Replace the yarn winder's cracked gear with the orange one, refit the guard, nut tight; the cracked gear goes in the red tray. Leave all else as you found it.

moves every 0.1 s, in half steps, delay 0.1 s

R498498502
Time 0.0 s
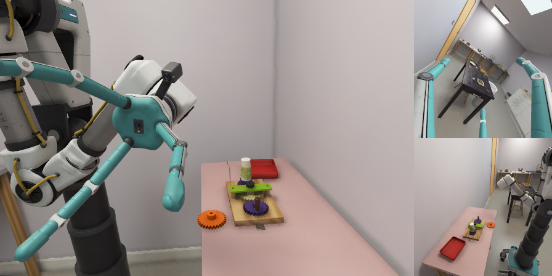C516 R467520291480507402403487519175t500404700i583548700m417548700e399556375

B500503500
B500511500
B500522500
B499534500
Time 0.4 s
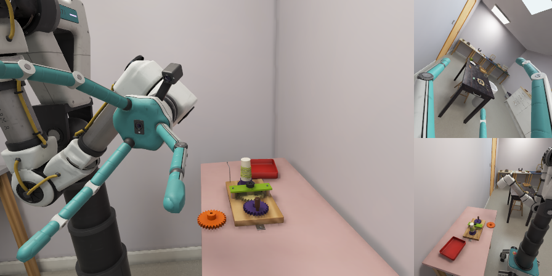C516 R467521293480508402403487519175t500404700i583548700m417548700e399556377

B499544500
B499552500
B500558500
B499563500
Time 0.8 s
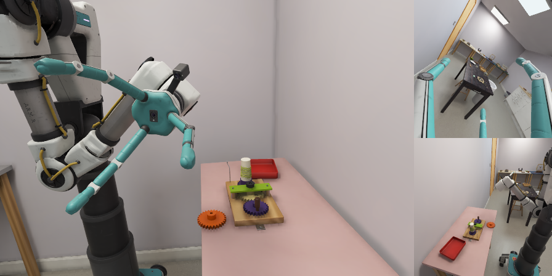C516 R468520313480507402403487518175t500404700i583548700m417548700e401556395

B499567500
B499568500
B500568500
B499566500
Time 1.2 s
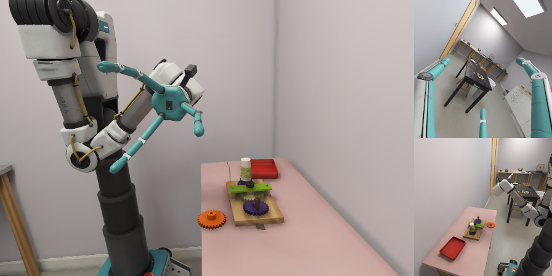C516 R470520342480507402403487518175t500404700i583548700m417548700e403556423

B499562500
B499556500
B500549500
R498500496 B500540500
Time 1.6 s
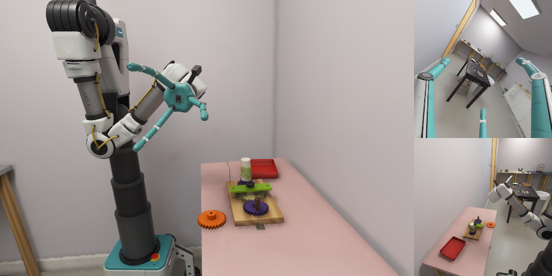C516 R472520368480507402403487519175t500404700i583548700m417548700e405556448

B500530500
B499520500
hold
hold
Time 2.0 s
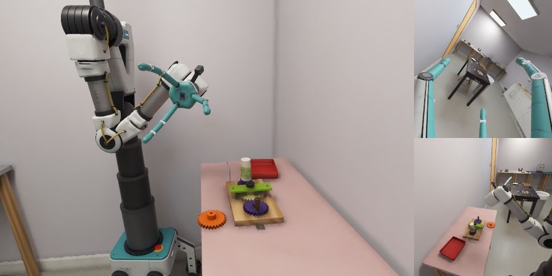C516 R473520380480507402403487519175t500404700i583548700m417548700e406556462

hold
hold
hold
hold
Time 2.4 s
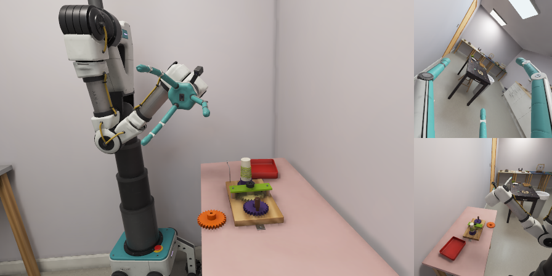C516 R473520378480507402403487519175t500404700i583548700m417548700e406556462

B500500500
hold
R500498504500500502500
R502502504502498504500
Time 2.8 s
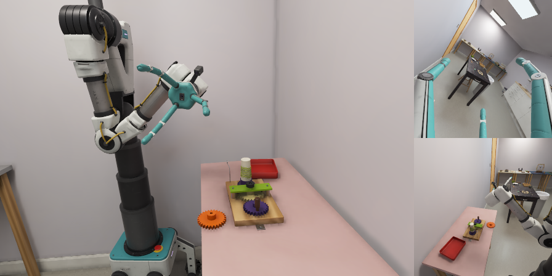C516 R473520379480507402403487519175t500404700i583548700m417548700e406556462

R506504506502498508500
R510506510504496510500e502500496
R512508511505496514500e502500494
R515510513507494518500e504500492
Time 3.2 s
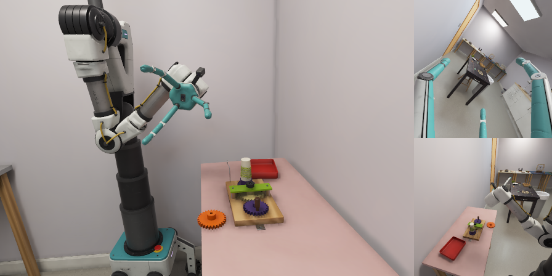C516 R474521379481508402403483517175t500404700i583548700m417548700e406556463

R517514515507494522500e504500494
R519516517507494526500e504502494
R523520519509492528500e506502494
R525522521508490532500e506502494
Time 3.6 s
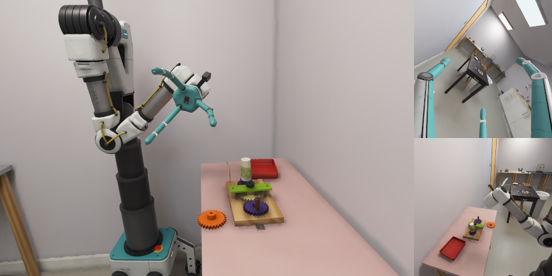C516 R478524381483509402405470513175t500404700i583548700m417548700e406556462

R529524525510490535500e506500494
R531526528510488539500e506500494
R533528530512488543500e508500492
R533532532512486547500e508500492
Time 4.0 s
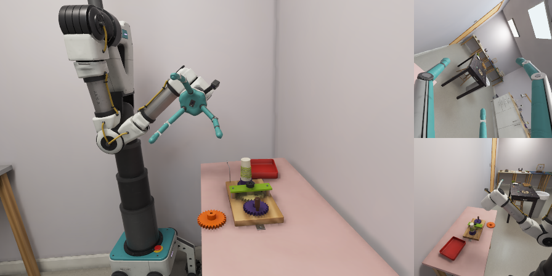C516 R483528384487512402412452506175t500404700i583548700m417548700e408556461

R534534534512484551500e508500492
R534536538511484555500e508500492
R536538540513482557500e510500490
R536540542513480561500e510500490
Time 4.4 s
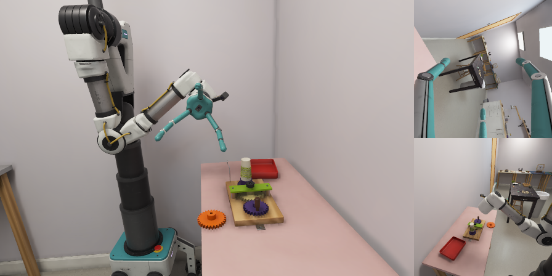C516 R489534389491515402429430495175t500404700i583548700m417548700e409556460

R536544544513480565500e510500490
R536546548511478569500e510500490
R534548550511476571500e512500491
R534550552508474574500e513500489
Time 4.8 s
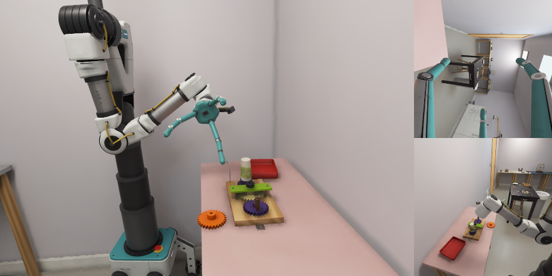C516 R495542396496520402458411484175t500404700i583548700m417548700e411556459

R531550554508474576500e513500489
R529552555508474580500e515500489
R527554557506472584500e515500489
R523556557506470588500e515500489
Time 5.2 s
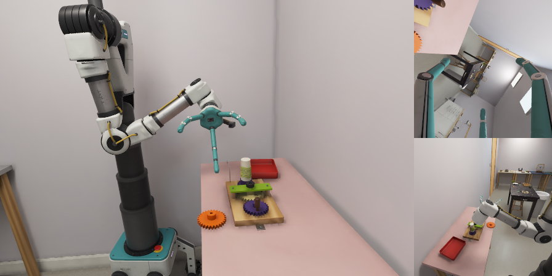C516 R500550404500524403501403476175t500404700i583548700m417548700e412556457

R519558557504470592500e513500487
R517560555499468596500e515500481
R518548533482472581500e512500465
R518516495464482532500
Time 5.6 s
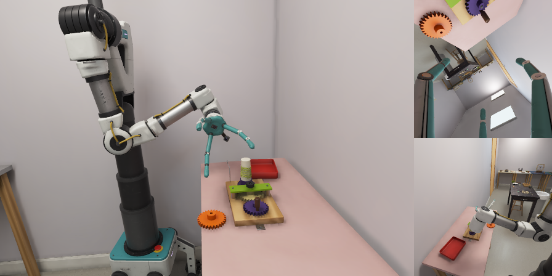C516 R504560413504526404551416480175t500404700i583548700m417548700e415556455

R516478461455490480500
R513448443455494438500
R511432440460490418500e483498447
R511424446462486410500e480498451
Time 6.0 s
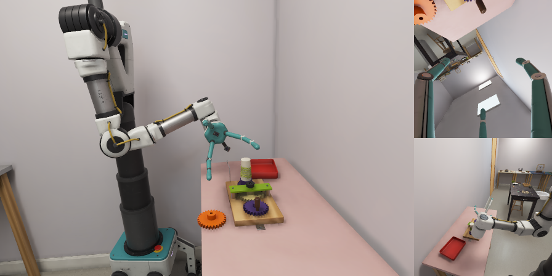C516 R508556407510503401545411502175t500404700i583548700m417548700e415556447

R508420452462478408500e478498453
R510418460462472408500e480496449
R510416468462464410500e480494449
R511416477464458412500e481492447
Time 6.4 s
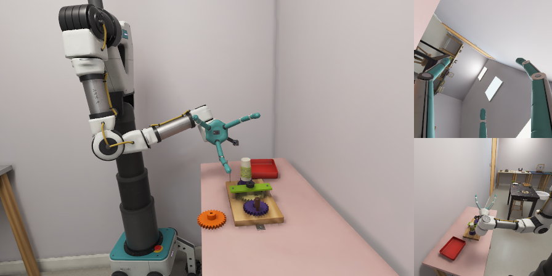C516 R510542399516476404497403523175t500404700i583548700m417548700e411556440

R511416485464450416500e481492447
R512416493466442418500e481490445
R512418503468436422500e481490445
R513420511470428426500e481488445
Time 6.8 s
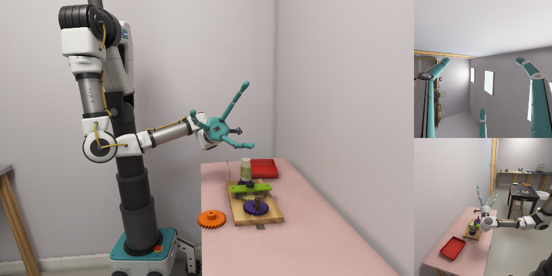C516 R512527397523450417448421533175t500404700i583548700m417548700e408555432

R513424521471422433500e481486445
R513428527471418441500e479484445
R512436535473412447500e481482443
R514442543476408453500e481480445
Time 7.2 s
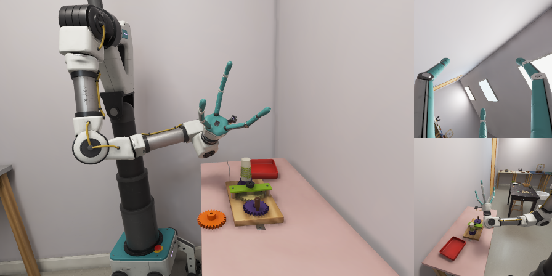C516 R515514401531428438414451514175t500404700i583548700m417548700e405553424

R514450551478404461500e483480443
R513456557479400469500e483478445
R513466561481398479500e481476445
R511474565483396487500e481474445
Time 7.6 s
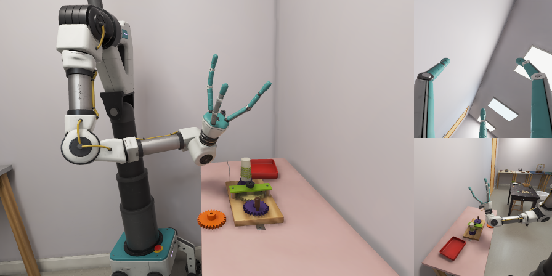C516 R518506410539415466409470472175t500404700i583548700m417548700e403550416

R511484567486396495500e483474445
R511494569488396503500e485472445
R509506571489398513500e485472447
R507514570491400522500e485470447
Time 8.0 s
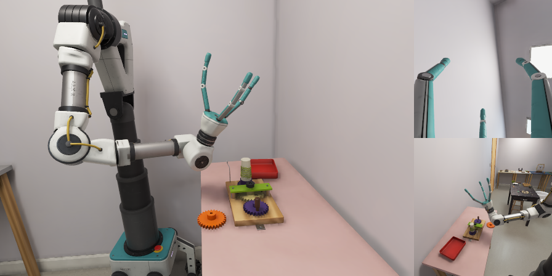C516 R521503422547412497436468430175t500404700i583548700m417548700e400546408

R505524570491402530500e487468447
R504530572490406536500e489464443
R504538578486408545500e495456436
R502542592472410551500e508440416
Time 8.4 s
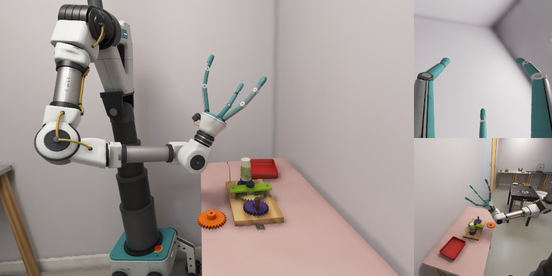C516 R523508435554420528485458410175t500404700i583548700m417548700e397542400

R495546602451418552500e523418397
R489550600434430545500e538398384
R480558583422444536500e544382380
R473570557414456530500e544370384
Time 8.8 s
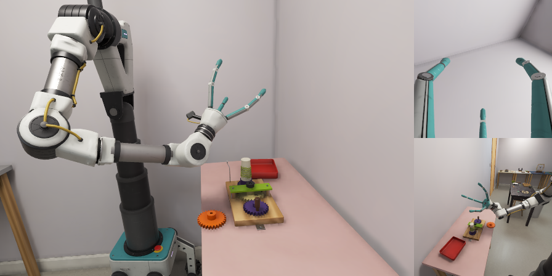C516 R522517453551447568535441427175t500404700i583548700m417548700e399531386

R467582524413466526500
R464590492413474524500
R460592464413480524500
R452588450411482520500
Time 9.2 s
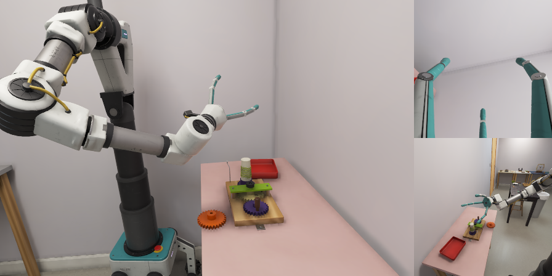C516 R517533459541491591555423468175t500404700i583548700m417548700e405512369

R436574461415476512500
R420552496428466500500
R406532537442454491500
R401520565453446486500
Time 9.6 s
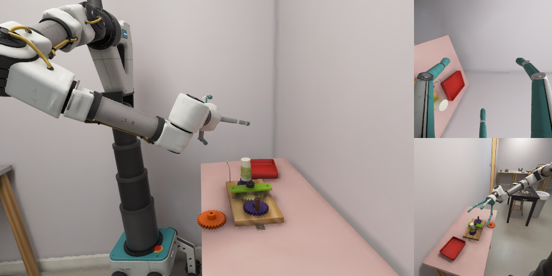C516 R506547454528533590561421509175t500404700i583548700m417548700e408491359

R398518575457442484500
R403522567459442482500
R409530554457444482500e538496502
R420536534455448480500e540494504
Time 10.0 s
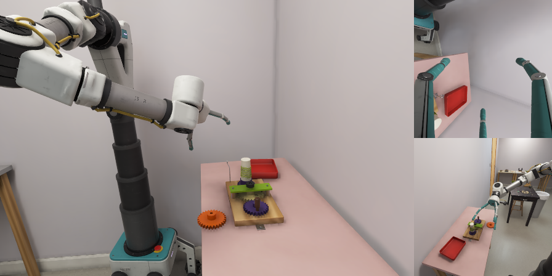C516 R490552465506552585546423544175t500404700i583548700m417548700e412487359

R433540519455452480500e538490502
R448544503453458478500e536490504
R462544490453462476500e534490504
R475542479453466476500e530488501
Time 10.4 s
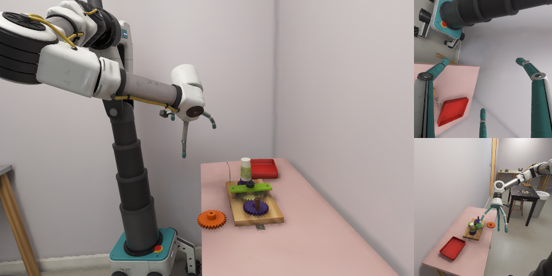C516 R478559466493571570524433570175t500404700i583548700m417548700e418486359

R489540469453470474500e530486501
R502534464453474472500e530482501
R514530461453478470500e528484501
R524524457455482470500e526482501
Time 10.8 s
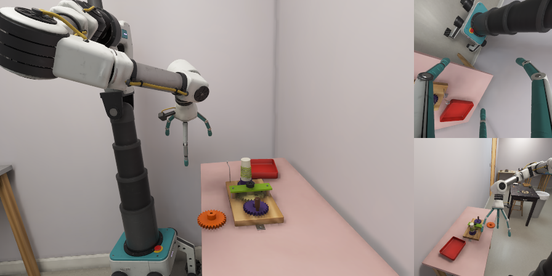C516 R477567460494587549502451587175t500404700i583548700m417548700e424485360

R532518456457484470500e524484501
R540510454459486470500e522484501
R546502454464490468500e518480501
R550496456465492468500e516482501
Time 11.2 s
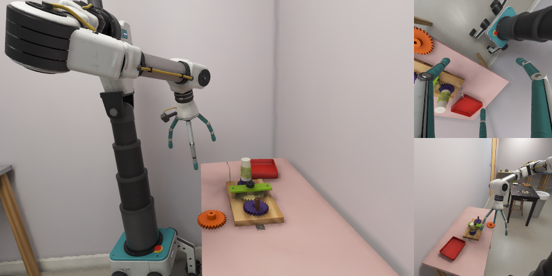C516 R483571451506596528488473595175t500404700i583548700m417548700e428483360

R552492458467494468500e516478499
R554486463469494468500e516482501
R554482465471494471500e514484501
R552478468475496473500e510486500
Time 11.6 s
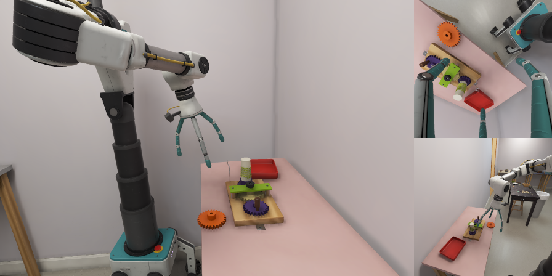C516 R492570443522597512482492598175t500404700i583548700m417548700e432480361

R549476470477498473500e508484498
R547474474481498475500e506482498
R543474476481498475500e504484498
R539474482485500477500e504484498
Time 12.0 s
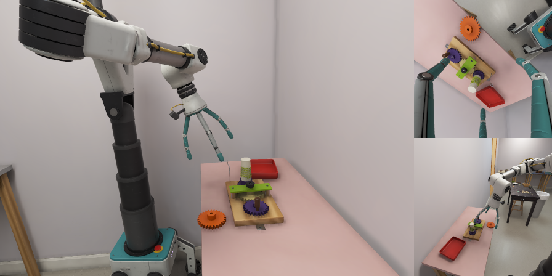C516 R501567437535594501480506598175t500404700i583548700m417548700e435478361

R535474484487500479500
R531476487489500483500
R527478489491500486500
R522482493491500488500
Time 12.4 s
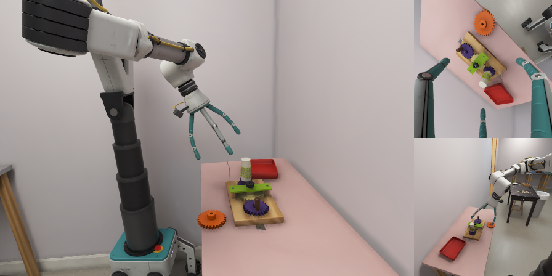C516 R508563434544589495481515597175t500404700i583548700m417548700e436476361

R516484495492500490500
R512488497e498488496
R506490498
R502494500498500496500
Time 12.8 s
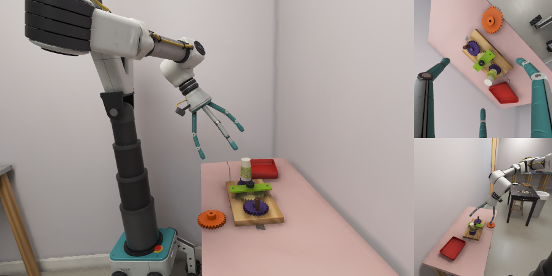C516 R511561432549587492481520596175t500404700i583548700m417548700e437476361

hold
hold
R498498502500500500500
hold
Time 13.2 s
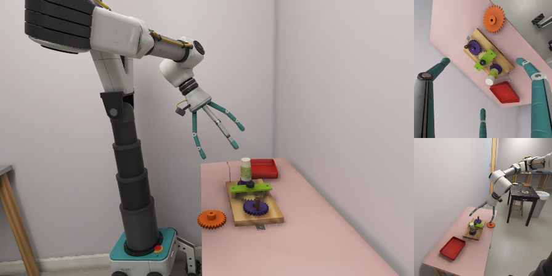C516 R511560432550586491482520596175t500404700i583548700m417548700e437475361

hold
R502500502504504502500t500504500i497498500m503498500
R506504500508510504500t500509500i492495500m508495500
R512512497516520509500t500512500i490494500m510494500
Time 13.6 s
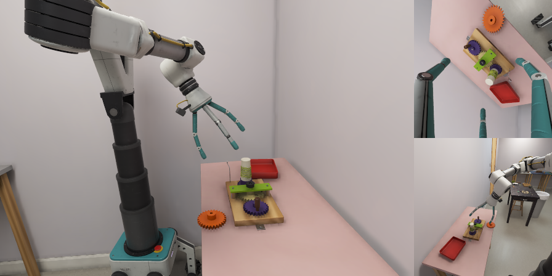C516 R511560432549587492482519597175t500406700i581547700m419547700e437475361

R518518495521528513500t500511500i490495500m510495500
R526524491527538517500t500511500i490495500m510495500
R531530487531546522500t500511500i490495500m510495500
R535536486533554526500t500511500i491494500m509494500
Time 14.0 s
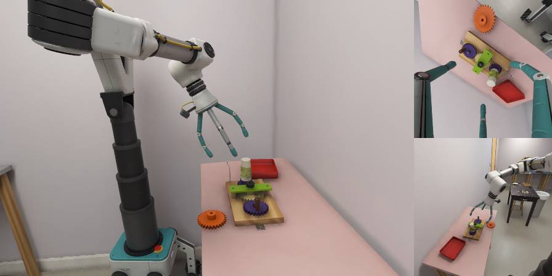C516 R514564431542591495497507600144t500422700i568539700m432539700e438476362

R539538484533558528500t500511500i491494500m509494500
R541540484533562530500t500511500i491494500m509494500
R543540484531564532500t500511500i490495500m510495500
R543542484529566531500t500511500i490495500m510495500e535522522
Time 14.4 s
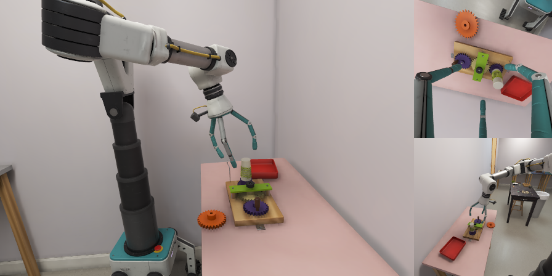C516 R519571429527596501528492596116t500436700i556532700m444532700e441479364

R543542482526566533500t500511500i490494500m510494500
R541544484522564533500t500511500i490494500m510494500
R537546486518560533500t500512500i490494500m510494500
R531552489515552529500t500512500i490494500m510494500
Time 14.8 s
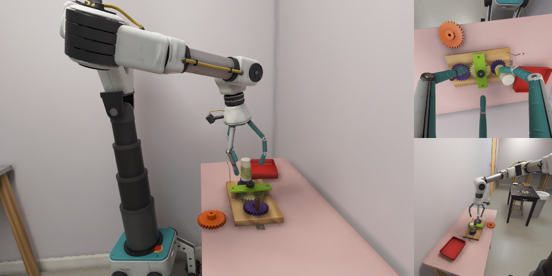C516 R525578426510599508561487578088t500450700i544525700m456525700e448483368

R524558493511542523500t500512500i490494500m510494500
R516560501505528514500t500512500i489494500m511494500
R508556504502516508500t500512500i489494500m511494500
R502546506t500511500i489494500m511494500
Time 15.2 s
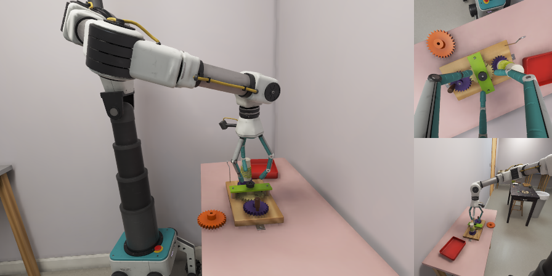C516 R528587425500599513578492562058t500466700i531518700m469518700e454489373

R498538506t500511498i487492497m513492497
R498526506t500502500i499499500m502499500
R498518506t500499500i499500500m501500500
R500510504t500498501i502502501m497502501
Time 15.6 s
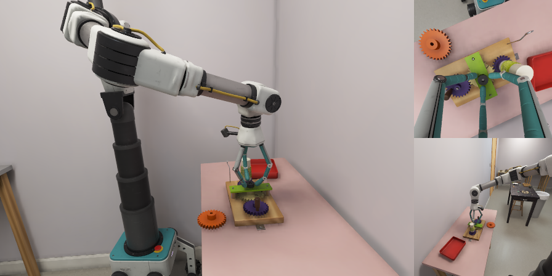C516 R528593426499599512579493561035t500476699i521512699m479512699e455492375

R498506504
hold
R498500502
hold
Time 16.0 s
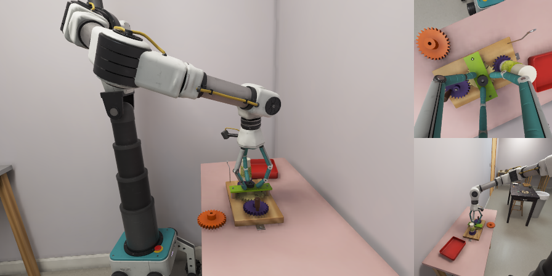C516 R529595426499599512579493561038t500475700i522513699m478513699e456493376

hold
Rt500503500i498499500m502499500
Rt500505500i496497500m504498500
Rt500505500
Rt500505500i496498500m504498500
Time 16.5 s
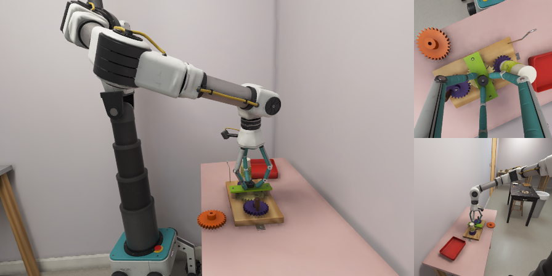C516 R529595426499599512579493561032t500479699i519511699m480512699e456493376

Rt500505500i496498500m504498500
Rt500505500i496498500m503498500
Rt500499500i497498500m503497500
Rt500503499i497498499m503498499
Rt500509497i490494496m511493496
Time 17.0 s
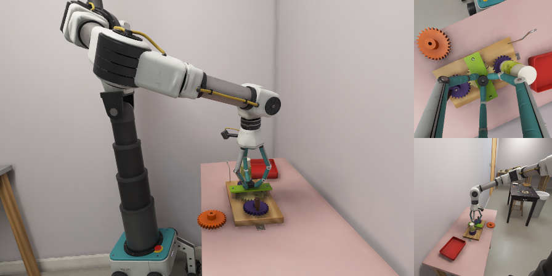C516 R529595426499599512579493561024t500481700i515509700m484510700e456493376

Rt500517495i483490493m518490493
R498498502500498500500t500518494i480489492m520489492
R500496502500486498500m520488492
R502496502500464494500
R502494502500426490500
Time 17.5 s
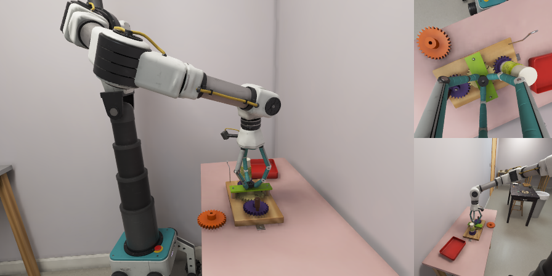C516 R528595426499599512577493563021t500484699i514508699m485509699e456493376

R502494502501388484500
R502496502501360482500
R502496502501346480500e504490498
R502496504501340478500
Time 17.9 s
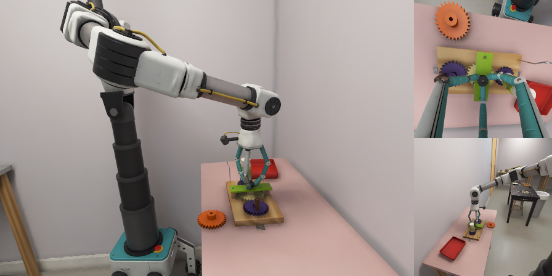C516 R528595425499599512530488595021t500484699i514508699m485509699e456492376

R502496504501338478500
R502496504501338478500
R502496506501338478500
R502496506501338478500
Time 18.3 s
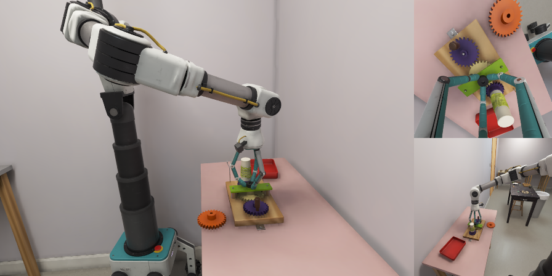C516 R528595425499599512447489584021t500484699i513509698m484509699e456491375

R502494506501338478500t500515495i483488493m522488491
R502494508501338478500
R500494508501338478500
R500496508503338478500
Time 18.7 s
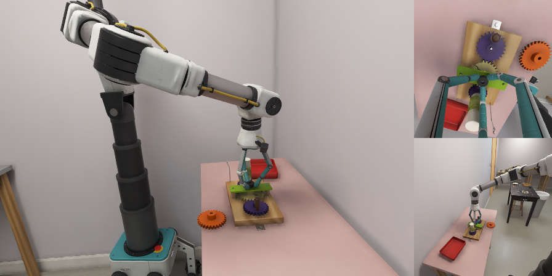C516 R529595425499599512401498514020t500484699i513508698m484509700e457491376

R500496508503338480500e500492498
R498496506501338480500
R498496506501336478500i484490495
R498496506501336478500
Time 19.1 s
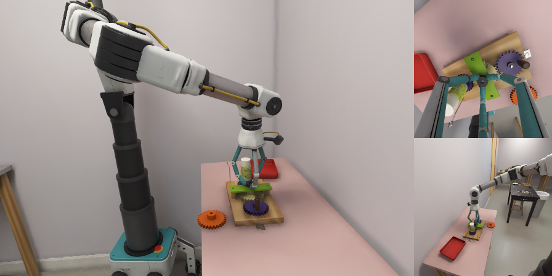C516 R529595425499599512425508434020t500484699i513508698m484509699e457490376

R496496506503338478500
R496496504501338480500
R496496504501340480500
R498496504501338480500
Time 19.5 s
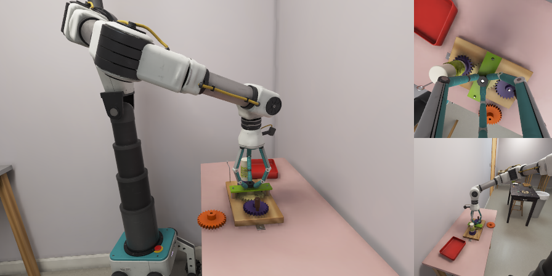C516 R529595426500599512503512401021t500483699i514508698m485509699e457489375

R498496502501338480500
R498496502501338480500e500494498
R498496502501340480500i482491493
R498496502501340480500
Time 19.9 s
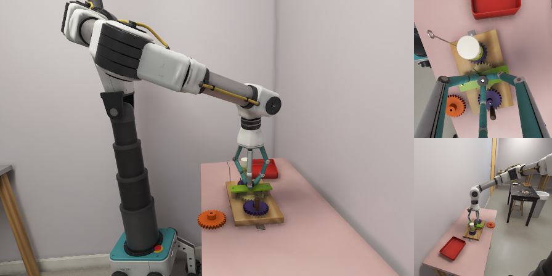C516 R529595426500599512579508439021t500483699i515507699m485509699e457489376

R500496502501348482500
R500498502501386486500
hold
hold
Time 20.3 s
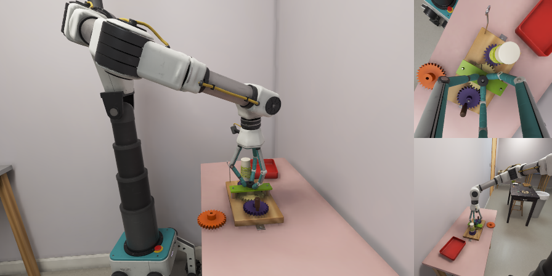C516 R529595426500599512600499508021t500483699i514507699m485509699e458488375

hold
hold
hold
R500498502502508502500t500512496i485494495m515491494
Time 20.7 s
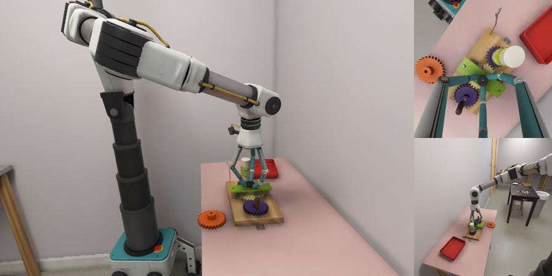C516 R529595426500599512599498516021t500483699i515507699m485509699e458488375

R500498500504518502500t500504499i495498499m505497499
R500498500506542506500t500499500i501500500m499500500
R500498500506570510500t500499500i501501500m499501500
R498498502503602514500t500499500i501502500m498501500
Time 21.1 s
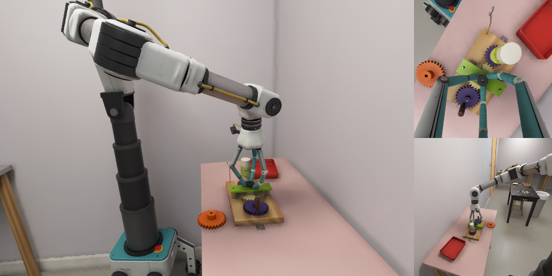C516 R529595426500599514600500504024t500481699i517507699m484510699e457488375

R498498502501628520500t500498500i501502500m498501500e496500498
R498496502501644522500t500496500i503503500m495502500
R498496502499652524500t500495500i504503500m495502501
R498496502499654524500t500497500
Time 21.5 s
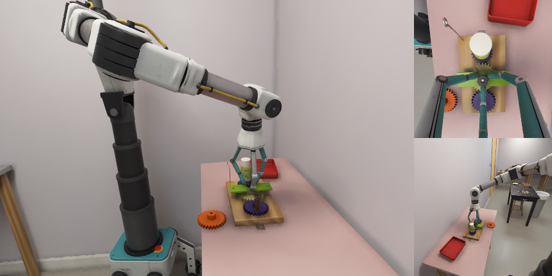C516 R529595426499599516580510441031t500478700i519510699m481512699e457489375

R498498502499654524500m498500501
R498498504499656524500m500499500
R498498504499656524500e500500500
R496498506501656524500m501493499
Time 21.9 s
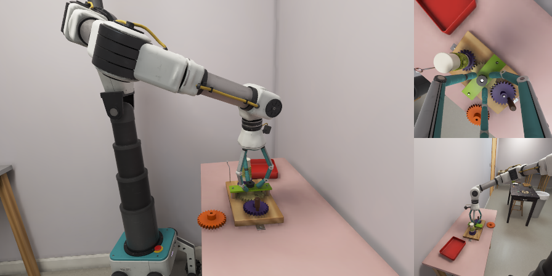C516 R529595425500599515509515402039t500476700i521512699m479520700e456489375

R496496508501656524500i500501500m502491499
R495496512501656524500m500488499
R497496516501656524500m496484500
R499494518501656524500m490481501
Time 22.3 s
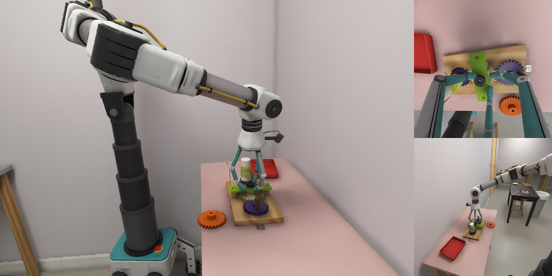C516 R529595424500599515432511428035t500476700i521512699m487520698e456489375

R498498506499656526500m495495500
R498498500499656524500m497501501e500500500
R498498500499656524500
R498498502499656524500m500503501
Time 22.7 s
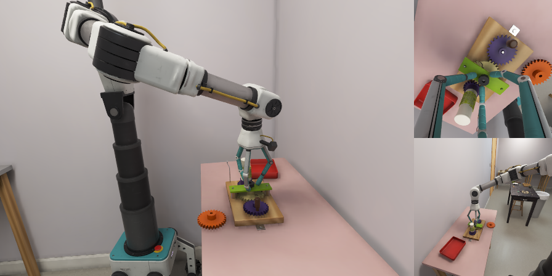C516 R529595426499599515400499502037t500476700i524512700m479510699e456490375

R498498504501656524500i495501500
R496498506501656524500m500501500
R496498508501656524500i491503499
R495496512501658524500i490508499
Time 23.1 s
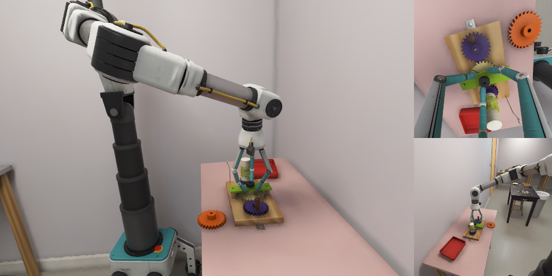C516 R529595424500599515435489575039t500476699i529500699m479512700e456490375

R497494516501658524500i490514500
R497492518501658524500i491520502e502502502
R498496506501656526500i499507501
R498498500501656524500i502501501
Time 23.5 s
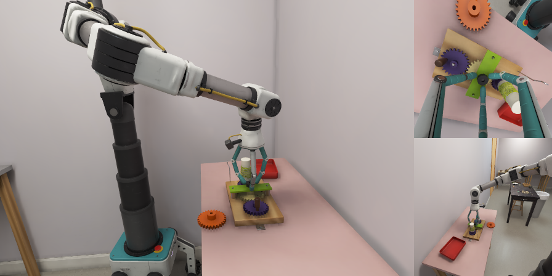C516 R529595426500599515514485598034t500476699i518513699m479512700e456491375

R498498500501648524500i503499500
R498498502501610518500
hold
R496498510500528504500t500506499
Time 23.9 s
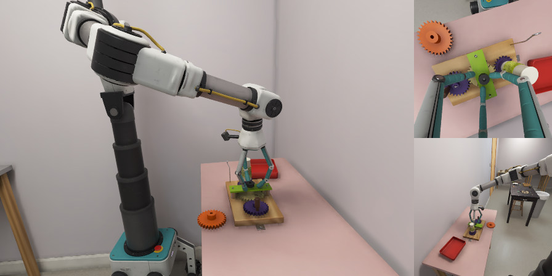C516 R529595424500599515577490563039t500471700i521512699m479512700e456491375

Rt500505498i498499499m503498499
Rt500511497i490494497m510494497
Rt500517495i482490494m518490494
Rt500521494i479488493m519489493
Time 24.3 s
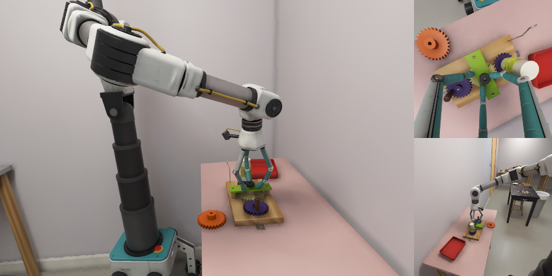C516 R529595424500599515581492558034t500470700i520512699m485509698e455491375

hold
Rt500494503i504502502m491508503
Rt500492503i506504501m491511503
R496494506502500500500t500488503i510506501m488514503
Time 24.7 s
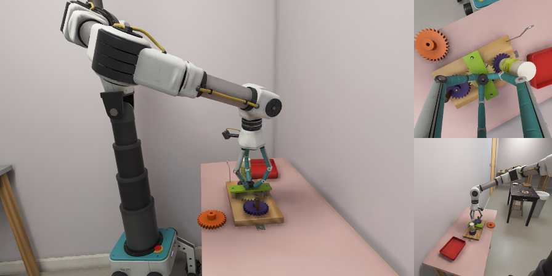C516 R529595426500599515582491557026t500479698i517510699m483506698e456491375

R498492502t500494501i506504501m493506501
R498490500t500498500i502501500m498500500
R498488500t500502500m502497500
R498488502
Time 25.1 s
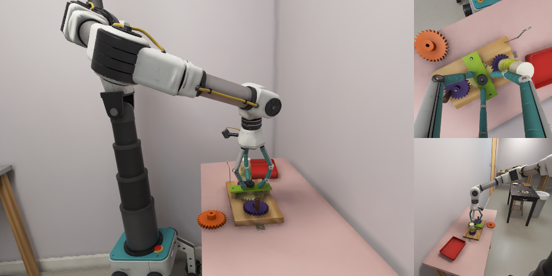C516 R529594426500599516582491557044t500472700i524514700m475515700e455491375

Rt500501500
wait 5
R496496504
hold
hold
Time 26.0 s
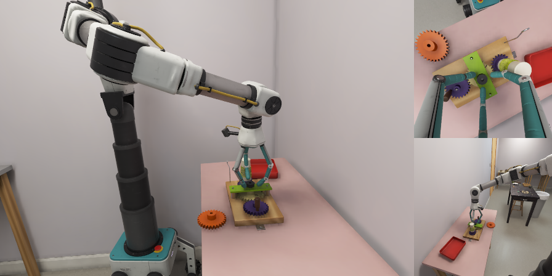C516 R529593426500599516582491557041t500473700i524514699m477513700e455490375

hold
R498496502
hold
hold
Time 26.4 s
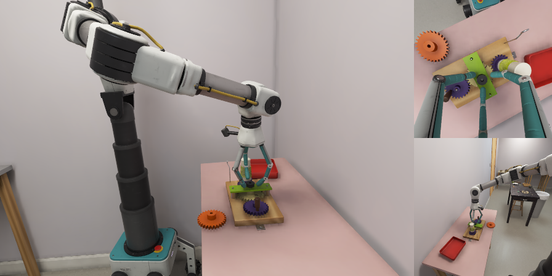C516 R529593426500599516582491557041t500473700i524514699m477513700e455490374

R498502502498496500500t500506499i497498500m505497499
R498508502498490498500i496498500
R498508504496484498500t500506500i496498500m505497500
R498506504496478496500t500504500i496498500m504498500
R498500504496468496500t500504500i496498500m504498500
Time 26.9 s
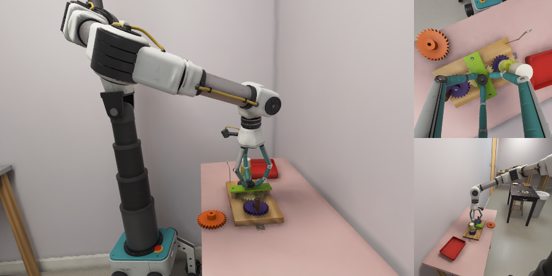C516 R529594426500599515579491560031t500479699i520512699m482511699e455491375

R498498504496452494500t500505500i496498500m504498500
R498498504498420490500t500499500i496498500m500500501
R500498504499386484500t500499500i496498500e506492500
R500498504499362482500i496497500m500500499
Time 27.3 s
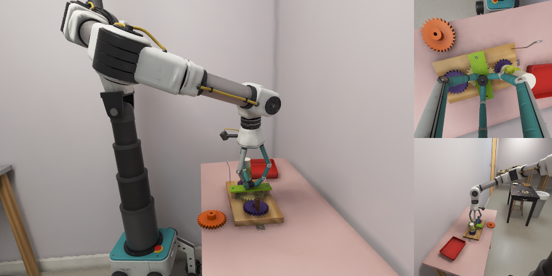C516 R528594426499599513563490577025t500481700i516510699m483509700e456491375

R500496502499350480500i496497500
R498496502501344480500t500504499i498498499m505497498
R498498502501344480500t500510497i490493496m513493496
R498498500501342478500t500514496i487489494m516491495
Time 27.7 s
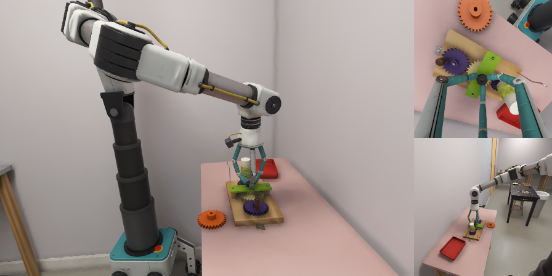C516 R529594426499599513491487599024t500479700i513510700m484509699e457489375

R500498502501342478500t500511496i490490495m512493496
R500496502501342478500t500512496i488488494m512492495
R500496502499342478500t500513496i486487494m514490495e504494500
R500496504499342478500t500515495i484485492m517489493
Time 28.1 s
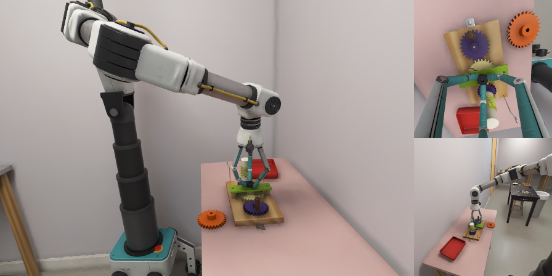C516 R528594426499599513419492558021t500481699i512510699m487508699e457489375

R502496504501342478500t500516495i482484492m519488492
R502496504501342478500i483484492
R502496506501342478500
R502496506501342478500
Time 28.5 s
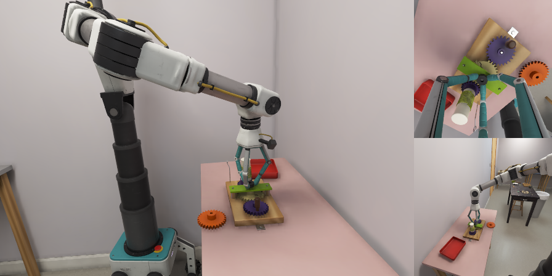C516 R528594425499599513403502478020t500481699i512509698m487508699e457488375

R502496508501342478500
R502496508501342478500i484483493
R502496508503342478500e504494500
R500496510503342480500
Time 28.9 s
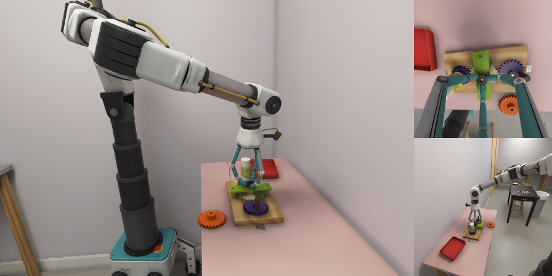C516 R528594425499599512452510413020t500481699i512509698m487508698e457488375

R500496510503342480500
R500496510503342480500t500517494i484483492m517489493
R498496510503342480500
R498496510503342480500
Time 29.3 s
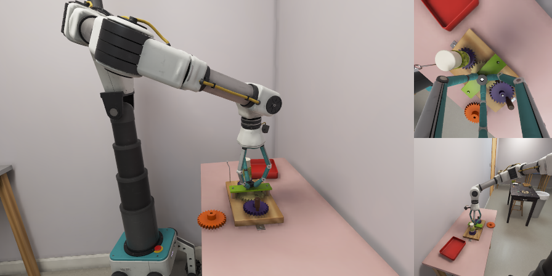C516 R529594425499599512535511407020t500481699i512509699m488508698e458487375

R496496510503342480500i484483492m516488494
R496496510501342480500
R494496510501348482500
R494496508501388486500
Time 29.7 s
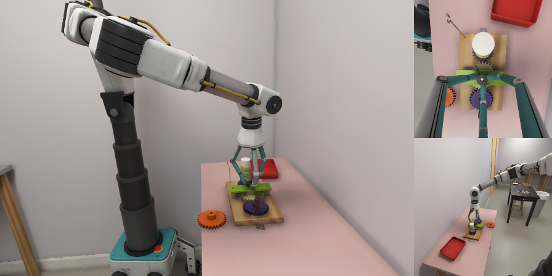C516 R529594425500599512593504465020t500481699i513508699m488508698e458487375

R494496508502434492500
hold
R494496506502490500500i483482491m515487494
hold
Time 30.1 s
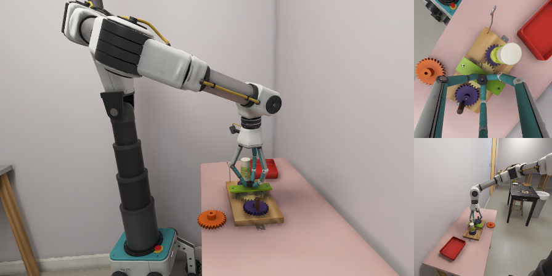C516 R529594426500599512599498512020t500481699i513508699m488508698e458487375

hold
hold
R494496506502508502500t500512496i487487494m511490496
R494494506502520504500t500504499i496495498m504497499
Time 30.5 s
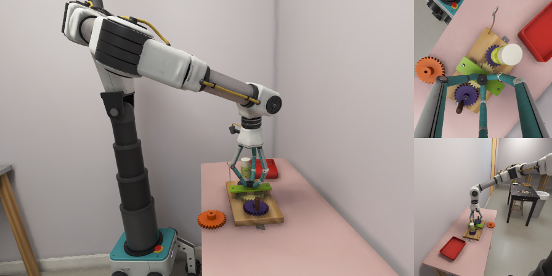C516 R529594426500599513599498514020t500481699i513508699m488508698e458487375

R494494504504544508500t500499500i501500500m499500500e498498498
R494492504506570510500t500499500i501501500m499500500
R494494504505602516500t500498500i501501500m499499500
R494496504503628520500t500498500i502501500m498499500
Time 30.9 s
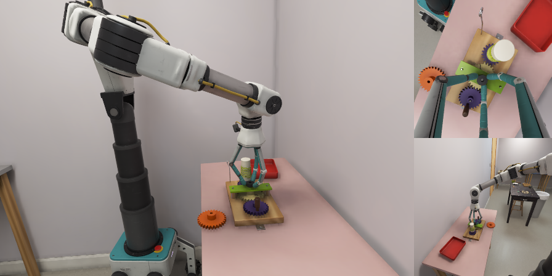C516 R529593426500599514599502490025t500479699i514509699m486512698e458487375

R496498502501644522500t500496500i503502500m497498500
R496498502501652524500t500498500m497497499
R496498502499654524500t500500499m498496499
R498496502499654524500t500501500e500498500
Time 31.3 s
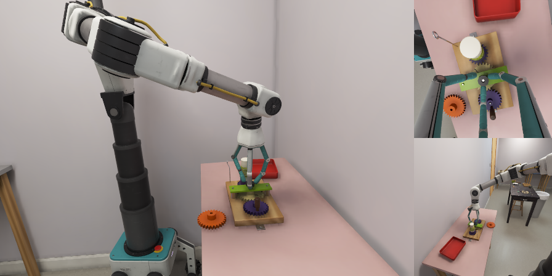C516 R529593426500599516565512425031t500476699i517511699m482511698e457487375

R498498502499654524500
R498496502499656524500i501500500
R498496502499656524500i503501500m499502501
R498496502499656524500
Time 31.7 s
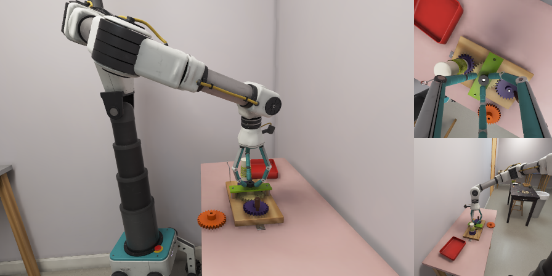C516 R529593426499599516486515402031t500477699i518511700m482510698e457487375

R498498502499654524500t500499500m498502501
R498498504499654524500i501500500
R498498504499654524500i501500500e500500500
R498496504499656524500m499500501
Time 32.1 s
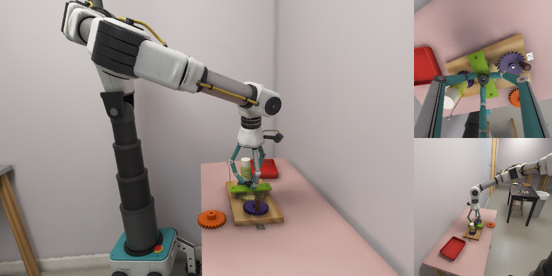C516 R529593426499599515417508445034t500476699i520512700m480512699e457488375

R500496502499656524500
R498498502499656524500
R498498502499654524500
R498498502501654524500e502500500
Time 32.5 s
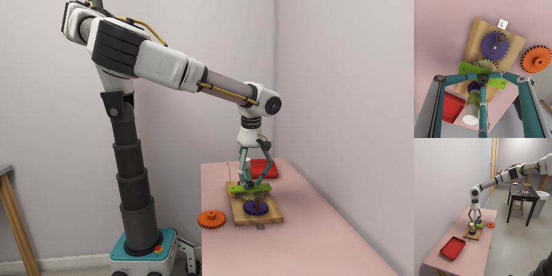C516 R529593426500599515403496525035t500476699i521512700m479512700e457488375

R498496502501654524500
R498496502499656524500
R498498502499656524500
R498498502499656524500
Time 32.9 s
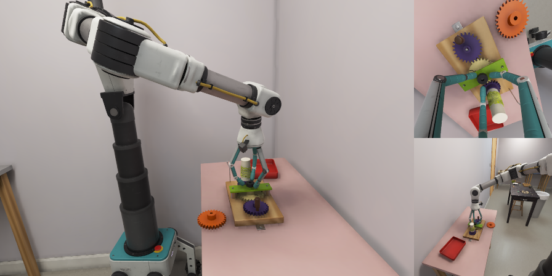C516 R529593426500599516454486588035t500476699i521512700m479512700e457488374

R498498502499654524500
R498498502501654524500
R498496502501654524500
R498496502501648524500
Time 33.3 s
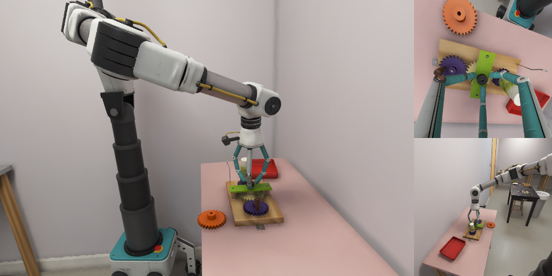C516 R529593426500599516535485593035t500476699i521512700m479512700e456488374

R498496502499610518500
hold
R500498504500528504500
hold
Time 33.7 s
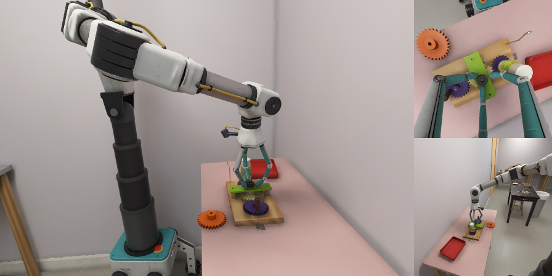C516 R529593426500599516580491559035t500476699i521512700m479512700e456489374

R498498502
hold
Rt500502501i497498500m503498500
R498500502498494500500t500504501i496497500m505497500e504496502
R500502500498490498500t500504500i496497500m505497500e506496502
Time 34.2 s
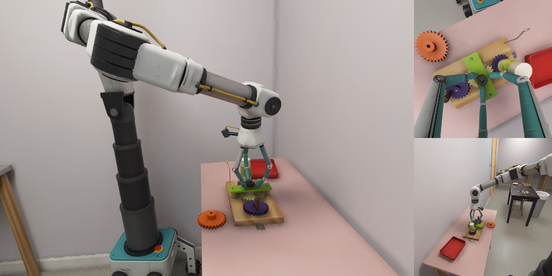C516 R529593426500599516582491557034t500476699i521512700m480512700e456489374

R500502502496484498500t500506500i496497500m505497500
R500502502496478496500t500506500i495498500m505497500
R498498504496468496500t500501500i495498500m501500500
R498498504496452494500t500506497i493496497m508495496
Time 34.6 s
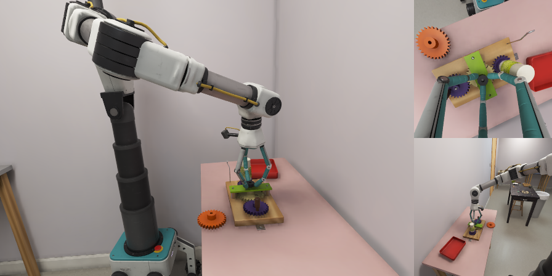C516 R529594426500599514577491563024t500481700i516509700m484509700e457488375

R498498504496420490500t500512495i486490494m517491493
R500498502499386484500
R498498502499362482500
R498498502501350480500
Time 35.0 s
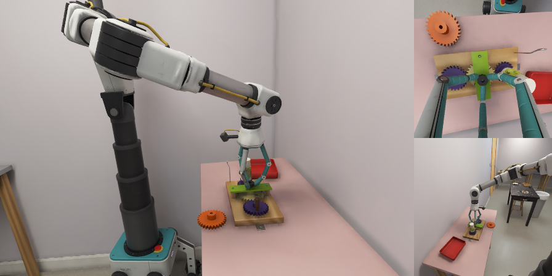C516 R529594426499599513549489586022t500482699i514509699m485508699e458488375

R498498502499344480500
R500496502501342480500e502494500
R500496502501342480500
R500496502501342480500
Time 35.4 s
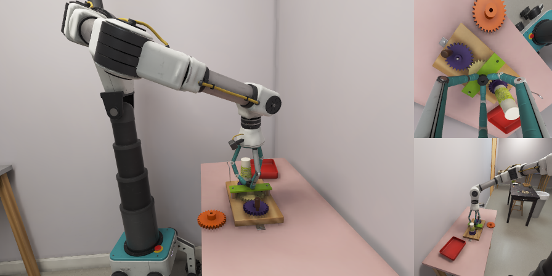C516 R529594426499599512470488595021t500482699i514509699m486509700e458488375

R500496502501342478500
R500496502501348478500t500513496i486488494m517489493
R500498504501374482500t500514496i484487494m519488492
R500496504501404486500t500516495i483486493m522487491
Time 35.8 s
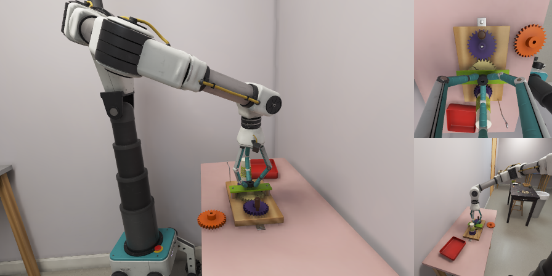C516 R528594425499599512409494540021t500482699i514509699m486509700e458487375

R500496504500428490500
R500496504500440492500
R500496504500446492500
R500496504500442492500
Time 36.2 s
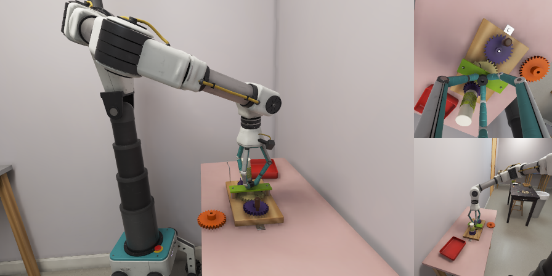C516 R528594425499599512400500494021t500482699i514509698m486508700e458487375

R500496504503416488500e500496498
R500496504503386484500
R500496504503362482500
R500496504501350480500
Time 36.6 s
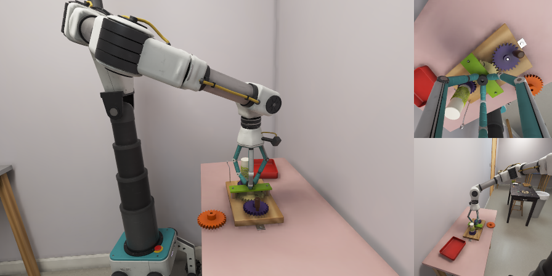C516 R529594425499599512411505455021t500482699i514509698m486509700e458487375

R500496506501344480500i484486493m521486490
R500496506501342480500
R500496506503342480500
R500496506503342480500e500496498
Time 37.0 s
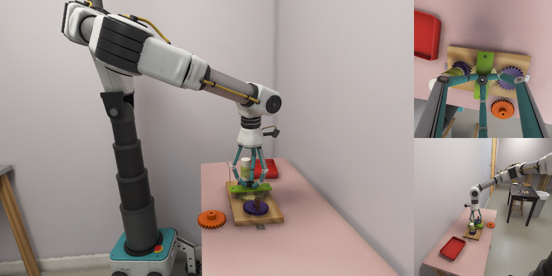C516 R529594425499599512472511405021t500482699i514508698m486508699e458486375

R498496506503342480500
R498496506501342480500i484487494m520487492
R498496506501342480500
R498496506501342480500
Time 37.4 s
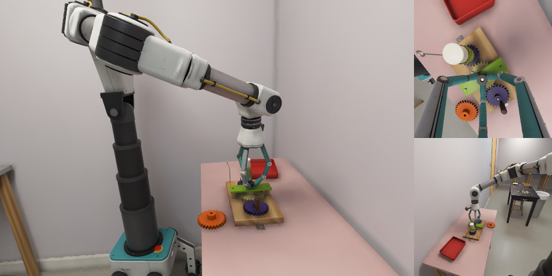C516 R529594425500599512554510417021t500481699i514507698m487508699e459486375

R498496506501342482500t500518494m518486492
R496498506501350482500
R496498506501388488500
hold
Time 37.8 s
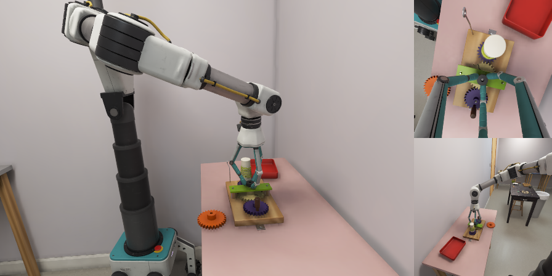C516 R529594425500599512599502485021t500482699i515507699m487508699e459486375

R496498504
hold
hold
hold
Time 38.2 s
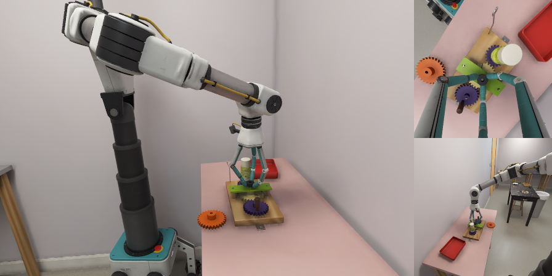C516 R529594426500599512599499513021t500482699i515507699m487508699e459486375

R496496504502508500500t500513496i487490495m513489495
R496496502504518502500t500504499i495497499m505496499
R496494502506542506500t500499500i501500500m499500500
R496494502506570510500t500499500i501501500m499500500e494498496
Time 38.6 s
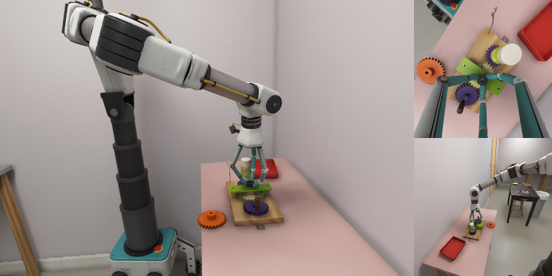C516 R529594426500599513599499511022t500481699i515507699m486508699e458486375

R496494502503602516500t500498500i501501500m498500500
R496496502501626520500t500498500i502501500
R496496502501642522500t500495500i505503500m495500500
R498496502499650522500t500496500i504503500m494501500
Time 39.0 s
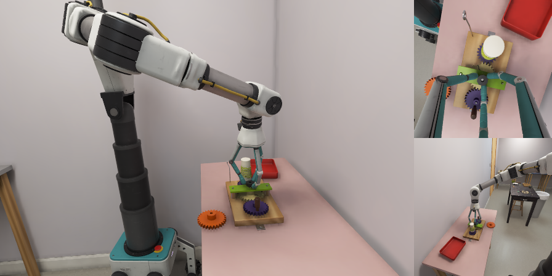C516 R529593426499599515594506465027t500479700i517508700m484511700e458486375

R498496502499654522500t500498500i503503500
R498498502499654524500m498501500e500500500
R498498502499656524500
R498498502499656524500
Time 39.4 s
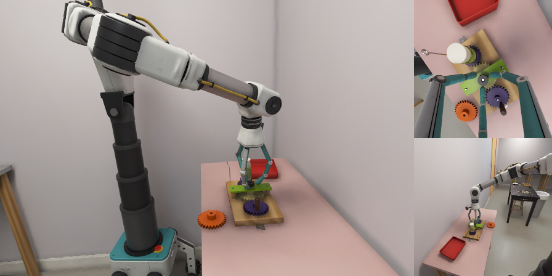C516 R529593426499599515538514409036t500475700i521512700m478512700e458486375

R498498502499656524500
R498498502499654522500
R498496502499654522500
R498496502499654524500e500500500
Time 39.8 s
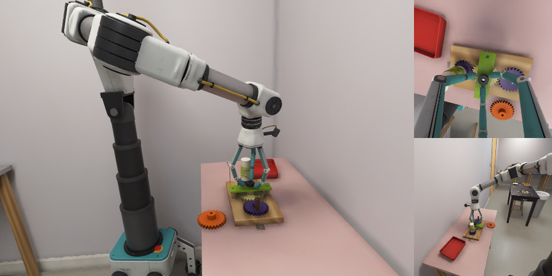C516 R529593426499599515456513411036t500475700i521512700m478512700e458486375

R498496502499656524500
R500498502499656524500
R500498504499656524500
R498498504499654524500
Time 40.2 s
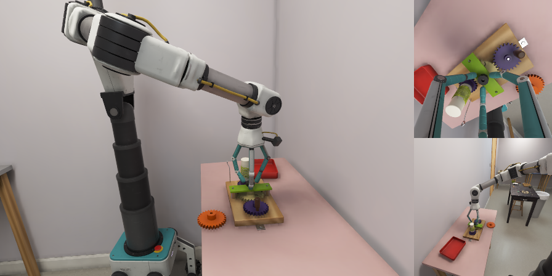C516 R529593426499599515404504473036t500475700i521512700m478512700e458486375

R498496502499654524500
R498496502499654524500e498496498
R498496502499654524500
R498498502499656524500
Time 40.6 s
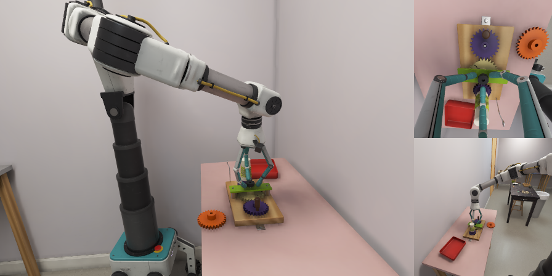C516 R529593426499599515415491552036t500475700i521512700m478512700e457487375

R498498502499656524500
R498498502499656524500
R498496502499654524500
R498496502499654524500
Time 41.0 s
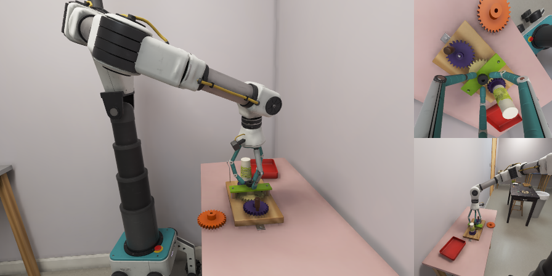C516 R529593426499599515483485597036t500475700i521512700m478512700e457486375

R498498502499654524500e500500500
R498498502499648522500
R498498502499610516500
hold
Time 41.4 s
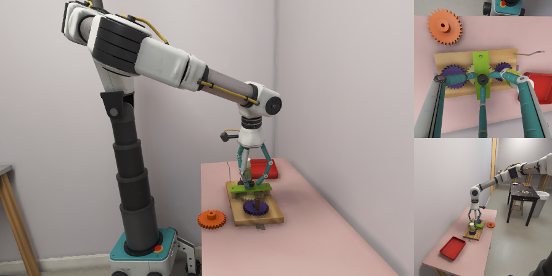C516 R529593425499599515562488578036t500475700i521512700m478512700e457486375

hold
hold
hold
hold
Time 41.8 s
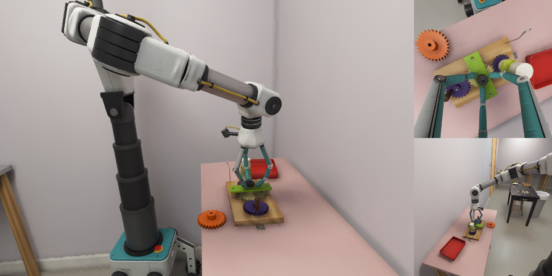C516 R529593426500599515581491558036t500475700i521512700m478512700e457486374

R500500504500496500500t500503500i497499500m503499500
R500502504498490498500t500505500i495497500m505498500
R500502504498484498500t500505500m505498500
R500500504496478496500t500505500i496497500m504497500
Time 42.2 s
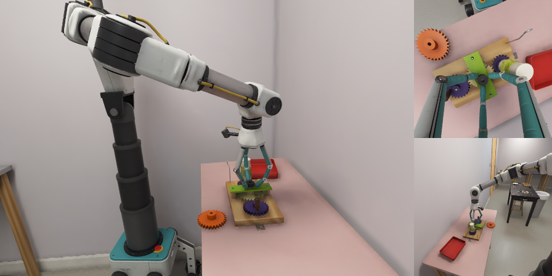C516 R529594426499599515579491560029t500479700i518510700m482511700e458487375

R498498504496468496500t500501500i495497500m504497500
R498496504496452494500m504497500
R498498504497420488500t500504499i496498499m504498499
R498498502499388484500t500511496i490493495m512495495
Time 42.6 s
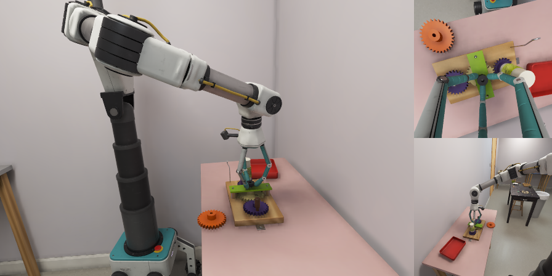C516 R529594426499599513566491574024t500480700i515509700m484508700e458487375

R498498502499362482500t500518494i483488492m519491492
R498496502499350480500t500519494i481486491m520489491e502496500
R500496502499344480500t500517495i481485492
R500496502501344480500
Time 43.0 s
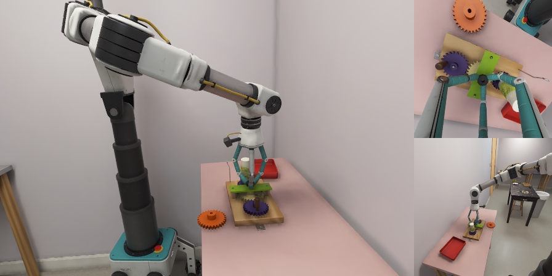C516 R529594426500599512501488599021t500483699i513510699m486509699e458487375

R500496502501342480500t500516495i482484492
R500496502501342480500
R500496502501342478500
R500496502501342478500e500496498
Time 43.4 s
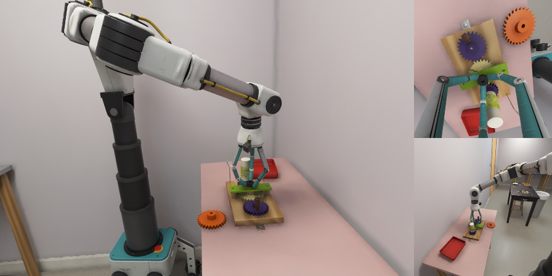C516 R529594426499599512425491566020t500483699i513510699m486509699e459486375

R502496504501342478500i483483492
R502496504501342478500
R502496504501342480500
R502496504501344480500
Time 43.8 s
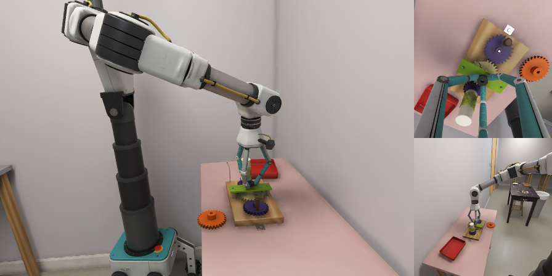C516 R528594425499599512401501487020t500482699i513509698m486508699e459485375

R502496504501344480500i485483493
R502494506503342478500
R502494506503342478500e500496498
R502496506503342480500
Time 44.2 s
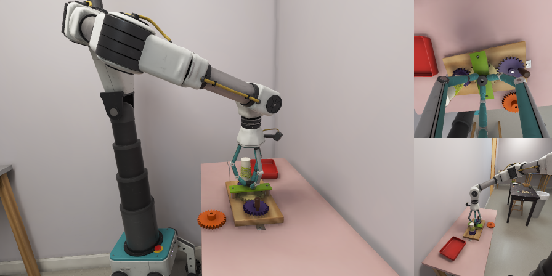C516 R529594425499599512444509418020t500482699i513509698m486508699e459486375

R502496506503342480500t500518494i486483494
R500496508503342480500
R500494508503342480500
R500496508503342480500
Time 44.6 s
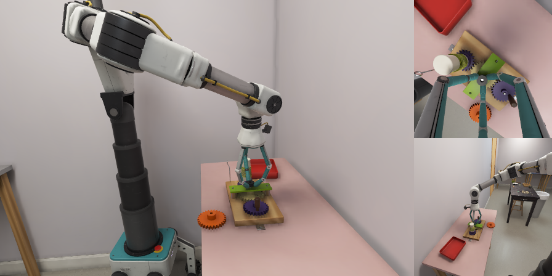C516 R529594425499599512525512404020t500481699i514508698m487508698e459485375

R500496508501342480500
R498496508501342480500i484484493m517488493e500498500
R498496508501342480500e502496500
R498496506501350482500
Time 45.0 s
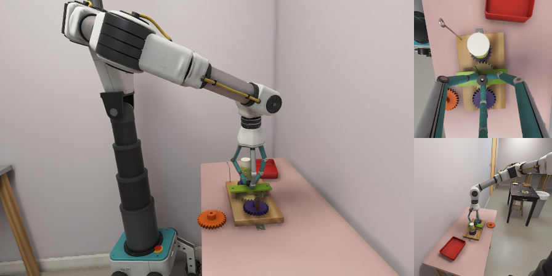C516 R529594425500599512589505455020t500481699i514507699m487508698e459485375

R498496506503388488500
Rt500518494i483484492m516487494
hold
R496496504500490498500
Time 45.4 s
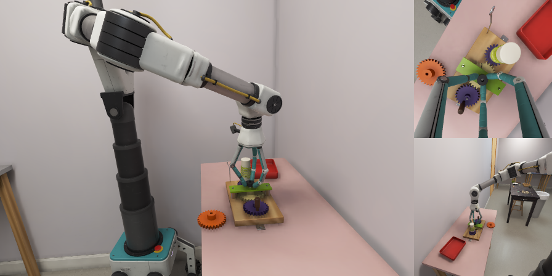C516 R529594425500599513599499511020t500481699i514507699m487508698e460484375

hold
R496496504
hold
R496496504500502502500t500514495i488488494m512490495
R496496504502508502500t500505499i496496499m504497499
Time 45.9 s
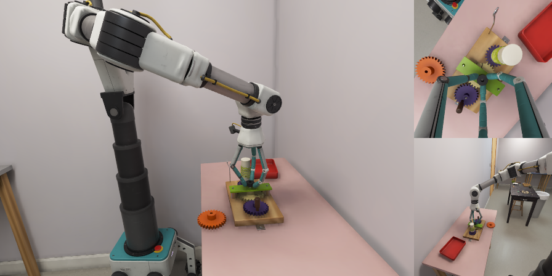C516 R529594426500599512599498514020t500481699i514507699m487508699e459484375

R496494504502520504500t500499500i501500500m499500500
R496494502504544506500t500499500i501501500m499501500
R496492502506570510500t500498500i502501500m499500500
R498494502503602514500t500498500i502501500m499500500
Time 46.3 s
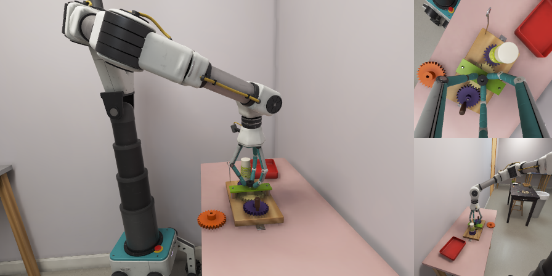C516 R529593426500599514600500501025t500480700i516508700m485511699e459484375

R498496502503628518500t500495500i505503500m495501500
R496498502501644522500m494501500
R496498502501652524500t500498500e500502500
R498496502499656524500i501501500
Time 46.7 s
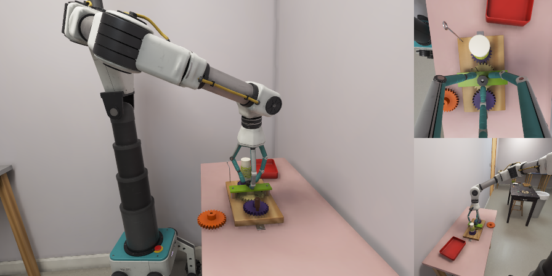C516 R529593426500599515579510439035t500475700i520511700m480512699e458485375

R500496502499658524500t500501500i501501500
R498496502499658524500
R498498502499658524500
R498498502499658524500e500498500
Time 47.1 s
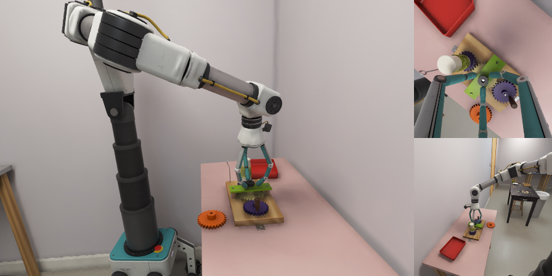C516 R529593426500599515505515401036t500475700i521512700m478512699e458485375

R498498502499658524500
R498496502499658524500
R498498502499658524500
R498498502499658524500
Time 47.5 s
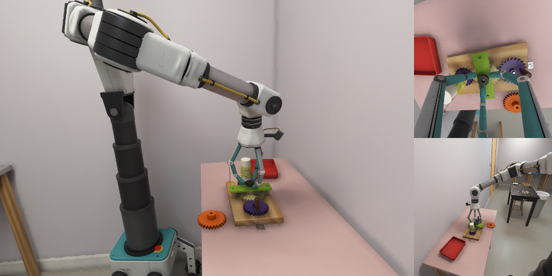C516 R529593426500599515428510431036t500475700i521512700m478512699e458485375

R498498502499658524500
R498496502499658524500e502498500
R498496504499658524500
R498496502499658524500
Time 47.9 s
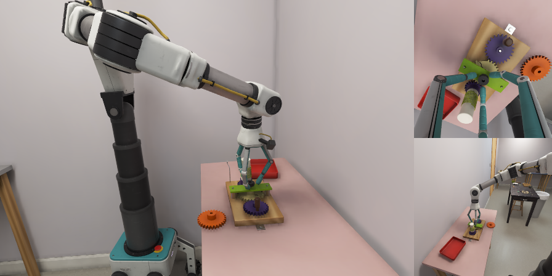C516 R529593426500599515400498509036t500475700i521512700m478512699e458485375

R498498502501650524500
R498498502501610516500
R498498502500564510500
R498498502500528504500
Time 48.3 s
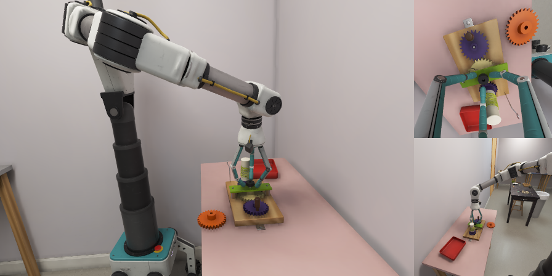C516 R529593426500599516433488573036t500475700i521512700m478512699e458485375

hold
hold
hold
R498500502498496500500t500503500i497499500m502499500
R498502504498490498500t500505500i495498500m504498500
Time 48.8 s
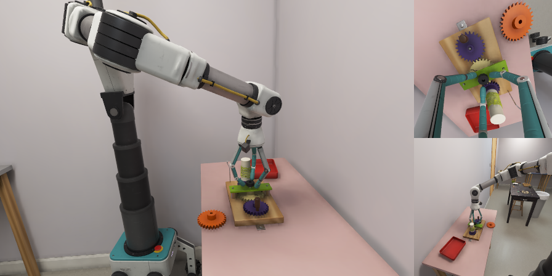C516 R529593426500599516438488578036t500475700i521512700m478512699e458485374

R498502504496482498500t500505500
R498500504496476496500t500505500i495497500m504498500
R498498504496468496500t500505500i496497500m504498500
R498496504496454494500t500505500i500499500m504498500
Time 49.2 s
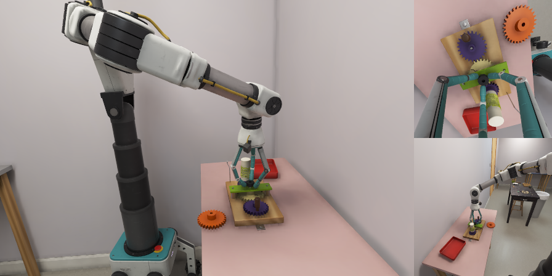C516 R529594426500599514433489573027t500481700i517510700m482510699e459485375

R498496504496420490500t500500499m504498500
R498498504499386484500t500505498i493495497m505497498e502496500
R498498502499362482500t500511496i485490494m512494495
R498498500501350480500t500513496i482489494m514494495
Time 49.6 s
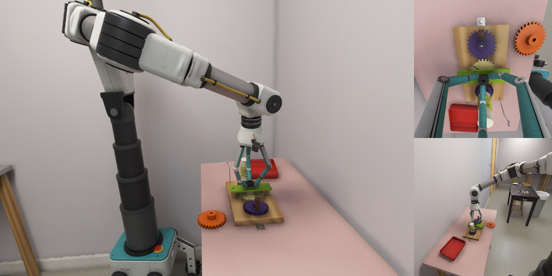C516 R529594426499599512411494544024t500482699i517511700m484508700e459485375

R498496502501346480500t500513496i484488494m514494495
R500496502501344480500m515494495
R500496502499342480500i486486494m516494494
R500496502499342480500t500513496e502496500
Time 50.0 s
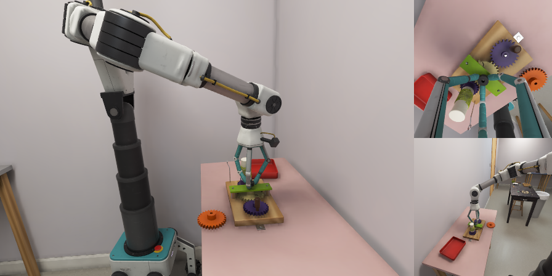C516 R529594426499599513406504466021t500483699i514511699m485508699e459484375

R500496502501342480500i486485494m517494494
R500496502501342480500t500515495i484484493m519493494
R500496502501342480500t500517494i482482492m521492493
R500496502501342478500
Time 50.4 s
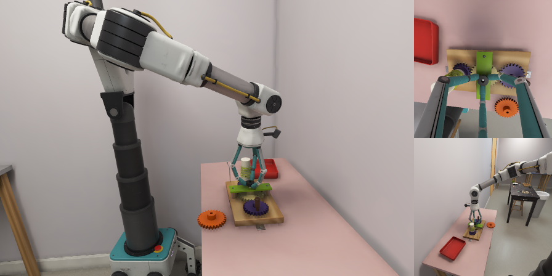C516 R529594426499599512464511407021t500483699i514511699m485508699e460484375

R500496504501342480500
R500496504503342480500
R502496504501342480500e500498500
R502496504503342480500
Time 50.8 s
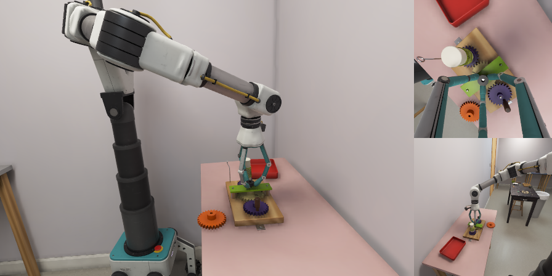C516 R529594425499599512547511412021t500483699i514510699m486508698e460484375

R502496504501342480500
R500496506503350480500
R500498506501390486500
R500498506502434492500
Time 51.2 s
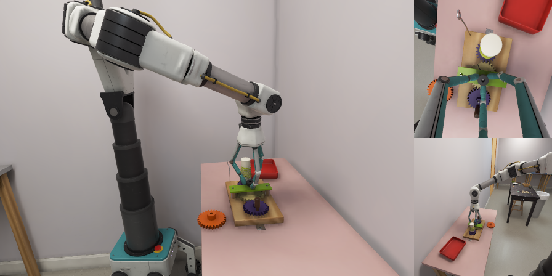C516 R529594425499599512597503476021t500483699i515509700m486509698e460484375

hold
Ri480483490m518491493
hold
hold
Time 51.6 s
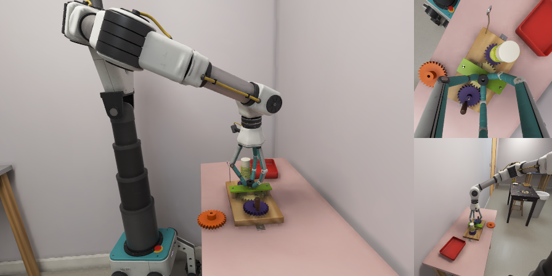C516 R529594425499599512600500505021t500483699i515508700m487509698e460484375

Ri480484491m517490494
R498496508
R498494508
R498492508
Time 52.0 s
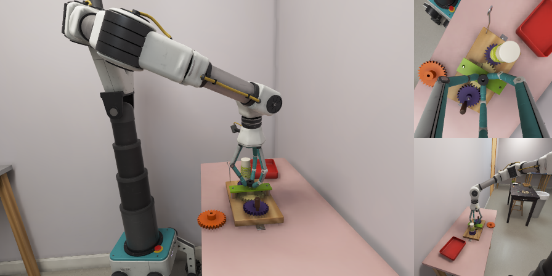C516 R529594425499599512600500506021t500483699i515508700m487508698e460484375

R498488508
R498486508
R498484508
R498486506
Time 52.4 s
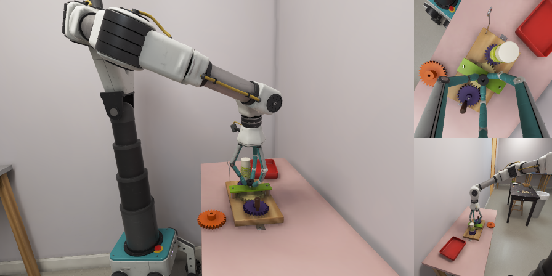C516 R529593425499599512600500506021t500483699i515508700m486509698e459484375

hold
Ri479484490m517489493
hold
R498498502i478485490m515489494
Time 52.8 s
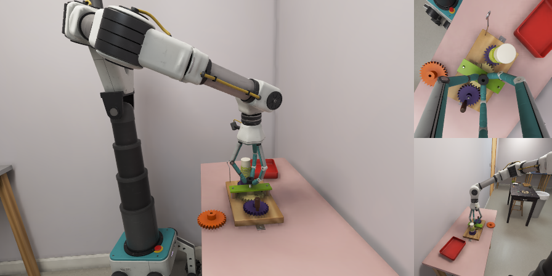C516 R529591426499599513600500505021t500483699i516508700m487509698e459483375

hold
R498494502498502500500t500516495i480486491m514490495
R500480496498508500500t500514496i484487493m512492496
R505464486498516502500t500512497i486488494m510494497
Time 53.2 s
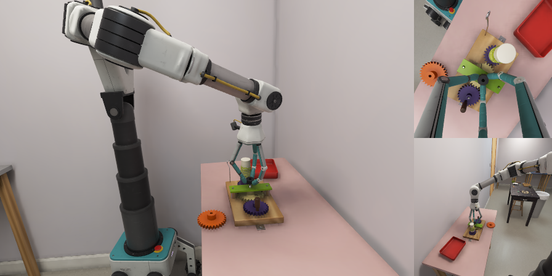C516 R529591426499599513600500505021t500483699i516509700m486508699e459483375

R514458461496542504500t500511497i487489494m508495497
R523460433494568508500t500510497i488490495m507495498e494476490
R533472405492594510500i489491495m506496498
R539482390489610512500t501509497
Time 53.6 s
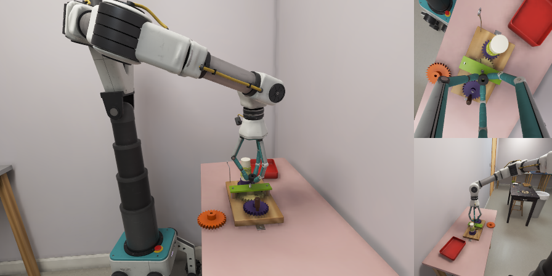C516 R531586421500599511599502487022t500483699i516509700m486508699e458480373

R544490380488620509500m505496498
R544498378488622507500i490492496m505497498
R542516382488620505500
R537538390488612503500t501508498
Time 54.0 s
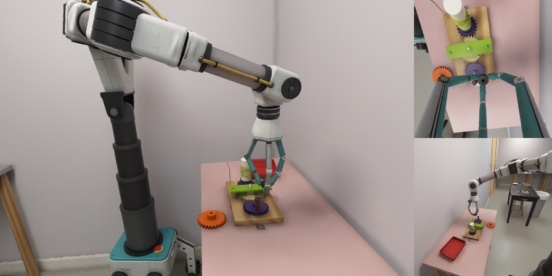C516 R537585402499600506574505432022t500483699i516509700m485508699e459479373

R530566409490594504500
R525588431492572502500
R514598457494546500500m505497499
R507596476494526498500
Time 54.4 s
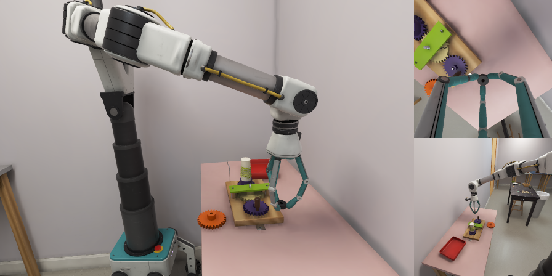C516 R543593386498600502528502404022t500483699i516509700m485508699e463484378

R500576490496512498500
R498554498
R498530500
R498514502
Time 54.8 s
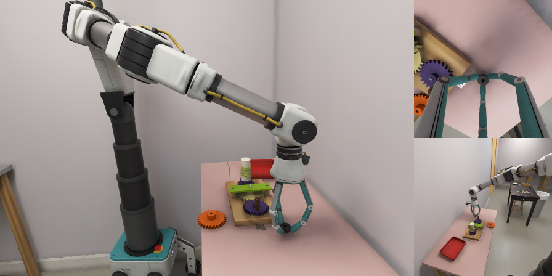C516 R544607383498600500517500401022t500483699i516509700m485508699e466492383

R498506502
R498500502
hold
hold
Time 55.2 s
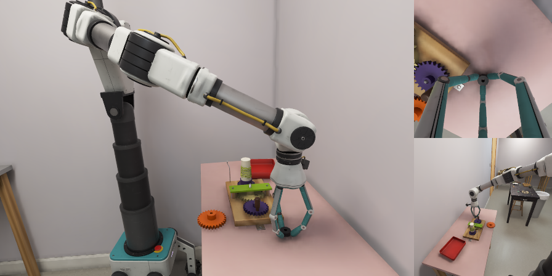C516 R544609383498600500516500401022t500483699i516509700m485508699e466493384

Rt500504499i495496498m503498499
R498496502t500501500i500500501m500500501
R498494502t500499500i501500500m499501500
R498490502t500498500i501500500m498501500
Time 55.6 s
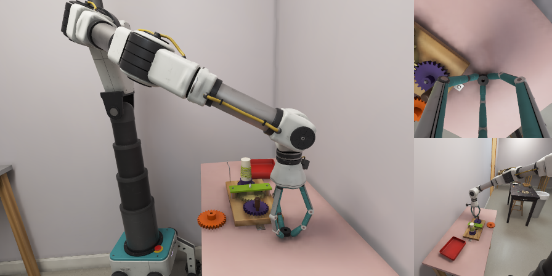C516 R544609383498600500517500401023t500482699i516510700m485508699e466493384

R498474502t500497499i502500499m498501499
R498454504500502500500t500497500i502501500m497501500
R496424508500504500500t500492500i507504500m493504500
R493402516500510500500t500488500i511506500m489507500
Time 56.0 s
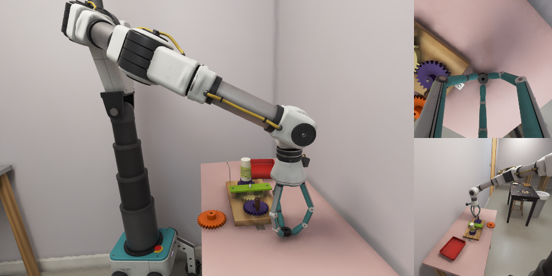C516 R544606383498600500516500401029t500479699i518510700m482510699e466491383

R486390533500522500500t500484500i514508500m486509500e478434459
R477392557500540500500t500488500i511506499m489507500
R468412587500562500500
R459434612500582500500
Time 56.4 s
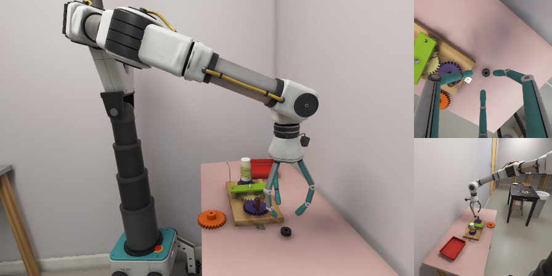C516 R543591386499600500507500400061t500463699i532518700m468518699e462482377

R451462634500598500500t500499500i501501500
R447480646500608500500
R445494647500610500500
R449502642500606498500
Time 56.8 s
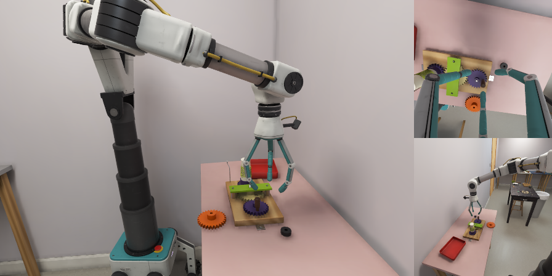C516 R537584405499600500460499408066t500460699i534520699m466520699e461477374

R456510620500590498500
R465518596500572498500
R477522561500546500500
R486520533502526500500
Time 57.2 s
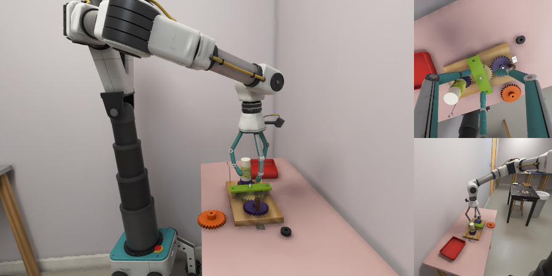C516 R530585425500600499421500439066t500460699i534520699m466520699e463478376

R493514514
R498508504
hold
hold
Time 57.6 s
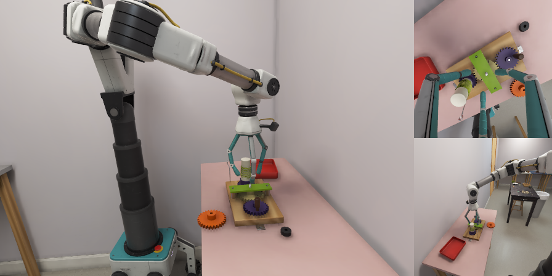C516 R529588428500600500414500449066t500460699i534520699m466520699e464480378

hold
hold
R496508502
R496522502
R496538502
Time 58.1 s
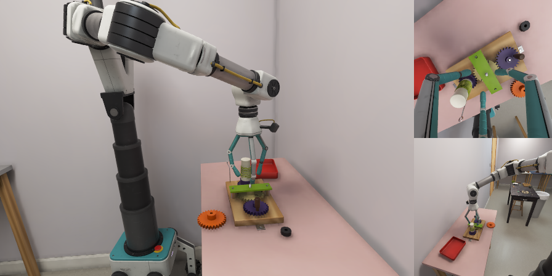C516 R529589428500600500414500449066t500460699i534520699m466520699e464480378

R496546502498500500500
R498542500
R498532502
R498520502
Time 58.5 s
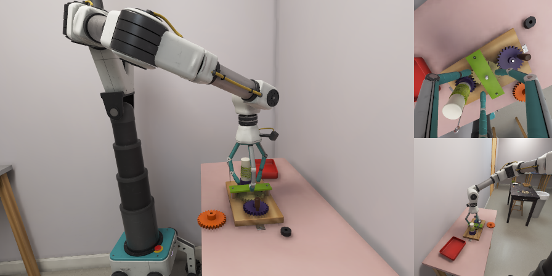C516 R529596428500600500414500449066t500460699i534520699m466520699e465484379

R498508502500500500500
hold
hold
hold
Rt500505500i496497500m505497500
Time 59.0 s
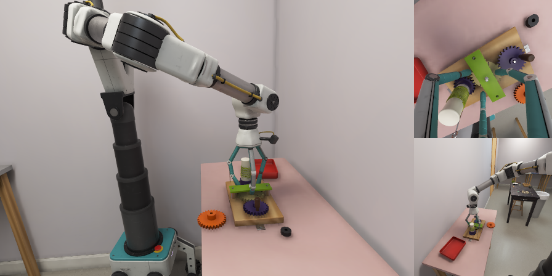C516 R528598428500600500414500449066t500460699i534520699m466520699e465485380

Rt500511500i491495500m510494500
Rt500506500i495497500m504497500
Rt500504499i494497499m505497499
Rt500505498i490494497m508496497
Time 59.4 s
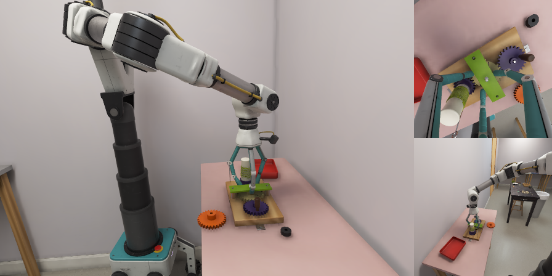C516 R528598428500600500414500449053t500468699i530517700m472516700e465485380

Rt500507498i488493497m511494497
R498488502t500509498i486492497m511494497
R498472502t500508499
R500452500e495474488
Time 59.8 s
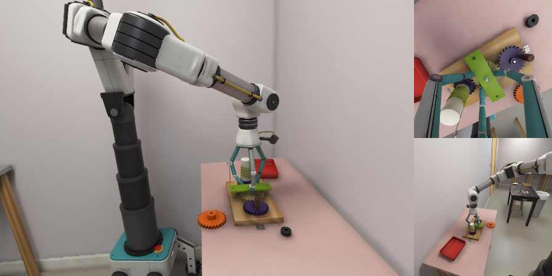C516 R528597428500600500414500448046t500471698i529517699m477511698e465485380

R502438494m508498499e493466484
R507434476t500505499m508499499
R516438455i487491497
R523450431
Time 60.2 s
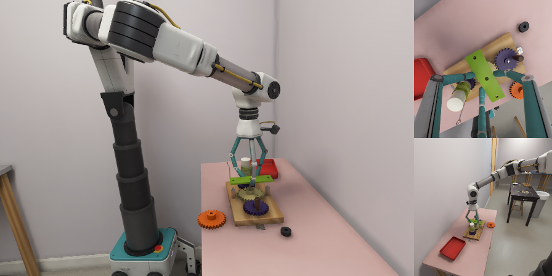C516 R529589426500600500414500448045t500472698i529518699m477510698e464480378

R535462408
R539476394
R544486382m508500498
R544500380
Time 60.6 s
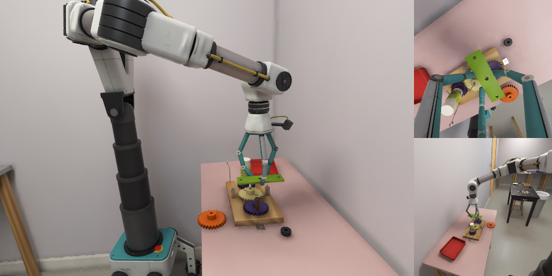C516 R535583412500600500414500449045t500472698i529517699m477510698e461477375

R542512384
R537530396
R530548411
R523564433m508501498
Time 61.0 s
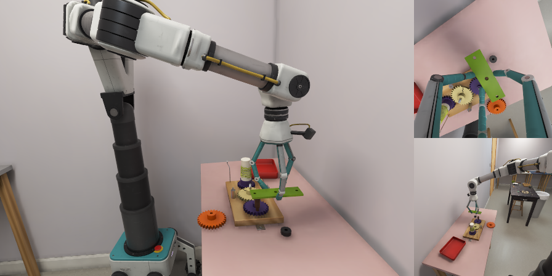C516 R541586394499600500414500449045t500472698i530517699m478510698e461479374

R516574453
R511578471
R505576482
R500566492
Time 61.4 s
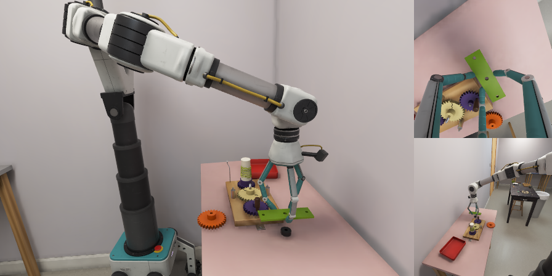C516 R544598386499600500414499449045t500472698i530517699m478511698e463485379

R498550498
R498532502
R498518502
hold
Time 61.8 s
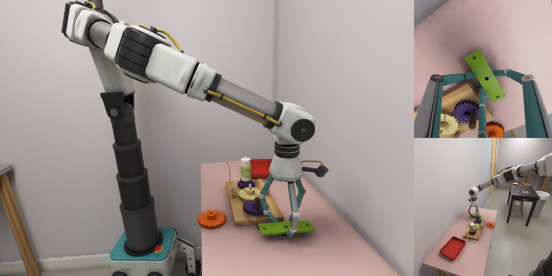C516 R544606385500600500414500449045t500472698i530517699m478511698e465491382

hold
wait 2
Rt500504499i489493498m507501499
R498494504t500501500i496497500m503500500
Rt500499500i501500500m499500500
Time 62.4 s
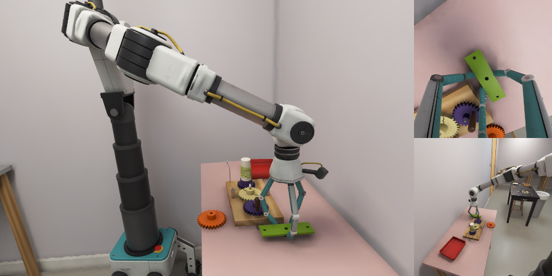C516 R545607385500600500414500449045t500472698i530517699m478511698e465491383

R498488502i501500500m499500500
R496472502t500498500i501501500m498501500
R496450504t500497500i501501500m498502500
R493420512t500494500i503502499m495504500
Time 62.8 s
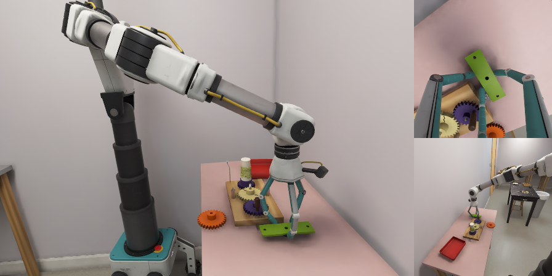C516 R545606385500600500414500448049t500471698i532518700m476511698e465491382

R489400523t500494501m493505501
R479396551i501500500m494505501e480438465
R466406578t500497501i498499500m496504501
R455434610
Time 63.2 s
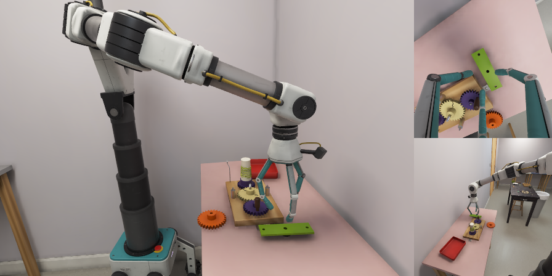C516 R544593388500600500414500449061t500464699i535520699m470516699e462483377

R446460632
R441482645
R441494647
R446506632
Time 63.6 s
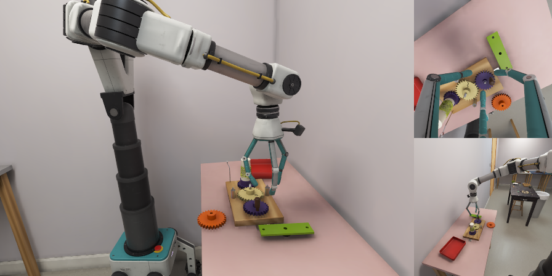C516 R537585406501600499414500449061t500463699i533519699m468518699e461477374

R455516606
R471522569
R482522537
R493516518502498500500
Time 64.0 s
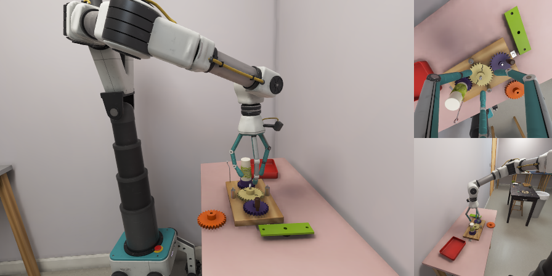C516 R530587424500600499414500449061t500463699i533519699m468518699e463479376

R496510508
hold
R498500502500500500500
hold
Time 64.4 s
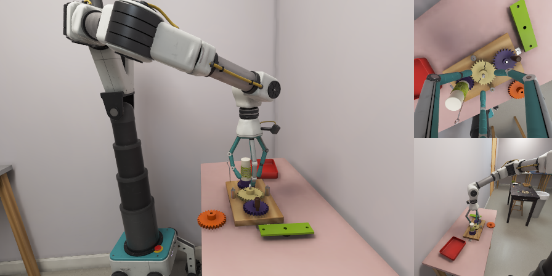C516 R529589426500600500415500448061t500463699i533519699m468518699e464480377

hold
hold
R498510500t500505500i496497500m504498500
R498524498t500511500i491495500m509495500
R498542498t500503500i496498500m504498500
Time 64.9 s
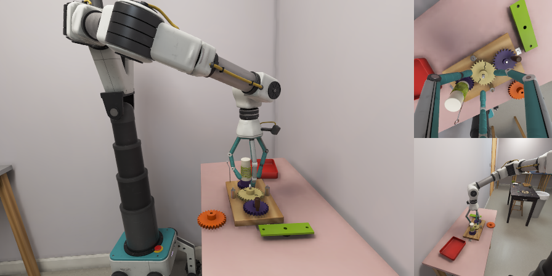C516 R529590426500600500415500448057t500465699i531518699m470517699e464480377

R498552500t500507498i490495498m510494498
R498550502t500503500i498499500m502499500
R498540504t500503500
Rt500505499i495497499m505497499
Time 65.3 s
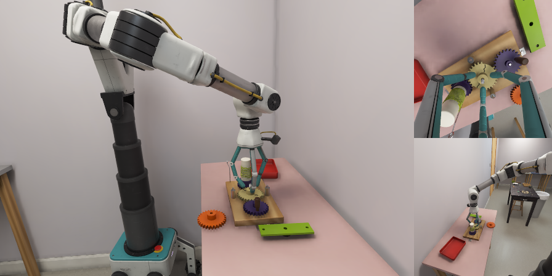C516 R529598425500600500415500448039t500473699i523514699m478513698e464484379

R498510502t500500501i500499500m500500501
Rt500504499i494496499m505497499
Rt500498501i502501501m497502501
Ri502501501
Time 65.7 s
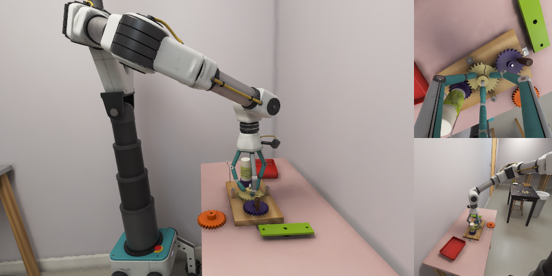C516 R529600425500600500415500448033t500476699i520511698m481511698e465486380

hold
Rt500502501i498499501m501499501
Rt500504500i496498500m503498500
Rt500505500
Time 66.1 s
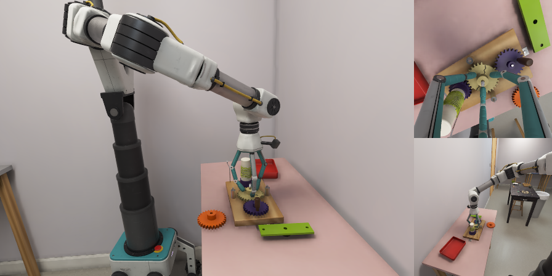C516 R529600425500600500415500448036t500475700i521512700m479512699e465486380

Rt500506500i495498500m504498500
Rt500505500i496498500m504498500
Rt500505500i496498500
Rt500505500i496497500m504498500
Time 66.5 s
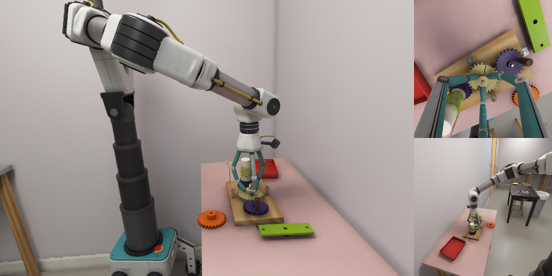C516 R529600425500600500415500448025t500482700i516510700m483510699e465486380

Rt500503499i496497499m503498499
Rt500508497i490494496m510494496
Rt500513495i483490493m516490493
R498494502t500514495i483490493m517490493
R498476502
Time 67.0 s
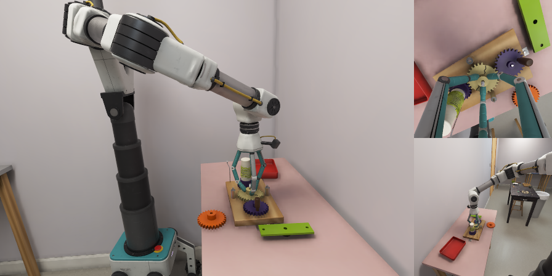C516 R529600425500600500415500448021t500484699i515508699m484509699e465486380

R498454502
R498428502
R498408502e489452477
R498394504
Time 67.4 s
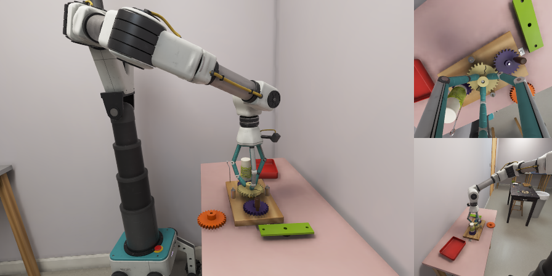C516 R529594425500600500415500448021t500484699i515508699m484509699e464483378

R498388506
R501384512
R503382520
R509380530t500512496i483492494m517489494
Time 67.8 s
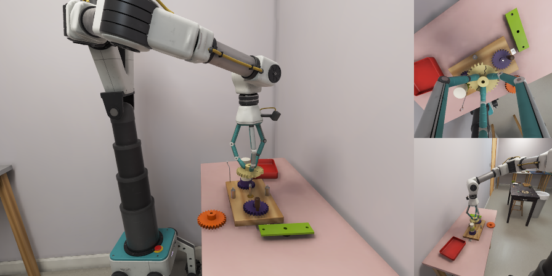C516 R529577426500600500415500448021t500484699i515508699m484510699e462475375

R512380545
R521386565
R528398587
R539422614
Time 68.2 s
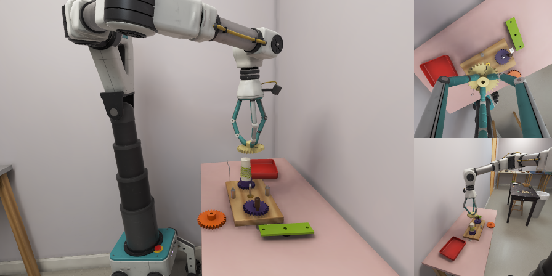C516 R532559433500600500415500448021t500484699i514509699m484509699e465469376

R546444634e584482582
R551468649e591492601
R553486655e589498610
R551510655m518491493e584512620
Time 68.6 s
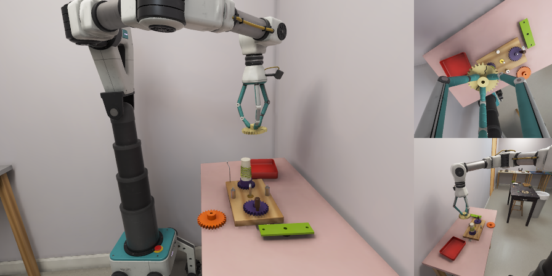C516 R539551453500600500415500448021t500484699i514509699m483509699e477465387

R549532649
R542562630
R537586610
R526608583
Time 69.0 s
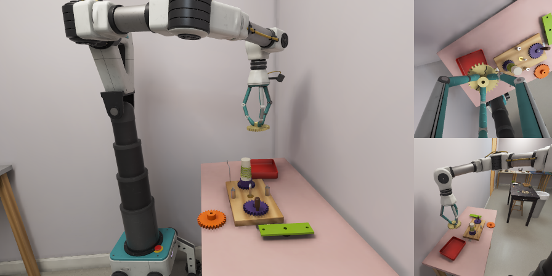C516 R547556475499600499415499448021t500485699i514509699m484510699e490468407

R519620561
R512626543
R507626528
R503618518
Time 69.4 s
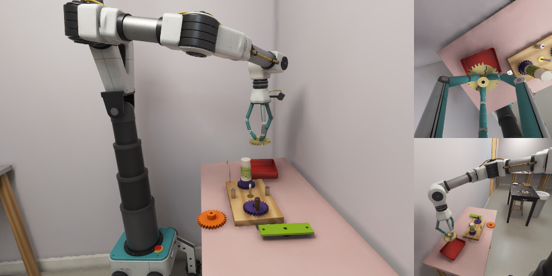C516 R551575485499600500415499448021t500485699i514509699m484510699e494478419

R500606510t500511497m519490493
R500578504
R498552504
R498528502
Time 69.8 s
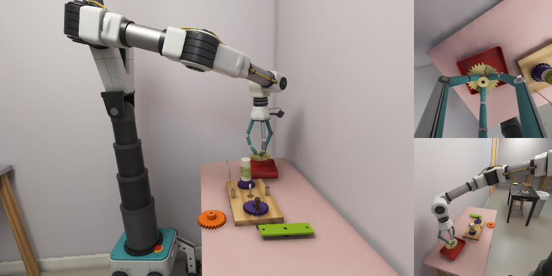C516 R551591486499600500415499448021t500484699i514509699m484509699e494488426

hold
R498504502
hold
hold
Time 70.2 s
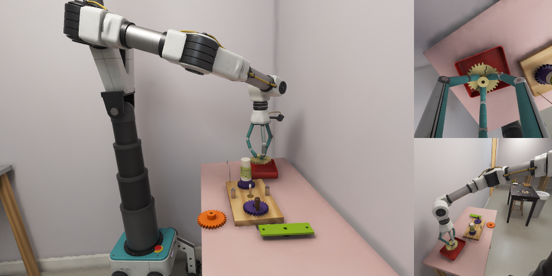C516 R551594486500600500415500448021t500484699i514509699m484509699e493490426

hold
R498514500502500502500
R498534500502500504500
R496552498502500504500
R498558500
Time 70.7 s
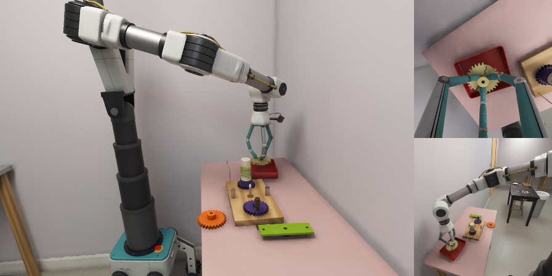C516 R551596486499600500415499448021t500484699i514509699m484509699e493491427

R498548500
R498534502
R498518502
hold
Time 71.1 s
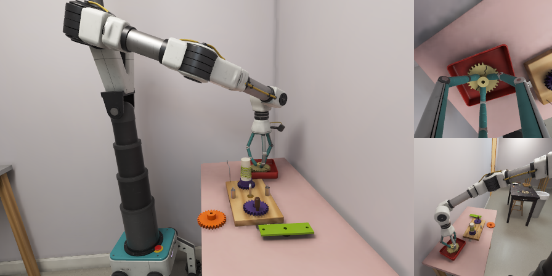C516 R551604486498600501415498448021t500484699i514509699m484509699e492496430

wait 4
Rt500505498i492495497m510495496
Rt500501500i500500501m500500501
R498496502t500499500i501501500m499500500
R498492502t500498500i501501500m499501500
R498474502i502501499m499501499
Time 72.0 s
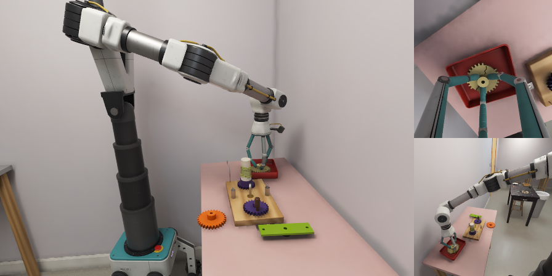C516 R551606486498600501415499448024t500483699i515510700m482510700e492496431

R498450502t500497500i502501500m498501500
R496418500500500498500t500492500i507504500m494504500
R490394492500500494500t500492500i507503500m495503500
R475382469499500484500
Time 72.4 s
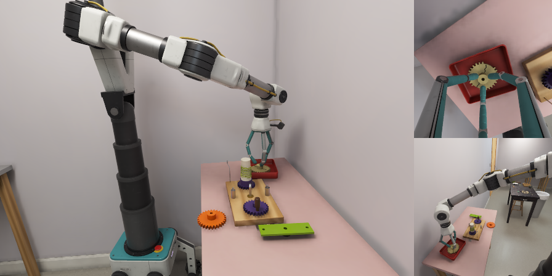C516 R551600486498600501415499448031t500479699i518511699m480512699e492493428

R455386446497500470500m499500500
R432406417496500456500
R413428398497500444500
R400448383497500438500t500499500
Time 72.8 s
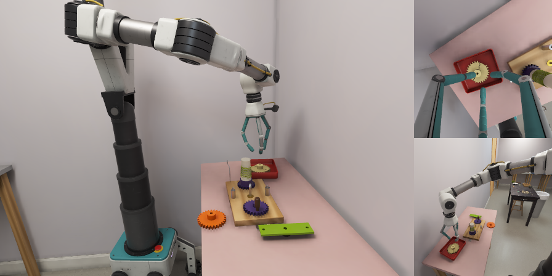C516 R547583478512599499415510448041t500473699i523514699m476514699e489481410

R392458375497500434500e386460338
R390466373497500442500e371474348
R392472371498500454500e359482361
R396482367e350482377
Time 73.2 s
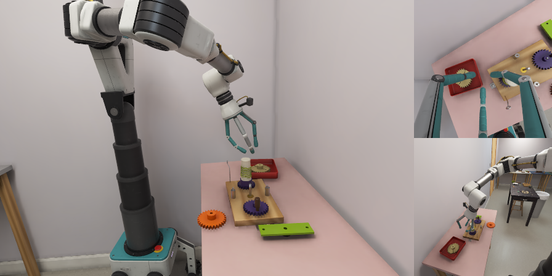C516 R534576458545589497423537448042t500472699i523514699m476514699e473474384

R401492363498500492500e345470388
R405504361499500516500
R409514361500500536500
R415522362501500552500
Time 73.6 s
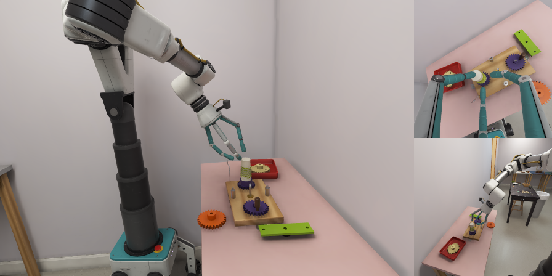C516 R519574436553585497427544447042t500472699i523514699m476514699e450470366

R419528362503500564500
R428542372505500566500
R436558385507500564500
R450574411506500550500
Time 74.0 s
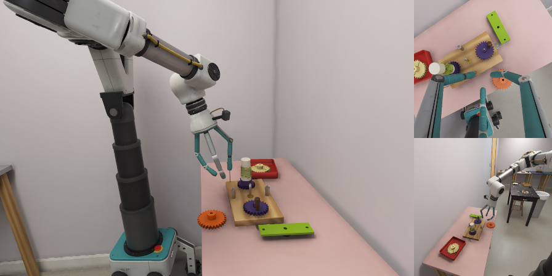C516 R504579414525597497417520448042t500472699i523514699m476514699e433466359

R463584440504500536500e522522509
R478574467501500520500e527522511
R487556485e524514509
R494534496
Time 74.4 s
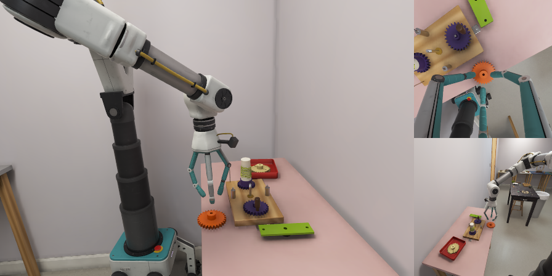C516 R496592403501600500414502448042t500472699i523514699m476514699e435468360

R496518502
hold
hold
hold
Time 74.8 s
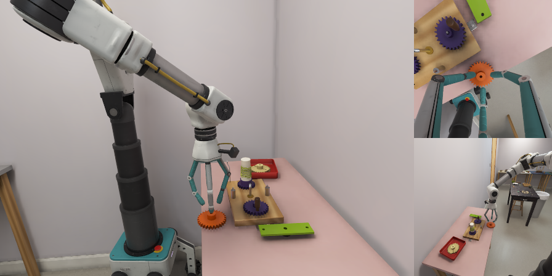C516 R495596402500600500414500448042t500472699i523514699m476514699e437470361

hold
R498508508
R497520512500502500500
R497536514
R497546512
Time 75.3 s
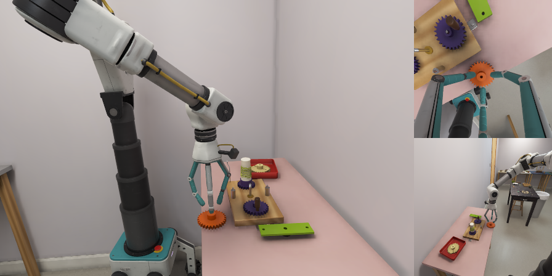C516 R495598402500600500414500448042t500472699i523514699m476514699e438470361

R498546508
R498536504
R498522504
hold
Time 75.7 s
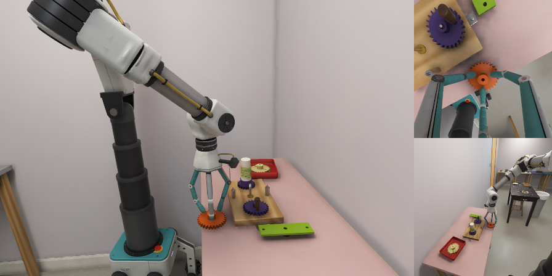C516 R495605404500600500414500449042t500472699i523514699m476514699e441473363

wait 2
R498498502
hold
Rt500502500i498499500m502499500
Rt500504500i496498500m504498500
Rm504498500
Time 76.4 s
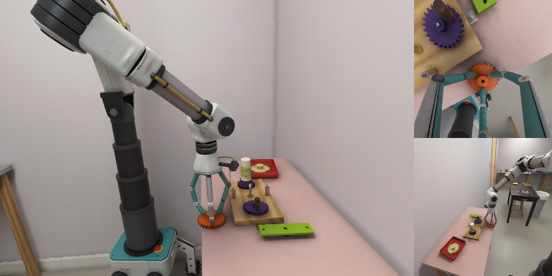C516 R495606404500600500414500449041t500473699i523514699m476513699e442474363

Rt500504500i497498500m504498500
Rt500504500i497498500m504498500
Ri497498500m504498500
Rt500504500i497498500m504498500
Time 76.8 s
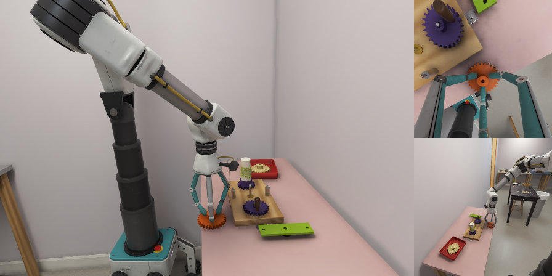C516 R495606404500600500414500449031t500478699i519511699m481511699e442474363

Rt500504500i497498500m504498500
Ri497498500m504497500
Rt500499500i499499500m502499499
Rt500505498i493496497m508495497
Rt500510496i486492494m514492494
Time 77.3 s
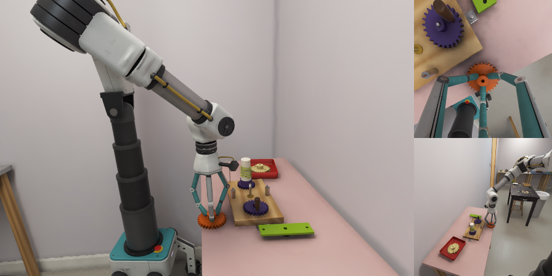C516 R495606404500600500414500449025t500481699i517509700m484509700e442474363

R498494502t500514495i483491493m517490493
R498478504t500513496i484491494
R500456504t500512497
R506424508
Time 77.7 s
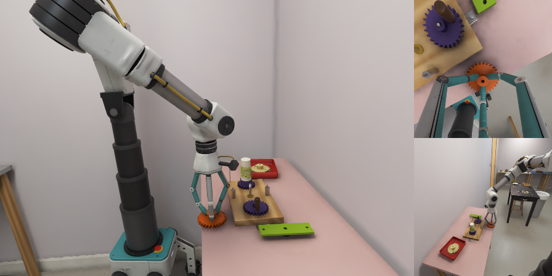C516 R495605404500600500414500449021t500483698i515509698m486509699e442474363

R515400513
R533392526e498464496
R554400539
R583426558
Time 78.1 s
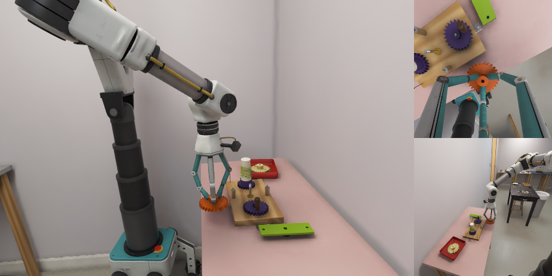C516 R498591405501600500414501449021t500483698i515509698m486509699e438469361

R605452573
R618476584
R620490586500498500500
R606504577
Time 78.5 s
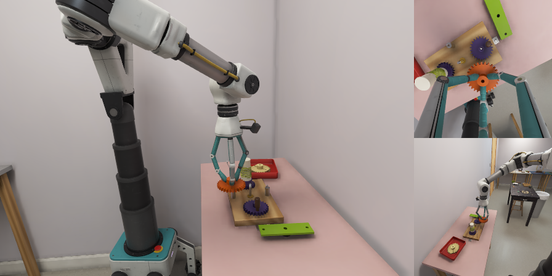C516 R514584416500600500414500449021t500483698i515509698m486509699e451467367

R587512562
R556516541
R529518523e529512525
R512512511
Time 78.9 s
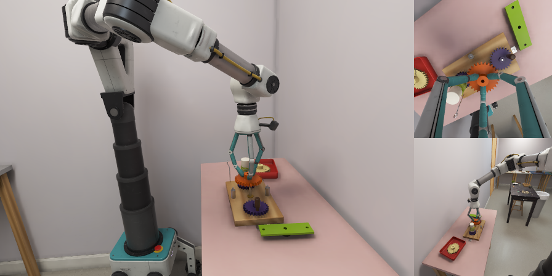C516 R528586425499600500414500448021t500483698i515509698m486509699e465470376

R504506504
R500502504
hold
hold
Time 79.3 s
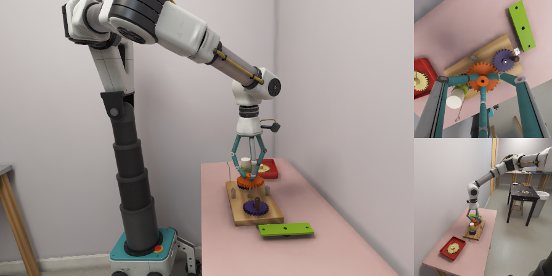C516 R529588426500600500414500448021t500483698i515509698m486509699e467471378

Rm516489493
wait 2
R498498502
R496500502
R496502502500502500500
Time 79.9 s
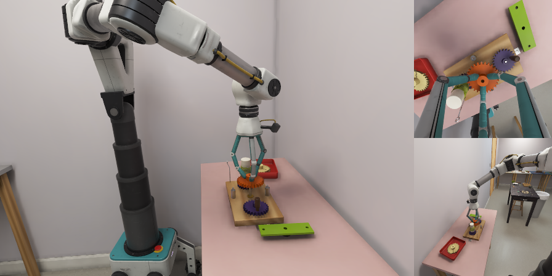C516 R529588426500600500414500448021t500483699i515509698m486508699e467471378

R496506502
R498510502
R498512502
R498512502
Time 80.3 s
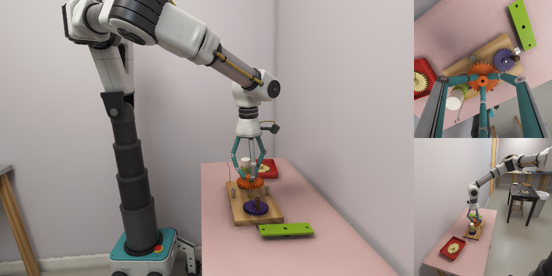C516 R528589426500600500414500449021t500483699i515509698m486508699e467472378

R498512502
R498512502
R498514502
R498512502
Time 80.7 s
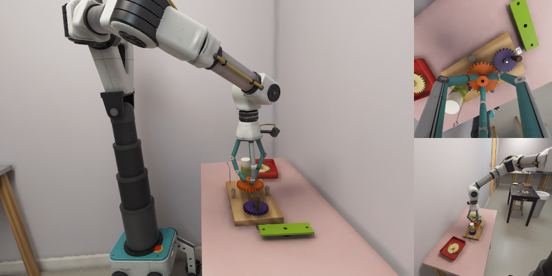C516 R529592425500600500414500449021t500483699i515509698m486508699e467473379

R498512502
R498512502
R498514502
R498514502
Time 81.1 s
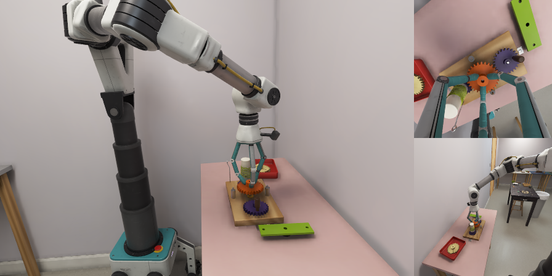C516 R529594425500600500414500449021t500483699i515509698m486508699e468474379

R498514502
R498512502
R498512504t500512496i485491495m515489494
R498512504
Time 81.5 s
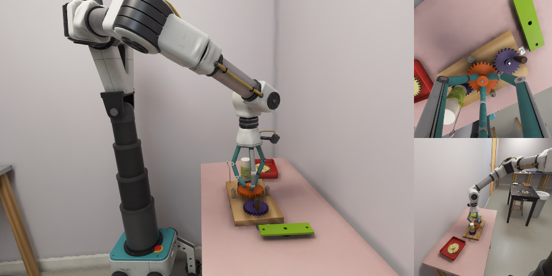C516 R529597425500600500414500449021t500483699i515509698m486508699e468476380

R498512502
R498512502
R498512502
R498510502
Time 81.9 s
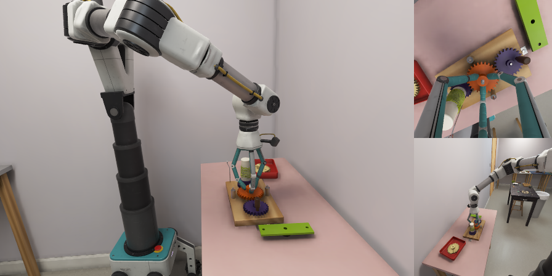C516 R529599425500600500414500449021t500483698i515509699m485508699e469477381

R498508502
hold
hold
hold
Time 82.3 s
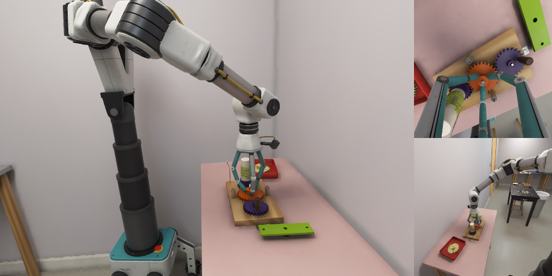C516 R529601426500600500414500449021t500483698i515508699m485508699e469478381

Rt500506498i493495497m508495497
R498498502t500501500i500500501m500500501
R498496502t500499500i501501500m499500500
R498492502t500498500i501501500m499501500
R498474502i501501499m498501499
R500454500t500498500i502501500m498501500
R505432488t500492500i508505500m492505500
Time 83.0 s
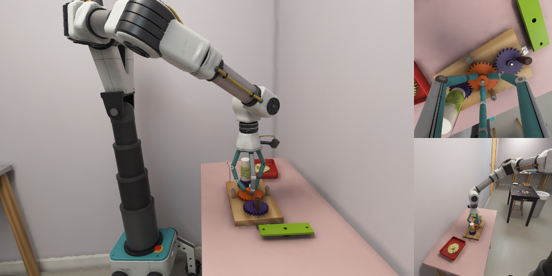C516 R528599425500600500414500449027t500480699i517510699m483510699e469478381

R512422469t500485501i513507501m487507501
R525430435t500483501i515509501m484509501e475466473
R539446402m489506500
R550466374
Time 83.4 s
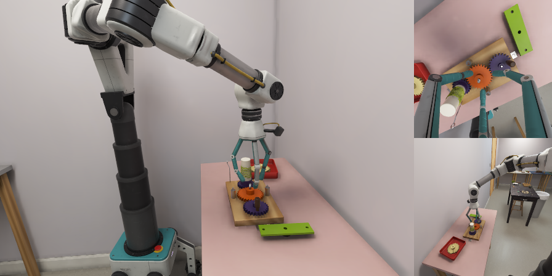C516 R531589419500600500414501449059t500463700i531518700m469518700e466472377

R555484359498498502500i502501500
R555502357
R551520364
R539542392
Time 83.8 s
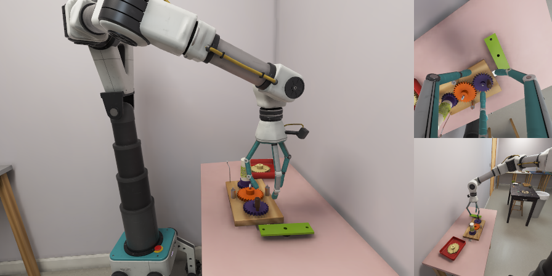C516 R540587398499600500414499448066t500461700i534520700m466520699e463472375

R528554425
R514554459
R505540482
R502524496
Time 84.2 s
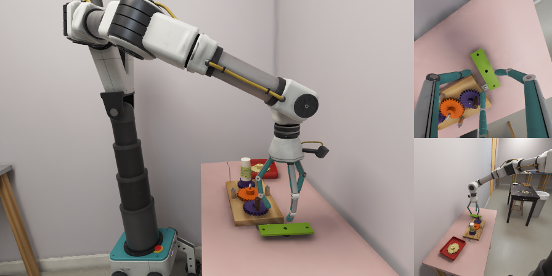C516 R544595385499600500414499448066t500461700i534520700m466520699e465478378

R500510500
R498504502
hold
hold
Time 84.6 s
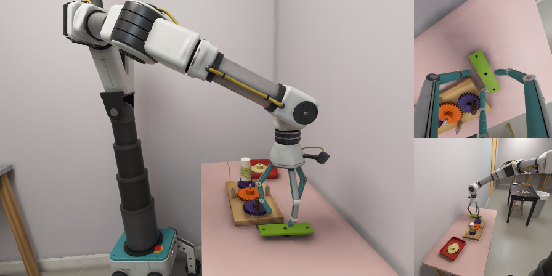C516 R544597385499600500414499448066t500461700i534520700m466520699e466481379

hold
R496508502500504498500
R496520502500506498500
R496536502500508498500
R498544504
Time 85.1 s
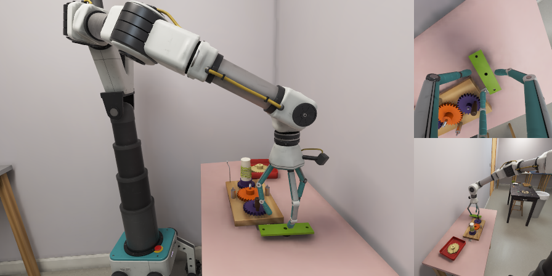C516 R544599385500600500414500449066t500461700i534520700m466520699e466481380

R498542504500506500500
R498534504
hold
hold
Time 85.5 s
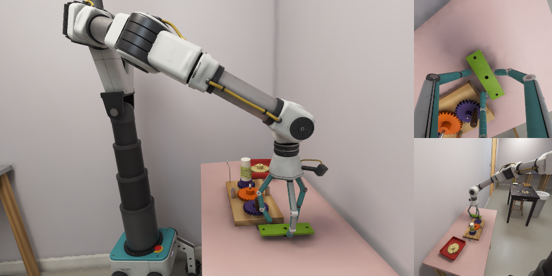C516 R544605385500600500412500452066t500461700i534520700m466520699e467486382

R498500502
hold
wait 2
Rt500503500i497498500m502499500
Rt500509500i492496500m507496500
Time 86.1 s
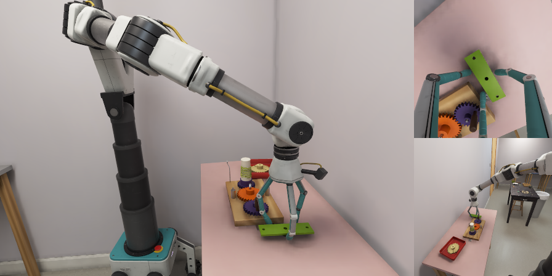C516 R544607385500600500412500453066t500461700i534520700m466520699e467487383

Rt500502500i498499500m502499500
Rt500506499i492496498m508496499
Rt500509497i488492496m513493497
Rt500511498i486492497m514492497
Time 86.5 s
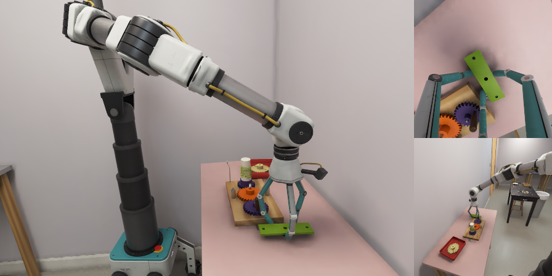C516 R544607385500600500412500453054t500467699i529517699m471516699e467487383

R498494504t500509498i486491497m511495498
R498478504m509499498
R496460504m508501499
R496438506i487491497m509502499
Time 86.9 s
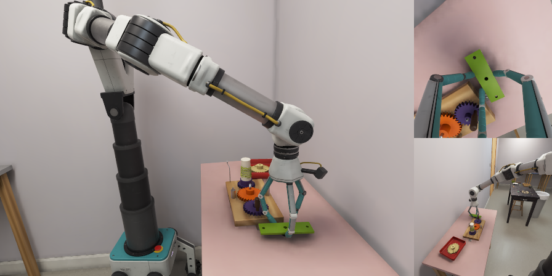C516 R544606385500600500412500453047t500472698i529517699m475511698e467486382

R493424512e491454478
R489416521500498500500
R484414535
R477420553
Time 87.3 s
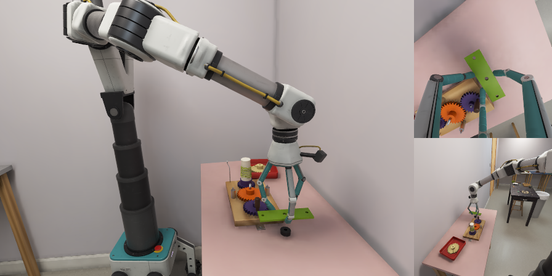C516 R544595387501600500412500452047t500472698i530517700m476513699e465479379

R470430573500498500500i485492496m509502498
R463448592
R459466608500496500500t500506499i485492497m508496498
R454482616
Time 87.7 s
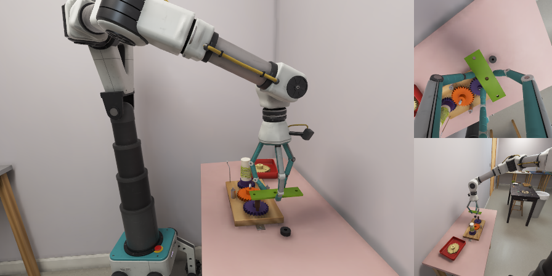C516 R539585398501600500413501451047t500472698i530517700m477514698e463472375

R452494620500496502500
R454504622502496502500e519494515
R454512618i487491497m509500498
R461526598
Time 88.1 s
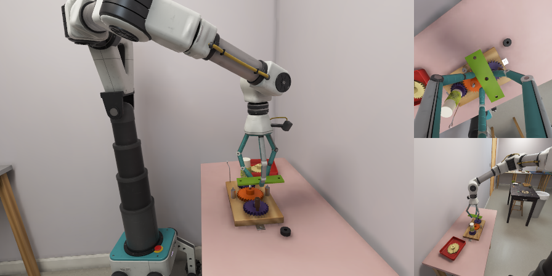C516 R533585416500600500414500449046t500472698i529517700m476511698e464470376

R468538577500498500500
R480538547500498500500
R489532525
hold
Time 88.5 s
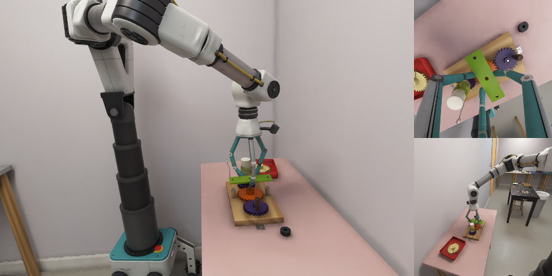C516 R528590428500600500414500449046t500473698i529517700m476512698e468471379

R498510504i486490496m508500498
hold
hold
hold
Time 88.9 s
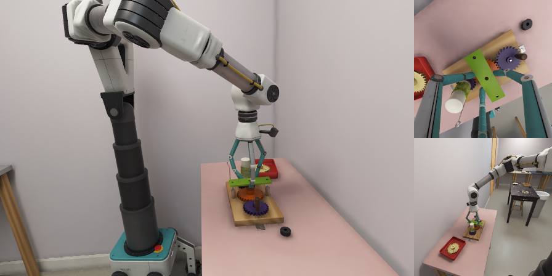C516 R528592428500600500414500448046t500472698i530517700m477512698e469473380

Rm508501499
hold
hold
R498498504498500500500
R498500504496498500500
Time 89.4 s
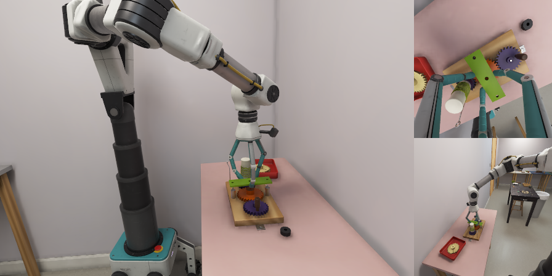C516 R528592428500600500414500448046t500472698i530517700m477512698e469473380

R498504504496496502500
R498506504
R498510502
R498510502498500500500
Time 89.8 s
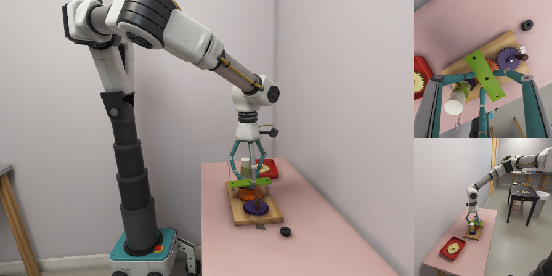C516 R528593428500600498415499447046t500472698i530517700m477512698e470473381

R498510502
R498510502
R498512502
R498512502
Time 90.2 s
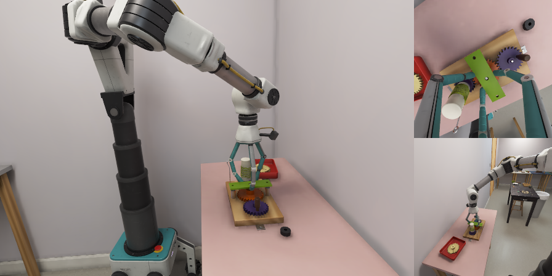C516 R528595428500600498415499447046t500472698i530517700m477512698e471474382

R498512502
R498510504
R498510502m509501498
R498506502
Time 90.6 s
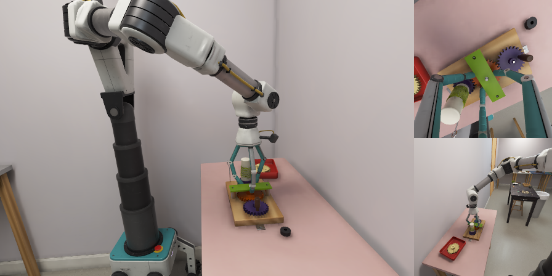C516 R528597428500600498415498447046t500472698i530517700m477512698e471476383

R498504502
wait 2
R498498502t500503500i493495499m504501500
Rt500499500i500500501m500500501
R498496502i501500500m499500500
R498492502t500498500i501501500m499501500
R498476502t500498500i501501499m498502499
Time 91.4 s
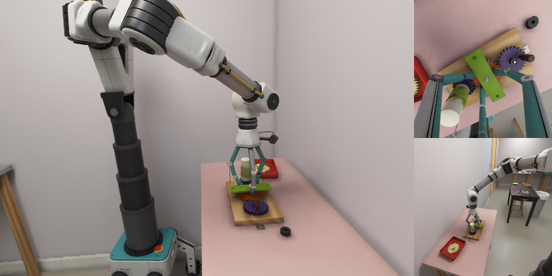C516 R528598428500600498415498447048t500471698i532518700m476512699e471476383

R500456500500498500500t500497500i502501500m497502500
R505444488500488500500t500494500i503502499m493505500
R510442468500472500500t500494501i502501500m494504501
R521452439502446500500i499500500m495504501
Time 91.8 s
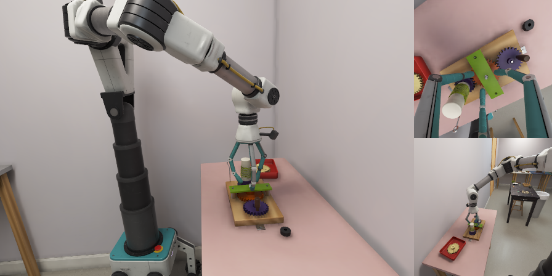C516 R529594428500600498416499446055t500468698i534519700m473515698e470474381

R530464411502422502500t500498501
R537478388502402502500
R542486374502390502500
R544494368502384500500e481508485
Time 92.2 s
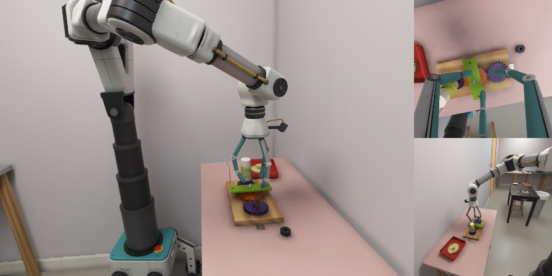C516 R533587416500600499440499420062t500463699i533519700m468518699e466471377

R544502368500384500500
R542516374500388498500
R538532384500396498500
R528552409500418498500
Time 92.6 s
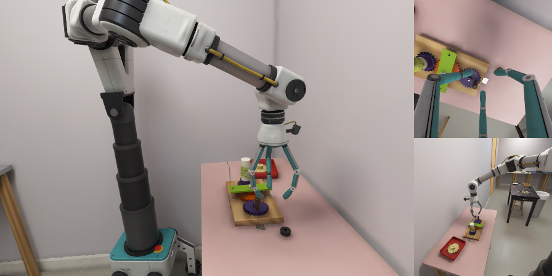C516 R540588395499600500496500400062t500463699i533519700m468518699e463473375

R519562439500442498500
R510556468
R503540486498484500500
R500522498
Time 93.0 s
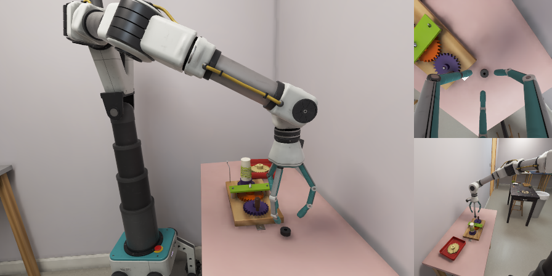C516 R544597383500600501533501405062t500463699i533519700m468518699e465480378

R498510502
R498504502
hold
hold
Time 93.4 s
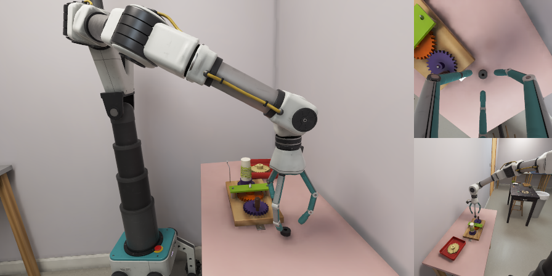C516 R544600383500600500535500406062t500463699i533519700m468518699e466483380

hold
R498500504500488498500t500503500i497499500m502499500
R498504504500474498500t500508500i492496500m507496500
R500508504500456500500t500502500i497499500m502499500
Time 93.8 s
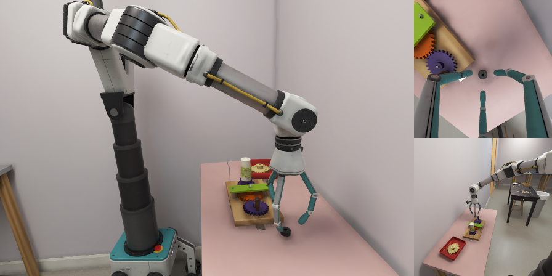C516 R544600383500600500538500407059t500465699i531518700m469518699e466483380

R500514504500444500500t500506499i492495498m508496499
R502522504500444500500t500503500i497498500m502499500
R500532504500452500500t500505500i496497500m504498500
R500536504500468500500t500500501i500500501m501500500
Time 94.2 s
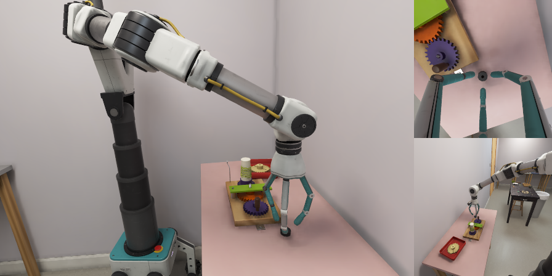C516 R545603383500600500561500421044t500471699i524514699m475514699e466485381

R498534502t500505499i493496499m507496499
R498524504t500502500i499499500m501499500
Rt500504499i496498499m503498500
R498502502t500499501i503501501m498501501
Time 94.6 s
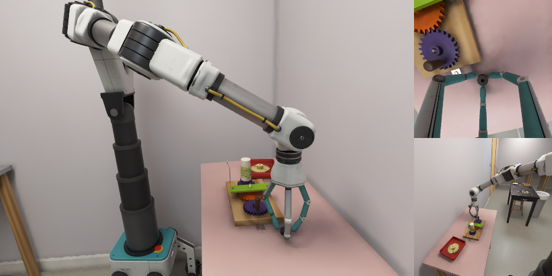C516 R545609383500600500569500428036t500475699i521512699m479512699e468489384

hold
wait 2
Rt500506500i495497500m504498500
hold
Rt500506500i495497500m504497500
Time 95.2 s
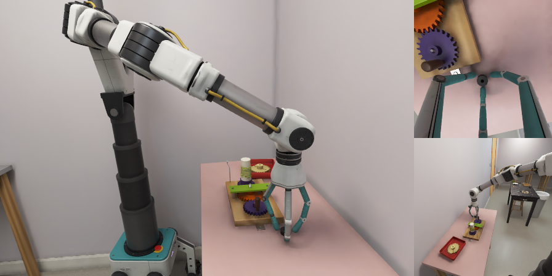C516 R545609383500600500569500428038t500475700i522512700m478513699e468489384

Rt500506500i495497500m504497500
Rt500506500i495497500m504497500
Rt500506500i495497500m504498500
Rt500504499i495498498m504498499
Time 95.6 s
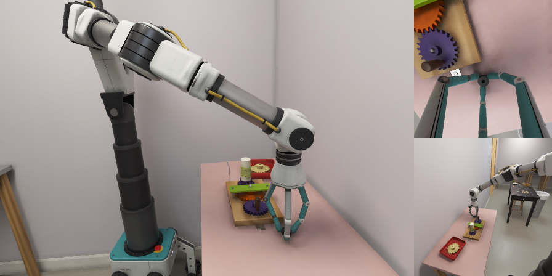C516 R545609383500600500569500428024t500483700i516509700m483510700e468489384

Rt500508496i488494495m511494496
Rt500513494i482490492m517490493
Rt500514495i482488493m518489493
R498484504t500513496m518490493
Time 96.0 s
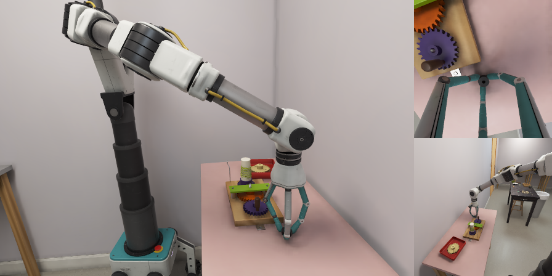C516 R545609383500600500569500428021t500485699i515509700m484509699e468489384

R496464504
R496436508498496498500t500512496m518491493
R491406518498488498500
R484392541500476500500e482430463
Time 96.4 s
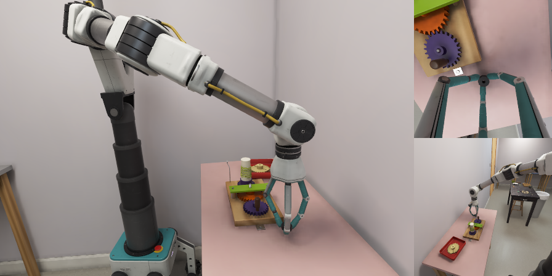C516 R545604383500600500570500429021t500485699i515509700m484509699e467487382

R473392567500458500500
R461414598500440502500
R450444624500422502500
R443468643500410502500
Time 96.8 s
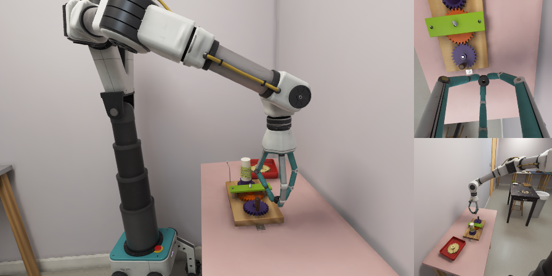C516 R541589394501600500585499447021t500485699i516508700m485509699e463475376

R441486651500404502500i481490493
R443500645500408502500
R450510626500420502500
R461516596500440502500
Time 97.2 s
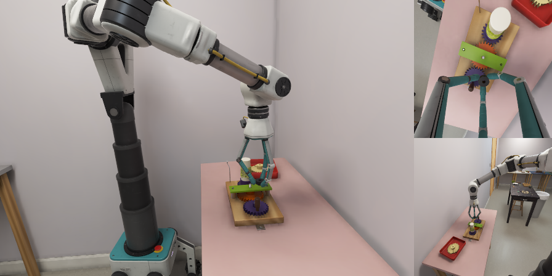C516 R533587416500600500600500493021t500485699i515509700m485509699e464472376

R475520561500462500500
R486518531500480500500
R493512514
R496506506
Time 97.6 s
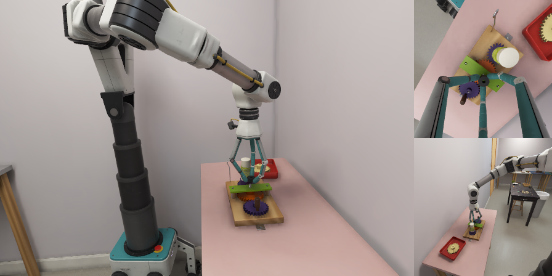C516 R529590426500600499599500515021t500485699i515509700m484509699e467474378

hold
hold
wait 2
R496500500502500498500
R492502500504500494500
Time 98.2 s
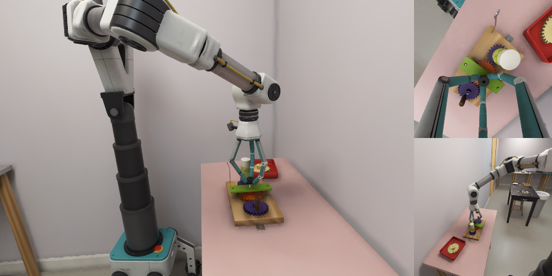C516 R529591426500600500599500516021t500485699i515509700m484509699e467475379

R492504500
R494506500e492500494
R498506502
R498508502t500511497i481489492m518492493
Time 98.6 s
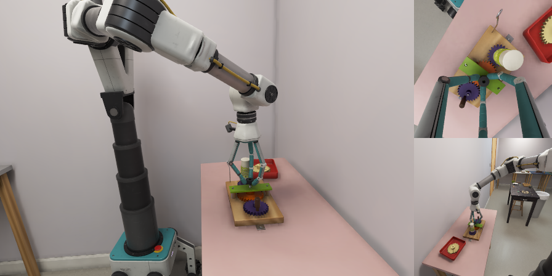C516 R528592426502600502599497516021t500485699i515509700m484509699e465475377

R498508502
R498508502
R498506502
R498504502
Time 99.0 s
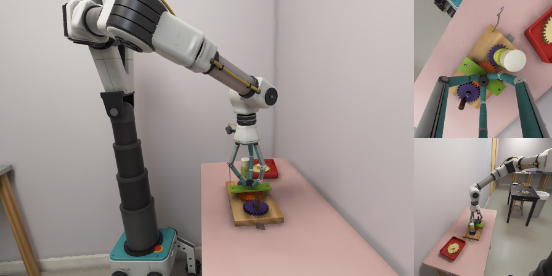C516 R528594425502600502599497516021t500484699i516508700m485509699e466475378

hold
hold
R502500502504508502500t500514496i477488491m520490493
R504500500508516506500i477488490m520490492
R504500498516530507500
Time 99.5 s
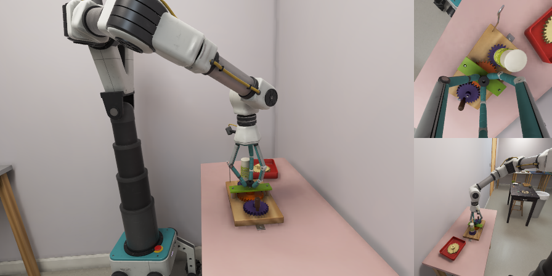C516 R528594425502600502599497515021t500485699i515508699m485509699e466475378

R504500498520544507500t500515495m520490492
R502500498518578507500
R502500500512612511500
R502500502505636514500i476490490m518490493e494502496
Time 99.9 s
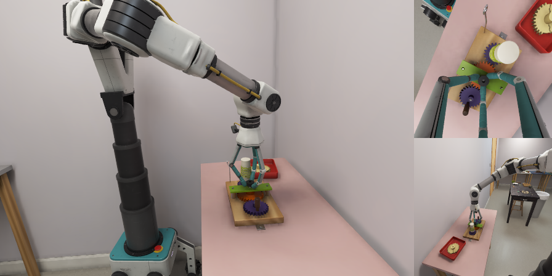C516 R528594425500599510600501494021t500484699i516507699m486509698e463478376

R502498502503650518500
R502498502501654518500
R502498502501656518500
R500498502499656520500e500496500
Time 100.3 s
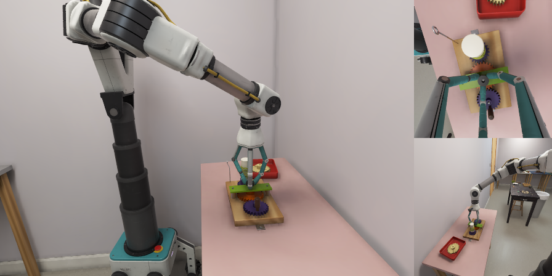C516 R529594426500599513569509428021t500483699i516507699m486508698e463478376

R500498502499656520500
R500498502499656520500
R500498502501656518500
R500498502501656518500e498496498
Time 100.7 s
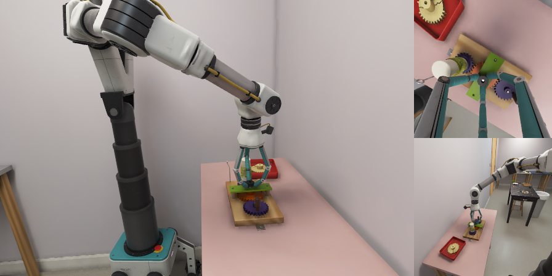C516 R529594426500599512492512401021t500483699i515507699m485508698e463477376

R498498502501656518500
R498498502501656520500
R498498502501654520500
R498498502501654520500e504496502
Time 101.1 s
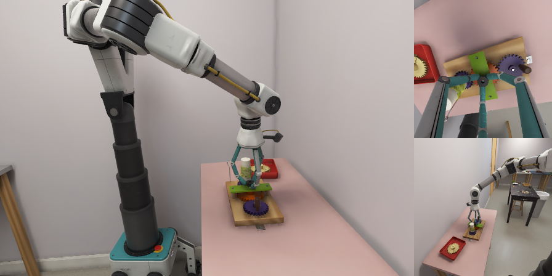C516 R529594426500599512420508440021t500484699i515508698m484508699e464476376

R498498502501654520500
R498498504501656520500
R498498504501656520500
R498498504501656520500
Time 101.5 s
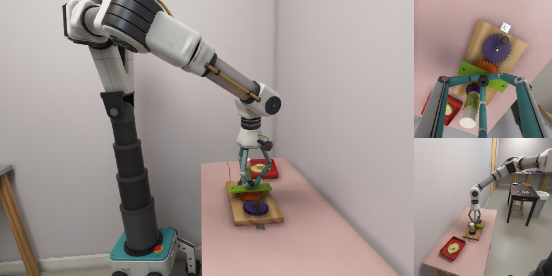C516 R529594425500599513402498519021t500484699i515508698m484509699e464475376

R498498504501654520500e504496502
R498498504501654520500i478489492m521489492
R498498504501654520500
R498498506501656520500
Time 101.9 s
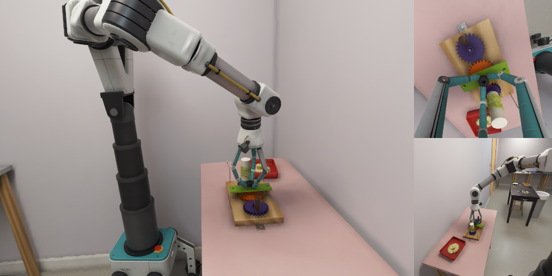C516 R529594425500599512448490585021t500485699i515509699m485509699e465474377

R498498506501656520500e504494502
R498498506501656520500
R498498506501648518500i475489490m519489492
R500498506501608514500
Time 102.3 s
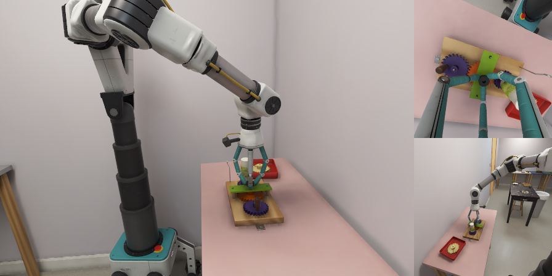C516 R529594425500599512529488595021t500485699i516508699m485509699e465473377

R500498506502564508500
hold
hold
hold
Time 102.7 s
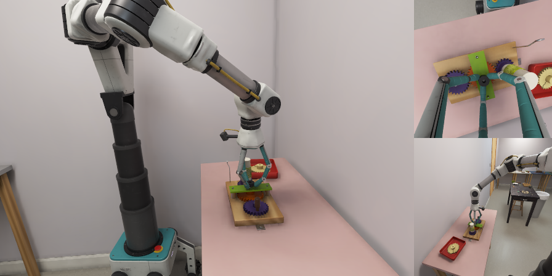C516 R529594425500599512569491571021t500485699i516508699m486509699e466472377

hold
R500496504502492498500t501511497i481492493m514492495
R500496504502480496500t500504499i494497498m505497498
R500494504504456494500t500499500i501500500m499500500
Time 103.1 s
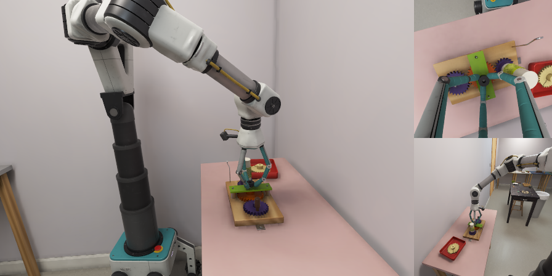C516 R529594425500599512570491571021t500485699i516508699m485509699e466472377

R500492504506430490500t500499500i501501500m499501500
R500492502505400486500t500499500i502501500m499502500
R500494502503376480500t500499500i502501500e490508494
R500496502501360478500t500496500i504502500m497503500
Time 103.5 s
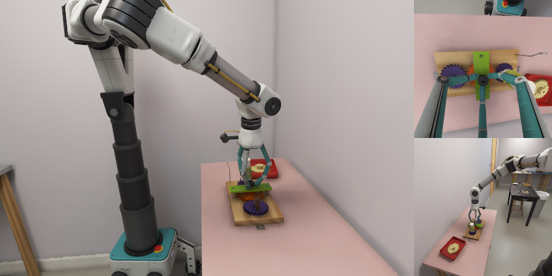C516 R529594425500599515545487588026t500482699i517509700m483509699e464473376

R498496502501352476500t500494500
R498498502499350476500t500494500i502502500
R498498502499350476500t500497500
R498498502499350476500
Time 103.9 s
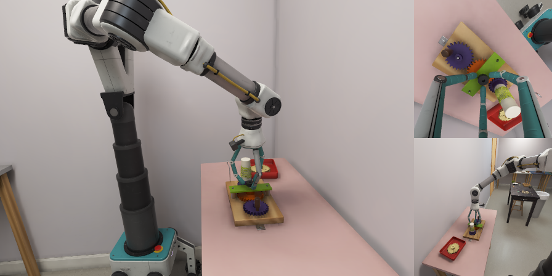C516 R529594425500599516470485594035t500476699i521511700m480512699e464474376

R498496502499350476500t500501501e496504498
R498496502499348476500m499500501
R498496502499348476500t500501500
R498496502499348478500
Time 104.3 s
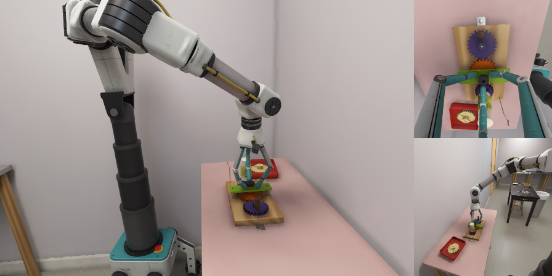C516 R529594425500599515410493543036t500475700i521512700m479512699e463475376

R498498502499350478500
R498498502501350476500
R498496502501350476500
R498496502501350476500e496504498
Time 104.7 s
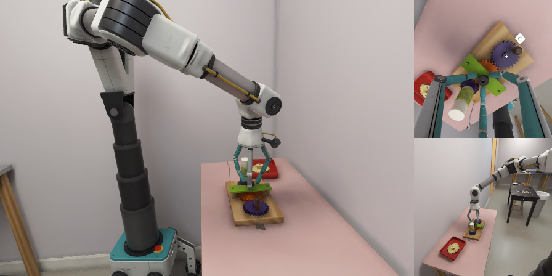C516 R529594425500599515407505464036t500476699i521512700m479512700e462477375

R498496502499350476500
R498498502499348476500
R498496504499348476500
R496496502499348476500
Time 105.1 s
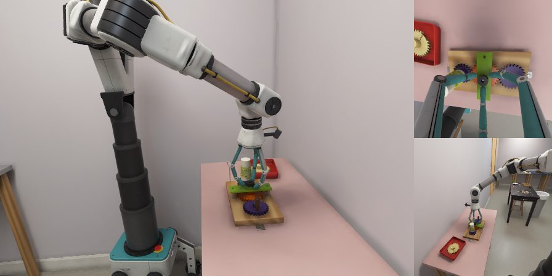C516 R529593425500599515463514408036t500476699i521512700m479512700e462477375

R498496502501350476500
R498496502501350476500e500502500
R498498502499350478500
R498498504499350476500
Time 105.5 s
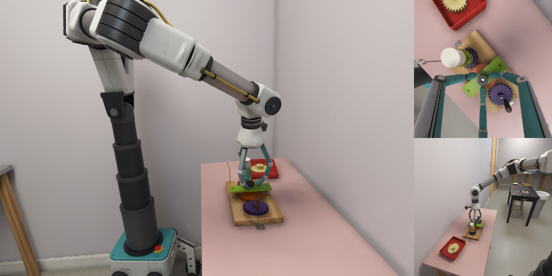C516 R529593425500599516542514411036t500476699i521512700m479512700e461478375

R498496504499348476500
R498496502501348476500
R498496502499356478500
R498498502499394484500
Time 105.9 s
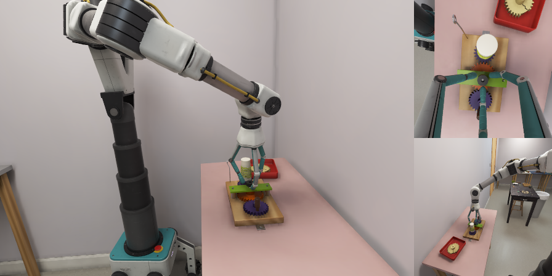C516 R529593426500599515595505470036t500476699i521512700m479512700e461479375

hold
hold
R498496502500490498500
hold
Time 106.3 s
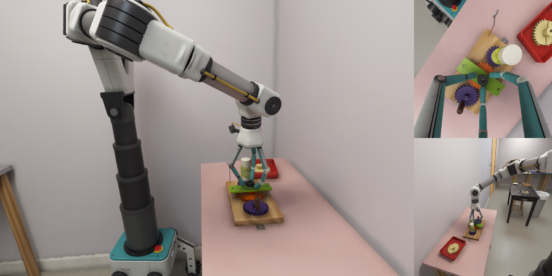C516 R529593425500599515599498515036t500476699i521512700m479512700e461479375

hold
hold
R500500504500506502500t500503500i497499500m503498500
R500502504498510502500t500505500i495497500m505497500
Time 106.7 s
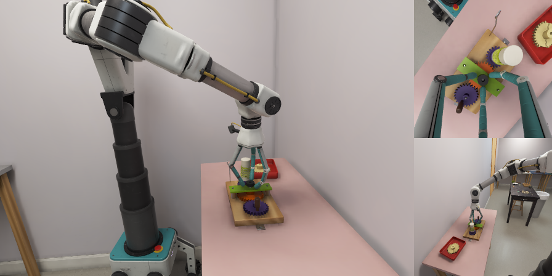C516 R529593425500599515599497516036t500476699i521512700m479512700e461479375

R500502504498516504500m505497500
R498500502496522504500t500505500i495497500m505497500
R498498502496534504500t500501500i495497500m505497500
R498498504496548506500t500499500i495497500m501499499
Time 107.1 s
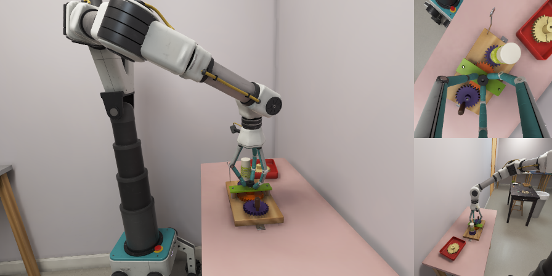C516 R529594425499599514600500507025t500481700i516509700m484510700e461480375

R498498504498580510500t500505499i494497498m506496498e506494502
R498498504497614514500t500512496i487494494m513491494
R498498502499640518500t500514496i485494494m516489494
R498498502499652520500
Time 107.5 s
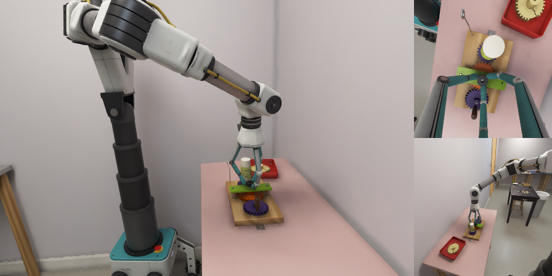C516 R529594426500599513593505464022t500482699i515506699m485510700e462479376

R498498502499658520500i485495495m514488494
R498498502499658520500i485496495e500498500
R498498502499660520500m513487494
R498498502501660520500
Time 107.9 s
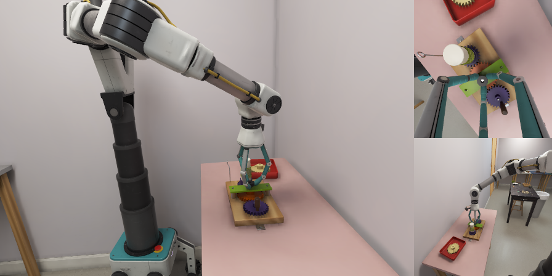C516 R529594425500599512535512407021t500482699i514506699m485510699e463478376

R498498502501660520500
R496496504501660520500e502494500
R498496504499660520500
R498496506499660520500t500513496i484496495m516485493
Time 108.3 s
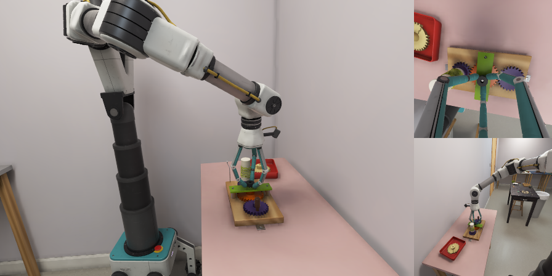C516 R529594425500599513451511413021t500482699i514507698m485510700e463478376

R498496506499660520500t500515495i482495494m518484491
R498496506501658520500t500516494i480493493m521482490
R498496506501658520500
R498496506501660520500t500515495e500498500
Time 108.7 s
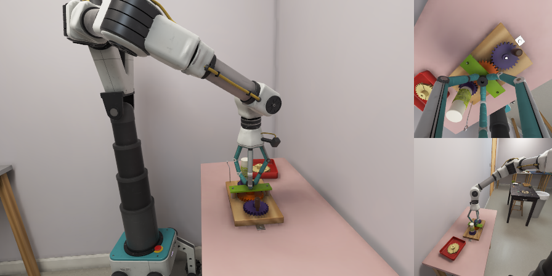C516 R529594425500599512402502480021t500483699i513507698m484510700e463477376

R500496506501660520500
R500496506501660520500
R500496506501660520500
R502496506501660520500e504496502
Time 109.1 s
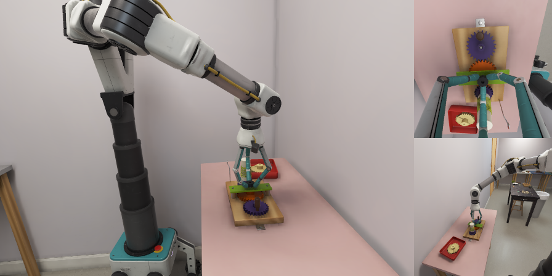C516 R529594425500599512421492561021t500484698i513508698m484510700e463476376

R502496506501660520500
R502496506501660520500
R502496504501660520500
R504496504499660520500t500514496i480493493m522481489
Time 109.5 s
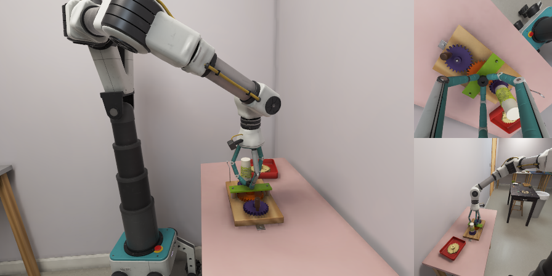C516 R528594425499599512495488599021t500484698i513508699m484510700e464475377

R504496504499660520500e504494502
R504496504499652518500
R502496502499612512500
hold
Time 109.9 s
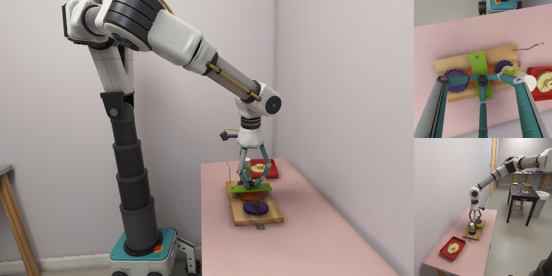C516 R528594426499599512571492570021t500483698i513508699m484509700e465474377

R502496500502528502500i479493492m521482490
hold
hold
hold
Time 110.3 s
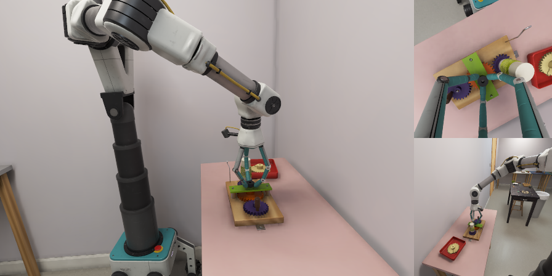C516 R528594426499599513583494555021t500483699i513508699m484509700e465474377

R502496500500492498500t500511497i484495495m516487493
R502494500502482496500t500504499i495498498m506495498
R502494498504456492500t500499500i501500500m499500500
R502492498505430488500t500499500i501501500m499501500
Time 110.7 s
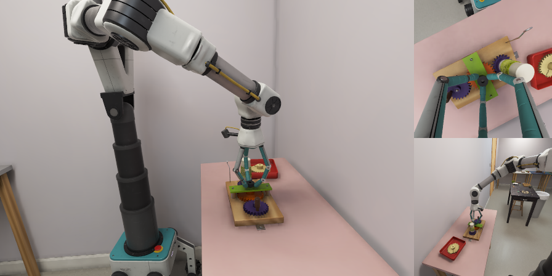C516 R529594426499599513581493558023t500482699i514508699m483509700e465474377

R500494498505398484500t500499500i501501500m499501500
R500494500503372480500t500499500i501501500m498502500
R498496502501356478500t500496500i505502500m496503500e494508498
R498496502499348476500t500495500i506502499
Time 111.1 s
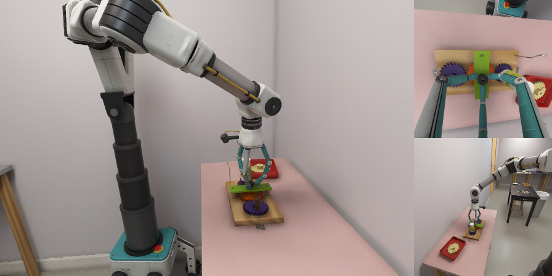C516 R529593426500599516539486591028t500479699i516511700m482510700e463475376

R498498502499344476500i506502499
R498498502499344476500t500499501i502501500
R498498502501342476500
R498496502501344476500t500501500e496506498
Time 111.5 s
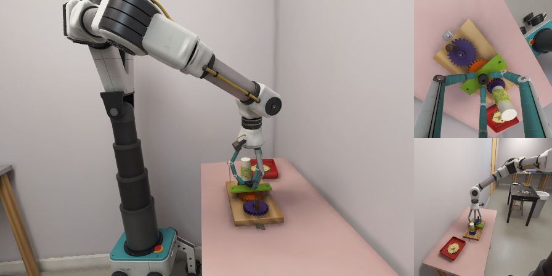C516 R529594426500599515457486589037t500475700i522513699m479513700e463476376

R498496502501344476500
R498496502501344474500
R498496502499342474500
R496498502499342474500
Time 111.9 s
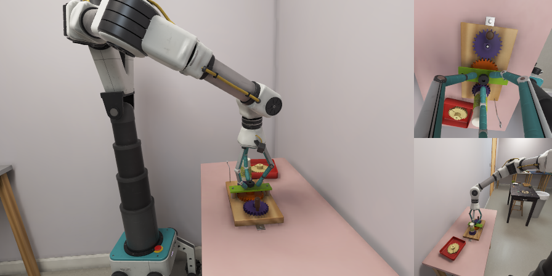C516 R529593426499599516404495527036t500476699i522512700m479513700e462477375

R498498502499342474500e498506500
R498498504501344476500
R500496504501344476500
R498496502501344476500
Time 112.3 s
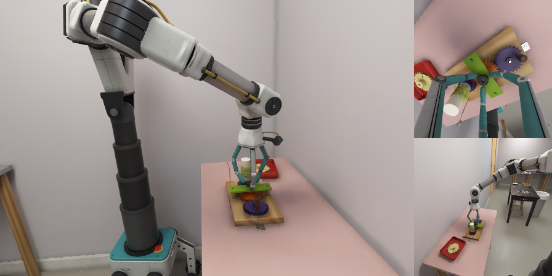C516 R529593426500599515416508446036t500476699i522512700m479513700e462478375

R498496502499344474500
R498498502499344474500e496504498
R498498502499342476500
R498498502499342476500
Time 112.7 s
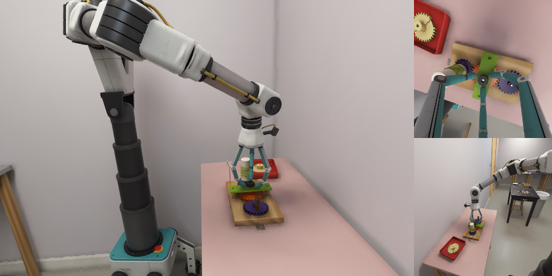C516 R529593426500599515485515402036t500476699i522512700m479513700e461479375

R498496502501342476500
R496498502501344476500
R498496502501344476500e498504500
R498496502501344476500
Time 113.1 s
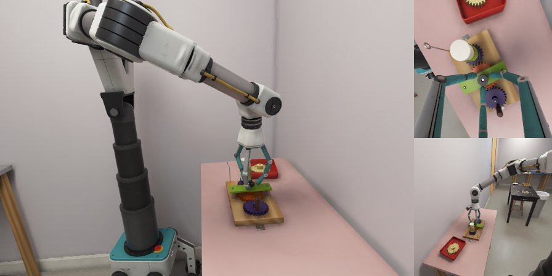C516 R529593425500599515565512425036t500476699i522512700m479513700e461480375

R500496504499344476500
R498498502499350476500
R498498502501390482500
R498498502500434490500
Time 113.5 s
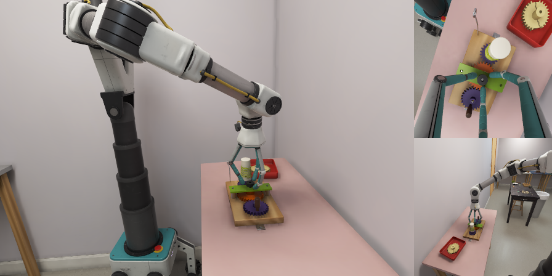C516 R529593426500599515600501497036t500476699i522512700m479513700e461480375

hold
hold
hold
hold
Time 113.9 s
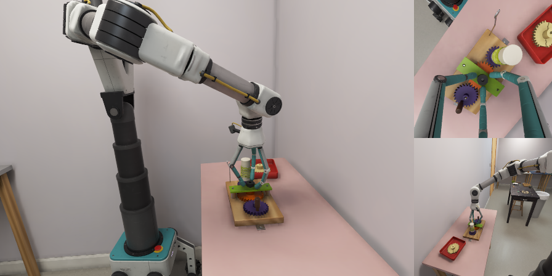C516 R529593426499599515599498516036t500476699i522512700m479513700e460481375

R496500502500506500500t500502500i498499500m503498499
R496502502498510500500t500504500i496497500m505497499
R496502504498518502500t500504500m505497500
R498500504496522504500t500504500i496498500m504498500
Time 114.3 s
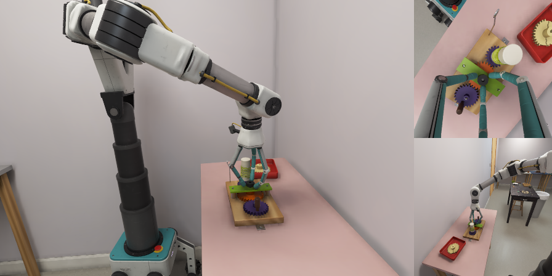C516 R529594425500599515599498513030t500479699i519511699m482511699e460481375

R498498504496532504500t500504500i496498500m504498500
R498498504496546506500t500504500i496498500m500499500e510492504
R498498504498580510500t500499500i496498500m499500500
R498498504497614516500t500504499i495498498m505496498
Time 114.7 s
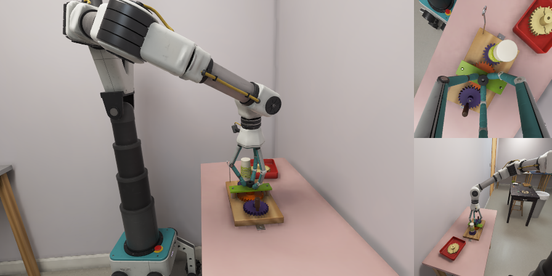C516 R529594425500599513600501494025t500482700i516509700m484510700e461480375

R500498502499640518500t500510497i488494495m514492495
R498498500499652520500i489495496
R498498500499658520500t500511497i487496496m514490495
R498496502499660520500t500511496i485496495m514489494e500498500
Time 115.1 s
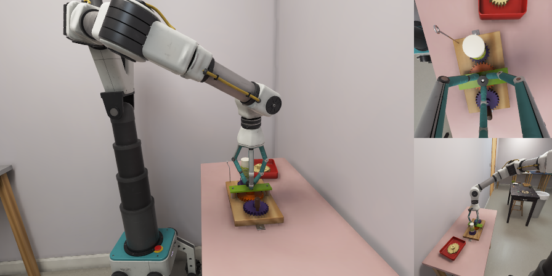C516 R529594426500599513571509430022t500483699i515506699m485511699e462480376

R498496502499660520500i484497495m513488494
R498496502499660520500
R496496502499660520500i485498496
R496496502501660520500e502498500
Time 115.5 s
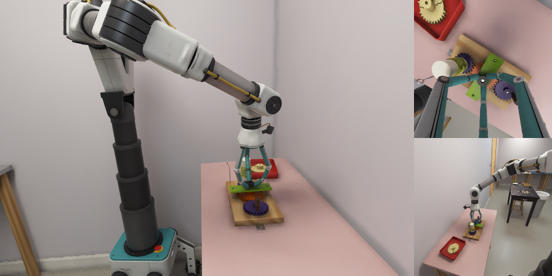C516 R529594426500599512492512401021t500483699i514506698m485510699e462479376

R496496502501660520500
R496496502501660520500t500512496i483497495m516486493
R496496504499660520500t500514495i481496494m518485492
R496496504499660522500t500515495i479495493m521484491
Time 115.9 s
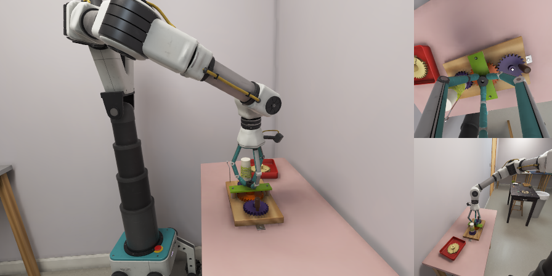C516 R529594425500599513419508442021t500483699i514507698m484510700e462479376

R496496506501660522500
R498496506501660520500m522484490e504498502
R498496506501660520500
R498496506501660520500
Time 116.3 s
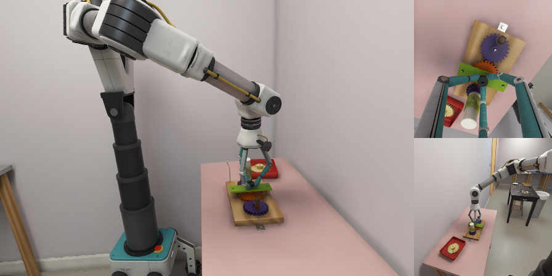C516 R529594425500599512403497523020t500484698i513508698m484510700e462479376

R498496506501660520500
R500496506501660520500
R500496506501660520500e504498502
R502496506501660520500
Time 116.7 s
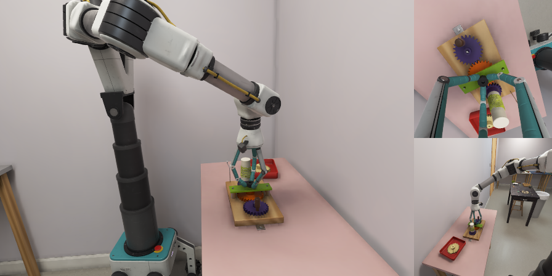C516 R528594425500599512454489588020t500485698i513508698m484510700e462478376

R502496506501660520500
R502496506501660520500
R502496504501660518500
R502496504501652518500e502494500
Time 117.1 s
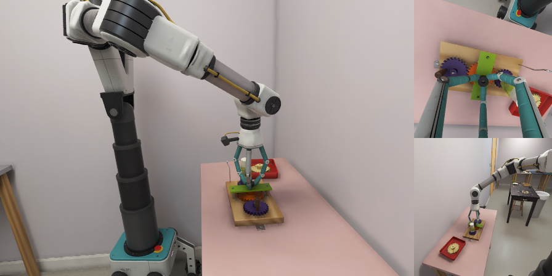C516 R528594425499599512538489592021t500485698i514508699m484510700e463477376

R502496504499612512500
R502496502500566508500
hold
Rt500513496i478494492
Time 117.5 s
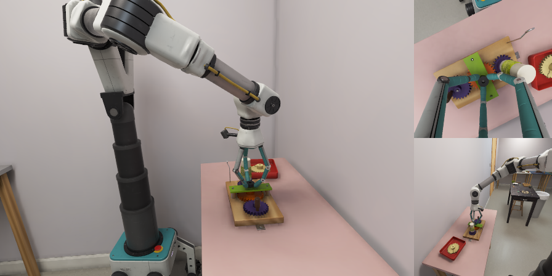C516 R528594426500599512583494556021t500485698i514508699m484510700e464476376

R502496502
hold
Rt500509498i484496495m517488493
R502496500502492498500t500503499i494499498m506496498
R502494500504480496500t500499500i501500500m499500500
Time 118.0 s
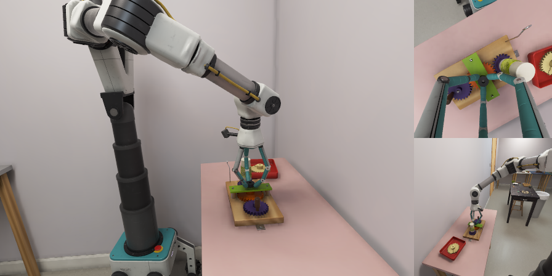C516 R528594426499599512584494554021t500484698i514508699m484510700e464476376

R502494500504456492500i501501500m499501500
R502492500504430490500t500499500i501501500m499501500
R500494500505398484500t500499500i502501500m498501500
R500494502503372480500t500496500i505503500m496502500
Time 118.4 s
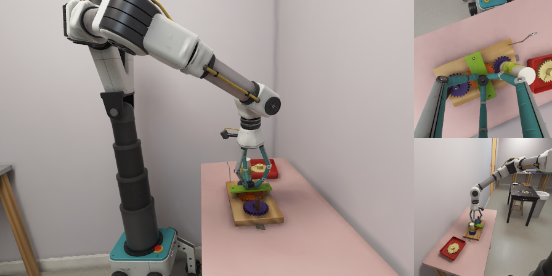C516 R529594426500599514573491568026t500481699i516509699m483511700e463476376

R498496502501354478500t500494500
R498496502501346476500
R496498502499344476500t500498501
R498498502499344476500e498504500
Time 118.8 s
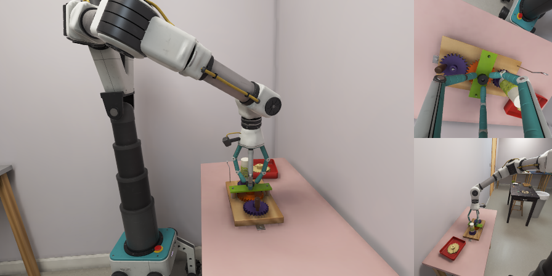C516 R529594426500599515509485598036t500476699i521512700m479513700e462478375

R498498502499344476500m500499499
R498498504501342476500
R498496504501342476500
R498496502501342474500
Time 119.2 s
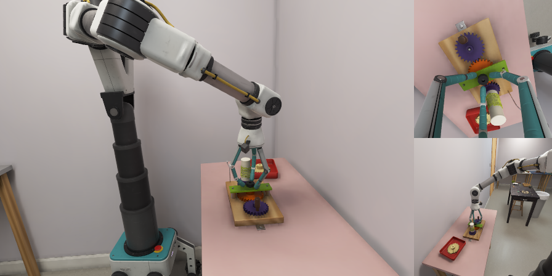C516 R529594425499599515431489572036t500476700i521512700m479512699e461479375

R498496502501344474500e496502498
R498498502499342474500
R498498502499342474500
R498498502499342476500
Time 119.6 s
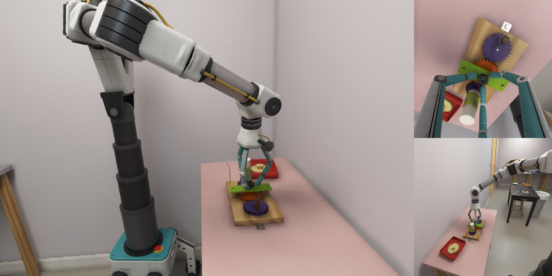C516 R529594425500599516400500496036t500476700i521512700m479512699e461479375

R498496502499344476500
R498496502501344476500
R498496504501342476500e496502498
R498498502501342476500
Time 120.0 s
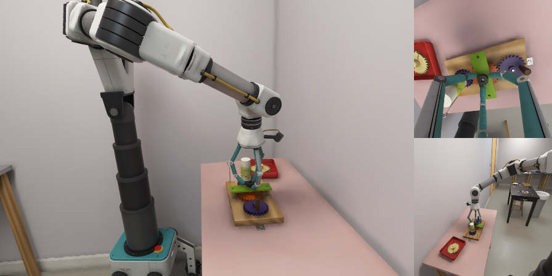C516 R529593425500599515438512423036t500476700i521512700m479512699e461480375

R498498502501342474500
R498498502501342474500
R498498502499342474500
R498496502499342476500
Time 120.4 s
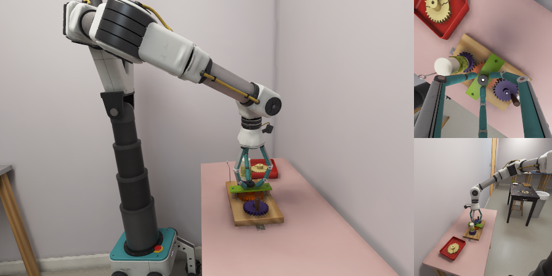C516 R529594425500599516518515403036t500476700i521512700m479512699e460480375

R500496504499344476500e498502500
R498496504499344476500
R498498502501344476500
R498496502501350476500
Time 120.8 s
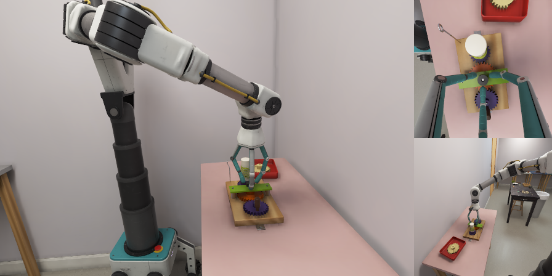C516 R529593426500599515586508450036t500476700i521512700m479512699e460481375

R498498502501388482500
hold
hold
hold
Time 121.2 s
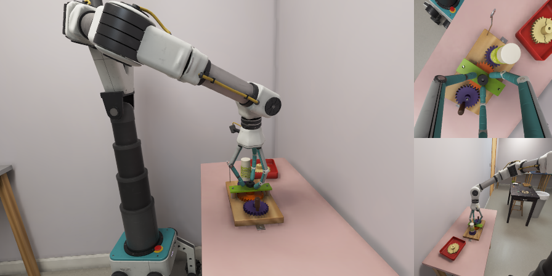C516 R529593426500599516599498513036t500476700i521512700m479512699e459482374

hold
hold
R498500502498504502500t500503500i498498500m502499500
R498502502498510502500t500506500i496497500m504498500
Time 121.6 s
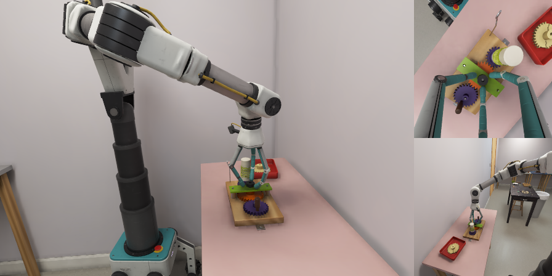C516 R529594426500599516599497517036t500476700i521512700m479512699e459482375

R498502502496516504500i496497500e508496504
R498500502496522504500t500506500i495498500m504498500
R500498504496532504500t500506500i495498500m504498500
R498496504496548506500t500501500i495498500
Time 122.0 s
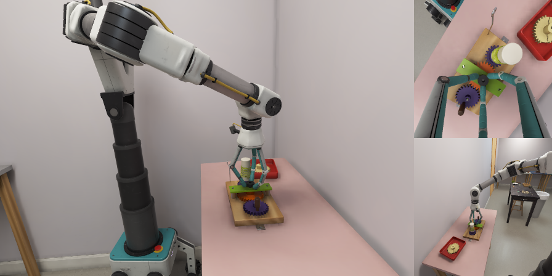C516 R529594425499599514600500508025t500482700i517509700m483510699e460481375

R500496504496580510500t500505498i495497498m504497499
R500498502497614514500t500511496i487493495m511493496
R500498502499640518500t500518493i480489491m519488492
R498498502499652518500t500518493i479489491m520488491e500498500
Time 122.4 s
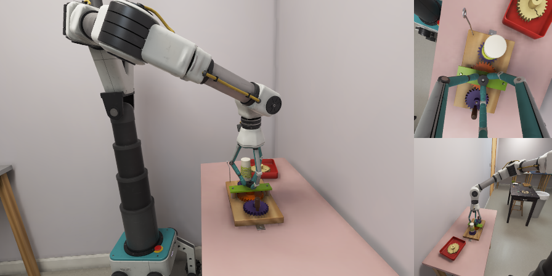C516 R529594426499599512594505465022t500483700i515508699m484509699e461481376

R498496502499658520500m519489492
R500496502499660520500t500517494
R500496502499660520500
R498496502499660520500
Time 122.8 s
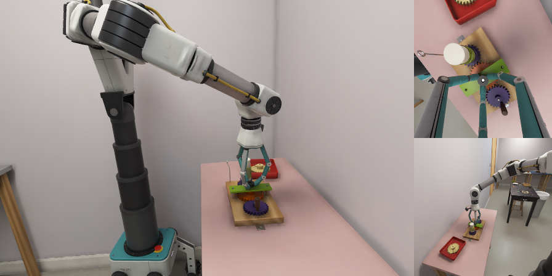C516 R529594426499599512536512407021t500483699i515508699m485508699e461481376

R498496502499660520500e500498500
R498496502499660520500
R498496502499660520500
R498496502499660520500i481489493
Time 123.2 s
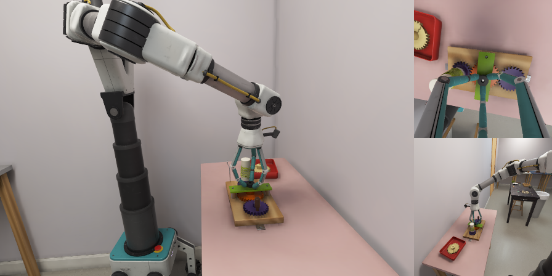C516 R529594426500599512452510413021t500483699i514508698m485508699e462480376

R498496502499660520500e498496498
R498496502501660520500
R498496502501660520500
R498496502501660520500i482488493m521489491
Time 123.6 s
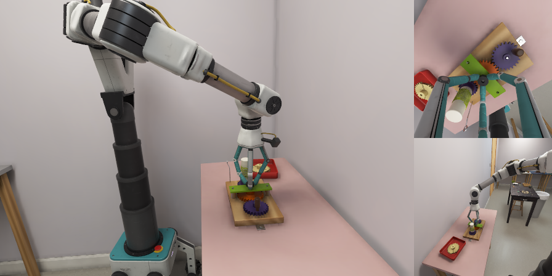C516 R529595425500599512402502479021t500484699i514509698m484509699e462480376

R498496502499660520500t500514496i485489495m518491493
R496496502499660520500e500500500
R496496502499660520500t500513496
R496496502501660520500m517490493
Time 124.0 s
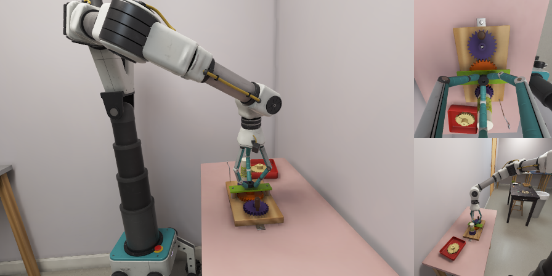C516 R529594425500599512420493560021t500484699i515508699m485509699e462480376

R496496502501662520500t500514495i482489493m518489492e502496500
R496496502501662520500
R498496504499660520500t500515495i480488492m520488491
R498496504499660520500
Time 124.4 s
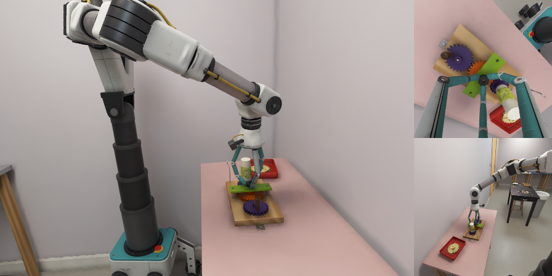C516 R529594425499599512495488599021t500485698i515509699m485509699e462479376

R498496504499660520500
R498496504501652518500i479487492
R498496504501612512500
R498496504500566506500
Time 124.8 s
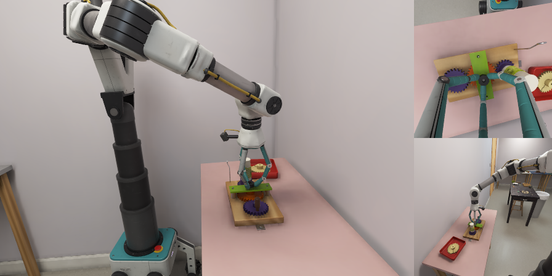C516 R529595425499599512571492570021t500484698i516508699m486509699e462479376

hold
R500496504500510502500i478489491
hold
hold
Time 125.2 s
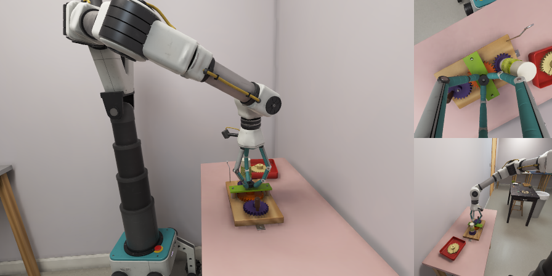C516 R529595425499599512584494555021t500484698i516508700m486509698e462479376

hold
R498494504502492498500t500511497i483491494m514491495
R498494504502480496500t500504499i494497498m505497498
R498492502504456492500t500499500i501500500m500501500
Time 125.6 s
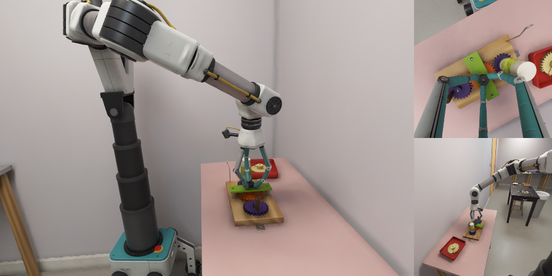C516 R529594425499599512583494556021t500484699i516508700m486509699e462479376

R498492502504430490500i501501500m499501500e490502494
R498492502505400486500t500499500i502501500m500502500e494500496
R498494502503376482500t500498500i502501500m500502500e498498498
R498496502501360478500t500496500i504502500m497502500
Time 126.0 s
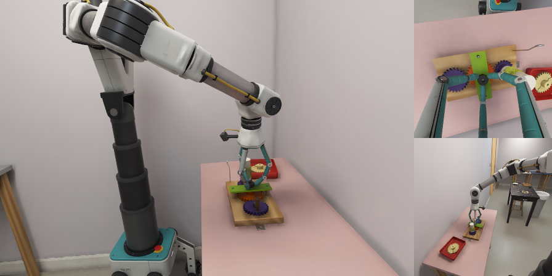C516 R529594426499599515555488582026t500481699i518510700m484510699e461479375

R498498500501352478500t500495500
R498498500501348476500t500495500m496501500
R498498500501348476500t500498500
R498498502501348476500
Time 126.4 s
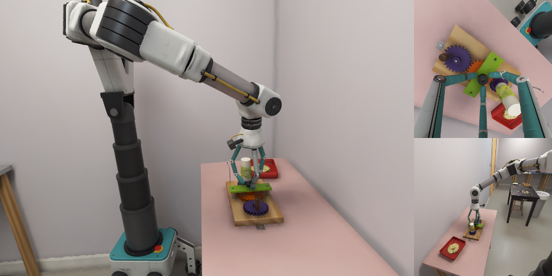C516 R529594425499599515479485597035t500475699i521512700m480512699e461480375

R498496502499348476500
R498498504499346476500
R498498504499346476500e498504500
R498496504501346476500
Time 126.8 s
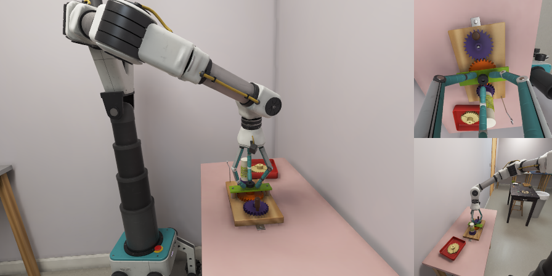C516 R529594425500599515414492550036t500475699i521512700m479512699e460481375

R498496502501348476500
R498496502501348476500
R498498502499348476500e500500500
R498498502499346476500
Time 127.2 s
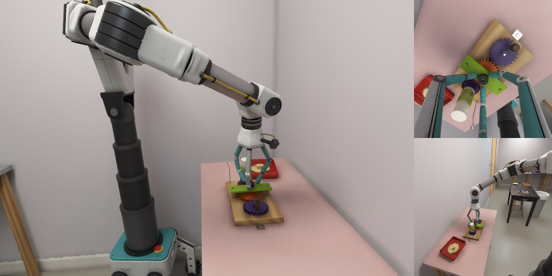C516 R529594425499599516404504471036t500475699i521512700m479512699e460481375

R498498502499346476500
R498496502501346476500
R498496502501348476500
R498496502501348478500
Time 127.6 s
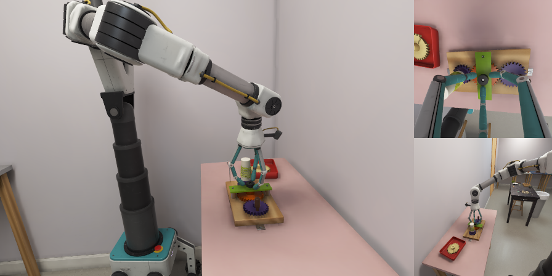C516 R529594425500599515457513411036t500475699i521512700m479512699e460481375

R498498504499348478500e502500502
R498498504497346478500
R498498504495354480500
R498496504495392484500
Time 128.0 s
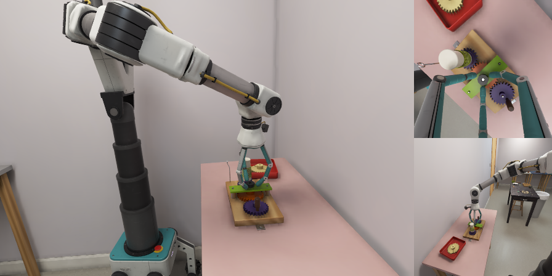C516 R529594425499599514538513408036t500475699i521512700m479512699e460481375

hold
R500496502498472496500
hold
hold
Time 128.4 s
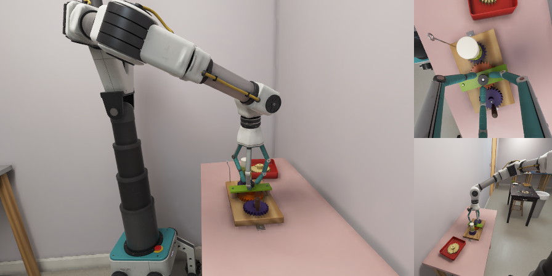C516 R529594425500599512569509428036t500475699i521512700m479512699e461481375

R498498502500500500500
R498498502500502500500t500502500i496499499m502499500
R498500502500506500500t500504500i494498499m504498500
R498502502500510500500
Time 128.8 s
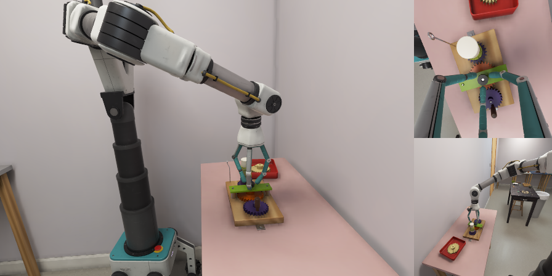C516 R529594425500599512569509428033t500477699i520511699m480512699e461481375

R498502502500516502500t500504500i496498500m503498500
R498500504500522502500t500504500i497498500m503498500
R498498504500532504500t500504500i497498500m503498500
R498498504500548506500t500500501i499499500m501500500
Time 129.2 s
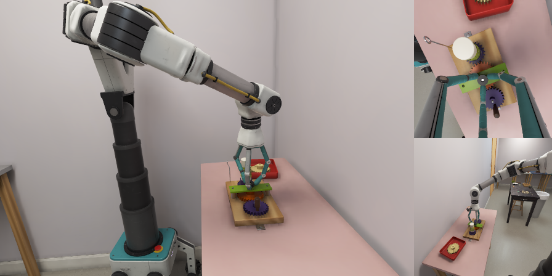C516 R529594425500599512562510422025t500481699i515509699m483510699e461482375

R498498502500580510500t500506498i492495497m508495497
R498500502499614514500t500512496i484491494m515490494e500502500
R498498502499638518500t500517494i478489492m519487492
R498498502499652518500t500510496i485494495m512491495
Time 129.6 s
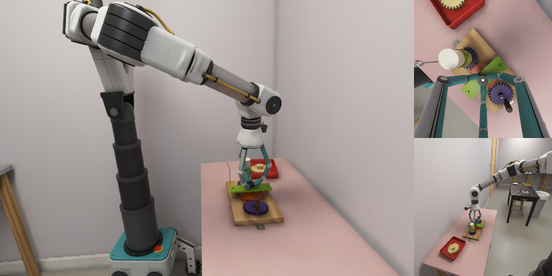C516 R529594426500599512523512403022t500482699i515507699m485510699e461482376

R498498502501656520500i485496495m511490495e502496500
R498498502501658520500
R498496502501658520500
R498496504499658520500
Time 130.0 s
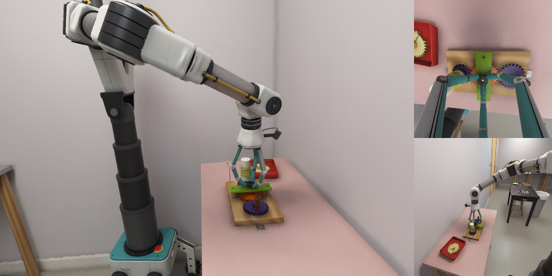C516 R529594425500599513443510419022t500482698i514507698m485510699e461481375

R498496504499658520500
R498496504499658520500
R498496504499658520500t500511497i484495495m515488494
R498496504501660520500t500512497i481494494m517486493e500500500
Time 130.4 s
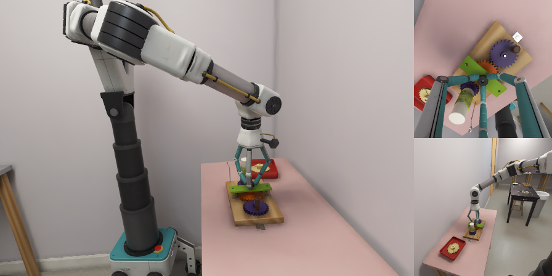C516 R529594425500599512401501489022t500483698i514508698m484510699e461481375

R498496504501660520500t500513496i479492493m520485491
R498496504501652520500
R500498506501612514500
Ri479493493
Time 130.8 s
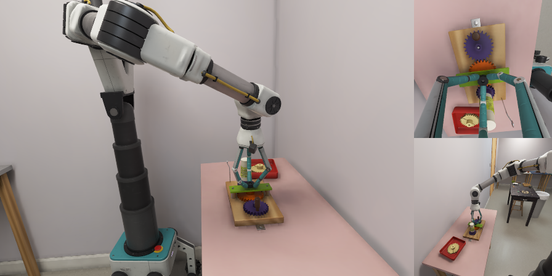C516 R529594425500599512425492566021t500484698i514508699m485510699e461481375

R500496504500528504500
Ri477495492m517483491
hold
hold
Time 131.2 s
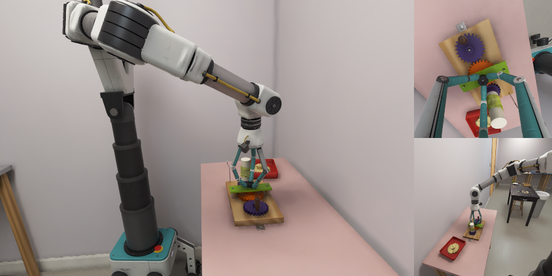C516 R529594425499599512440490579021t500484698i515507699m486510699e461481376

R500496504500520502500t500513496i474495491m519482490
R500498504500538504500t500514496i473494490m520481489
R500498504502554506500t500515496m521480489
R500496504502560506500i472495490
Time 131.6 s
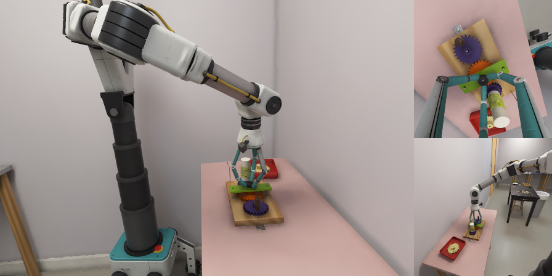C516 R529594425499599512449490585021t500484698i515507699m486510699e461481376

R500496504502556506500
R500496504500550506500
R500496504500544506500
R500496504500542506500e500500500
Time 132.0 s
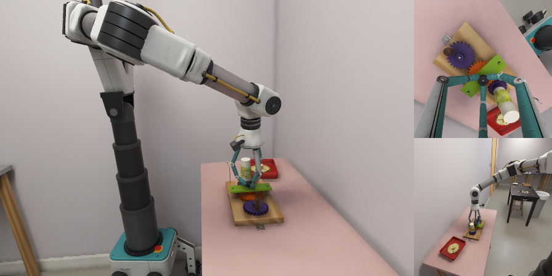C516 R528594425500599512476488596021t500484698i514508699m485509699e461481376

R500496504502540504500
R500496504502540504500
R500496504502538504500
R500496504500540504500
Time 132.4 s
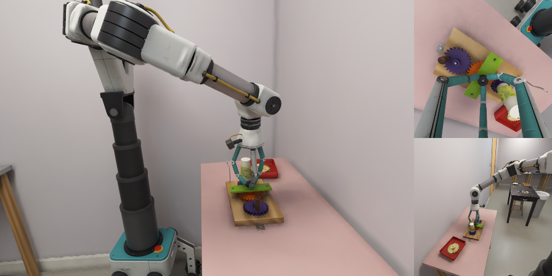C516 R528594425500599512497488599020t500484698i514508699m485510699e461481376

R502496504500540504500
R500496504500538504500t500514496i472495490m522481488
R500496504502532504500
R500496502502524502500i471497489m521480488
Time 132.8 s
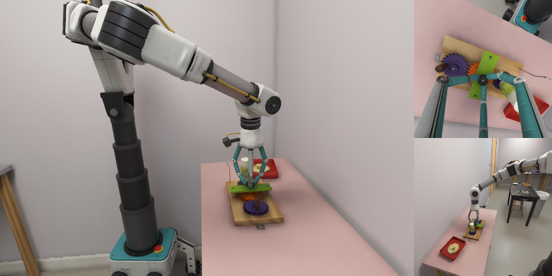C516 R529594425500599512518488598020t500484698i515507699m486510699e461481376

R500496502502518502500
R500496502500516502500e502496500
R500496502500514502500i470499489m520478488
R498496502500496500500
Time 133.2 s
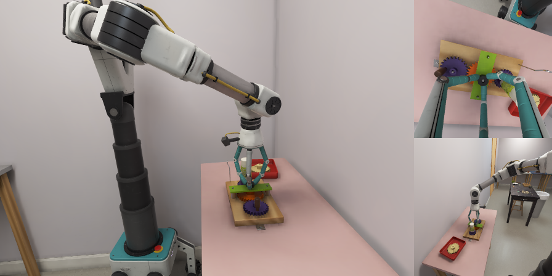C516 R528595425499599512527488595020t500484698i515507699m486511699e461481376

R498498502500492498500
hold
Rt500513496i469499489m519478488
hold
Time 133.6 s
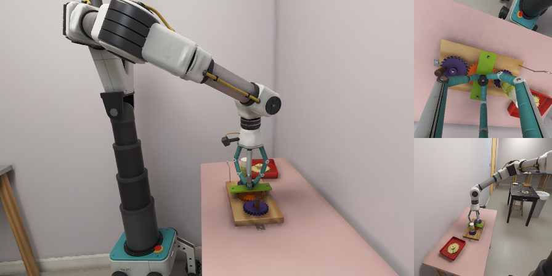C516 R528595425500599512524488596020t500484698i514507699m486510699e462480376

R500496502t500507498i486497495m510488495
Rt500501500i501500500m501500500
R500484500t500499500m500501500
R498466496t500498500i501502500m499501500
R494434490500498498500t500498500i500502500m498500500
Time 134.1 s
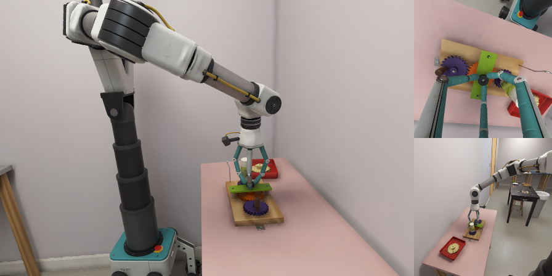C516 R529594425500599512524488596024t500482698i517508700m485512699e461480376

R491400484498494494500t500498500i501502500m497501500
R481382487491478480500t500491501i508505500m491503500
R464378494480458461500t500484501i513508500m487506500
R450388506469438446500t500480501i516510500m484508500
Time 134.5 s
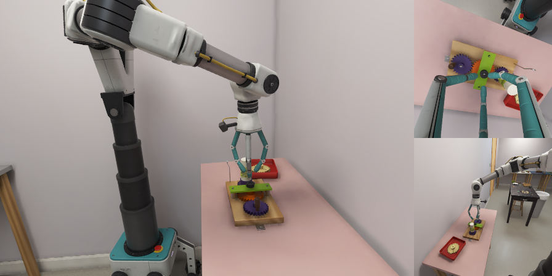C516 R528580423505599510518489598036t500476699i521511699m479513699e457474371

R439402517457426438500t500480500i516510500m484509500
R439416523451424438500t500482500i516509500m484509500
R443428525447428441500t500489500m489506500
R453440524452442452500
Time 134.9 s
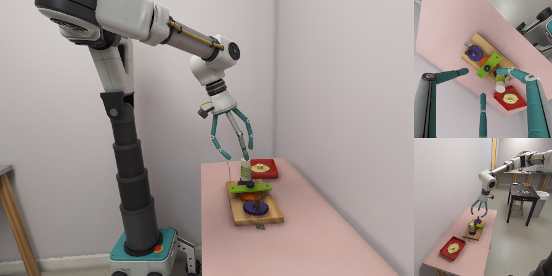C516 R521565423535594496480512597083t500451699i541523700m459524699e444466363

R465454518462456462500
R477468513473472475500
hold
R494490506
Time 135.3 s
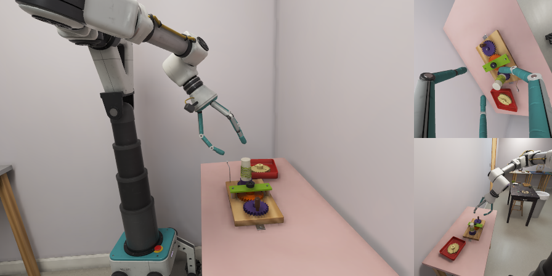C516 R517557425555583489463536585089t500449699i544525699m456526699e438465361

hold
hold
hold
hold
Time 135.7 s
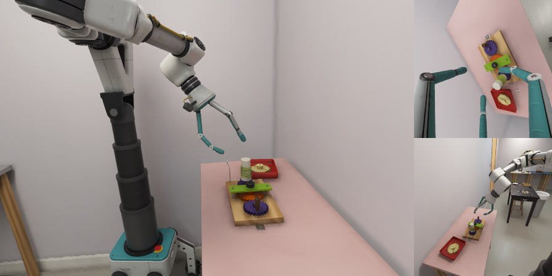C516 R517557425556582488462539584089t500449699i544525699m456526699e438465361

hold
hold
hold
hold
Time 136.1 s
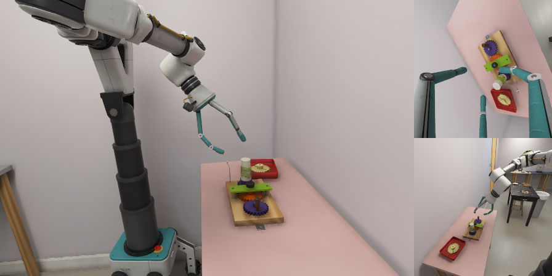C516 R517557425556582488462538584089t500449699i544525699m456526699e438465361

hold
hold
hold
hold
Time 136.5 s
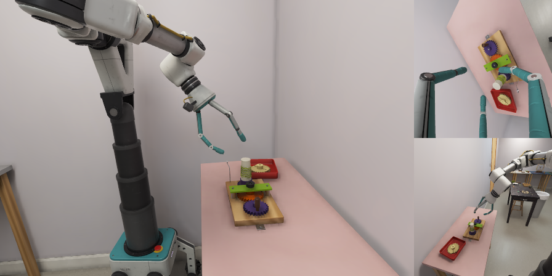C516 R517557425556582488462538584089t500449699i544525699m456526699e438465361

done
